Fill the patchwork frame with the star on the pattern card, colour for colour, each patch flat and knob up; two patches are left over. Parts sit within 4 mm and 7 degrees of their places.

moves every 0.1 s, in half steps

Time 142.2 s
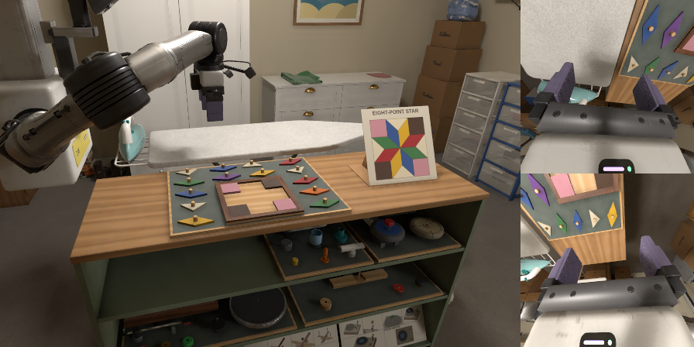C527 R469566462500600500526500403094e438534388 L449588572500600500526500403094e386555623

hold
B500497496
B500491487
B500481474
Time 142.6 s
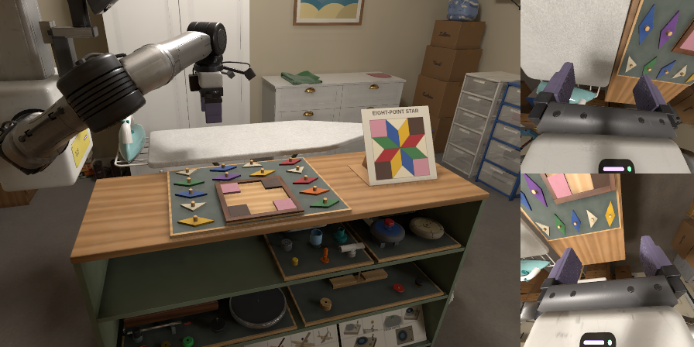C527 R469566457500600500523500403094e436534385 L451588568500600500523500403094e389555621

B500472460
B501463449
B503456440
B506451432
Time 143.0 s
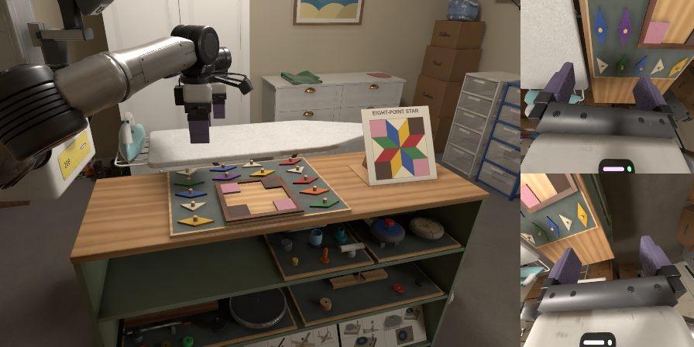C527 R467566420500600500507500400094e425534358 L468588533500600500507500400094e412555598

B509448427
B511446425
B514446425
B517450427
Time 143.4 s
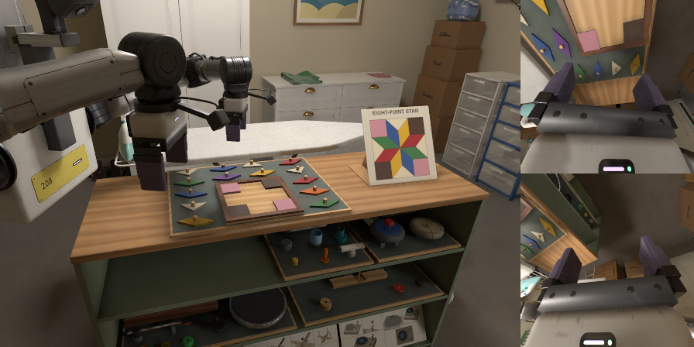C527 R459566370500600500485500401094e403534320 L485589480500600500485500401094e445555557

B519454432
B519460439
B517468449
B514476459
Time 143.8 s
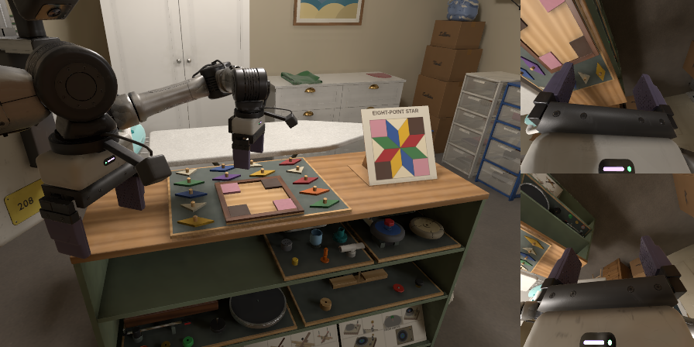C527 R449566335500600500468500405094e383534294 L494588438500600500468500405094e469555519

B510484472
B506491485
hold
hold
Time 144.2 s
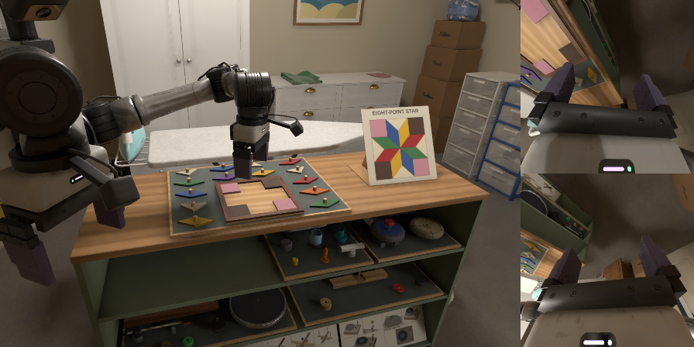C527 R446566328500600500464500407094e377534287 L495588430500600500464500407094e475555507

hold
hold
hold
hold
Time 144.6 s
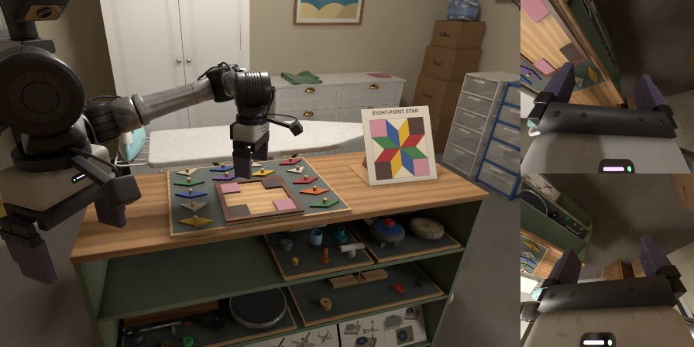C527 R446566329500600500464500407094e377534287 L495588430500600500464500407094e474555508

hold
L514500511500496500460
L529502526500492500460
L549504546500486500460
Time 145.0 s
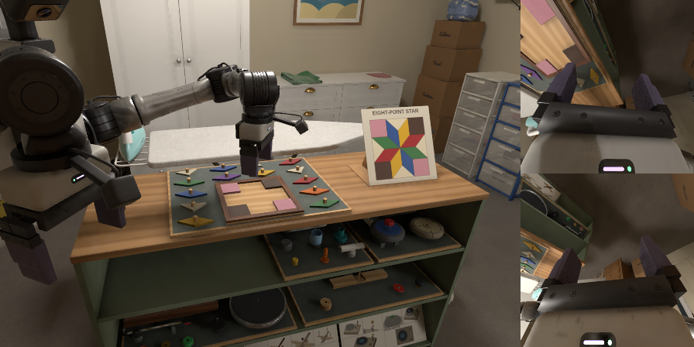C527 R446566328500600500464500407094e377534287 L500589434500600500468500405084e474556509

L566508558500482500460
L575516565500480500460
L576522567500478500460
L576526567502478499465e493510519
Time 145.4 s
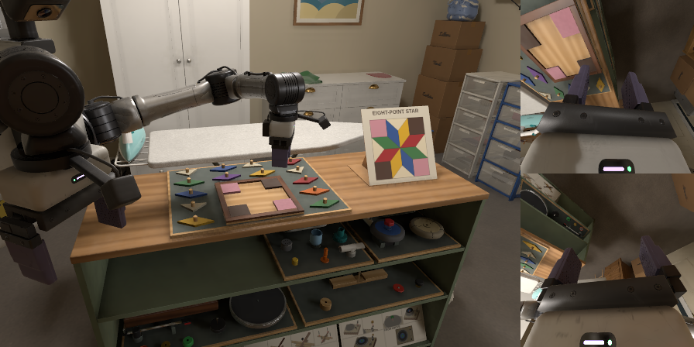C527 R446566328500600500464500407094e377534287 L516592448499600500483499401048e472560515

L575532565502478499500
L575536565499478498500
L573544564500478500500
L569548561502478499500
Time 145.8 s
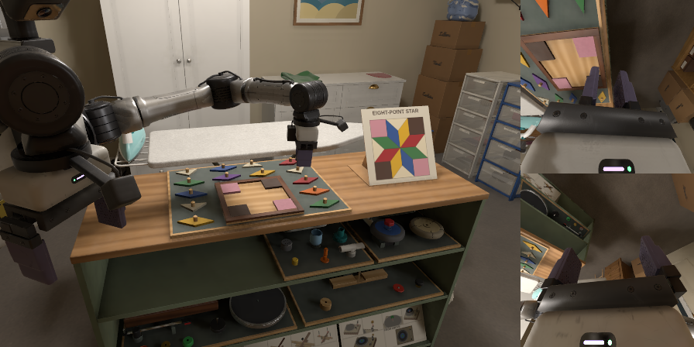C527 R446566329500600500464500407094e377534287 L532601462499600500500500400027e472563517

L568554557501478497500
L564560554499478498500
L561566552500480500500e510522482
L554574548502480499500
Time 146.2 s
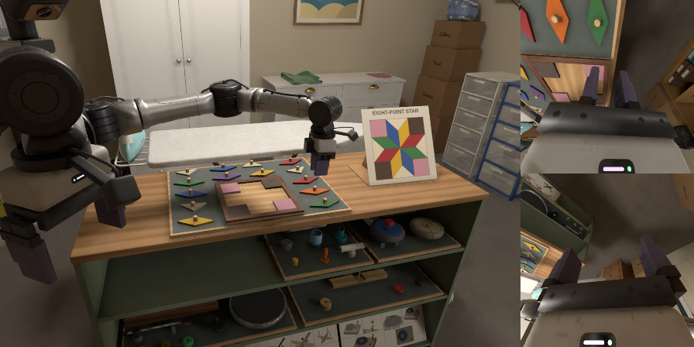C527 R446566329500600500464500407094e377534287 L546614474499600500516500401027e474569514

L549582541501478497500
L538584531501480497500
L524578520501482497500
L515562509499486498500
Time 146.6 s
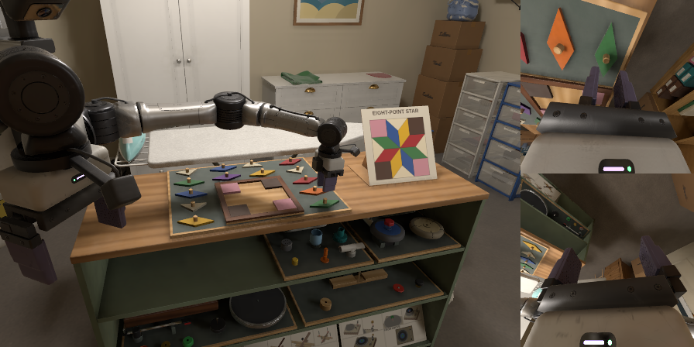C527 R446566328500600500464500407094e377534287 L553631480500600500530500405027e477577509

L506542504500492500500
L502520499500496500500
hold
hold
hold
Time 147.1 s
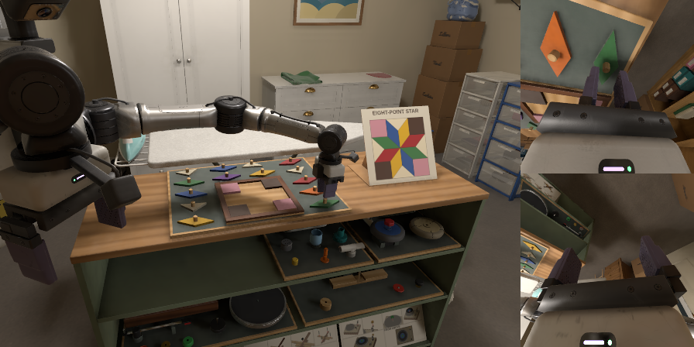C527 R446566329500600500464500407094e377534287 L553635480500600500533500405027e477580508

hold
L500510500
L501522502
L500530500
L500530500
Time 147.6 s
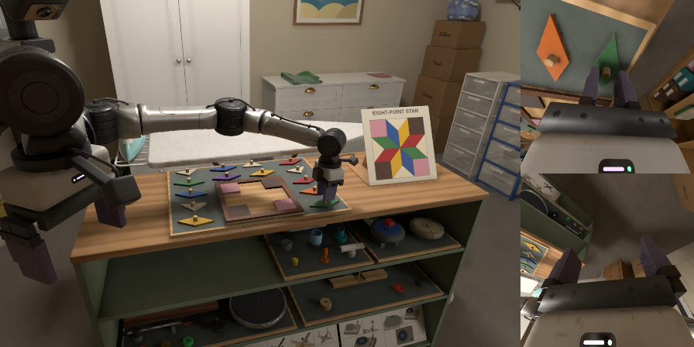C527 R446566329500600500464500407094e377534287 L553639480500600500533500405027e477582508

L500524500
L500516500e499498498
L500510500e501496497
L501502502
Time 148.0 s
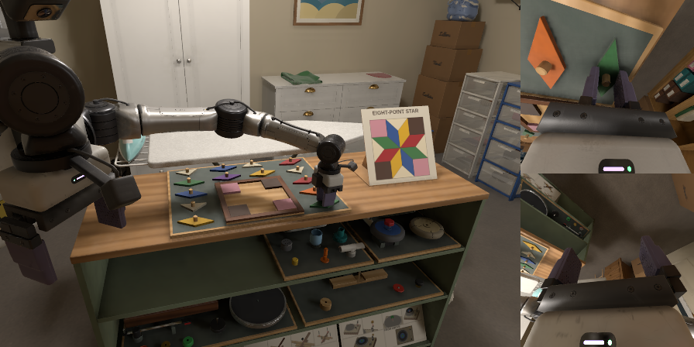C527 R446566329500600500464500407094e377534287 L553643480500600500533500405027e477583507

hold
L500500500500500500473
hold
hold
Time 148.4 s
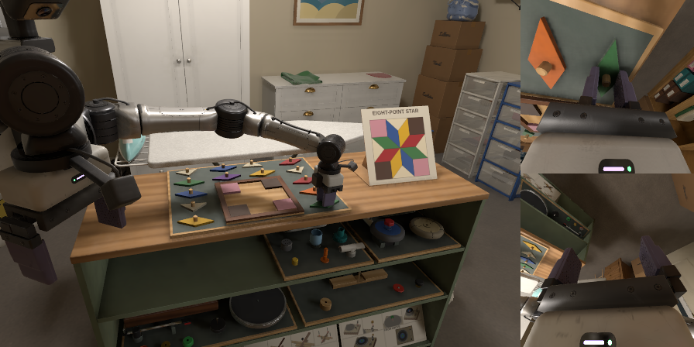C527 R446566329500600500464500407094e377534287 L553643480500600500533500405023e477583507

hold
hold
hold
hold
hold
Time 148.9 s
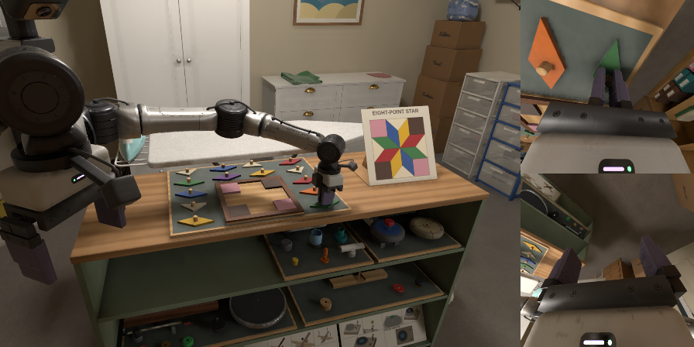C527 R446566329500600500464500407094e377534287 L553643480500600500533500405011e477583507

L500482500
L494462501500502500500
L469448505500510500500
L441448509500522500500
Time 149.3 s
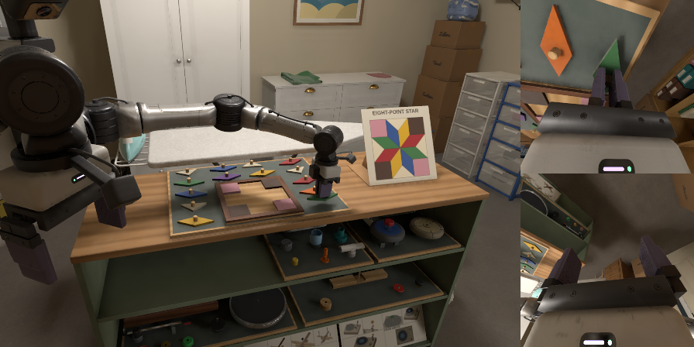C527 R447566328500600500464500407094e377534287 L549634481500600500527500404011e476579512

L414464515500530500500
L399486515500532500500
L392498514499534503500
Re498500501 L394504513499534503500e443494574
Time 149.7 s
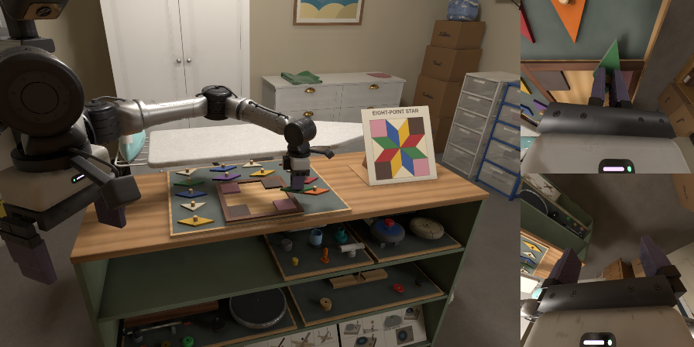C527 R446566329500600500464500407094e377534287 L527631484501600500503500400011e464577531

L403514513499532503500
L415524512499528503500
L444532508499518503500
L473532503501506502500
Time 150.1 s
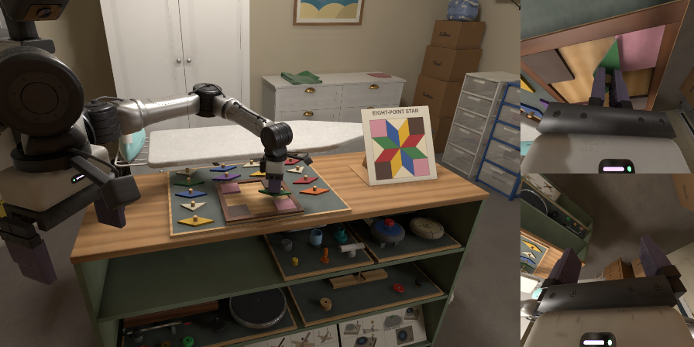C527 R446566329500600500464500407094e377534287 L512636486500600500487500401011e455577542

L493520499
hold
L500500500
hold
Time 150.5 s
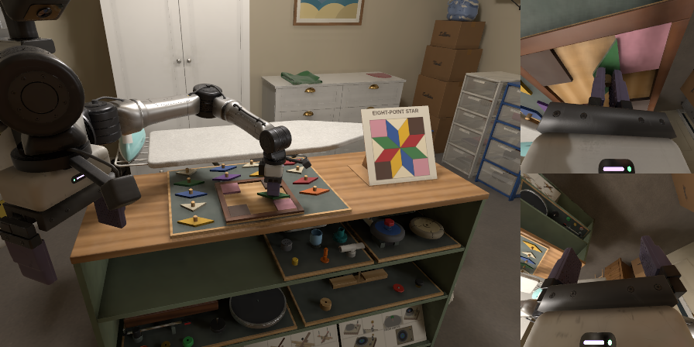C527 R446566329500600500464500407094e377534287 L512638486500600500487500401011e455578542

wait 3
L499502503
L498504505498500501500
L497508503
L498510501
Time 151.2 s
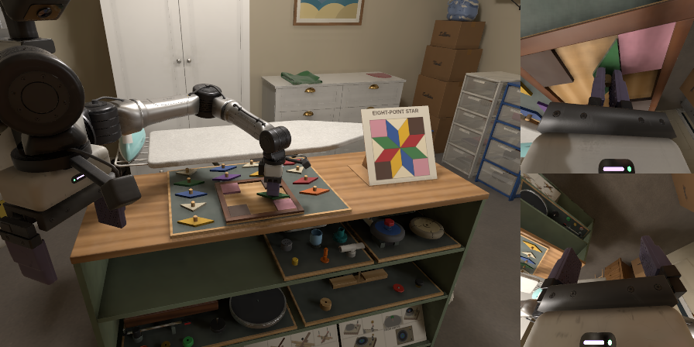C527 R446566329500600500464500407094e377534287 L512639487500600499487499401011e454578543

L502510499
L504508498
L504506498
L502504499
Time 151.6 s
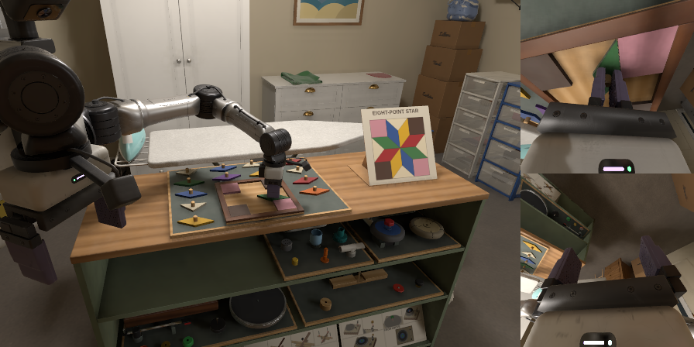C527 R446566329500600500464500407094e377534287 L512641486499600499487499401011e455579542

hold
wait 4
L500500500500500500516
hold
hold
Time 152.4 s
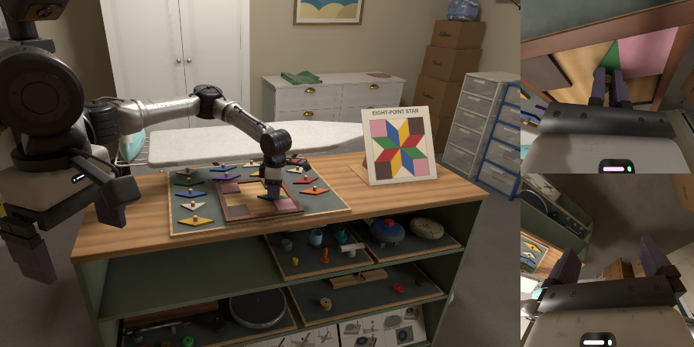C527 R446566329500600500464500407094e377534287 L512641486500600499487499401015e455579542

hold
hold
hold
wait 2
L499482503500496500500
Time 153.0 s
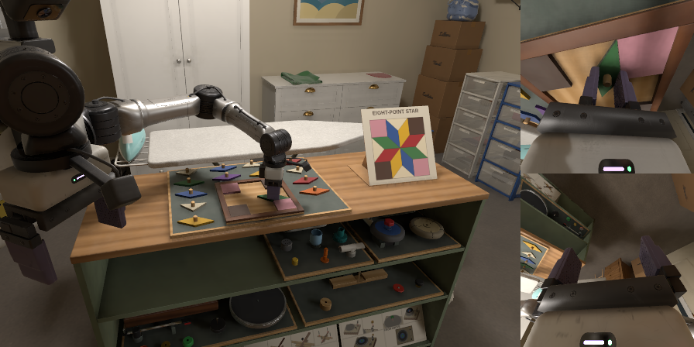C527 R446566329500600500464500407094e377534287 L512641486500600499487499401027e455579542

L497464512500490500500
L492462545500482500500
L486470581500474500500
L482482600500468500500
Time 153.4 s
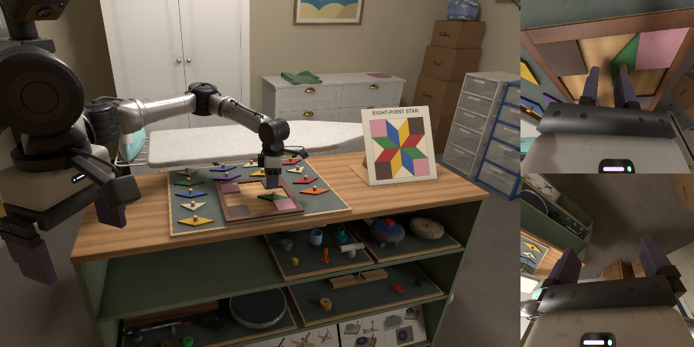C527 R447566328500600500464500407094e377534287 L511634496500600499500499400027e448577548

L482494605502468499500
L481500608503468501500
L481502608500468500500
L483504602500470500500
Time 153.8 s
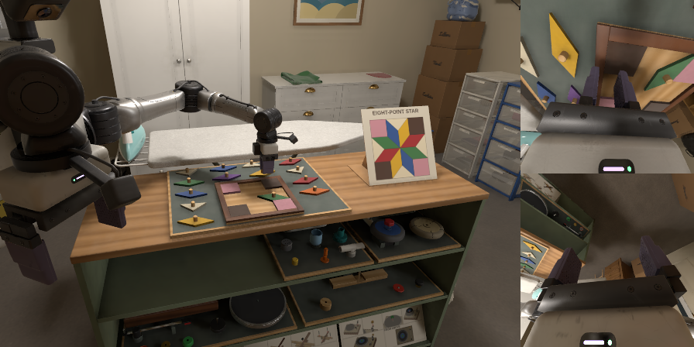C527 R446566328500600500464500407094e377534287 L507633519500600500524500403027e435577557

L486508590500472500500
L490516561502480499500
L494520536502486499500
L496514515
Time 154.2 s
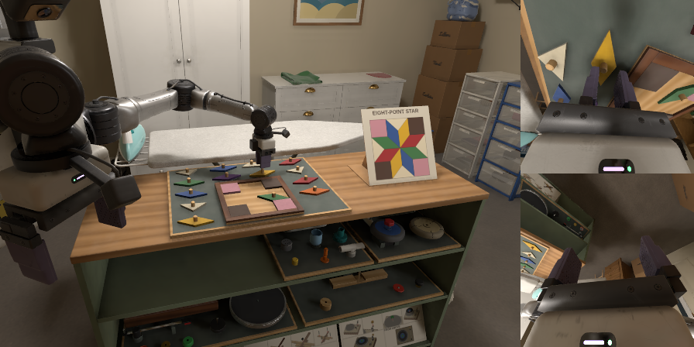C527 R446566329500600500464500407094e377534287 L504636533500600500539500408027e428578560

hold
hold
hold
hold
L500514500
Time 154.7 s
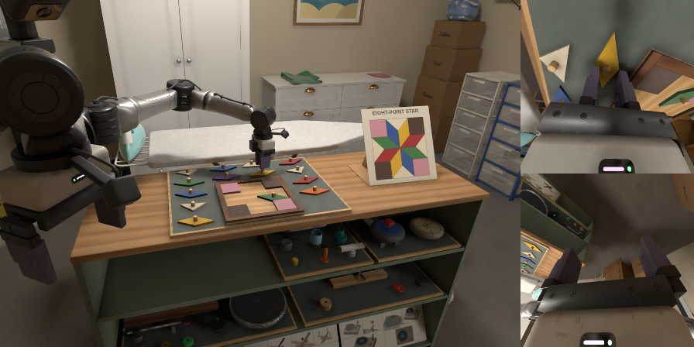C527 R446566329500600500464500407094e377534287 L504637534500600500540500408027e428578561

L500528500
L498530501
L500524500
L500514500
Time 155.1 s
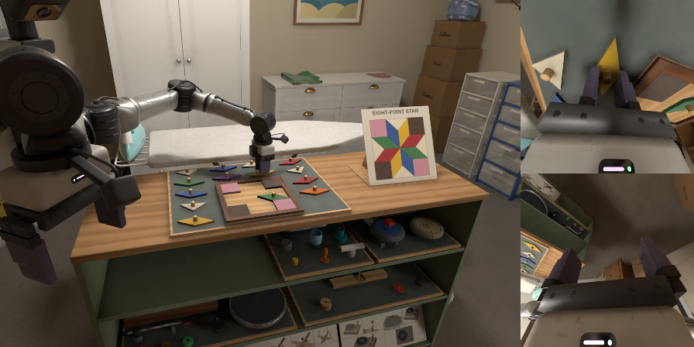C527 R446566328500600500464500407094e377534287 L504642534500600500540500408027e428578560

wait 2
L498500501500500500473
hold
L500500500
hold
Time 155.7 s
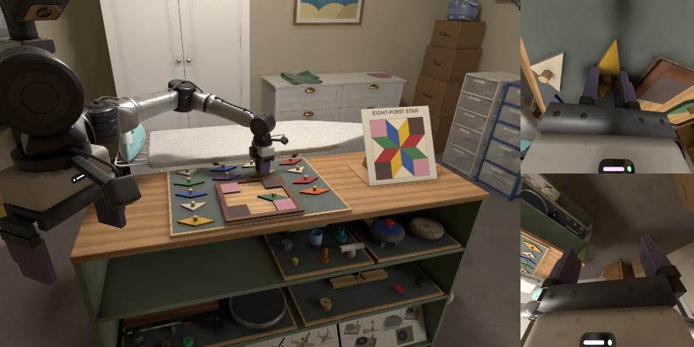C527 R446566329500600500464500407094e377534287 L504643534500600500540500408026e428578560

hold
hold
hold
hold
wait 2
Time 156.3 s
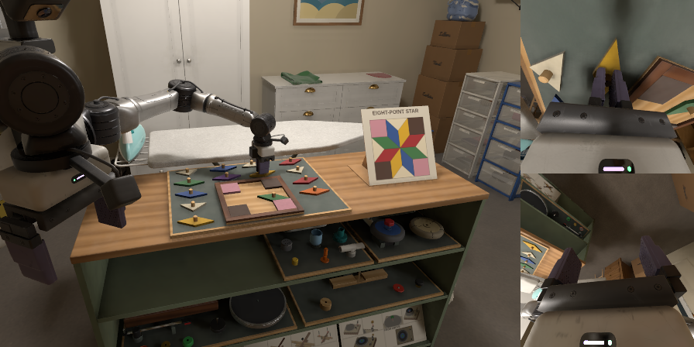C527 R446566329500600500464500407094e377534287 L504643534500600500540500408011e429578560

L500484500
L501466497500496500500
L498454486500484500500
L498452470500468500500
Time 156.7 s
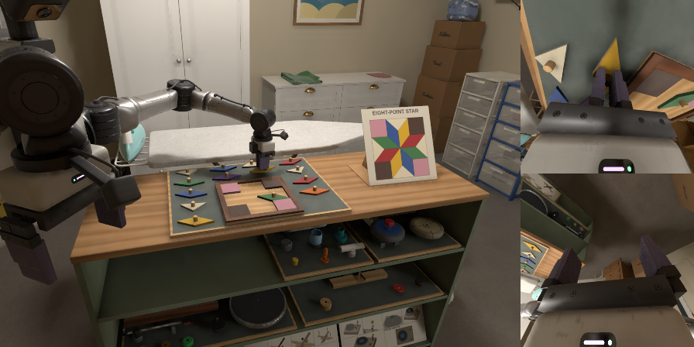C527 R446566329500600500464500407094e377534287 L504637533500600500545500411011e428578560

L496462451500454500500
L493478440500446500500
L493492435500442500500
L493498435498442501500
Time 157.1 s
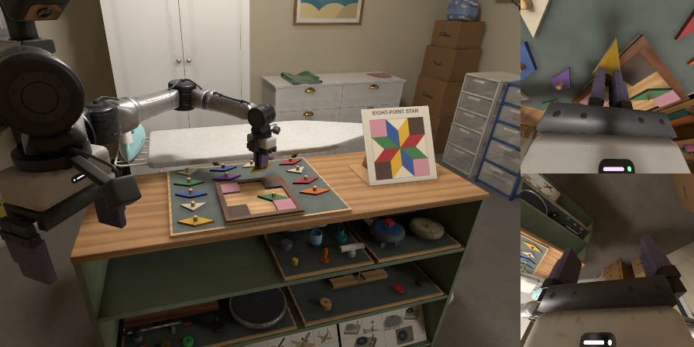C527 R446566328500600500464500407094e377534287 L502631521501600501575500434011e430577559

L493502435498442501500
L493506435500440500500
L494514437500442500500
Re500500500 L493522446500450500500e527496486
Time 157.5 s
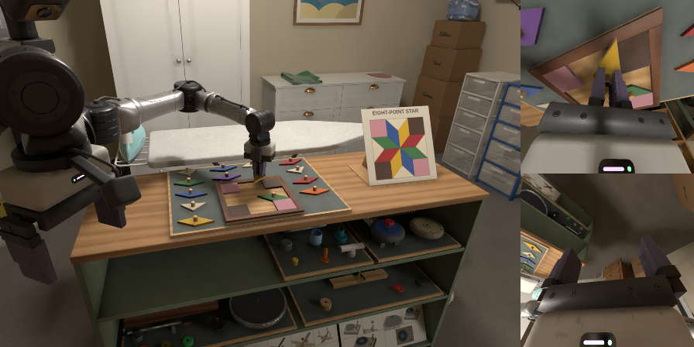C527 R446566329500600500464500407094e377534287 L501633507500600500596500473011e436578556

L495528465500470500500
L499526483
L498520495498498501500
hold
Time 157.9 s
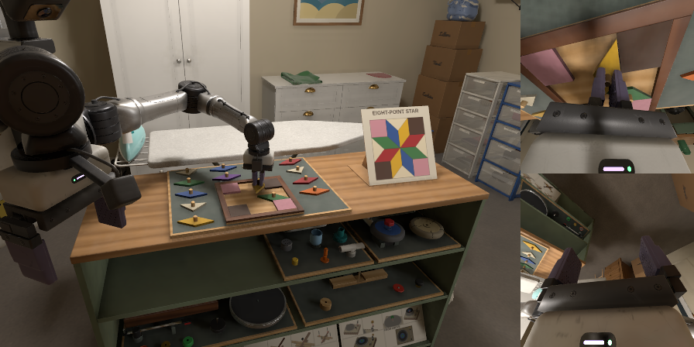C527 R446566329500600500464500407094e377534287 L500638502500600500599500486011e439578554

hold
hold
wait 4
L501504502502500499500
L501508502
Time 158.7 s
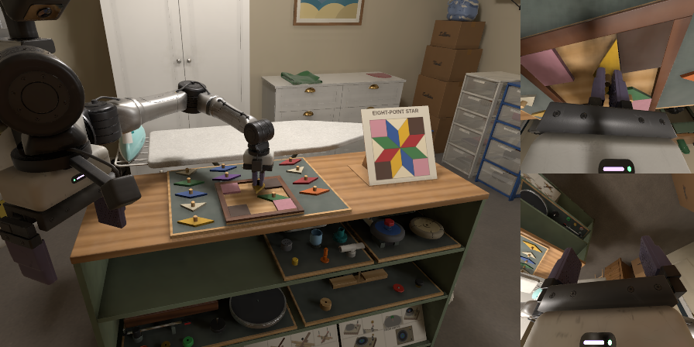C527 R446566329500600500464500407094e377534287 L500638502500600500599500486011e439578554

L500510500
L503510501
L503508503
L501506502
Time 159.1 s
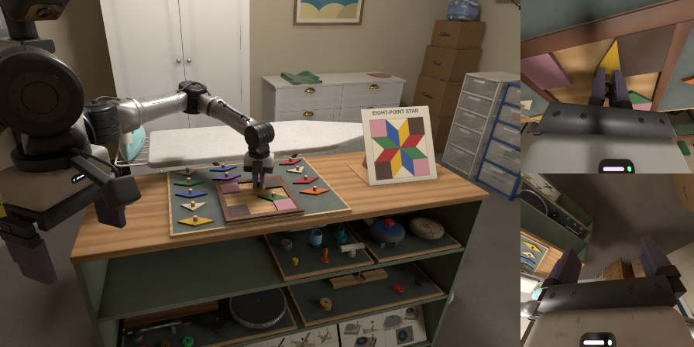C527 R446566328500600500464500407094e377534287 L500640502500600501599500486011e439578554

L500504500
hold
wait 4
L501500502500500500516
hold
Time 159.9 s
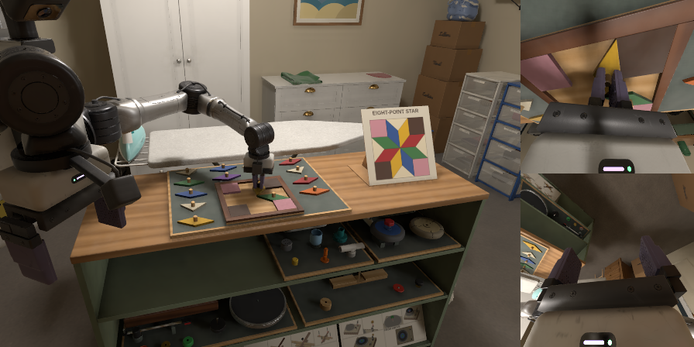C527 R446566328500600500464500407094e377534287 L500641502500600501599500486011e439578554

hold
hold
hold
hold
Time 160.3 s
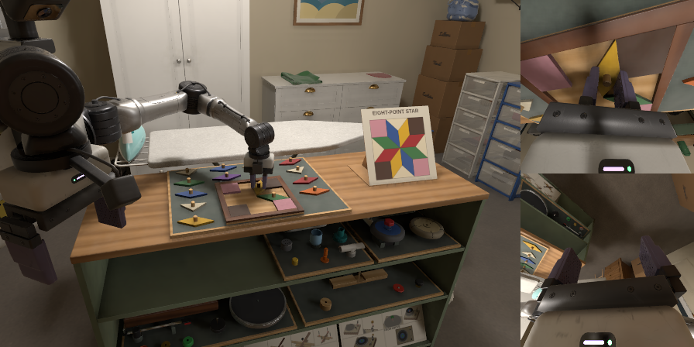C527 R446566329500600500464500407094e377534287 L500641502500600501599500486027e439578554

hold
hold
L502484499
L507468506500502500500
L528464527500506500500
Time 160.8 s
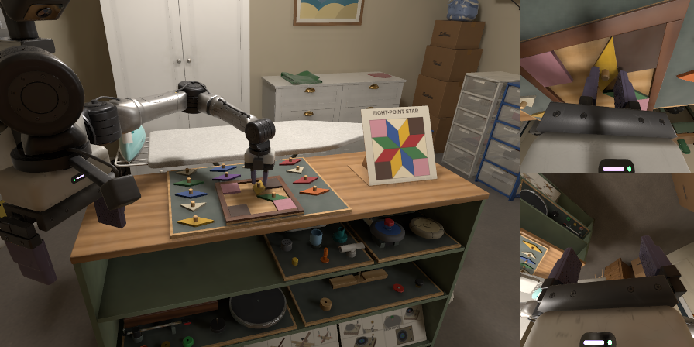C527 R446566328500600500464500407094e377534287 L502636503500600501599500484027e439578554

L546470549500510500500
L562480564500512500500
L569492570500512500500
L571498571500512500500
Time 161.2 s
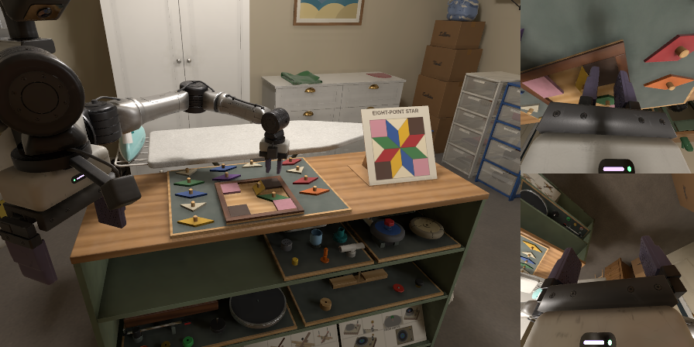C527 R446566329500600500464500407094e377534287 L515633517500600500597500476027e441577553

L571500571500512500500
L570502572500512500500
L569502570502512499500e542496468
L564504563502510499500e545498464
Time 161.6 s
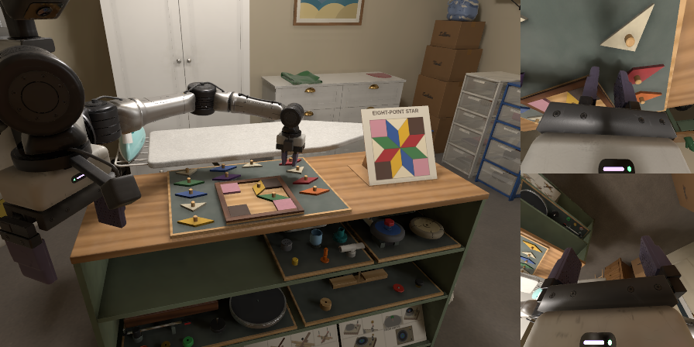C527 R446566329500600500464500407094e377534287 L530633533500600500595500468027e449577547

L558508555502510499500e544502461
L540516539502508499500
L521518523
L509516509
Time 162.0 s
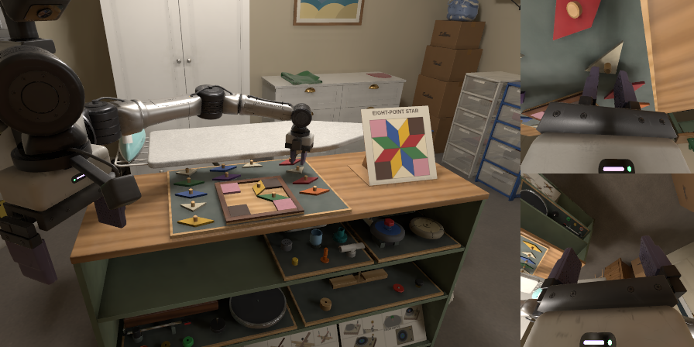C527 R446566329500600500464500407094e377534287 L538636540500600500593500464027e457578540

L503506503500502500500
hold
hold
hold
L500516500
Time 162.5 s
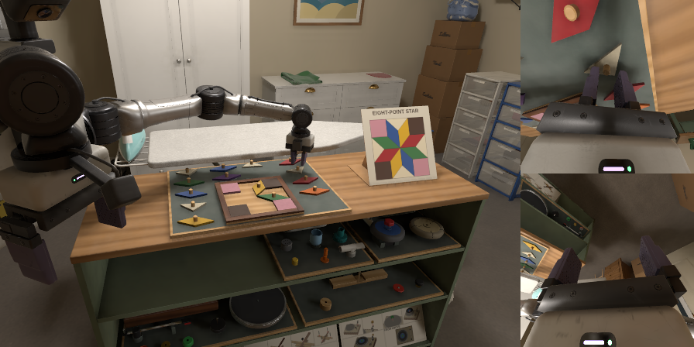C527 R446566329500600500464500407094e377534287 L538636540500600500593500463027e457579540

L502530499501500497500
L501532497
L500524500
L500514500
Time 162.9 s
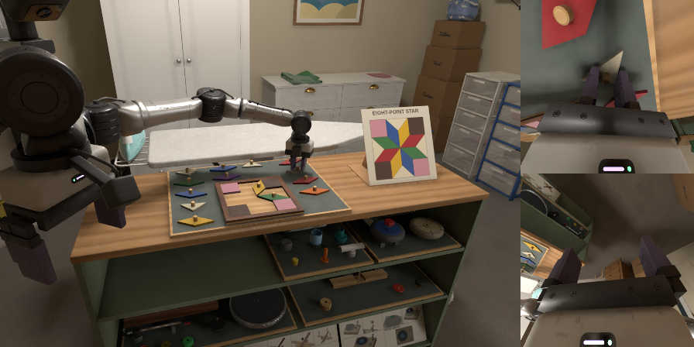C527 R446566328500600500464500407094e377534287 L538642540501600500593500463027e458581539

L500504500
hold
L500500500500500500473
hold
hold
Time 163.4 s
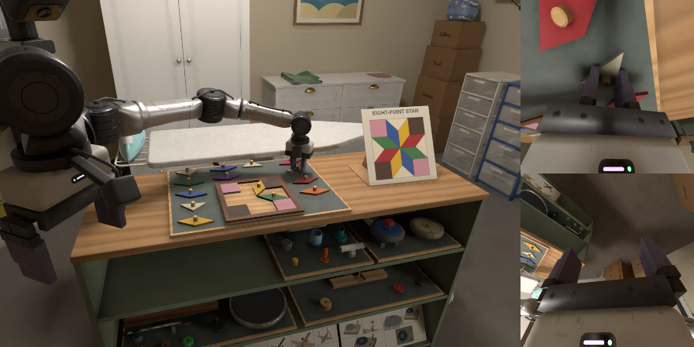C527 R446566329500600500464500407094e377534287 L538643540501600500593499463022e458581539

hold
hold
hold
hold
hold
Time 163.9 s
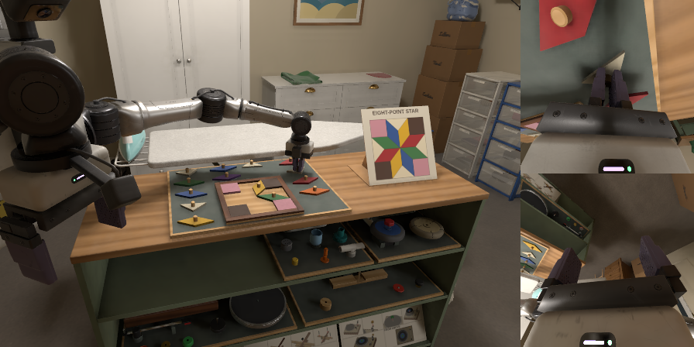C527 R446566329500600500464500407094e377534287 L538643540501600500593500463011e458581539

L500482500
L499464498500502500500
L494452487500516500500
L488454474500536500500
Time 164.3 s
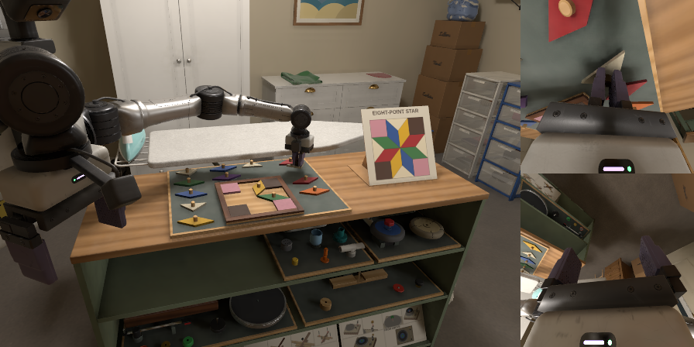C527 R447566329500600500464500407094e377534287 L537635538501600501589499455011e456579541

L484466459500550500500
L480480450499558503500
L479490444499562503500e490490511
L479496444500562500500e492492510
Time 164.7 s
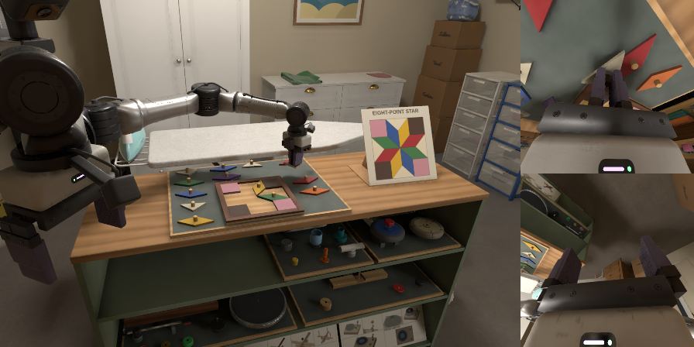C527 R446566329500600500464500407094e377534287 L533631527501600500561500421011e453577543

L477500444500560500500e493498508
L475502445498560501500e494502505
L477500444498562501500e497500503
L479500444500562500500e500498500
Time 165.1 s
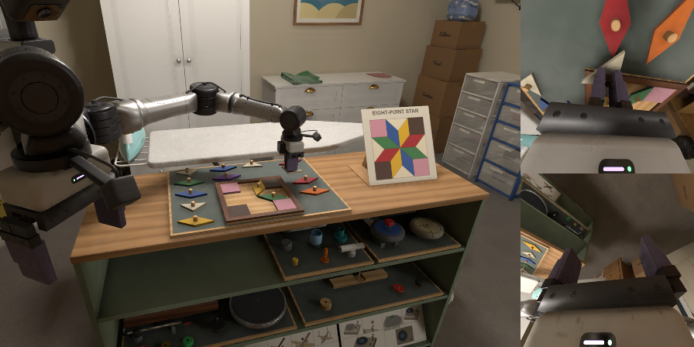C527 R446566329500600500464500407094e377534287 L528631515501600500519500402011e452577545

L479500444500560500500e502498499
L477500444500560500500e503500497
L477502444500562500500e505500496
L478506446500562500500e506500495
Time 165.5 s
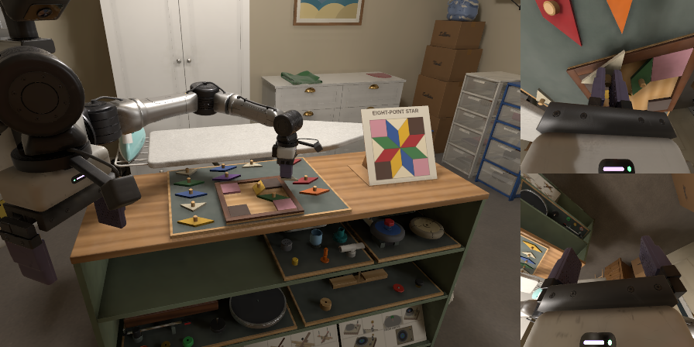C527 R446566329500600500464500407094e377534287 L523631503501600500473500404011e452576544

L479514448499560503500e509502491
L480522452499556503500e509504491
L487528466500534500500
L493528484
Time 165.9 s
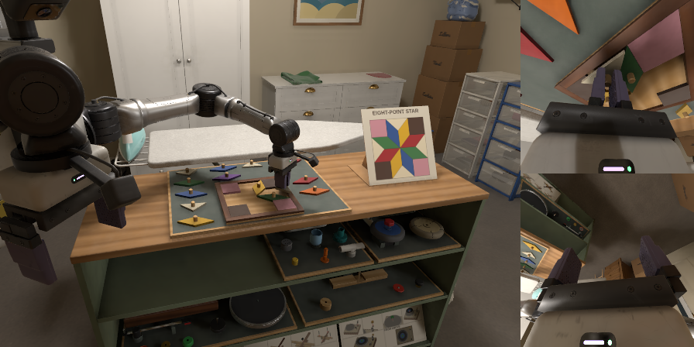C527 R446566328500600500464500407094e377534287 L519637494500600500443500418011e454577543

L497518493
hold
L500500500500500500500
hold
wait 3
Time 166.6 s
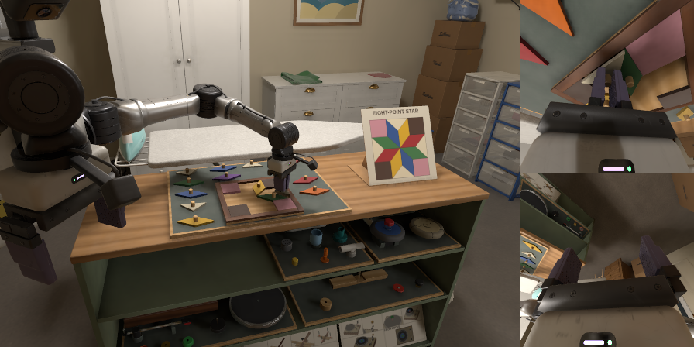C527 R446566329500600500464500407094e377534287 L519638494500600500443500418011e454578542

L501502502500502500500
L499504503500504500500
L498508501
L500510500
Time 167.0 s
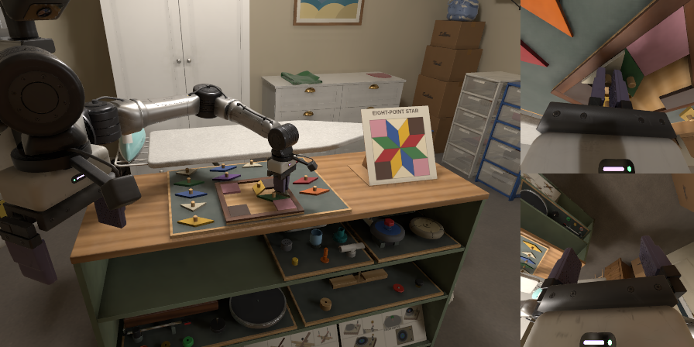C527 R446566329500600500464500407094e377534287 L519639494500600500442500419011e454578542

L502510499
L502508499
L502506499
L502504499
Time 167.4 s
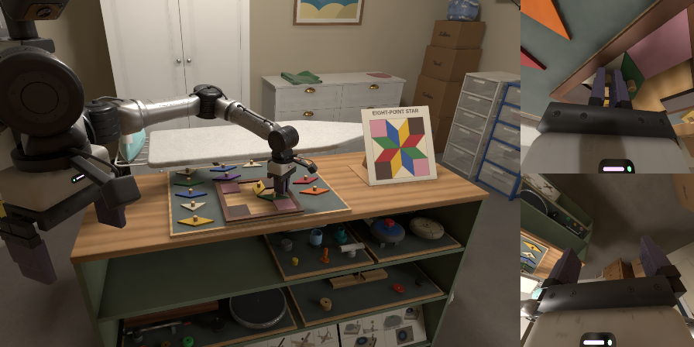C527 R446566329500600500464500407094e377534287 L519641494500600500442500419011e455579542

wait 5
L500502500500500500516
hold
hold
hold
hold
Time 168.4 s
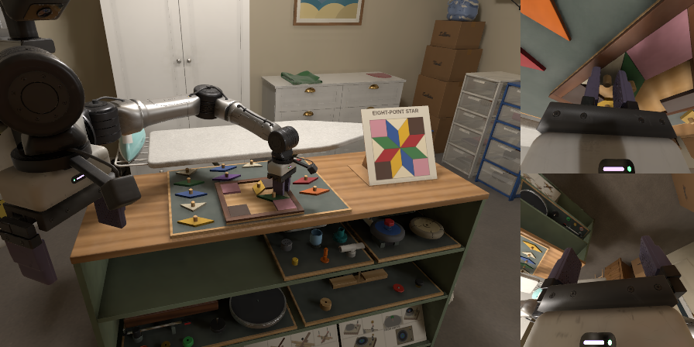C527 R446566328500600500464500407094e377534287 L519641494500600499442500419027e455579542

hold
hold
hold
L502480504500494500500
L503462512500488500500
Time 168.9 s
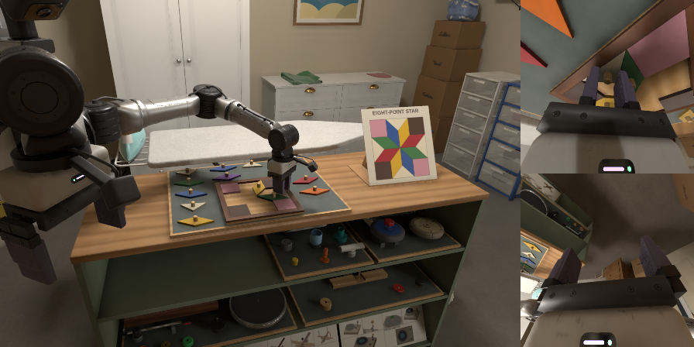C527 R446566328500600500464500407094e377534287 L519638494500600500444500417027e455578542

L508462536500476500500
L513470562500466500500
L516482578500464500500
L516494583500464500500
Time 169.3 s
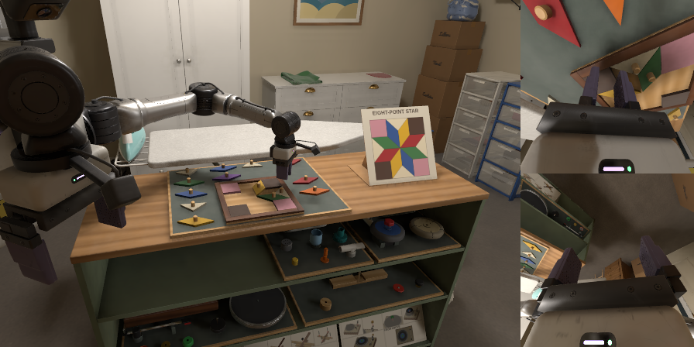C527 R446566329500600500464500407094e377534287 L522633508500600500466500406027e451577546

L516500585500462500500
L517500582500462500500
L517500582502462499500
L518500584502462499500
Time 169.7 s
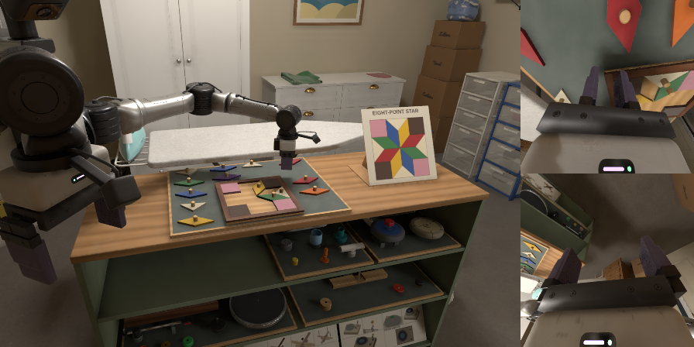C527 R446566329500600500464500407094e377534287 L526633526500600500494500400027e448578548

L518500584500462500500e499496503
L517500582500464500500e503494501
L517500582502464499500
L517500582502462499500
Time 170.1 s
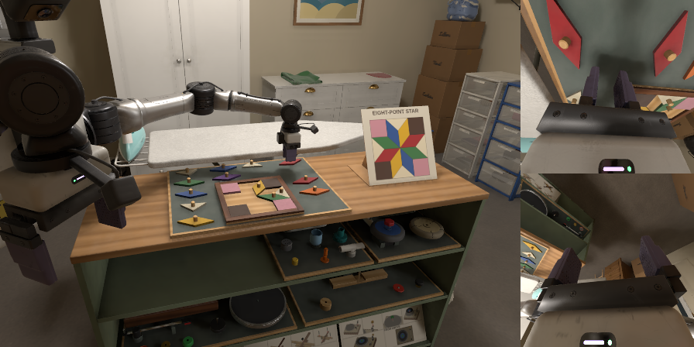C527 R446566329500600500464500407094e377534287 L530633545500600500522500403027e448577548

L517504580500462500500
L515508577500466500500
L512516556500472500500
L508520532502480499500
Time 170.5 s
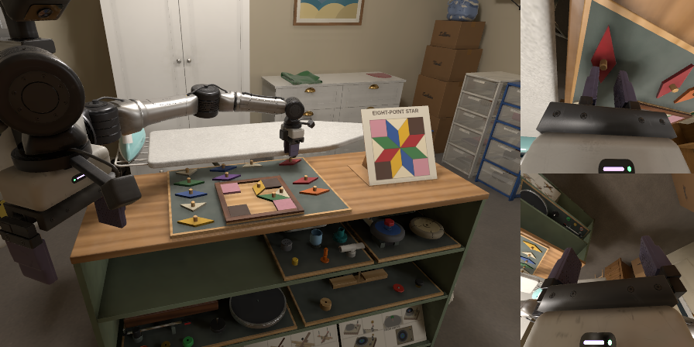C527 R446566329500600500464500407094e377534287 L533635559500600499545499411027e452579544

L504514514
hold
L501500502500500500500
L500500500
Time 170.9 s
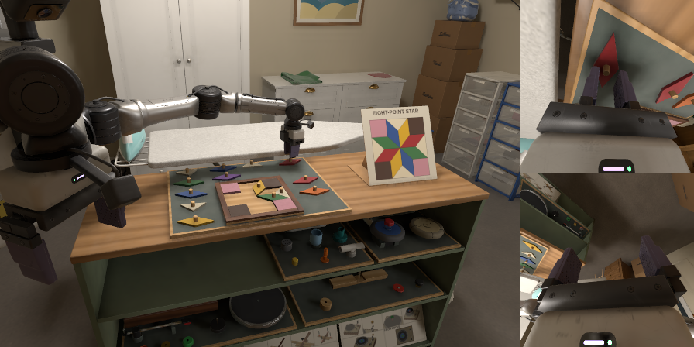C527 R446566329500600500464500407094e377534287 L533636560500600500547500412027e453580543

hold
hold
hold
L498516501
L496530502501500502500
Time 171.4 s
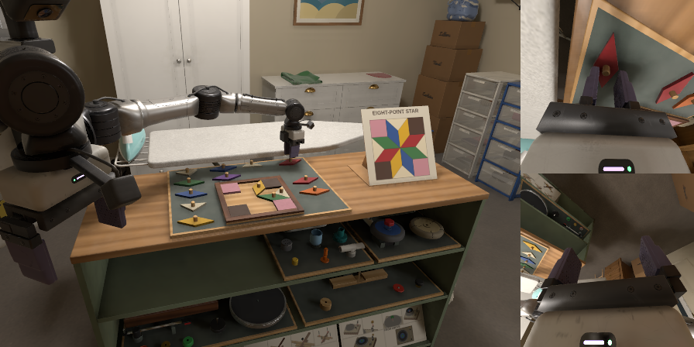C527 R447566329500600500464500407094e377534287 L533638560500600500547500412027e453580543

L497532499
L499524498
L500512500
L500504500
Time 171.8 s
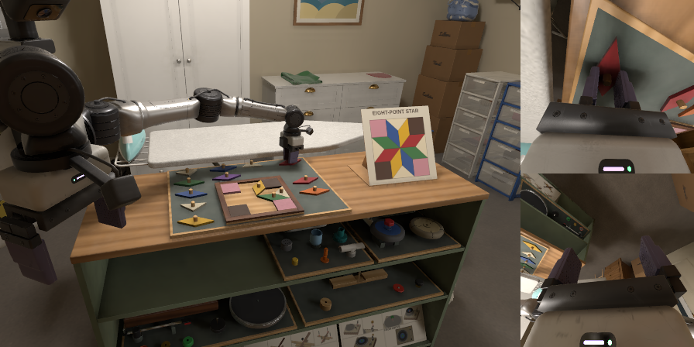C527 R446566328500600500464500407094e377534287 L532643560500600500547500412027e454582543

hold
L500500500500500500473
hold
hold
hold
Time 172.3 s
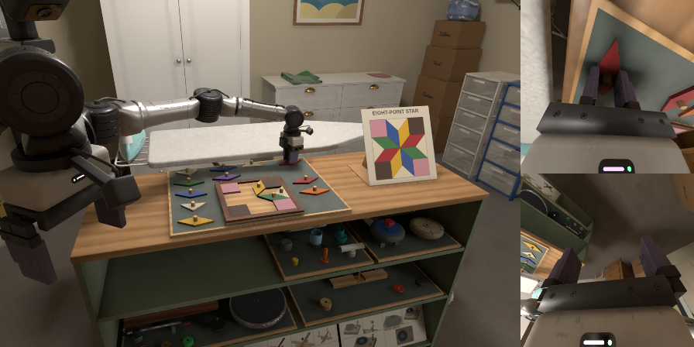C527 R446566329500600500464500407094e377534287 L532643560500600500547500412023e454582543

hold
hold
hold
hold
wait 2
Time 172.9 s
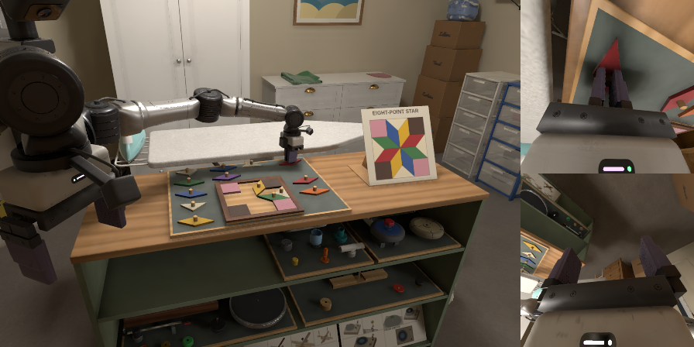C527 R446566329500600500464500407094e377534287 L532643560500600500547500412011e454582543

L500480500
L499460494
L490448469500498500500
L478448442500494500500
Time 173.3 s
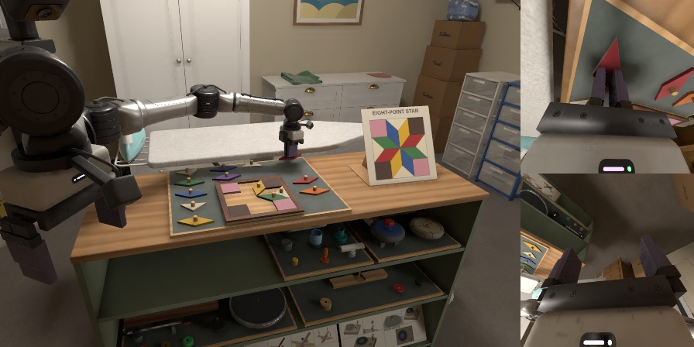C527 R447566329500600500464500407094e377534287 L531634555500600501548501412011e451579545

L468464416500492500500e462480533
L464486400498492501500
L461498395498492501500
L461502395498492501500
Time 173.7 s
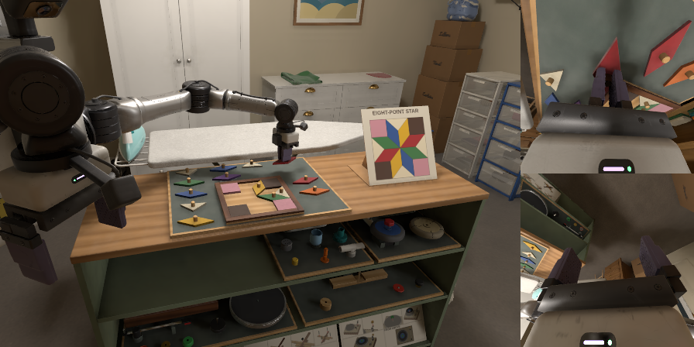C527 R446566328500600500464500407094e377533287 L523631534500600501553501415011e444577551

L462502396499492503500
L462502396499492503500
L463502394498492501500
L463504394498494501500
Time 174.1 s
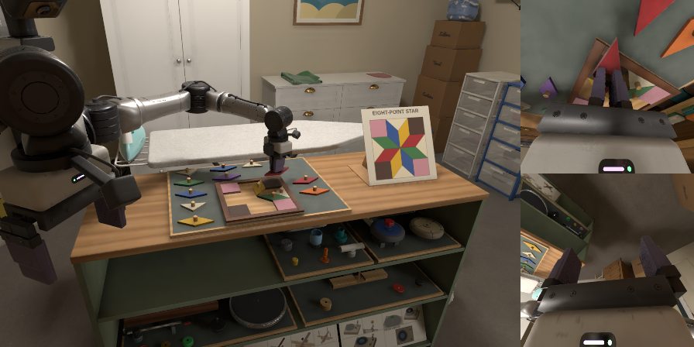C527 R446566329500600500464500407094e377533287 L515631512500600501558501419011e443577551

Re498500501 L465512404498494501500e518496487
L469522417500494500500
L480530445500496500500
L490532474
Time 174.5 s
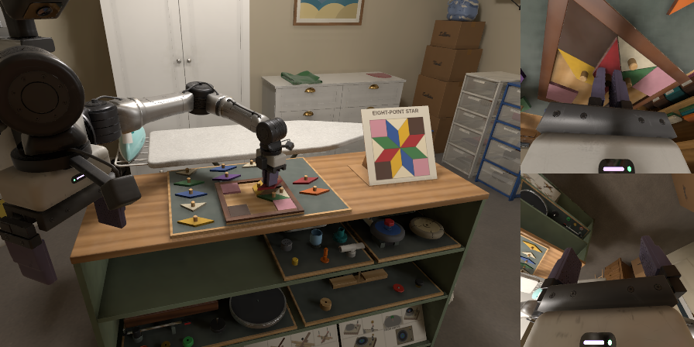C527 R446566328500600500464500407094e377533287 L509636497500600501561501421011e447577549

L498520490
hold
hold
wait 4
L498502501
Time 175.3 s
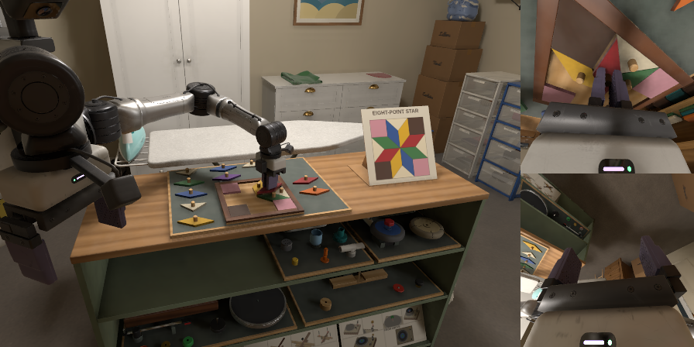C527 R446566329500600500464500407094e377533287 L509638496500600500561501421011e448578548

L498506501
L500510500
L500510500
L500508500
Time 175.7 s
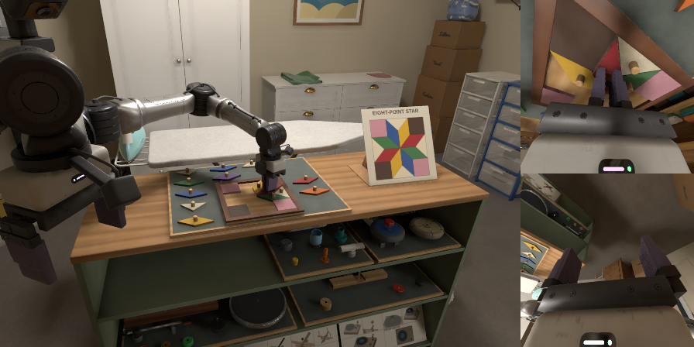C527 R446566328500600500464500407094e377533287 L509639496500600500561501421011e448578548

L500508500
L500506500498500501500
L500504500
hold
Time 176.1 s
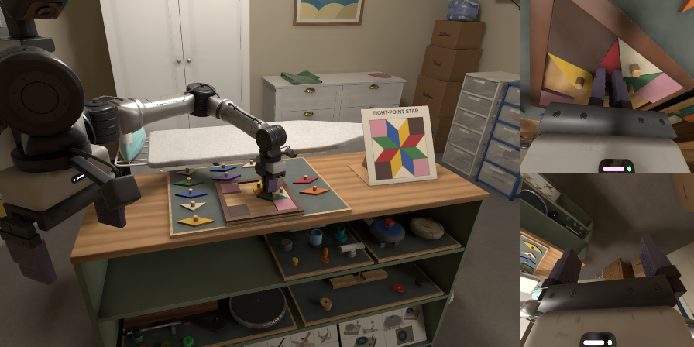C527 R446566329500600500464500407094e377533287 L509641496499600500561500420011e448578548

hold
hold
hold
hold
L500500500500500500516
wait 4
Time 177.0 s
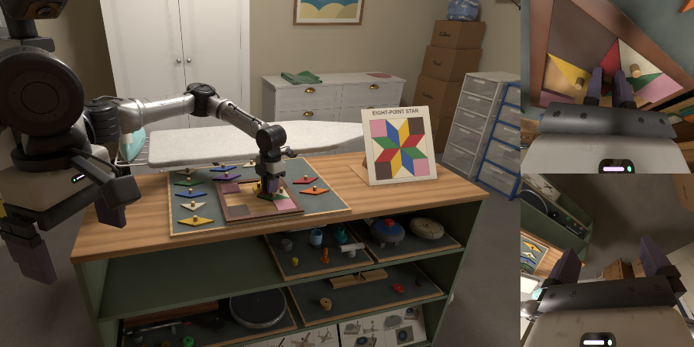C527 R446566329500600500464500407094e377533287 L509641496499600500561500421024e448579548

hold
hold
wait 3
L501484502
L507470506500504500500
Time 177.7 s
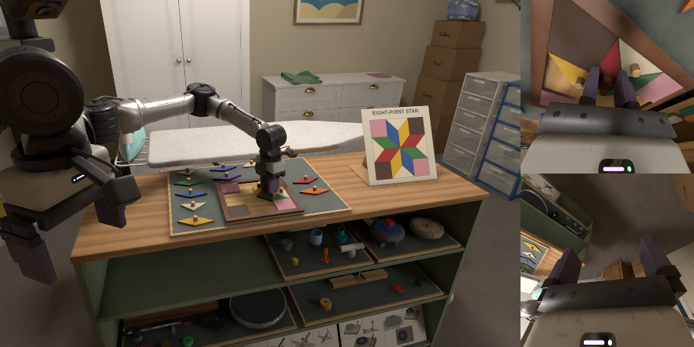C527 R446566328500600500464500407094e377533287 L509640497499600500561500420027e448578548

L530464522500508500500
L554466537500512500500
L571480549500514500500
L579492554502514499500
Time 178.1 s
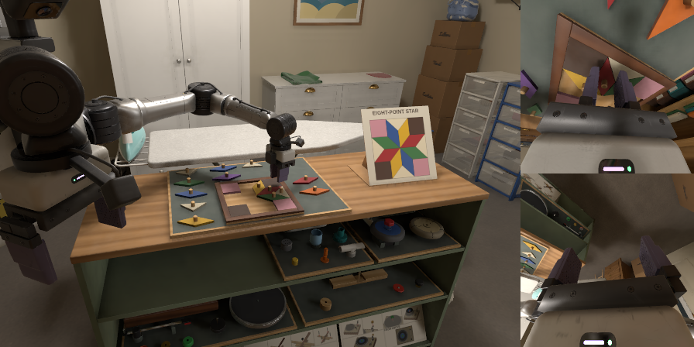C527 R446566329500600500464500407094e377533287 L519633504499600500554500416027e450577546

Re498500501 L580500556502514499500e536494468
L580502556500514500500
L574504552499512498500
L562510545501512497500
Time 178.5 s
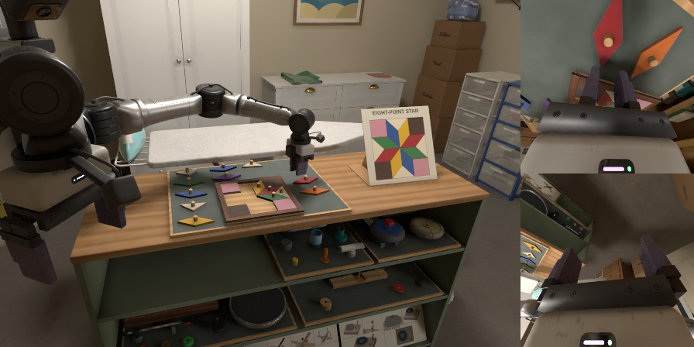C527 R447566329500600500464500407094e377533288 L536633516499600499545500411027e459577538

L543516531502508499500
L525520517502506499500
L512514508
hold
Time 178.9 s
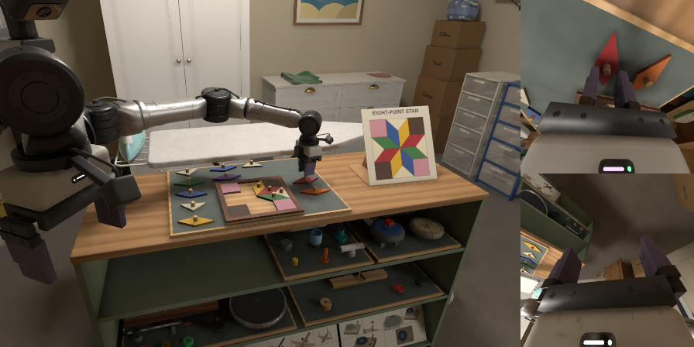C527 R446566328500600500464500407094e377533288 L543637520500600500541500409027e463579533

hold
hold
hold
L500514500
L500528500499500498500
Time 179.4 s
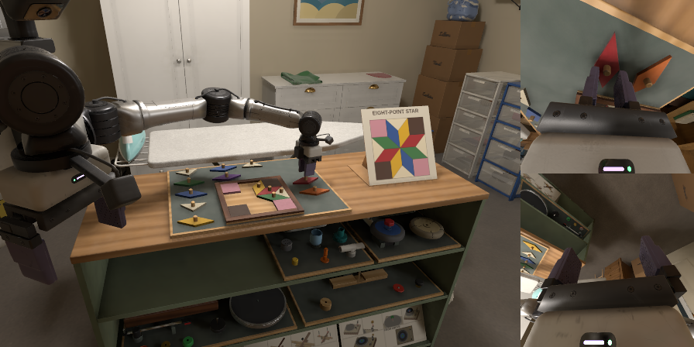C527 R446566329500600500464500407094e377533288 L543638520500600500541500409027e463579533

L500530500
L498524501
L500512500
hold
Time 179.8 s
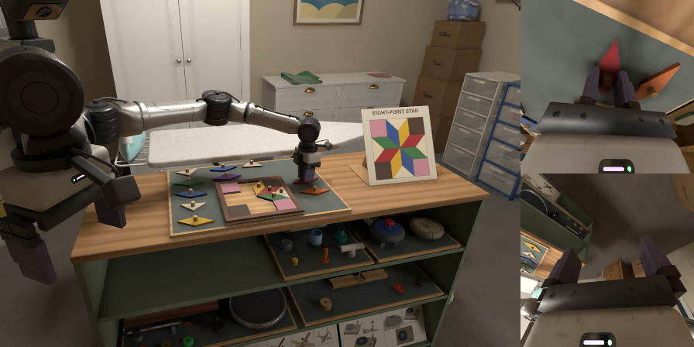C527 R446566329500600500464500407094e377533288 L543643520501600500541500409027e463581533

hold
L500502500500500500473
hold
L500500500
hold
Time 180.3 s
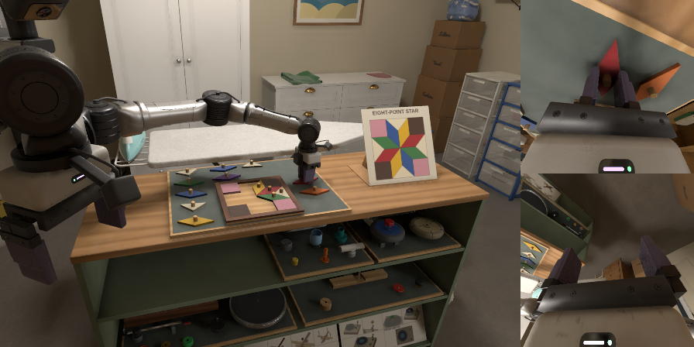C527 R446566329500600500464500407094e377533288 L543643520501600500541500409027e463582533

hold
hold
hold
hold
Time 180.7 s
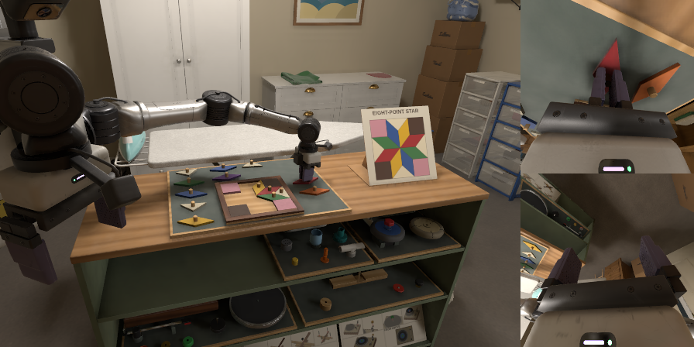C527 R446566329500600500464500407094e377533288 L543643520501600500541500409011e463581533

hold
hold
L500480500
L494460496
L474446481500496500500
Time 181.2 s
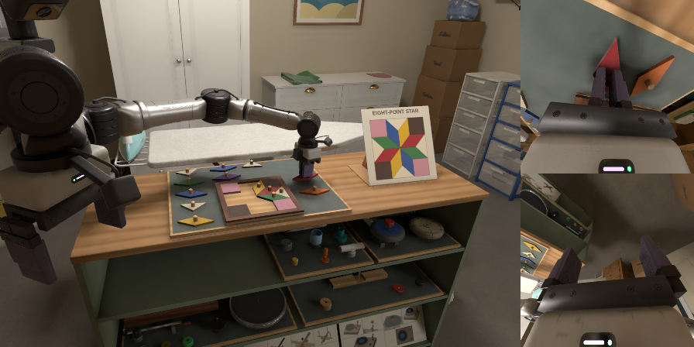C527 R447566328500600500464500407094e377533288 L542637519501600500541500409011e462580534

Re500502500 L448448462500492500500e464472542
L425466446500490500500
L413488438499490503500
L409498434499490503500
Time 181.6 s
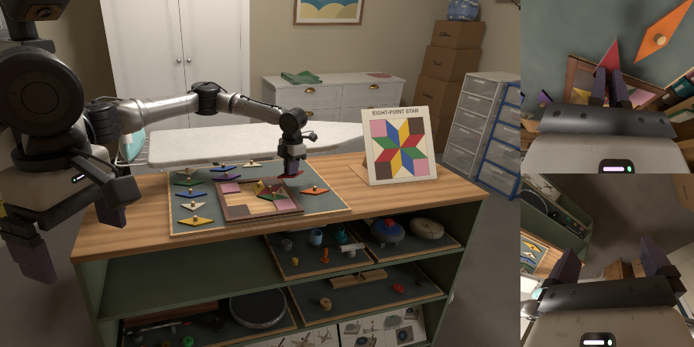C527 R446566329500600500464500407094e377534288 L525631508501600500547500412011e453576543

L409500434498488501500
L409502434498488501500
L409502434499488503500
L409502434499490503500
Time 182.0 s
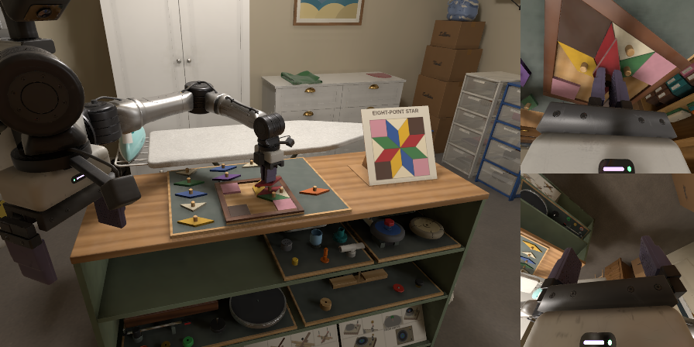C527 R446566329500600500464500407094e377534288 L506631494501600500555500416011e447577549

L411504435499490503500
L416512439498490501500
L428522447500490500500e502500499
Re504506498 L451530465e506500495
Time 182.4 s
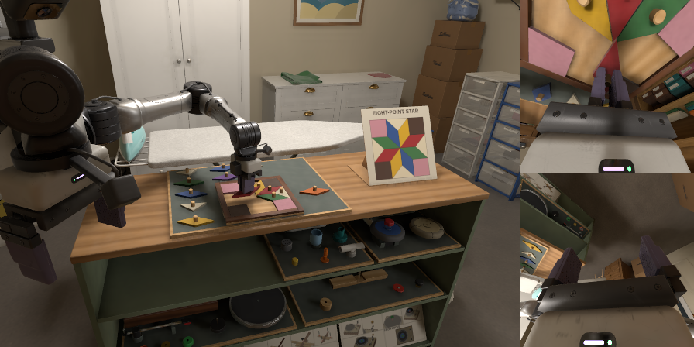C527 R446566329500600500464500407094e377533288 L489634482501600501561500420011e445577550

L477532482
L492520493
hold
hold
hold
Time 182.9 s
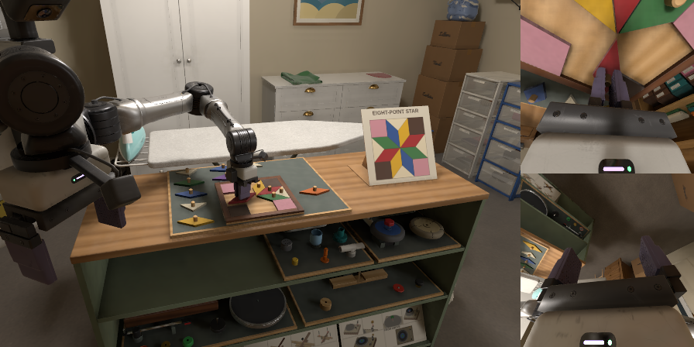C527 R446566329500600500464500407094e377534287 L487638480501600500561500421011e446578550

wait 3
L501502502498500501500
L499506503
L498510501
L499510498
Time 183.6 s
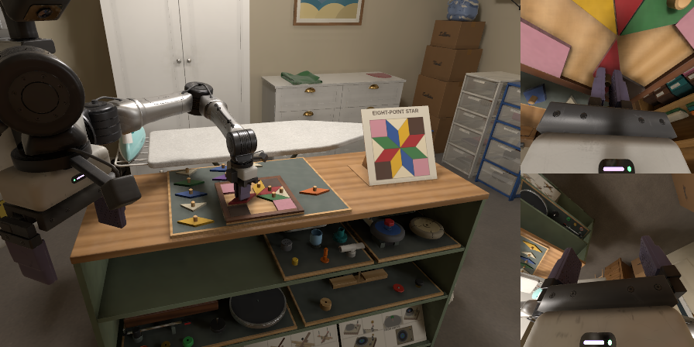C527 R446566329500600500464500407094e377534287 L487639481500600499561499421011e446578550

L500508496
L500508496
L499506498
L499504498
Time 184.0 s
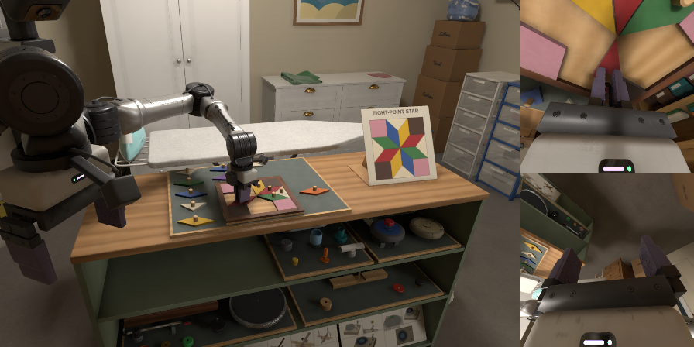C527 R446566328500600500464500407094e377534287 L487641480500600500561499421011e446579549

hold
L500502500
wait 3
L500502500500500500516
hold
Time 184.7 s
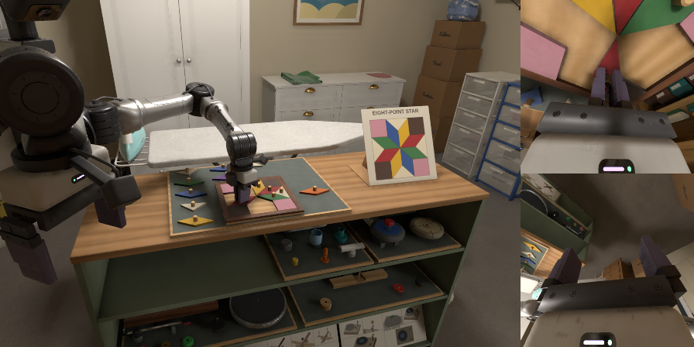C527 R446566329500600500464500407094e377534287 L487641480500600500561500421011e446579549

hold
hold
hold
hold
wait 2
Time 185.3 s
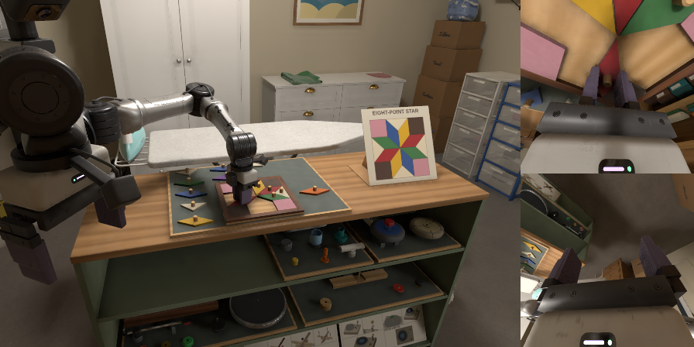C527 R446566329500600500464500407094e377534287 L487641480500600500561499421027e446579549

L500486500
L500468500
L500452500
L500446500
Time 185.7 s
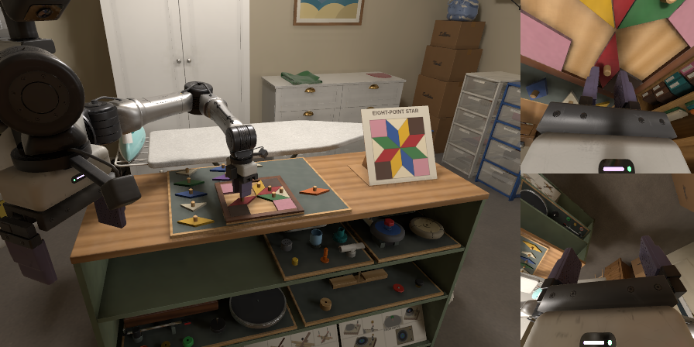C527 R446566329500600500464500407094e377534287 L487633480500600500561499421027e446577550

L500454500
L500470500
L500484500
hold
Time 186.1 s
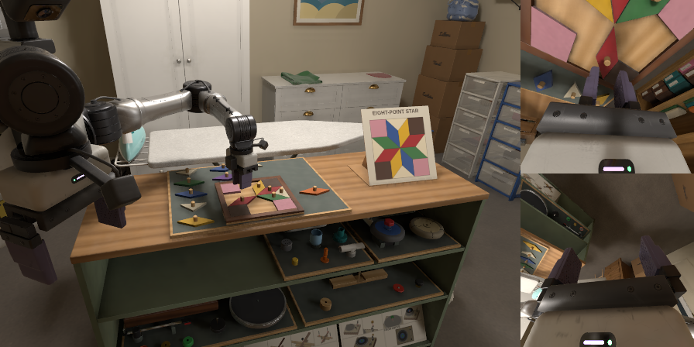C527 R446566329500600500464500407094e377534287 L487627480501600500561499421027e445576550

hold
hold
B500500504
B501499514
B501498528
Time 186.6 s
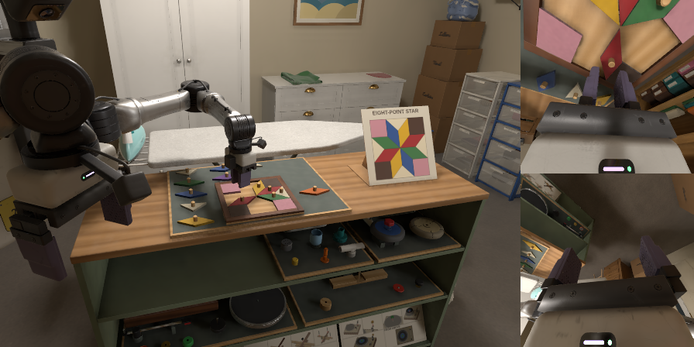C527 R449566331500600500467500406094e380534287 L485628483500600500563499422027e443576551

B502497543
B503496555
B503495564
B503495569
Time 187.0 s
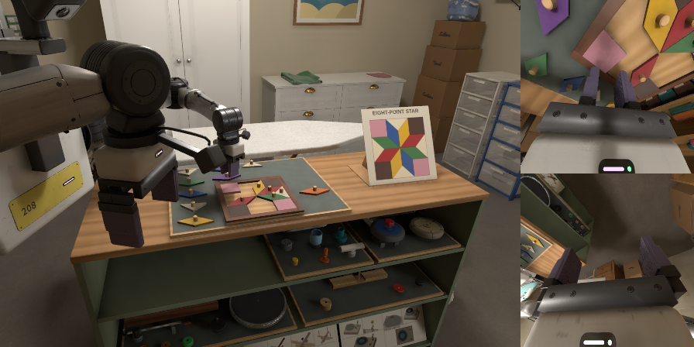C527 R464566345500600500483500401094e401534291 L474628502501600500575499434027e423576561

B503495572
B502494571
B502494566
B502495558
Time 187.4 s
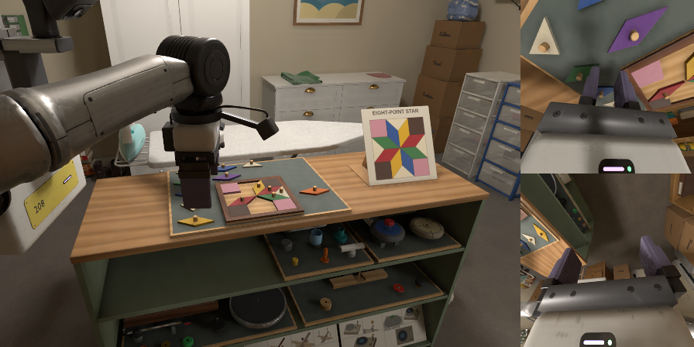C527 R478566366500600500504500400094e429534300 L455628521501600500587499451027e392576569

B501497546
B500498533
B500498519
hold
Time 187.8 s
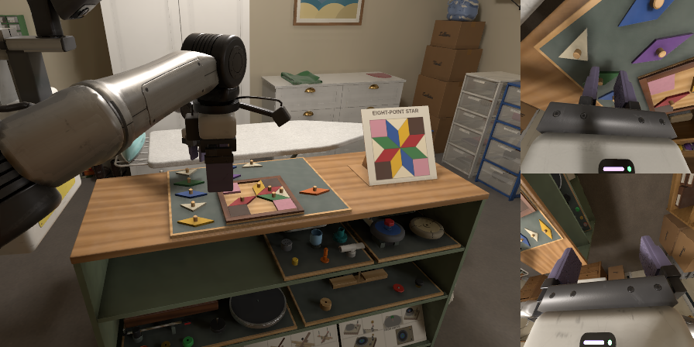C527 R483566376500600500513500401094e442534307 L446628528501600500591499459027e376576570

hold
hold
hold
hold
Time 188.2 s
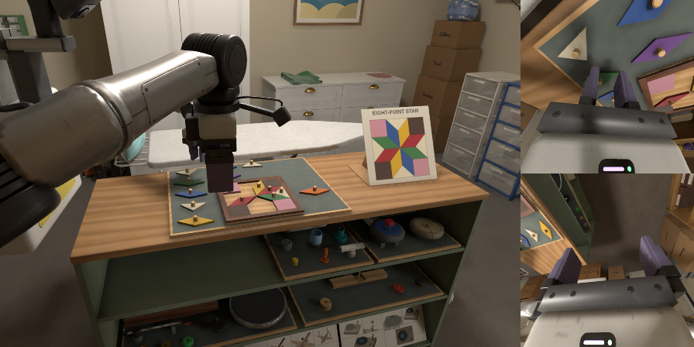C527 R483566376500600500513500401094e442534307 L446628528501600500591499459027e376576570

hold
L484502507500508500500
L464508516500520500500
L445522525500528500500
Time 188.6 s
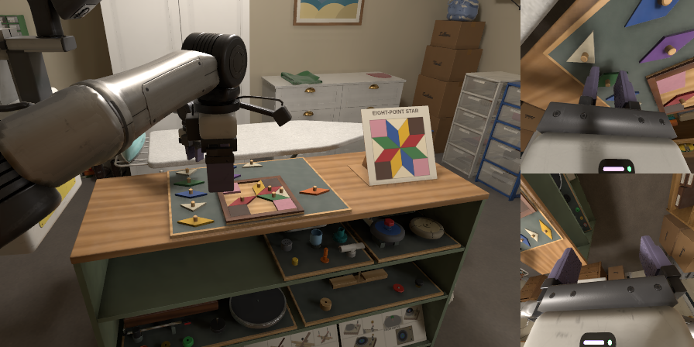C527 R483566376500600500513500401094e442534307 L441629530501600500587499450027e372577571

L443534526500532500500
L459538521501528502500
L478532510501520502500
L493520503500510500500
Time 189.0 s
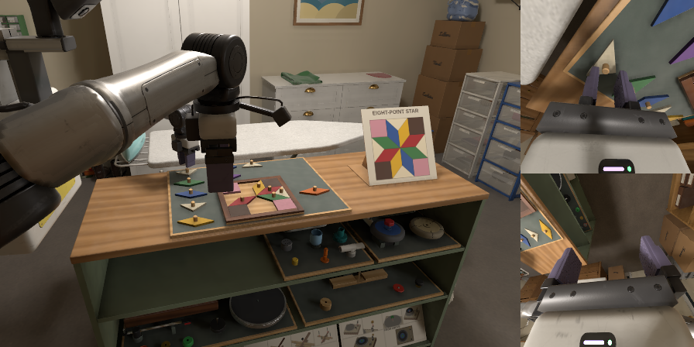C527 R483566376500600500513500401094e442534307 L434636534500600500576500435027e362578571

hold
hold
hold
hold
L498514501
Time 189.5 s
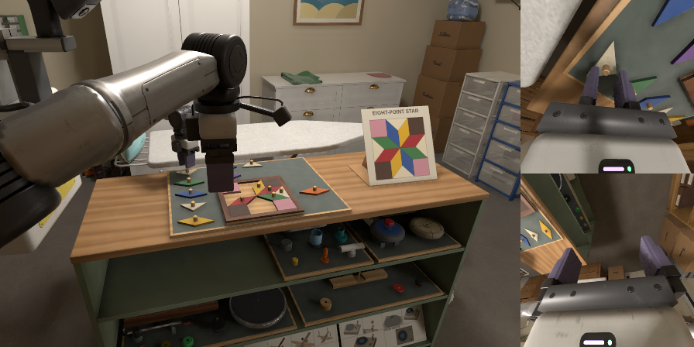C527 R483566376500600500513500401094e442534307 L434637534500600500576500435027e362578571

L496528502
L498530501
L500524500
hold
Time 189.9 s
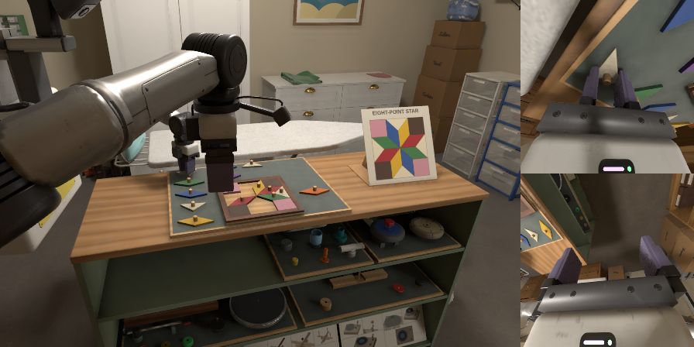C527 R483566376500600500513500401094e442534307 L433643534500600500576500435027e362579571

L500504500
hold
L500500500500500500473
hold
hold
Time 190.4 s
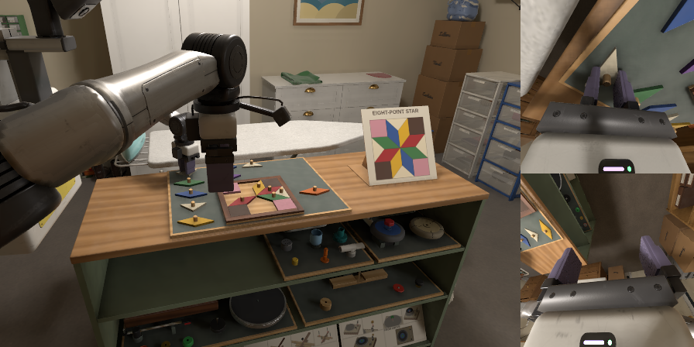C527 R483566376500600500513500401094e442534307 L433643534500600500576500435020e363579571

hold
hold
hold
hold
hold
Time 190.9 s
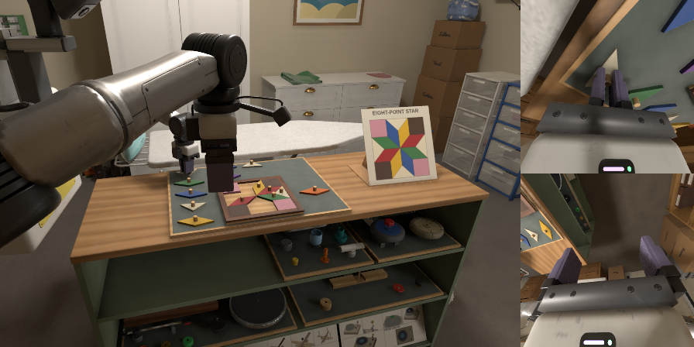C527 R483566376500600500513500401094e442534307 L433643534500600500576500435011e363579571

L500482500
L504462498
L528448489500502500500
L556448477500506500500
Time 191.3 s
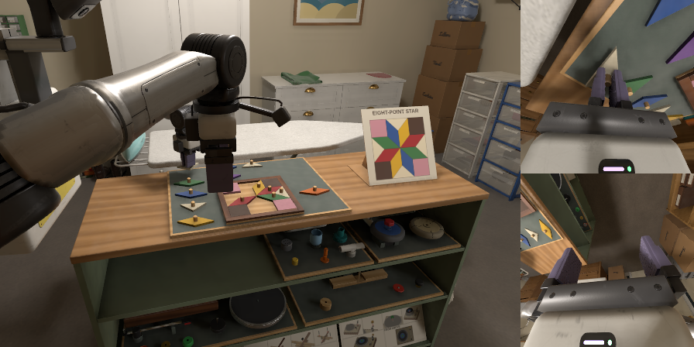C527 R483566376500600500513500401094e442534307 L437634533500600500575500434011e364578571

L581464466500508500500
L594486460500506500500e611492487
L597496458500506500500e614492481
L599498457500508500500e608494471
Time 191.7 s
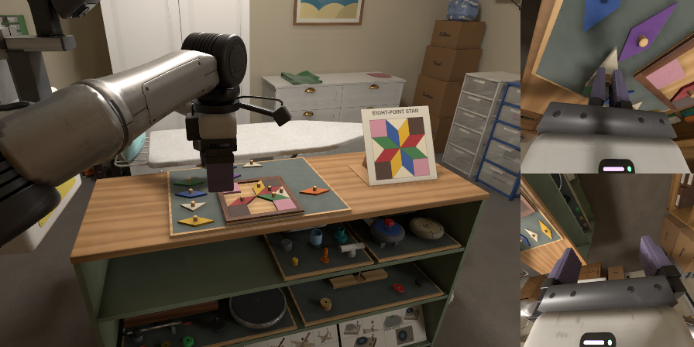C527 R483566376500600500513500401094e442534307 L457631524500600500572500430011e386577568

L597500458500508500500e603496467
L597500458499508498500
L597502458499508498500
L596504459502506499500
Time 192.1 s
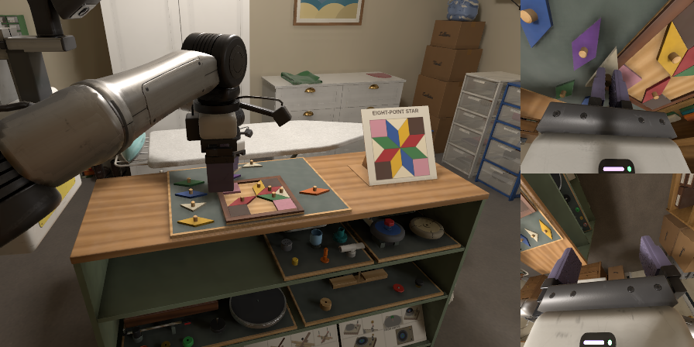C527 R483566376500600500513500401094e442534307 L478631515499600500568500426011e408576560

L588512462502506499500
L576524468499506498500
L548530480499504498500e541508470
L523530492
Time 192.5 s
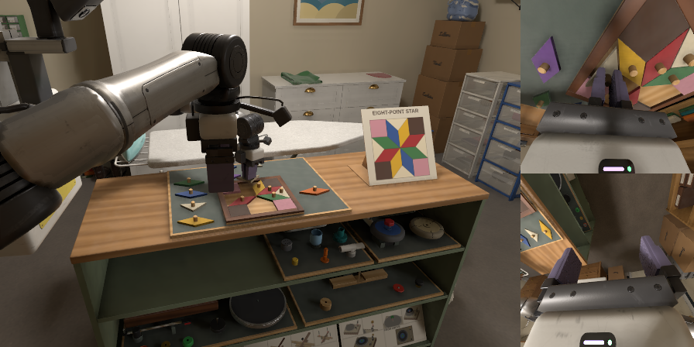C527 R483566375500600500513500401094e442535307 L492636509500600500565500424011e422578550

L506518499
hold
hold
hold
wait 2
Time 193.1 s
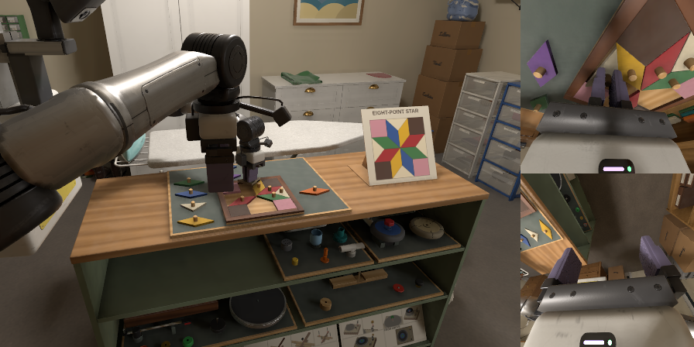C527 R483566376500600500513500401094e441535307 L493638509500600500565500424011e423579549

hold
L498504501
L499506503
L501510502
L500510500
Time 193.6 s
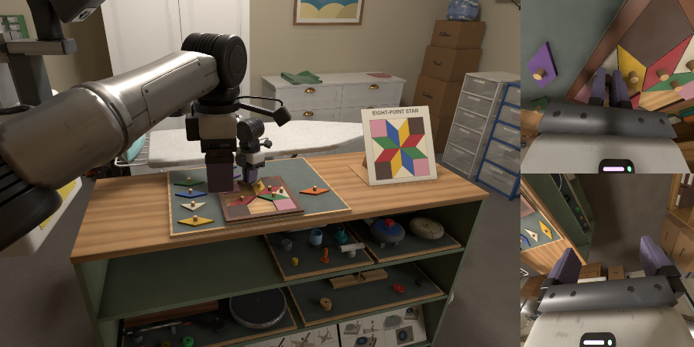C527 R483566376500600500513500401094e441535307 L493639509500600500565500424011e423580549

L500510500
L501508502
L501506502
L500504500
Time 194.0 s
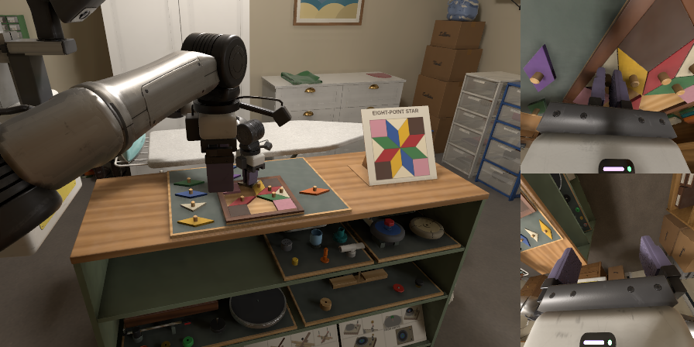C527 R483566376500600500513500401094e441535307 L493641509500600500565500424011e423580549

hold
L500502500
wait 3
L500502500500500500516
hold
hold
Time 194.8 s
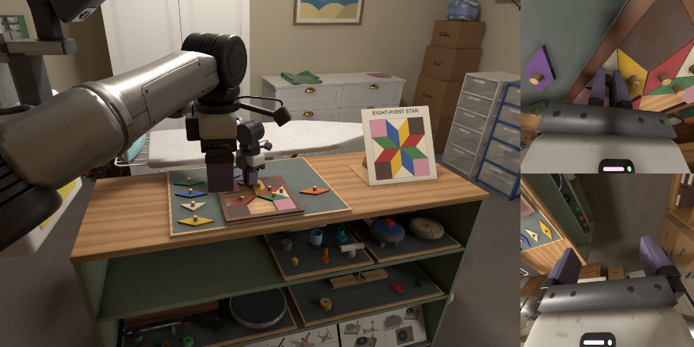C527 R483566376500600500513500401094e441535307 L493641509500600500565500424015e423581549

hold
hold
hold
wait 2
L498482501500502500500
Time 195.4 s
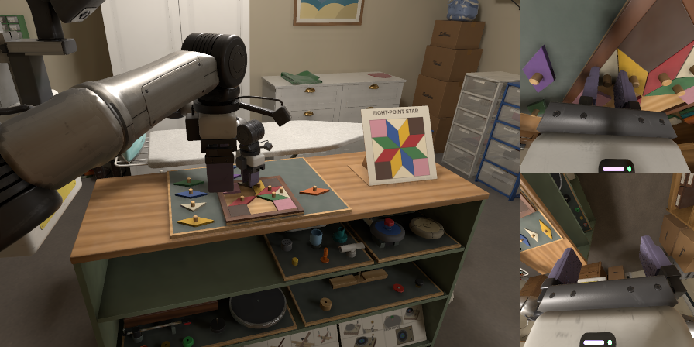C527 R483566376500600500513500401094e441535307 L493641509500600500565500424027e423581549

L494466507500506500500
L477462532500512500500
L458468558500518500500
L442482575500522500500
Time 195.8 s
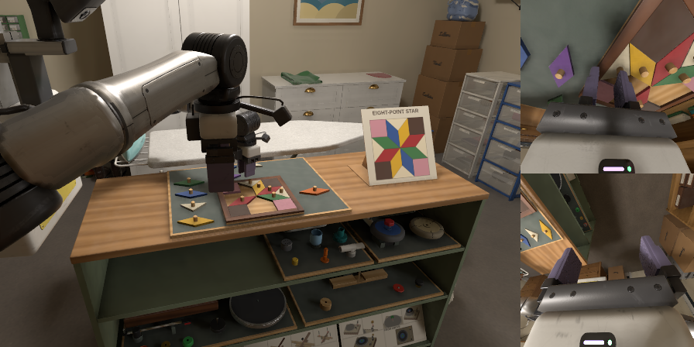C527 R483566376500600500513500401094e441535307 L488634516500600500558500419027e416578554

L437494579500524500500
L438498581500524500500e420494542
L440500580501522502500
L443506574501520502500
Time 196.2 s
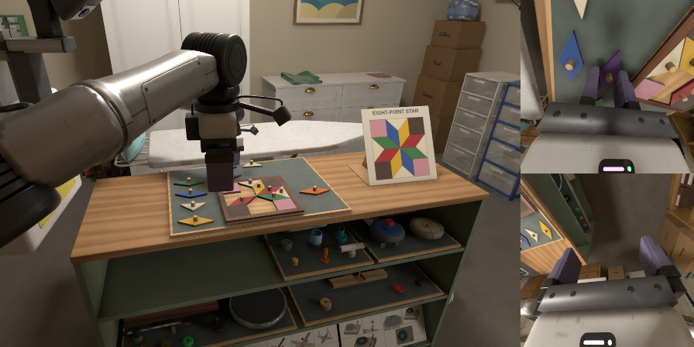C527 R483566376500600500513500401094e442534307 L475633533500600500543500410027e399577564

L448512565500518500500
L465514544500514500500
L480518524500510500500
L493512510
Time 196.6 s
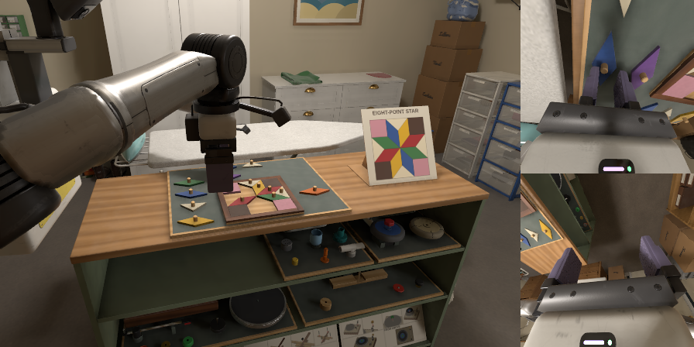C527 R483566376500600500513500401094e442535307 L466636543501600500533500405027e389578567

hold
hold
hold
hold
hold
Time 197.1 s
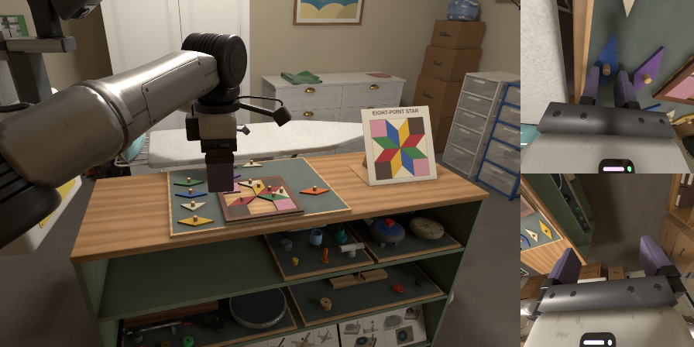C527 R483566376500600500513500401094e442535307 L466636544500600500532500405027e389579567

L500516500
L501530502501500502500
L498532501
L500524500
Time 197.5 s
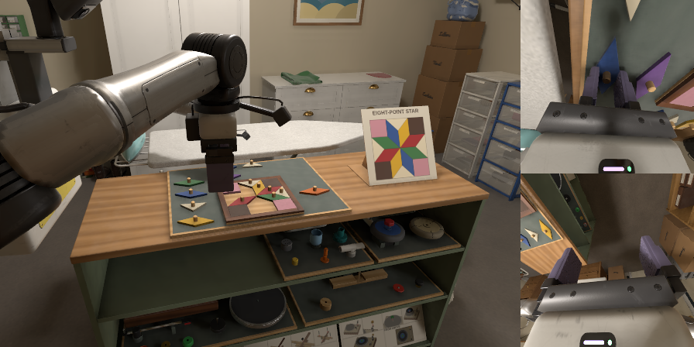C527 R483566376500600500513500401094e442535307 L466642544500600500532501405027e390580567

hold
L500504500
hold
L500500500500500500473
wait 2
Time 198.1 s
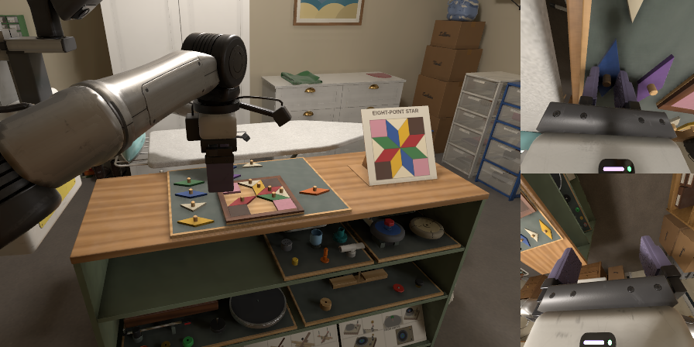C527 R483566376500600500513500401094e442535307 L466643544500600500532501405027e390580567

hold
hold
hold
hold
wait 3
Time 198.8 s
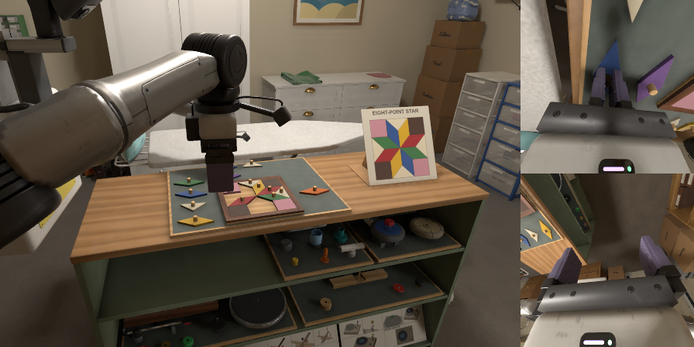C527 R483566376500600500513500401094e442535307 L466643544500600500532501405011e390580567

L500484500
L501466497498502501500
L510450482500518500500
L521448464500534500500
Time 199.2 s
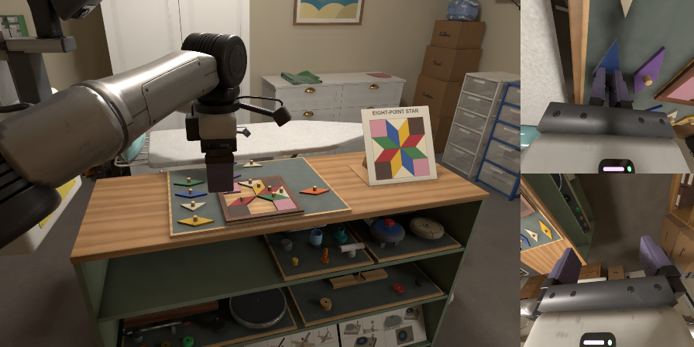C527 R483566376500600500513500401094e442535307 L467636542500600500527500404011e390579567

Re498500501 L531462442500548500500e544482487
L539482430500556500500
L541494426500560500500
L541500425500558500500
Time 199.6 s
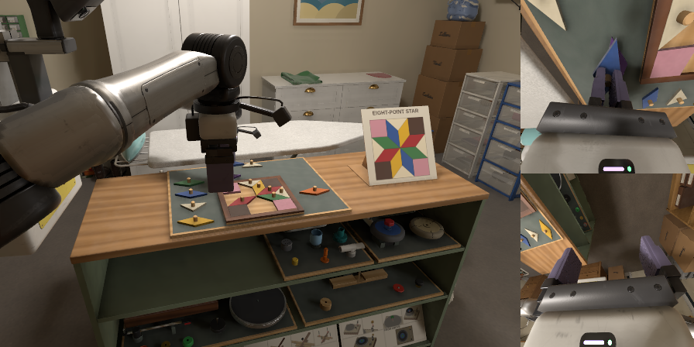C527 R483566376500600500513500401094e441535307 L475631528500600500487500401011e401577563

L539502425500558500500
L539500425500560500500
L541500426500560500500e562494461
L540504427500558500500e563492459
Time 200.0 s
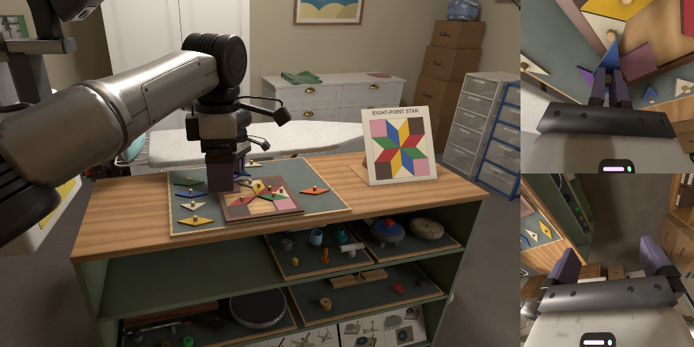C527 R483566376500600500513500401094e441535307 L483631512500600501445500416011e415576555

L536514433500554500500
L533524441499548498500
L519530460499530498500
L509526481
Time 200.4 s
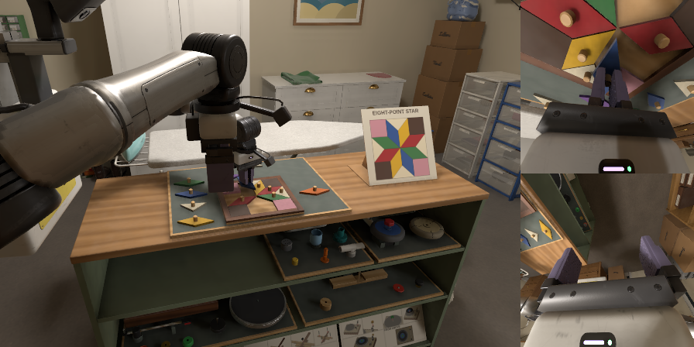C527 R483566375500600500513500401094e441535307 L490636500500600501421501439011e425578548

L502518495500500500500
hold
hold
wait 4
L501500502
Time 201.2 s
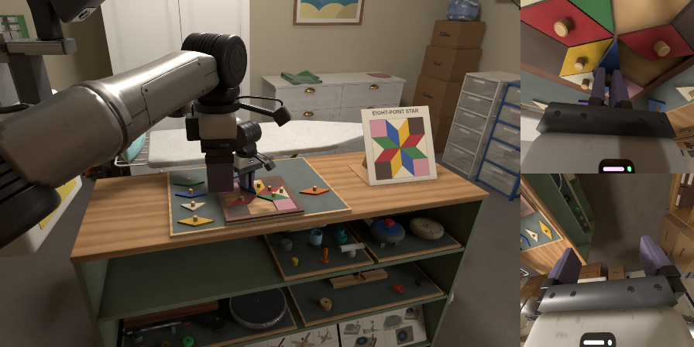C527 R483566376500600500513500401094e441535307 L490638499500600501421501439011e425579547

hold
L501506502
L499510503
L498510501
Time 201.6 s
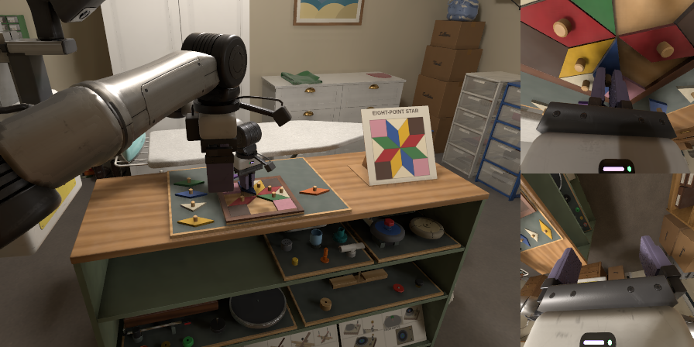C527 R483566376500600500513500401094e441535307 L490639500500600501421501439011e425580547

L496508502
L498506501
L501506502
L500504500
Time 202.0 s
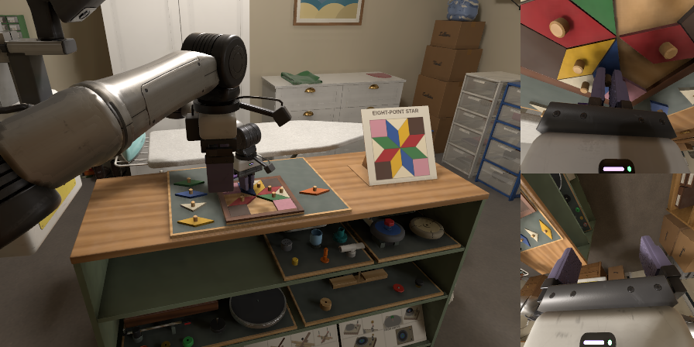C527 R483566376500600500513500401094e441535307 L490641500500600501421501439011e425581548

hold
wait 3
L500500500500500500516
hold
hold
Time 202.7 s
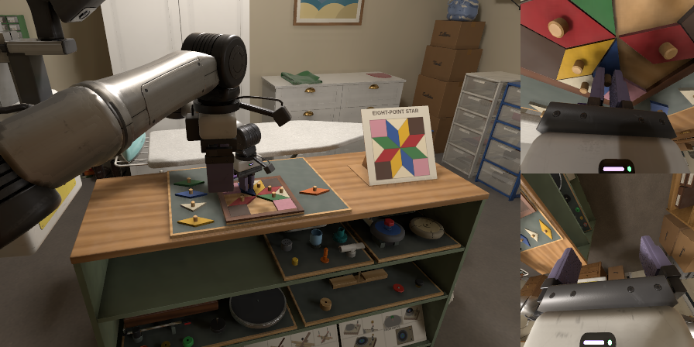C527 R483566376500600500513500401094e441535307 L490641500500600501421501439017e425581548

hold
hold
hold
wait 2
L497480499
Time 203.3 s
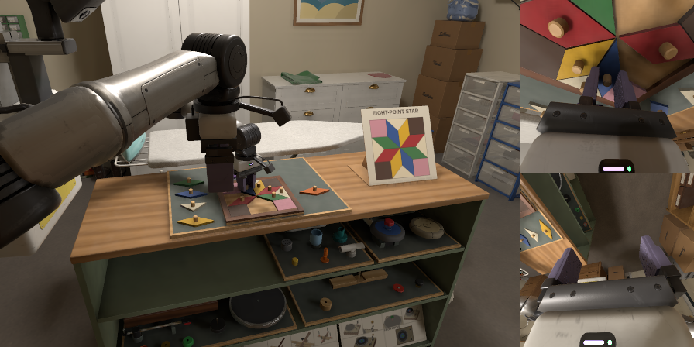C527 R483566376500600500513500401094e441535307 L490640500500600501421501439027e425581548

L490464493
L463462477
Re501500502 L433470458e481482515
L413484447498498501500e481488515
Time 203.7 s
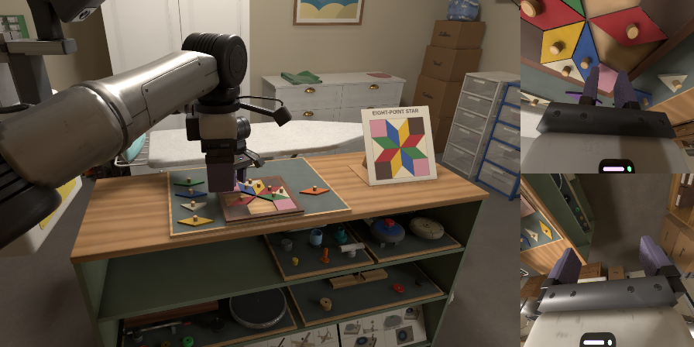C527 R483566376500600500513500401094e441535307 L479633493501600501421501439027e422577550

L407496445e483496512
L408500443499498503500e489498509
L408500443e495502504
L412504445500498500500e500504500
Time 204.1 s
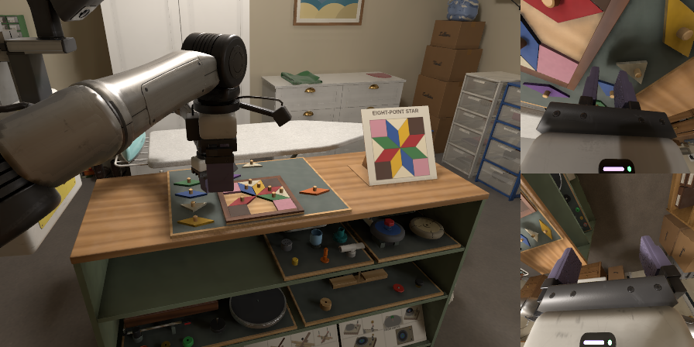C527 R483566376500600500513500401094e441535307 L459633481500600500422500438027e420577552

L421510452e506506495
L445516466498498501500
L469518479
L487514491
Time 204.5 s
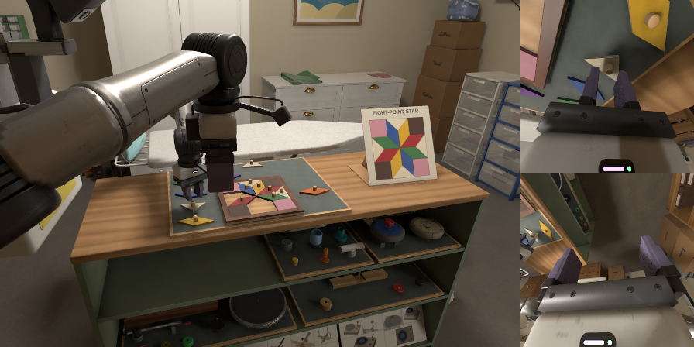C527 R483566376500600500513500401094e441535307 L449636475500600500422500437027e421579551

hold
hold
L500500500
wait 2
L497514499501500502500
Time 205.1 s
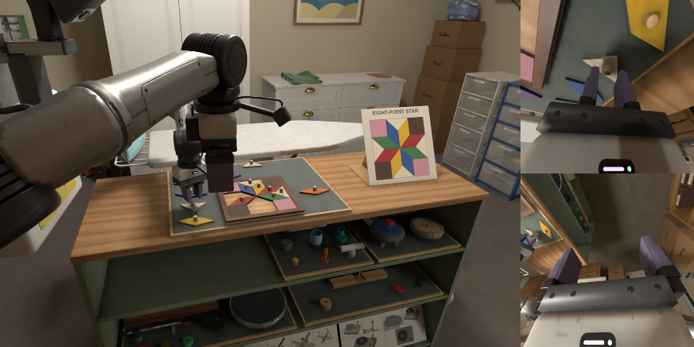C527 R483566376500600500513500401094e441535307 L449636475500600500422500437027e421579551

L497528499
L497532499
L500524500
L500514500
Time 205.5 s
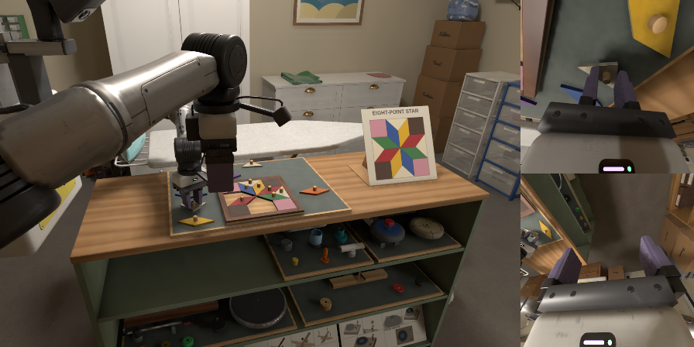C527 R483566376500600500513500401094e441535307 L448642475499600500422499437027e421582551

hold
hold
L500500500500500500473
hold
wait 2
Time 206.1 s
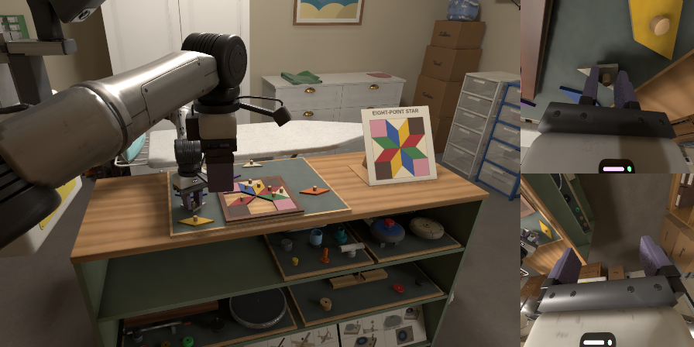C527 R483566376500600500513500401094e441535307 L448643475499600500422499437023e422583550

hold
hold
hold
hold
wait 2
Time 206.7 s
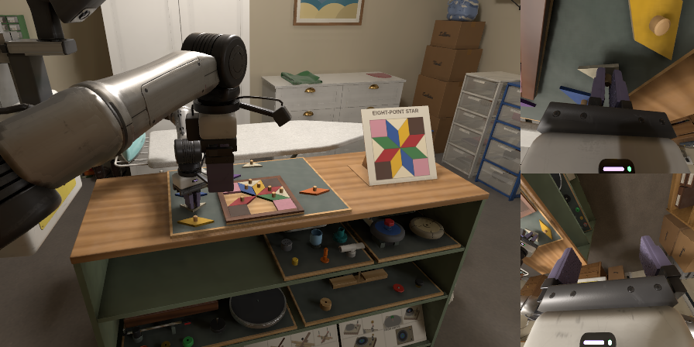C527 R483566376500600500513500401094e441535307 L448643475499600500422500437011e422583550

L500480500
L503462501500496500500
L511456504500482500500
L519462507500464500500
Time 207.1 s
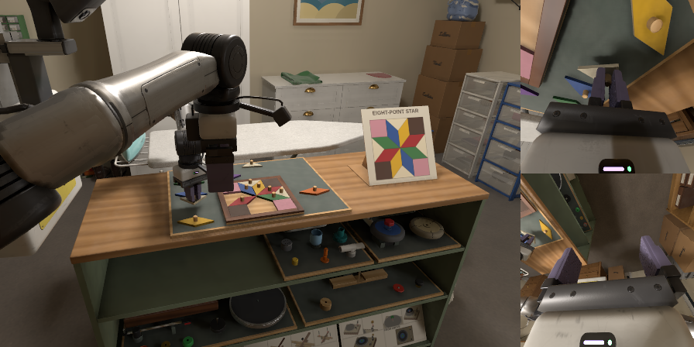C527 R483566376500600500513500401094e441535307 L450635475500600500429500430011e421580551

L527470507500448500500e502482499
L533480509500438500500e503484497
L538488511500434500500
L538494511500434500500
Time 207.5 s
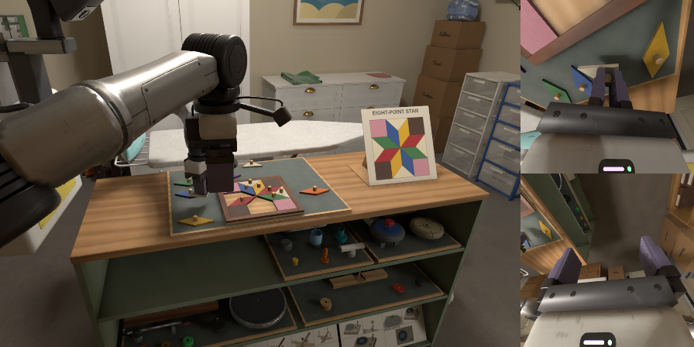C527 R483566376500600500513500401094e441535307 L457631477499600500468499405011e422577551

L540496511500436500500
L541500512500436500500
L541500512500434500500
L538502511502434499500e509494491
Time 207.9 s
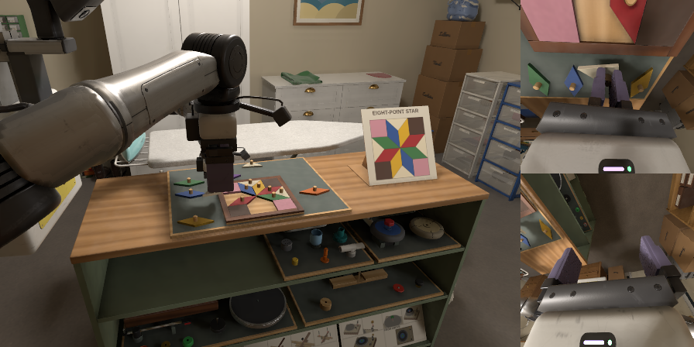C527 R483566376500600500513500401094e441535307 L466631480499600499517499401011e423577549

L538504511502434499500
L540506511499436498500
L538512511499436498500
L534518511500440500500
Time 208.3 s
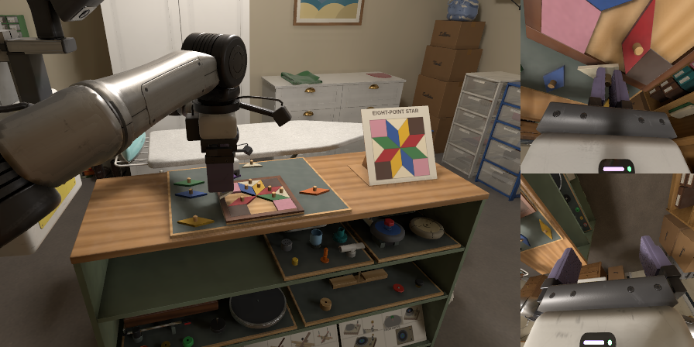C527 R483566376500600500513500401094e441535307 L474633482500600499561500421011e425578548

L524526509500462500500
L515528504500486500500
L507518501
hold
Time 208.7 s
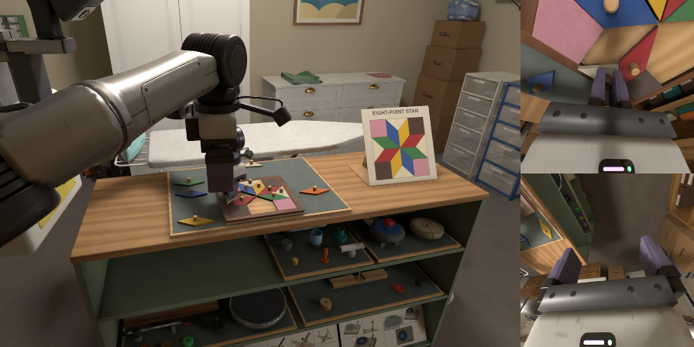C527 R483566376500600500513500401094e441535307 L477638483500600499570500429011e426581546

L500500500
hold
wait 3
L500502500500498500500
L500506500
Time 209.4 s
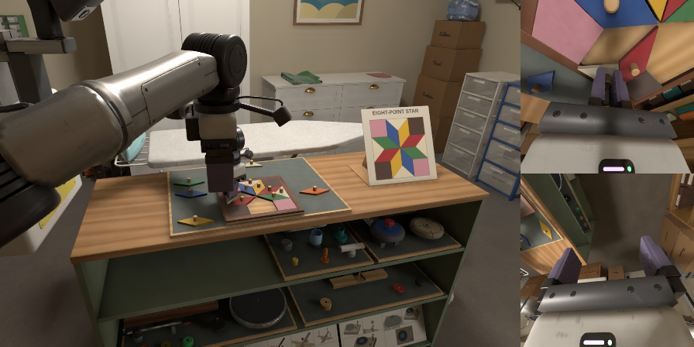C527 R483566376500600500513500401094e441535307 L477638483500600499571500429011e426581546

L500510500
L500510500
L500508500
L499508498
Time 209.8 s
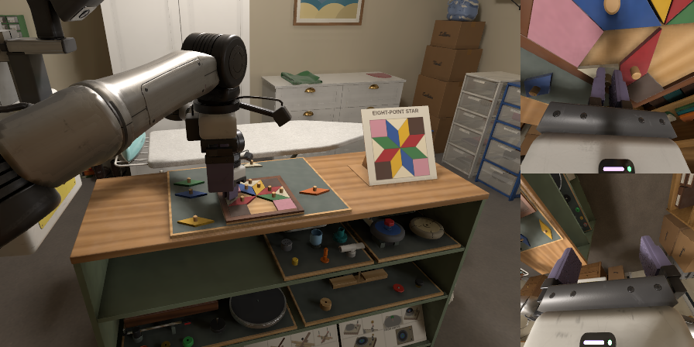C527 R483566376500600500513500401094e441535307 L477640483500600499571500429011e426582546

L499506498
L500506500
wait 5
L500502500500500500516
hold
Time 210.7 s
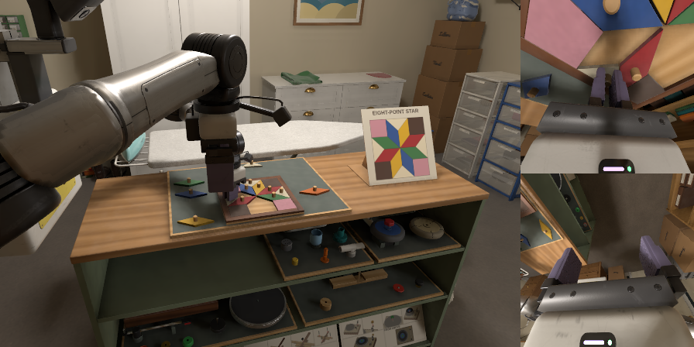C527 R483566376500600500513500401094e441535307 L477641483500600499571500429011e427582546

hold
hold
hold
hold
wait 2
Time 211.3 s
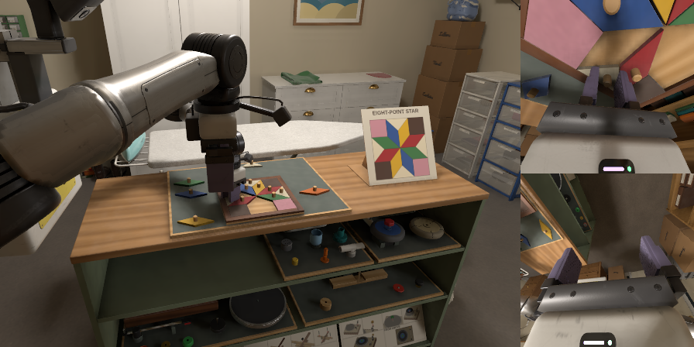C527 R483566376500600500513500401094e441535307 L477641483500600499571500429027e427582546

L496480502500504500500e497484503
L489462509500510500500e490474511
L464460532500522500500
L434470554500532500500
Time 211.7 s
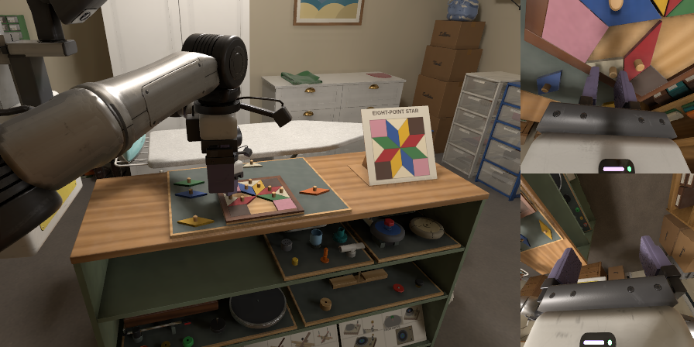C527 R483566375500600500513500401094e441536307 L474635486500600499564500423027e423579549

L418482566500536500500
L412496568500536500500
L413500570500536500500
L413502570501538502500
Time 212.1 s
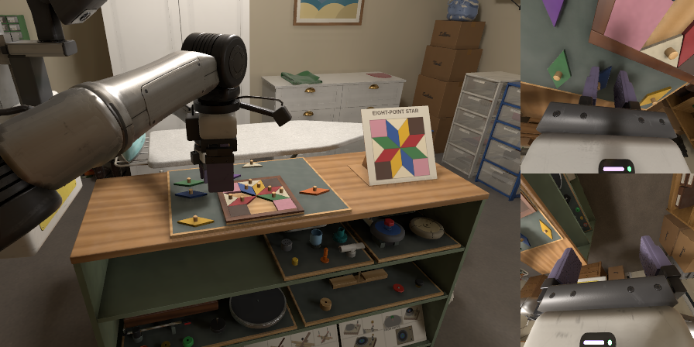C527 R483566376500600500513500401094e441535307 L456633501501600499541499409027e402578563

L416504566501536502500e393498540
L426508560501532502500e399498530
L449516543500524500500
L469522525500516500500
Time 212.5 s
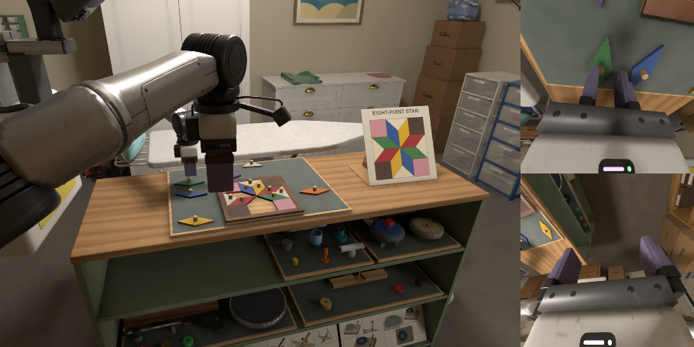C527 R483566376500600500513500401094e441535307 L440635513500600499519499402027e381579569

L486514508
hold
hold
hold
hold
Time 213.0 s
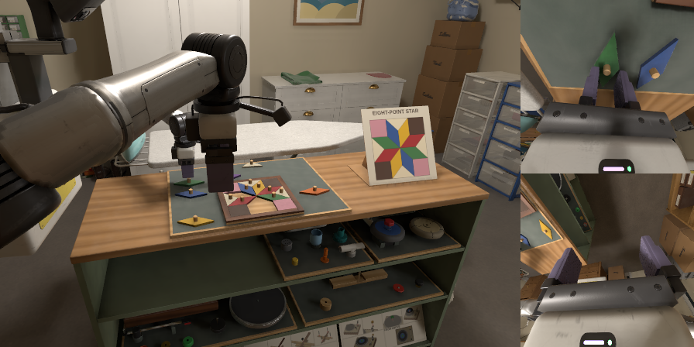C527 R483566376500600500513500401094e441535307 L438636514500600499515499401027e379579570

L500514500503500501500
L501528502
L500530500
L500524500
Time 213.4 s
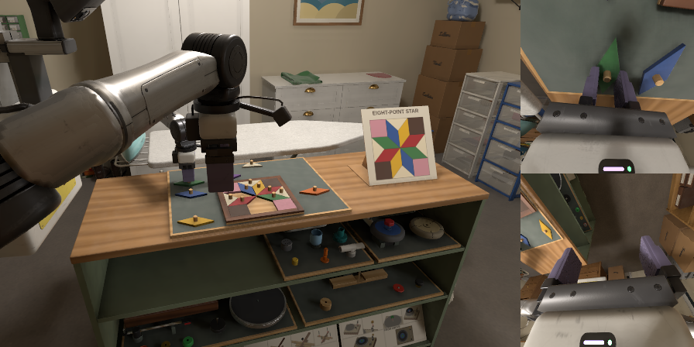C527 R483566376500600500513500401094e441535307 L439641514500600501515501401027e380580569

L500514500
hold
hold
L498500501500500500473
hold
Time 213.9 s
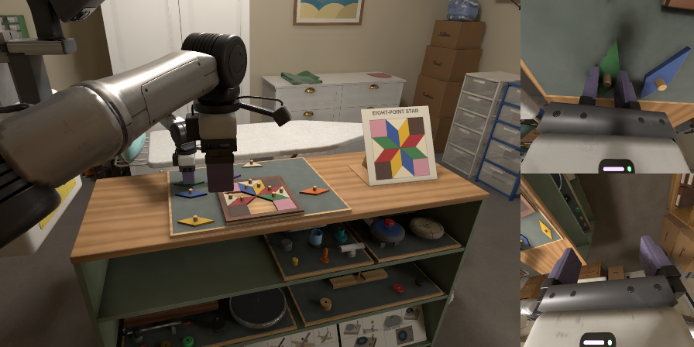C527 R483566376500600500513500401094e441535307 L439643514500600501515501401027e381581569

L500500500
hold
hold
hold
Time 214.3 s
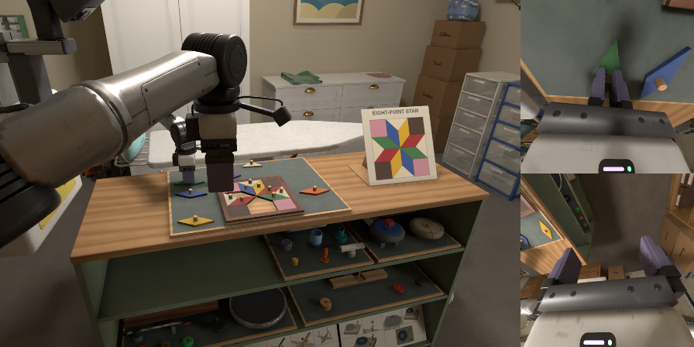C527 R483566376500600500513500401094e441535307 L439643514500600501515501401011e381581569

hold
hold
L500482500
L505462498
L527448486500506500500
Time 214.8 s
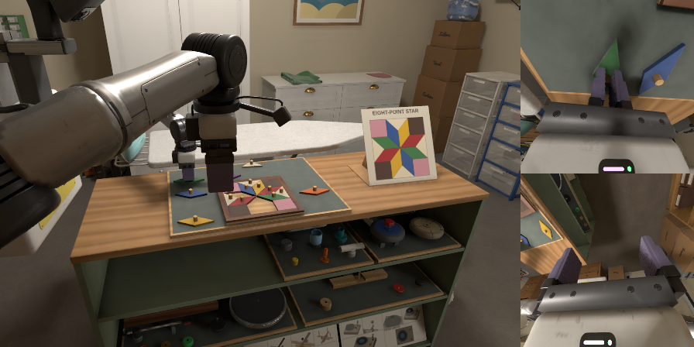C527 R483566376500600500513500401094e441535307 L439639514500600501515501401011e380580569

L552446474500510500500
Re501500502 L575464462500514500500e586482477
L589486453500516500500e600486468
L594496451500516500500e601490461
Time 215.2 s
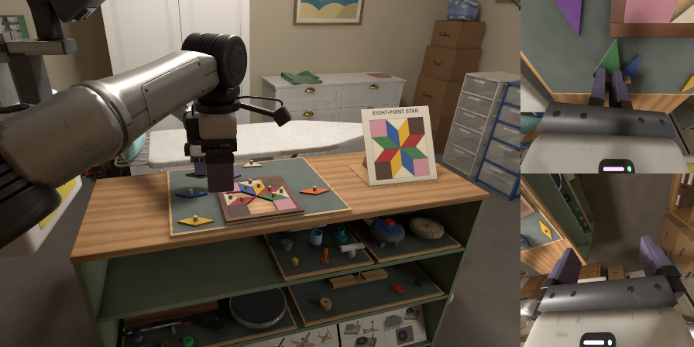C527 R483566376500600500513500401094e441535307 L453631507499600501506501400011e397577565

L594500451500516500500
L594500451500516500500
L592504452499516498500
L583514456499516498500
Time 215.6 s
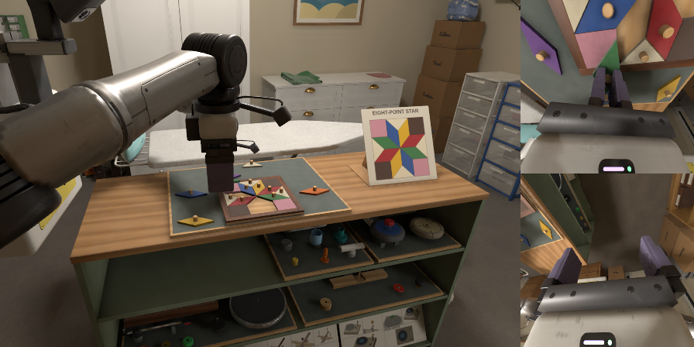C527 R483566376500600500513500401094e441535307 L474631496499600501493500400011e417577554

L570524462499514498500
L545530478
L522530490502502499500
L506522499
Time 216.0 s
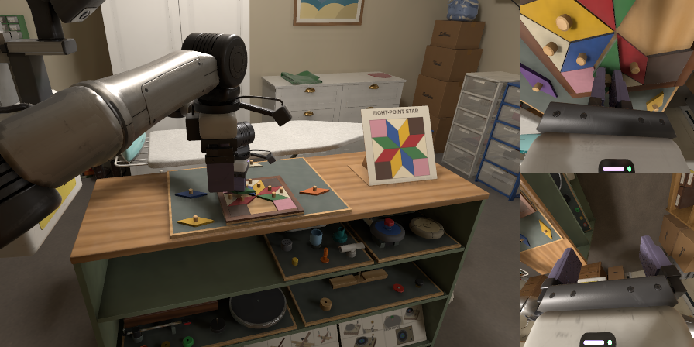C527 R483566376500600500513500401094e441535307 L485637490499600501487501401011e427580546

L500508500
hold
hold
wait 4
L500502500499502498500
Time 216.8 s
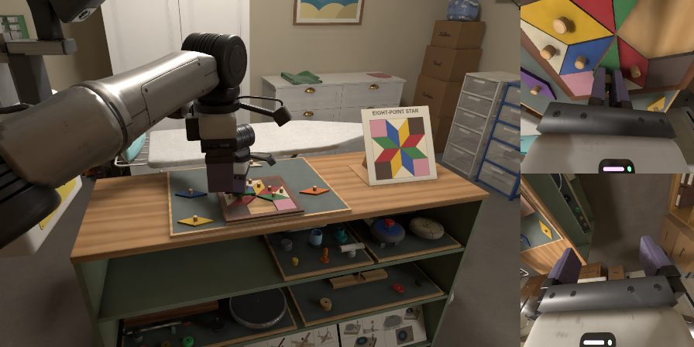C527 R483566376500600500513500401094e441535307 L485638490499600501487501401011e427580546

L500508500
L500512500
L500510500
L500508500
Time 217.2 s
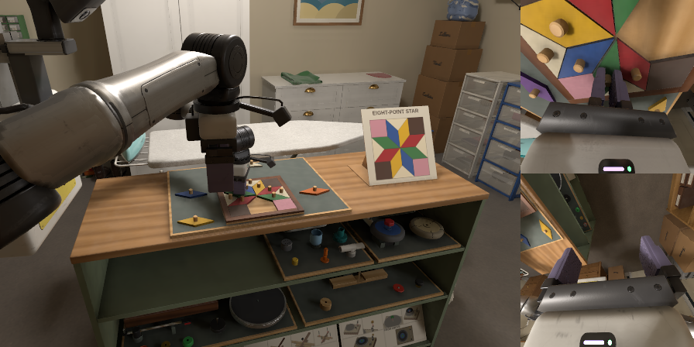C527 R483566376500600500513500401094e441535307 L485640490500600501486501401011e427581546

L500506500
L500504500
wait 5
L500500500500500500516
hold
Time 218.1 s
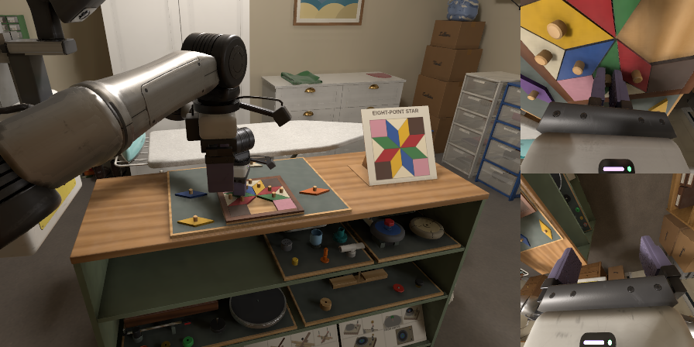C527 R483566376500600500513500401094e441535307 L485641490500600501486501401011e427582546

hold
hold
hold
hold
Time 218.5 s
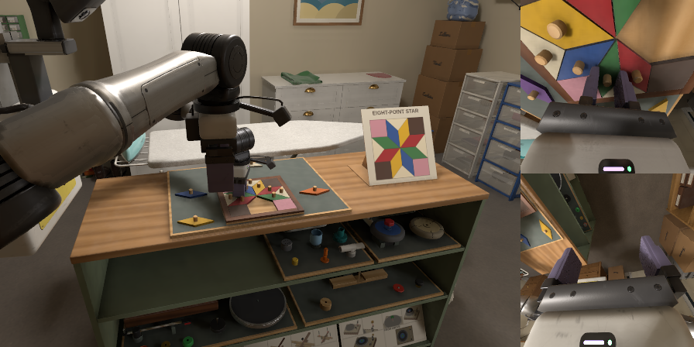C527 R483566376500600500513500401094e441535307 L485641490500600501486501401027e427582546

hold
hold
Re500500500 L500484500500498500500e498486501
L492468501500496500500e493478508
L465464505500494500500e477480521
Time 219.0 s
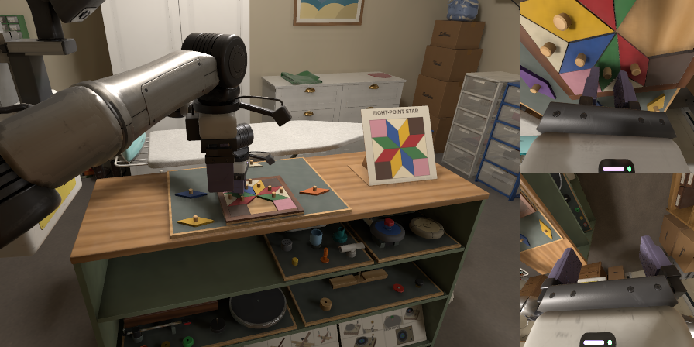C527 R483566376500600500513500401094e441535307 L483636490500600501488501401027e426579547

L433470508500492500500e458486534
L412482509498490501500e446494542
L404492511498488501500e443496539
L401500510500488500500
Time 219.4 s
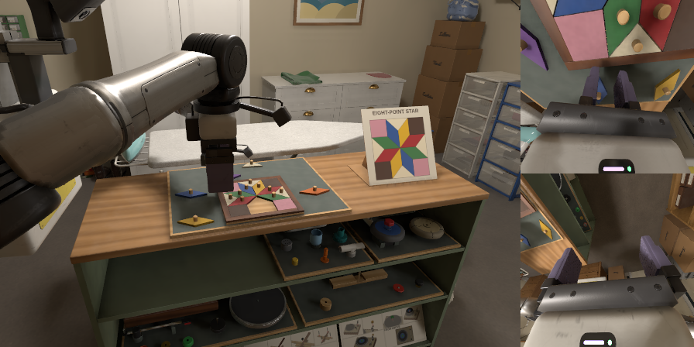C527 R483566376500600500513500401094e441535307 L464633492501600500496500400027e415577555

L403502509500488500500
L410506510499490503500
L423510509499492503500
L448516506501494502500
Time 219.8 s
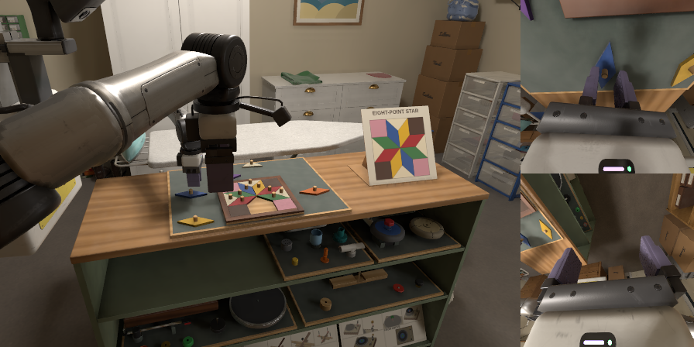C527 R483566376500600500513500401094e441535307 L446634494500600500503500400027e403578562

L470518502500496500500
L487512499
L496504500
hold
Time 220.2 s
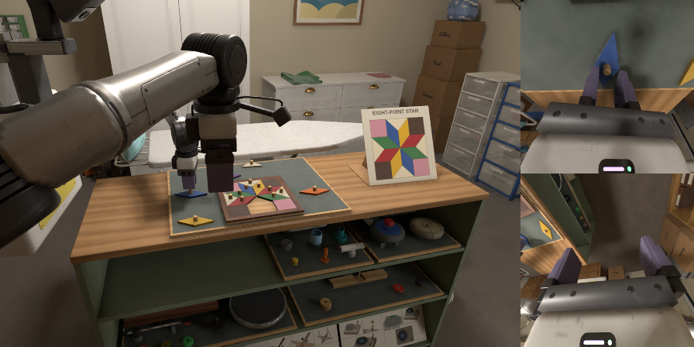C527 R483566376500600500513500401094e441535307 L444636494500600500504500400027e400580563

hold
hold
L500514500501498502500
L500528500
L500532500500500500500
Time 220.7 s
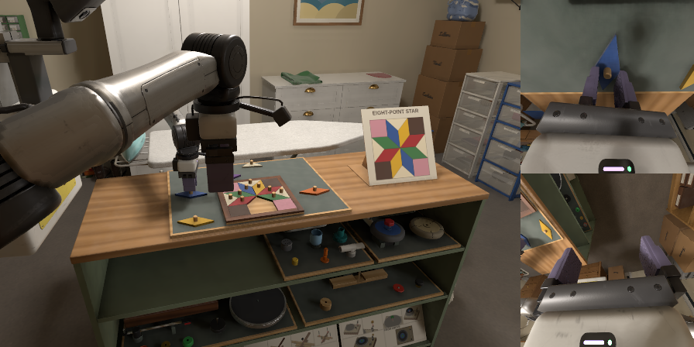C527 R483566376500600500513500401094e441535307 L444639495499600500505500400027e401581563

L500524500
L500512500
L500504500
hold
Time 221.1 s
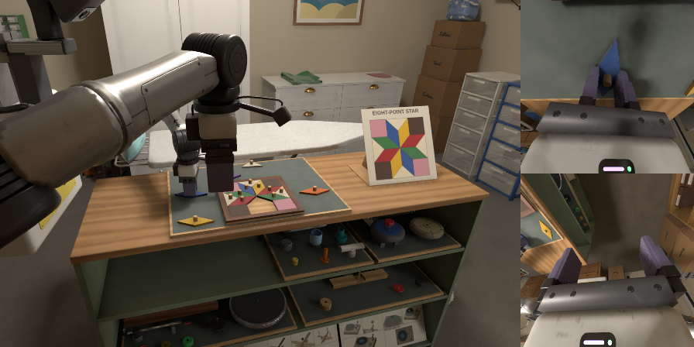C527 R483566376500600500513500401094e441535307 L444643495500600500505500400027e401583563

L500500500500500500473
hold
hold
hold
hold
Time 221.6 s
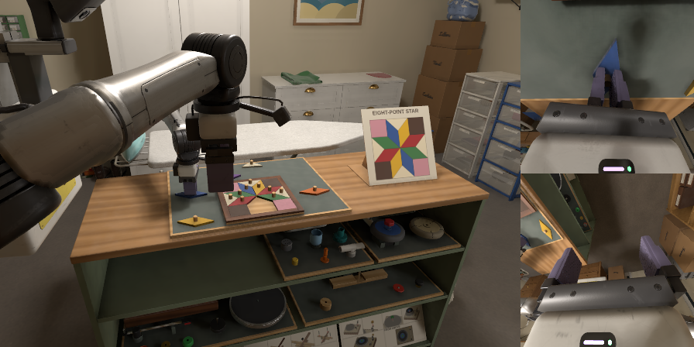C527 R483566376500600500513500401094e441535307 L444643495500600500505500400011e401583563

hold
hold
hold
L500480500e502482499
L505460498500502500500e503474501
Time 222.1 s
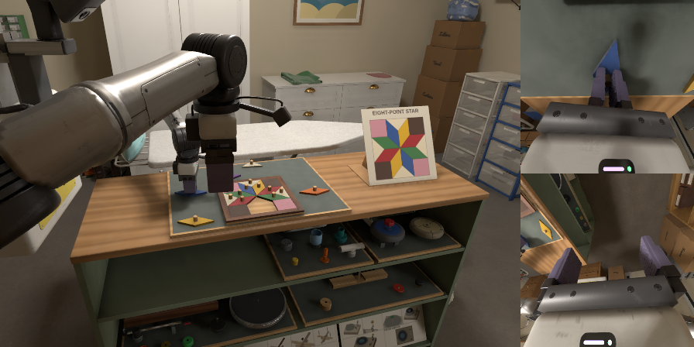C527 R483566376500600500513500401094e441535307 L444640494500600500505500400011e401581563

L525450493500512500500
L549450487500524500500
L571466481500532500500
L582484478500536500500
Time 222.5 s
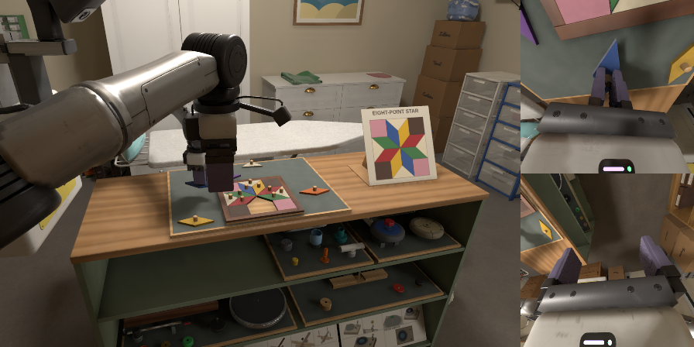C527 R483566376500600500513500401094e441535307 L455631491500600500486500401011e408577559

L586496477500538500500
L586500477500538500500
L586500477500538500500
L586500477499538498500e559496451
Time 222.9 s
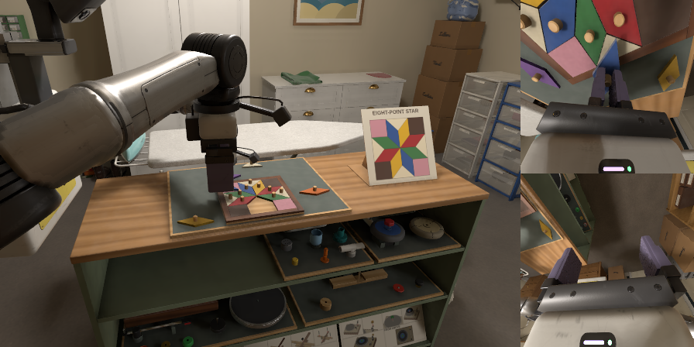C527 R483566376500600500513500401094e441535307 L474631486499600500458500409011e422577550

L586500477501538497500e557496450
L586502477501538497500e552500450
L586504477500536500500e550500447
L584504477500536500500
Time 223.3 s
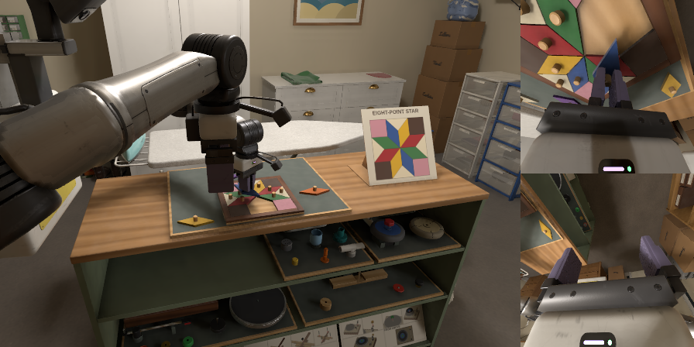C527 R483566376500600500513500401094e441535307 L493631481499600500434500425011e434576539

L580510479501536497500
L572522480499534498500
L549532487499522498500
L524532494
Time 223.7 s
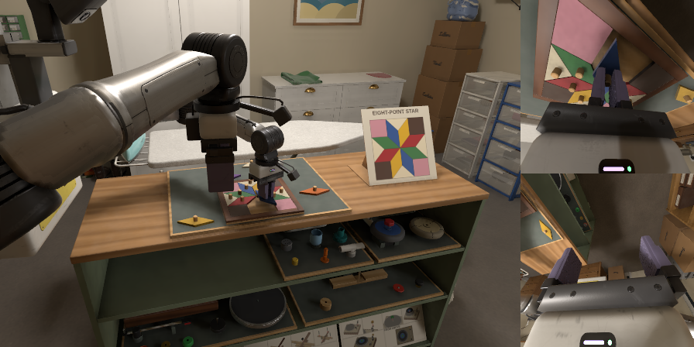C527 R483566375500600500513500401094e441535307 L506636477500600500421500439011e442580528

L509522500
hold
hold
hold
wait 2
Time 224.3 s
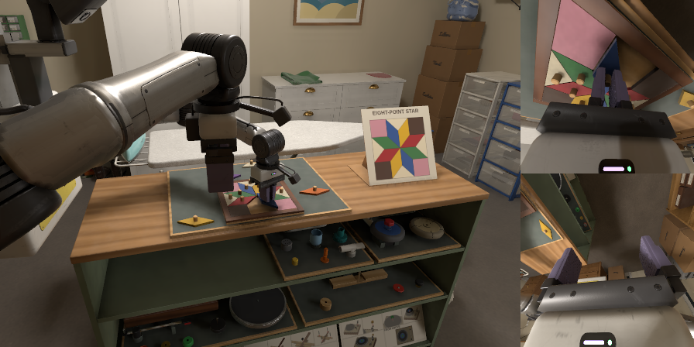C527 R483566376500600500513500401094e441535307 L507638477500600500421500439011e443581527

hold
L497502499501500502500
L497504499
L498508501
L500510500
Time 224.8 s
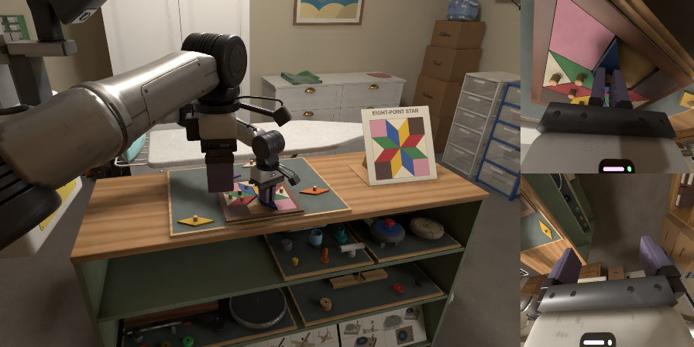C527 R483566376500600500513500401094e441535307 L506639477499600501421500439011e443581527

L502510499
L502508499
L502506499
L500504500
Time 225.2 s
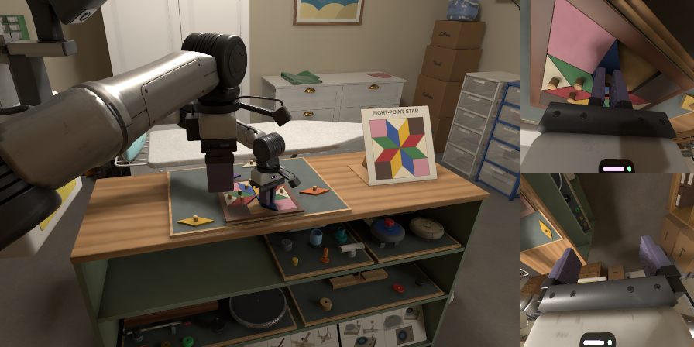C527 R483566376500600500513500401094e441535307 L507641477499600501421500439011e443583526

L500502500
hold
hold
L500500500502500499500
hold
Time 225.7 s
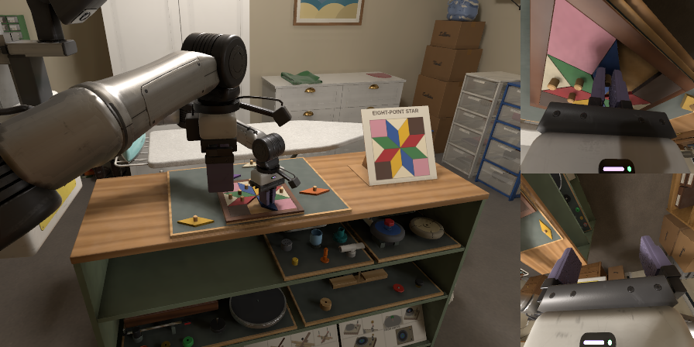C527 R483566376500600500513500401094e441535307 L507641477500600501421501439011e443583526

hold
L500502500500500500516
hold
hold
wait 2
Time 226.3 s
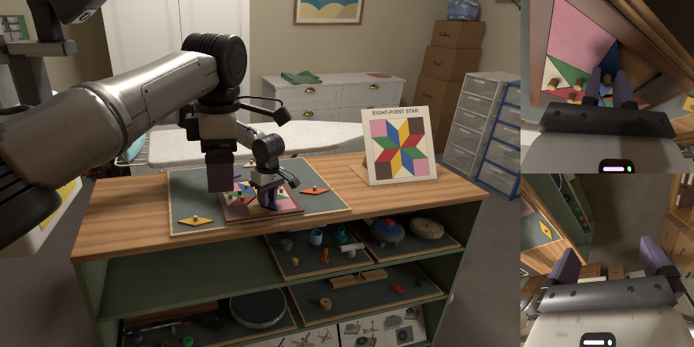C527 R483566376500600500513500401094e441535307 L507641477500600501421501439026e443583526

hold
hold
hold
Re501490497 L500482500500498500500e500484500
L500466509500496500500e498474505
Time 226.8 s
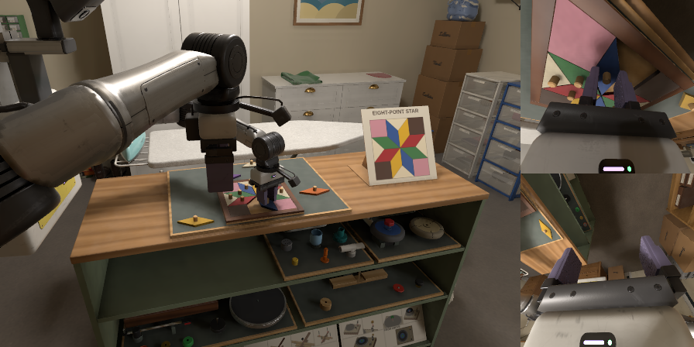C527 R483566376500600500513500401094e441535307 L506638477500600501421501438027e443582526

L496462539500490500500
L486472572500484500500
L480480592500482500500
L481492599498482501500
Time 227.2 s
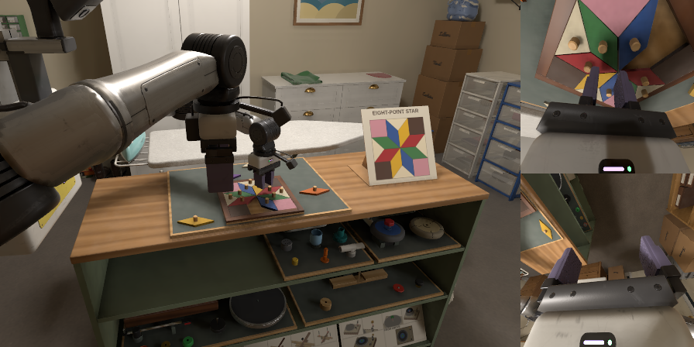C527 R483566376500600500513500401094e441534307 L504633493500600501429501430027e437578535

L484498600498480501500e452494554
L482500600500480500500
L482500600500482500500
L480502601500482500500
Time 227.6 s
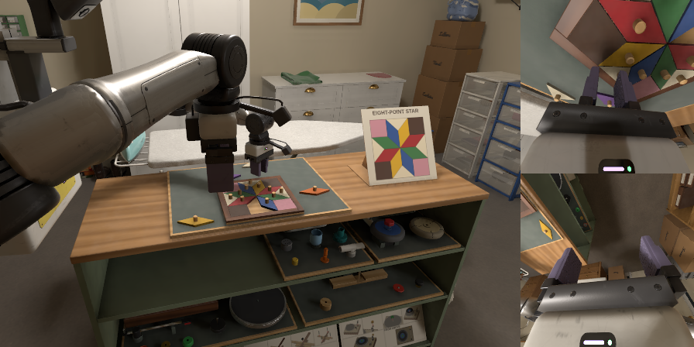C527 R483566376500600500513500401094e441534307 L500633515500600500440500420027e427578546

L482500600500480500500
L482500600500480500500e460494533
L482500600500482500500
L484500600502482499500
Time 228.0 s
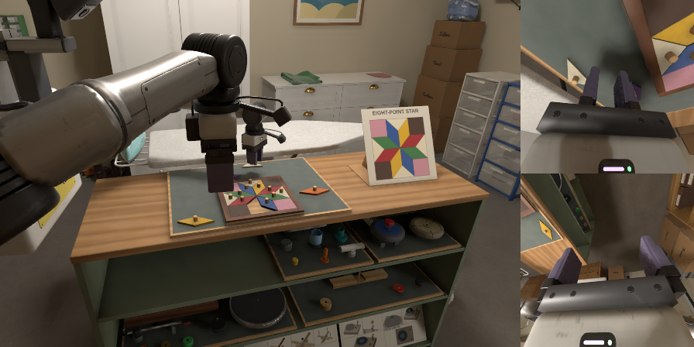C527 R483566376500600500513500401094e441534307 L496633537500600500452500412027e418577554

L485504592500482500500
L485510579500484500500
L490516555500488500500
L494518531502492499500
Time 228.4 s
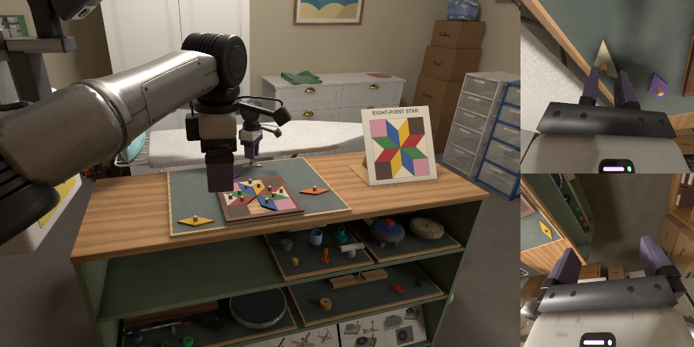C527 R483566376500600500513500401094e441534307 L493635552500600500461500408027e413579557

L499512512
hold
L500500500500500500500
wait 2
L502514499
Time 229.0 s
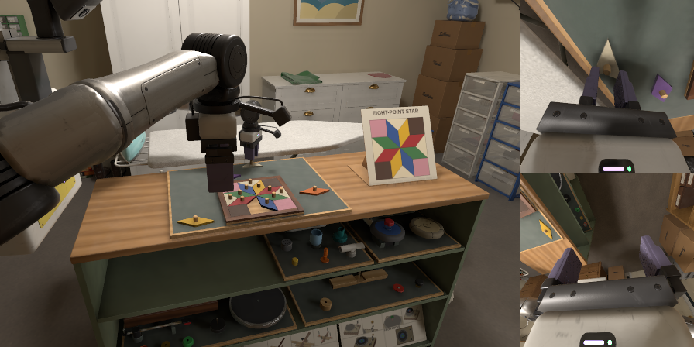C527 R483566376500600500513500401094e441534307 L493636553500600500462500407027e412580557

L502528499
L500532500
L498524501
L500514500
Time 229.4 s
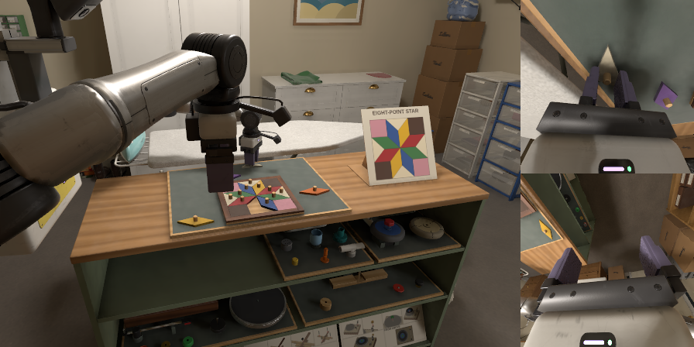C527 R483566376500600500513500401094e441534307 L493642553500600500462500407027e413582557

hold
hold
L500500500500500500473
hold
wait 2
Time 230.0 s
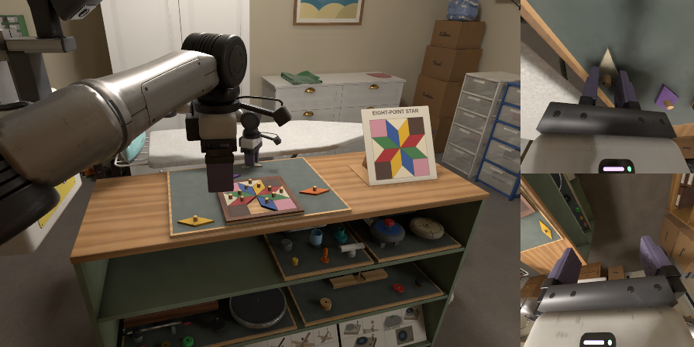C527 R483566376500600500513500401094e441534307 L493643553500600500462500407027e413583557

hold
hold
hold
hold
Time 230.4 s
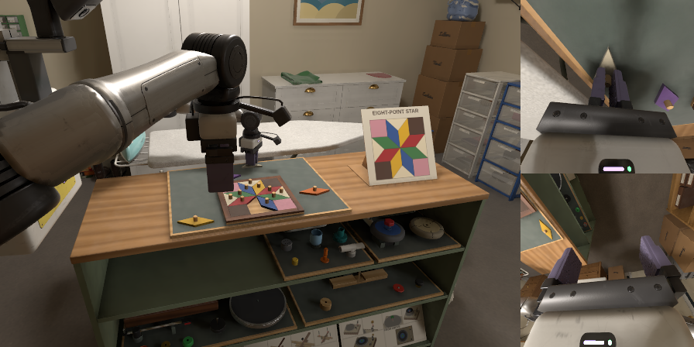C527 R483566376500600500513500401094e441534307 L493643553500600500462500407011e413583557

hold
hold
L500482500e496488502
L500462496e501478502
L503448472e504474500
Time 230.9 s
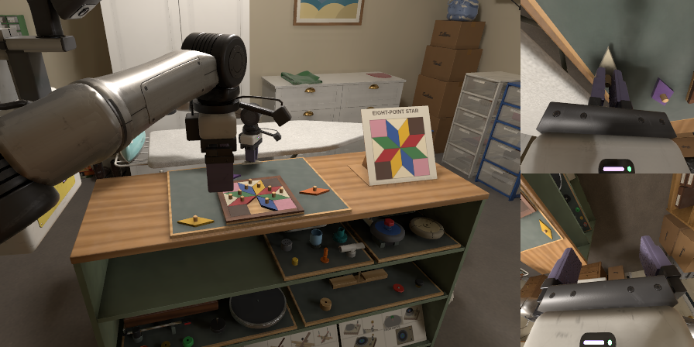C527 R483566376500600500513500401094e441534307 L493637552500600500462500407011e413580557

L508448444500498500500
L511464418
L513484402498496501500
L512496396
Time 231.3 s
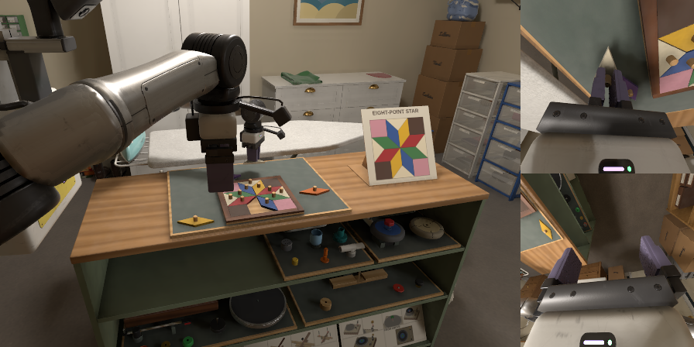C527 R483566376500600500513500401094e441534307 L496631533500600500464500407011e416577555

L512500396500496500500e537496475
L513500398e541496468
L515500397500498500500e544498467
L514500395500496500500e545498460
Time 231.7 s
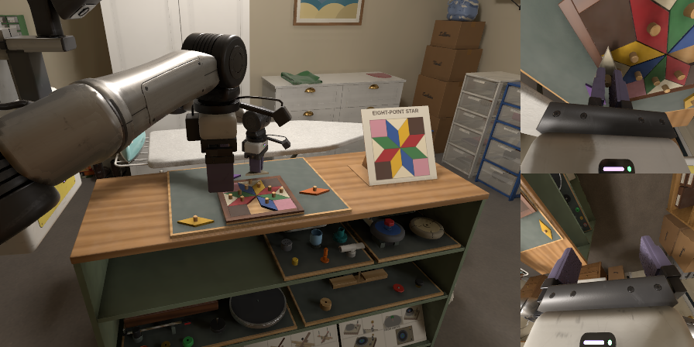C527 R483566376500600500513500401094e441534307 L498631511500600501466501406011e425577548

L512500396e546498457
L512500396498498501500e548500452
L513500398498498501500e548502450
L515500397500496500500e547502444
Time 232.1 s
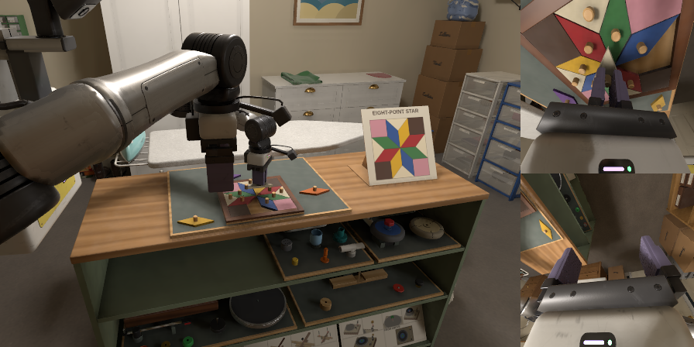C527 R483566376500600500513500401094e441534307 L501631488500600500469500405011e435576538

L513504398e545502440
L511514407500498500500e542504442
L508524422500498500500e535512447
L506530451
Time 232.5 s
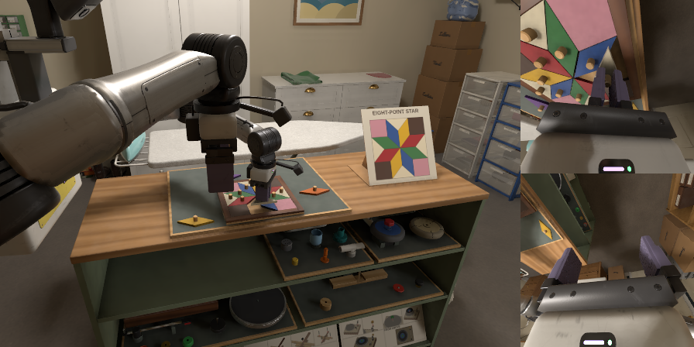C527 R483566376500600500513500401094e441534307 L503635469499600501470501405011e444578525

L503528477
L499516494
L500506500
hold
hold
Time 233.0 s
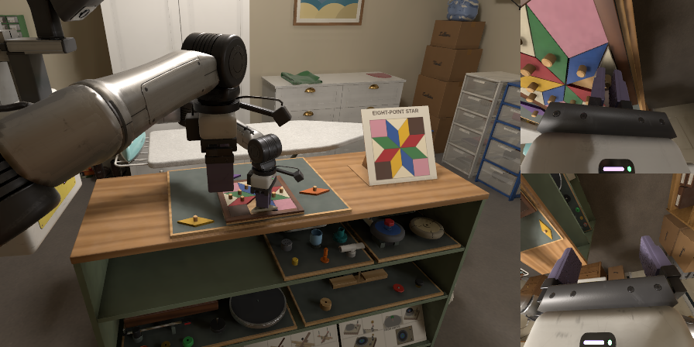C527 R483566376500600500513500401094e441534307 L504638468500600501470500404011e445580523

L500500500
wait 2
L500502500499498498500
L499504498
L500508500
L500510500
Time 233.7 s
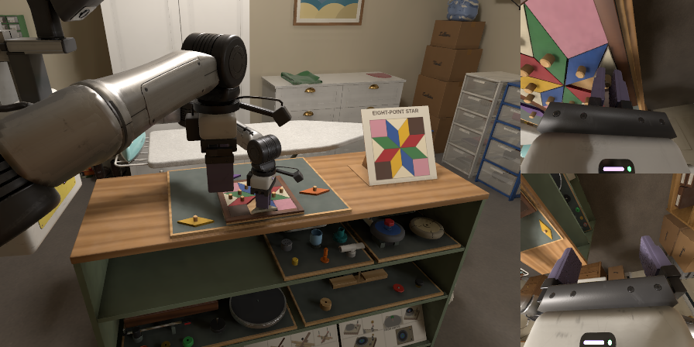C527 R483566376500600500513500401094e441534307 L504639468500600500471500404011e445581523

L500510500
L501508497
L502506499
L502504499
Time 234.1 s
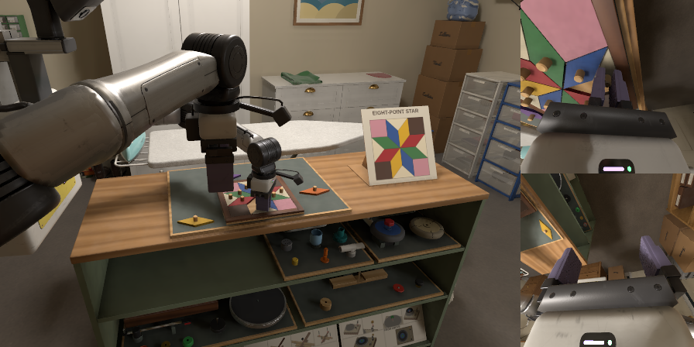C527 R483566376500600500513500401094e441534307 L504641468500600500471500404011e445582523

L500502500
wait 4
L500500500500500500516
hold
hold
hold
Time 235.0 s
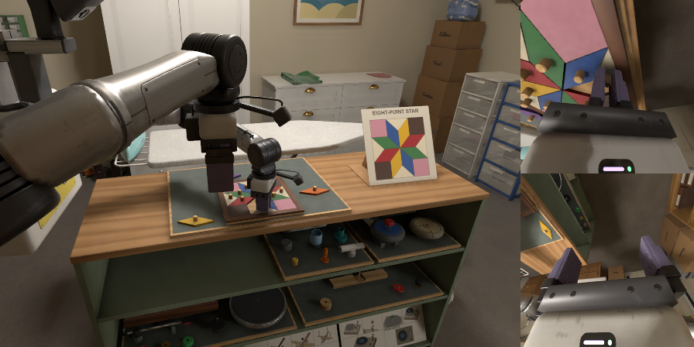C527 R483566376500600500513500401094e441534307 L504641468500600500471500404013e445582523

hold
hold
hold
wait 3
L500484500500498500500
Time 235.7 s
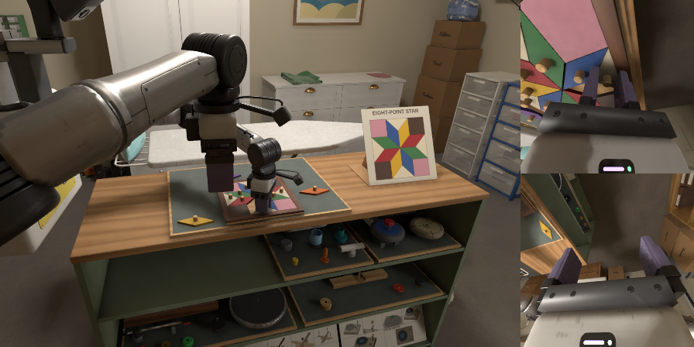C527 R483566376500600500513500401094e441534307 L504641468500600500471500404027e445582523

L493468499500496500500
L465464491500492500500
L435470483500486500500
L416480479500484500500e480480533
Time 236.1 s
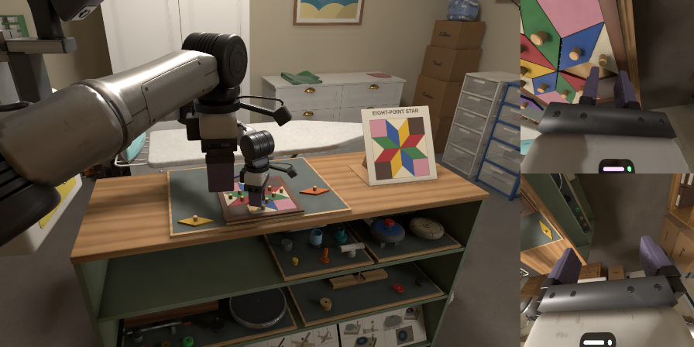C527 R483566376500600500513500401094e441534307 L496634466501600500477500403027e443579527

L408492476500482500500
L405498475499482503500
L403502476499482503500
L403502476501482502500
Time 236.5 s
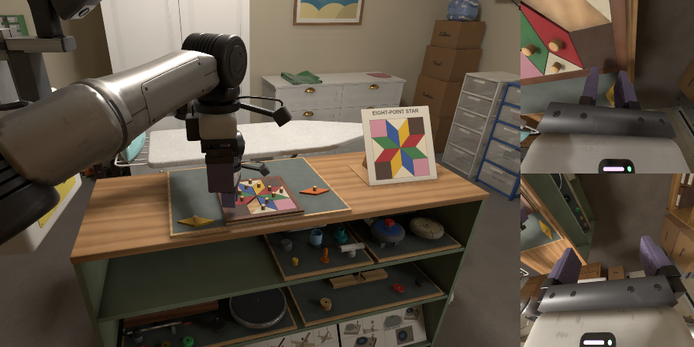C527 R483566376500600500513500401094e441534307 L476633460501600500490500400027e439577533

L405502475501484502500
L415506477498486501500e494500507
L426510481498486501500
L448516486501488502500
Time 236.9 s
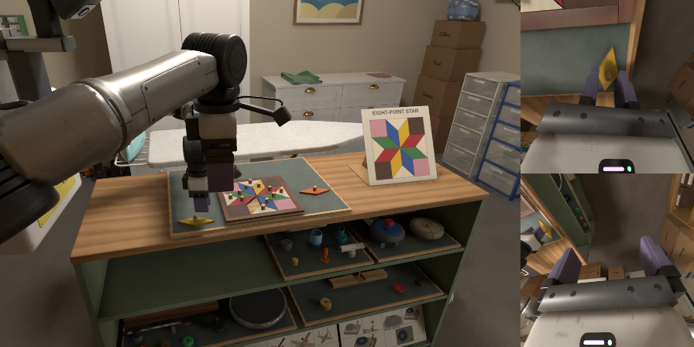C527 R483566376500600500513500401094e441534307 L458634456501600500502500400027e437577534

L470518492
L488512497498498501500
L497504499
hold
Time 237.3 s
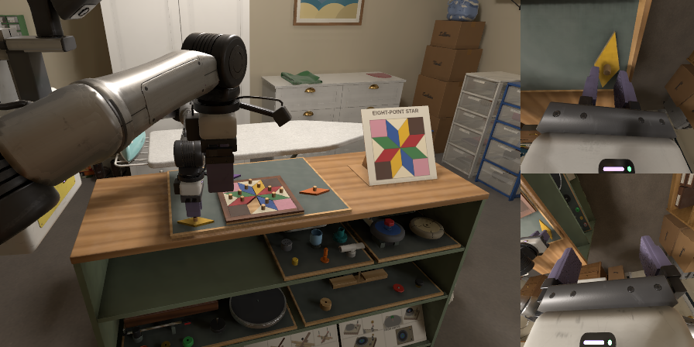C527 R483566376500600500513500401094e441534307 L454636455500600500505500400027e437579534

hold
hold
L500516500503500501500
L500530500
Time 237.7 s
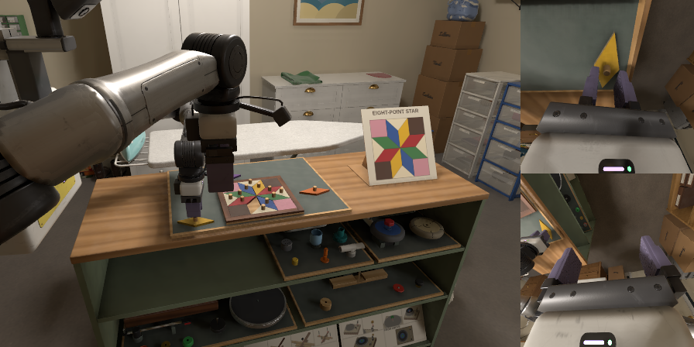C527 R483566376500600500513500401094e441534307 L454638455500600500505500400027e438580534

L498532501
L498524501
L500514500
hold
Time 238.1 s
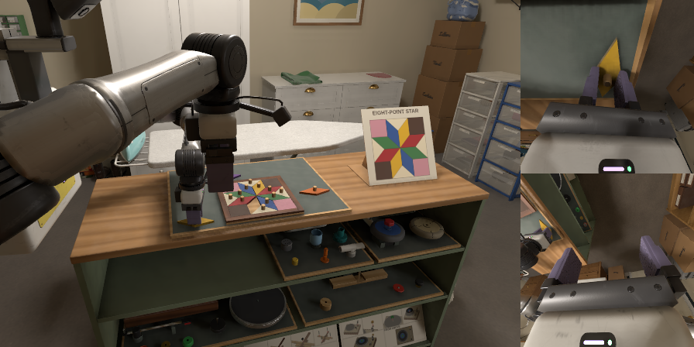C527 R483566376500600500513500401094e441534307 L454643455500600501505501400027e438583533

hold
L500498500500500500473
hold
hold
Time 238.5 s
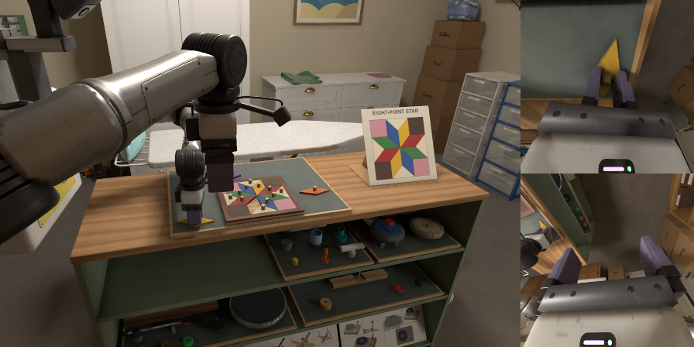C527 R483566376500600500513500401094e441534307 L454643455500600501505501400018e438583533

hold
hold
hold
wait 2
L500482500
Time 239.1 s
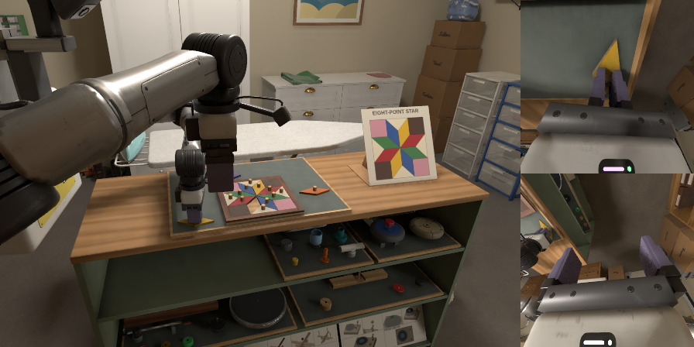C527 R483566376500600500513500401094e441534307 L454643455500600501505501400011e438583533

L503462503500496500500
L519450509500480500500
L536452517500460500500
L553466524500446500500e495476509
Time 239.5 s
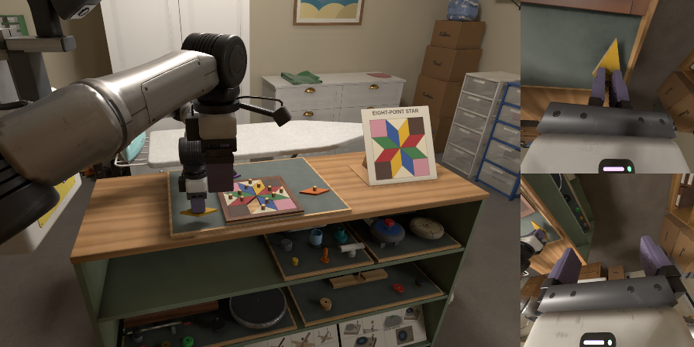C527 R483566376500600500513500401094e441534307 L458633457500600501520501402011e437578535

L564482530500440500500
L568492533500438500500
L567498531500436500500
L567500531502436499500
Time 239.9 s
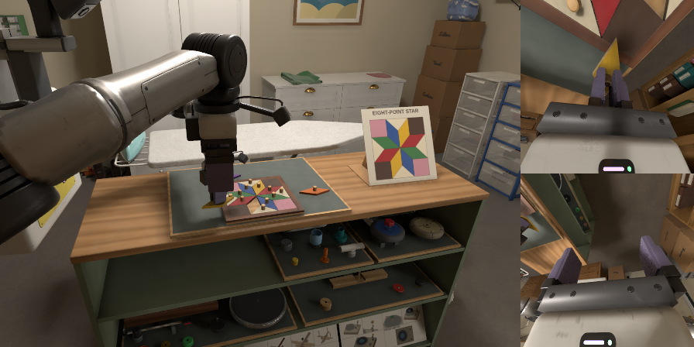C527 R483566376500600500513500401094e441534307 L472631463499600500562501422011e436577536

L567502531502438499500
L567502531499438498500e506500493
L567504531499436498500e508498490
L567512531502436499500e509506487
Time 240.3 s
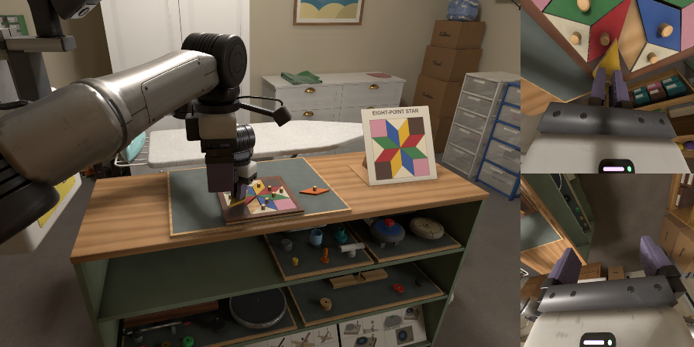C527 R483566376500600500513500401094e441534307 L487631470499600500592501460011e437577534

L559522528502442499500e509512487
L539528518499466498500e507516490
L519530509499488498500e504516494
L506520504e503506497
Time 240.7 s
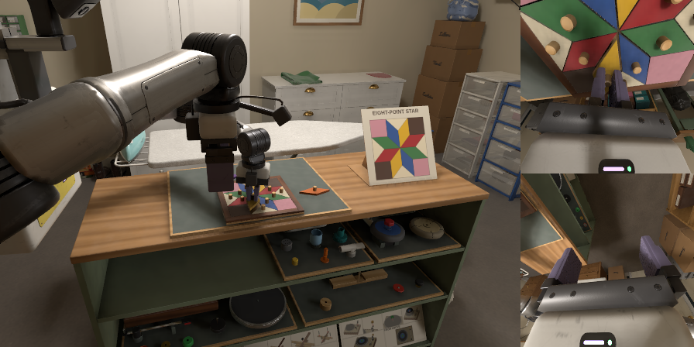C527 R483566376500600500513500401094e441534307 L496637474499600499599501487011e439580532

Le500502500
hold
hold
hold
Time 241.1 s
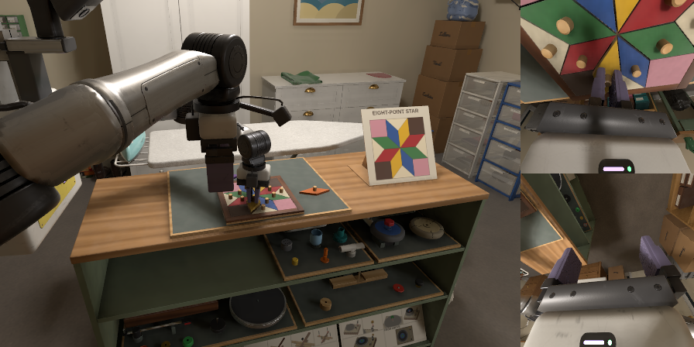C527 R483566376500600500513500401094e441534307 L496638474499600499599501487011e439580532

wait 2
L502502499
L503504501
L503508501
L500510500
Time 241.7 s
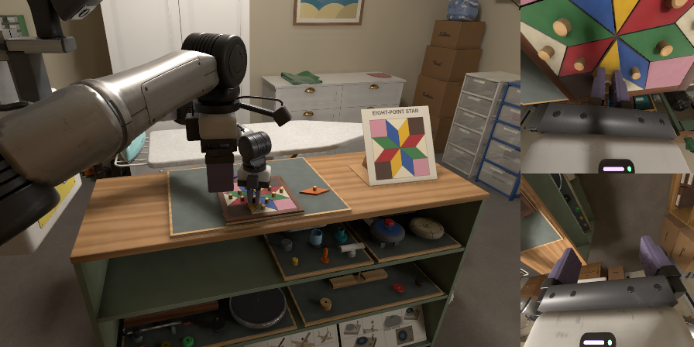C527 R483566376500600500513500401094e441534307 L496639475499600499599501487011e439581532

L499510498
L500508500
L500506500
L500504500
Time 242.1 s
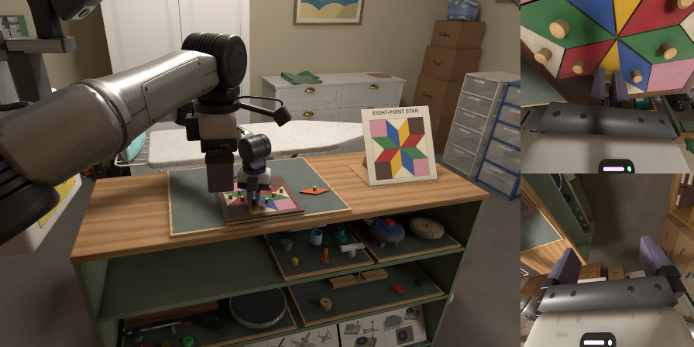C527 R483566376500600500513500401094e441534307 L496641475499600499599501487011e439582532

hold
L500502500
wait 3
L500500500501500502516
hold
L500502500500500500500
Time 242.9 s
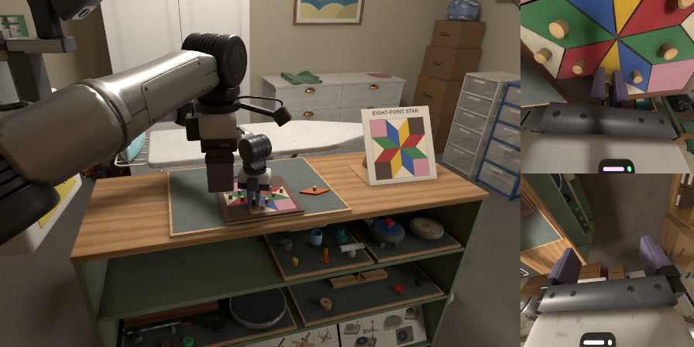C527 R483566376500600500513500401094e441534307 L496641475499600500599501487011e440582531

hold
hold
hold
hold
hold
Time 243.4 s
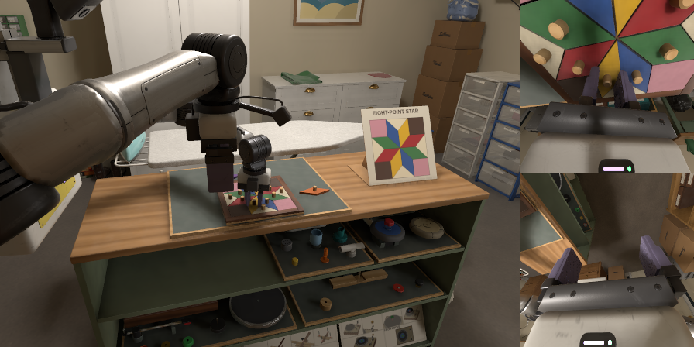C527 R483566376500600500513500401094e441534307 L496641475499600500599501487027e439582531

L500480500
L500456500500500500533
L497428499
Re502500499 L492410497e496452506
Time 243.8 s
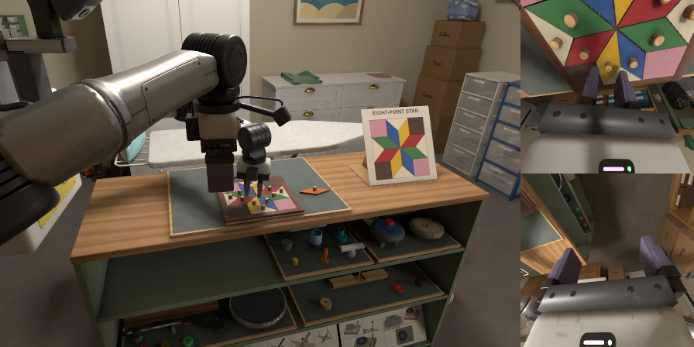C527 R483566376500600500513500401094e441534307 L496630474499600500599501487027e439578532

L481402491e493444508
L465404485
L448422477
L439444473
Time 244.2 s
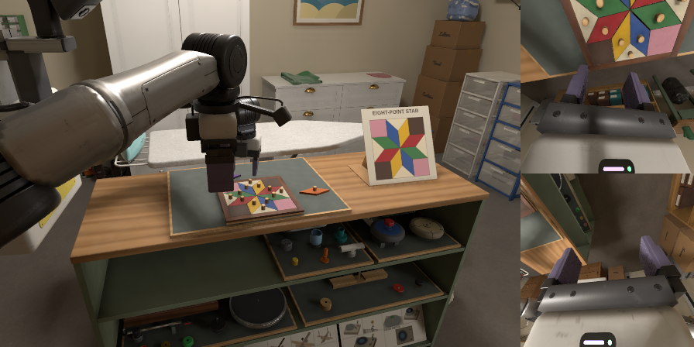C527 R483566376500600500513500401094e442534307 L487611470499600500599500487060e437568534

L448466477
L463480486
L481492491
hold
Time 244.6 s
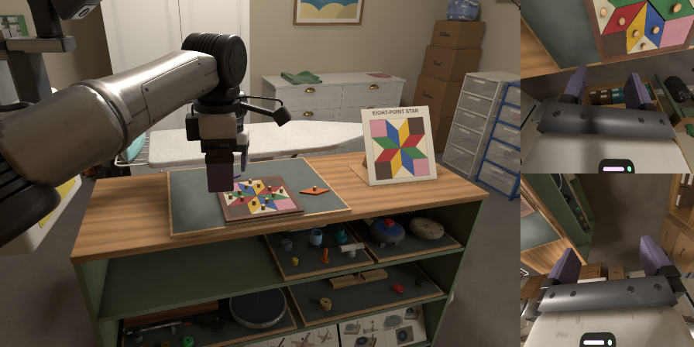C527 R483566376500600500513500401094e442534307 L480607468499600500599501487060e435565536

hold
hold
hold
hold
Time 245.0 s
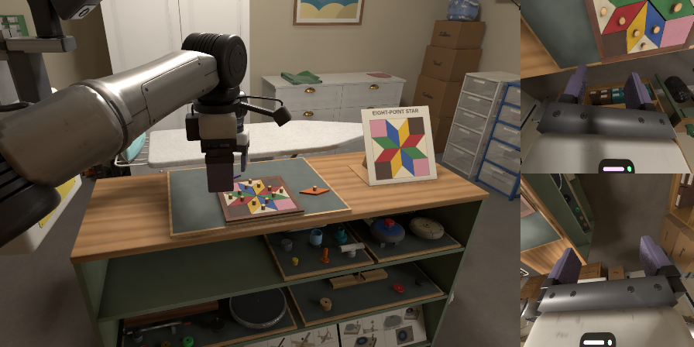C527 R483566376500600500513500401094e442534307 L480607468499600500599501487060e435565536

hold
hold
hold
hold
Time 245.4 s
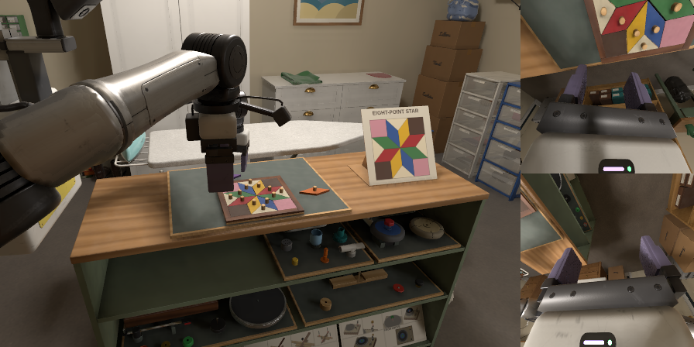C527 R483566376500600500513500401094e442534307 L480607468499600500599501487060e436565536

done
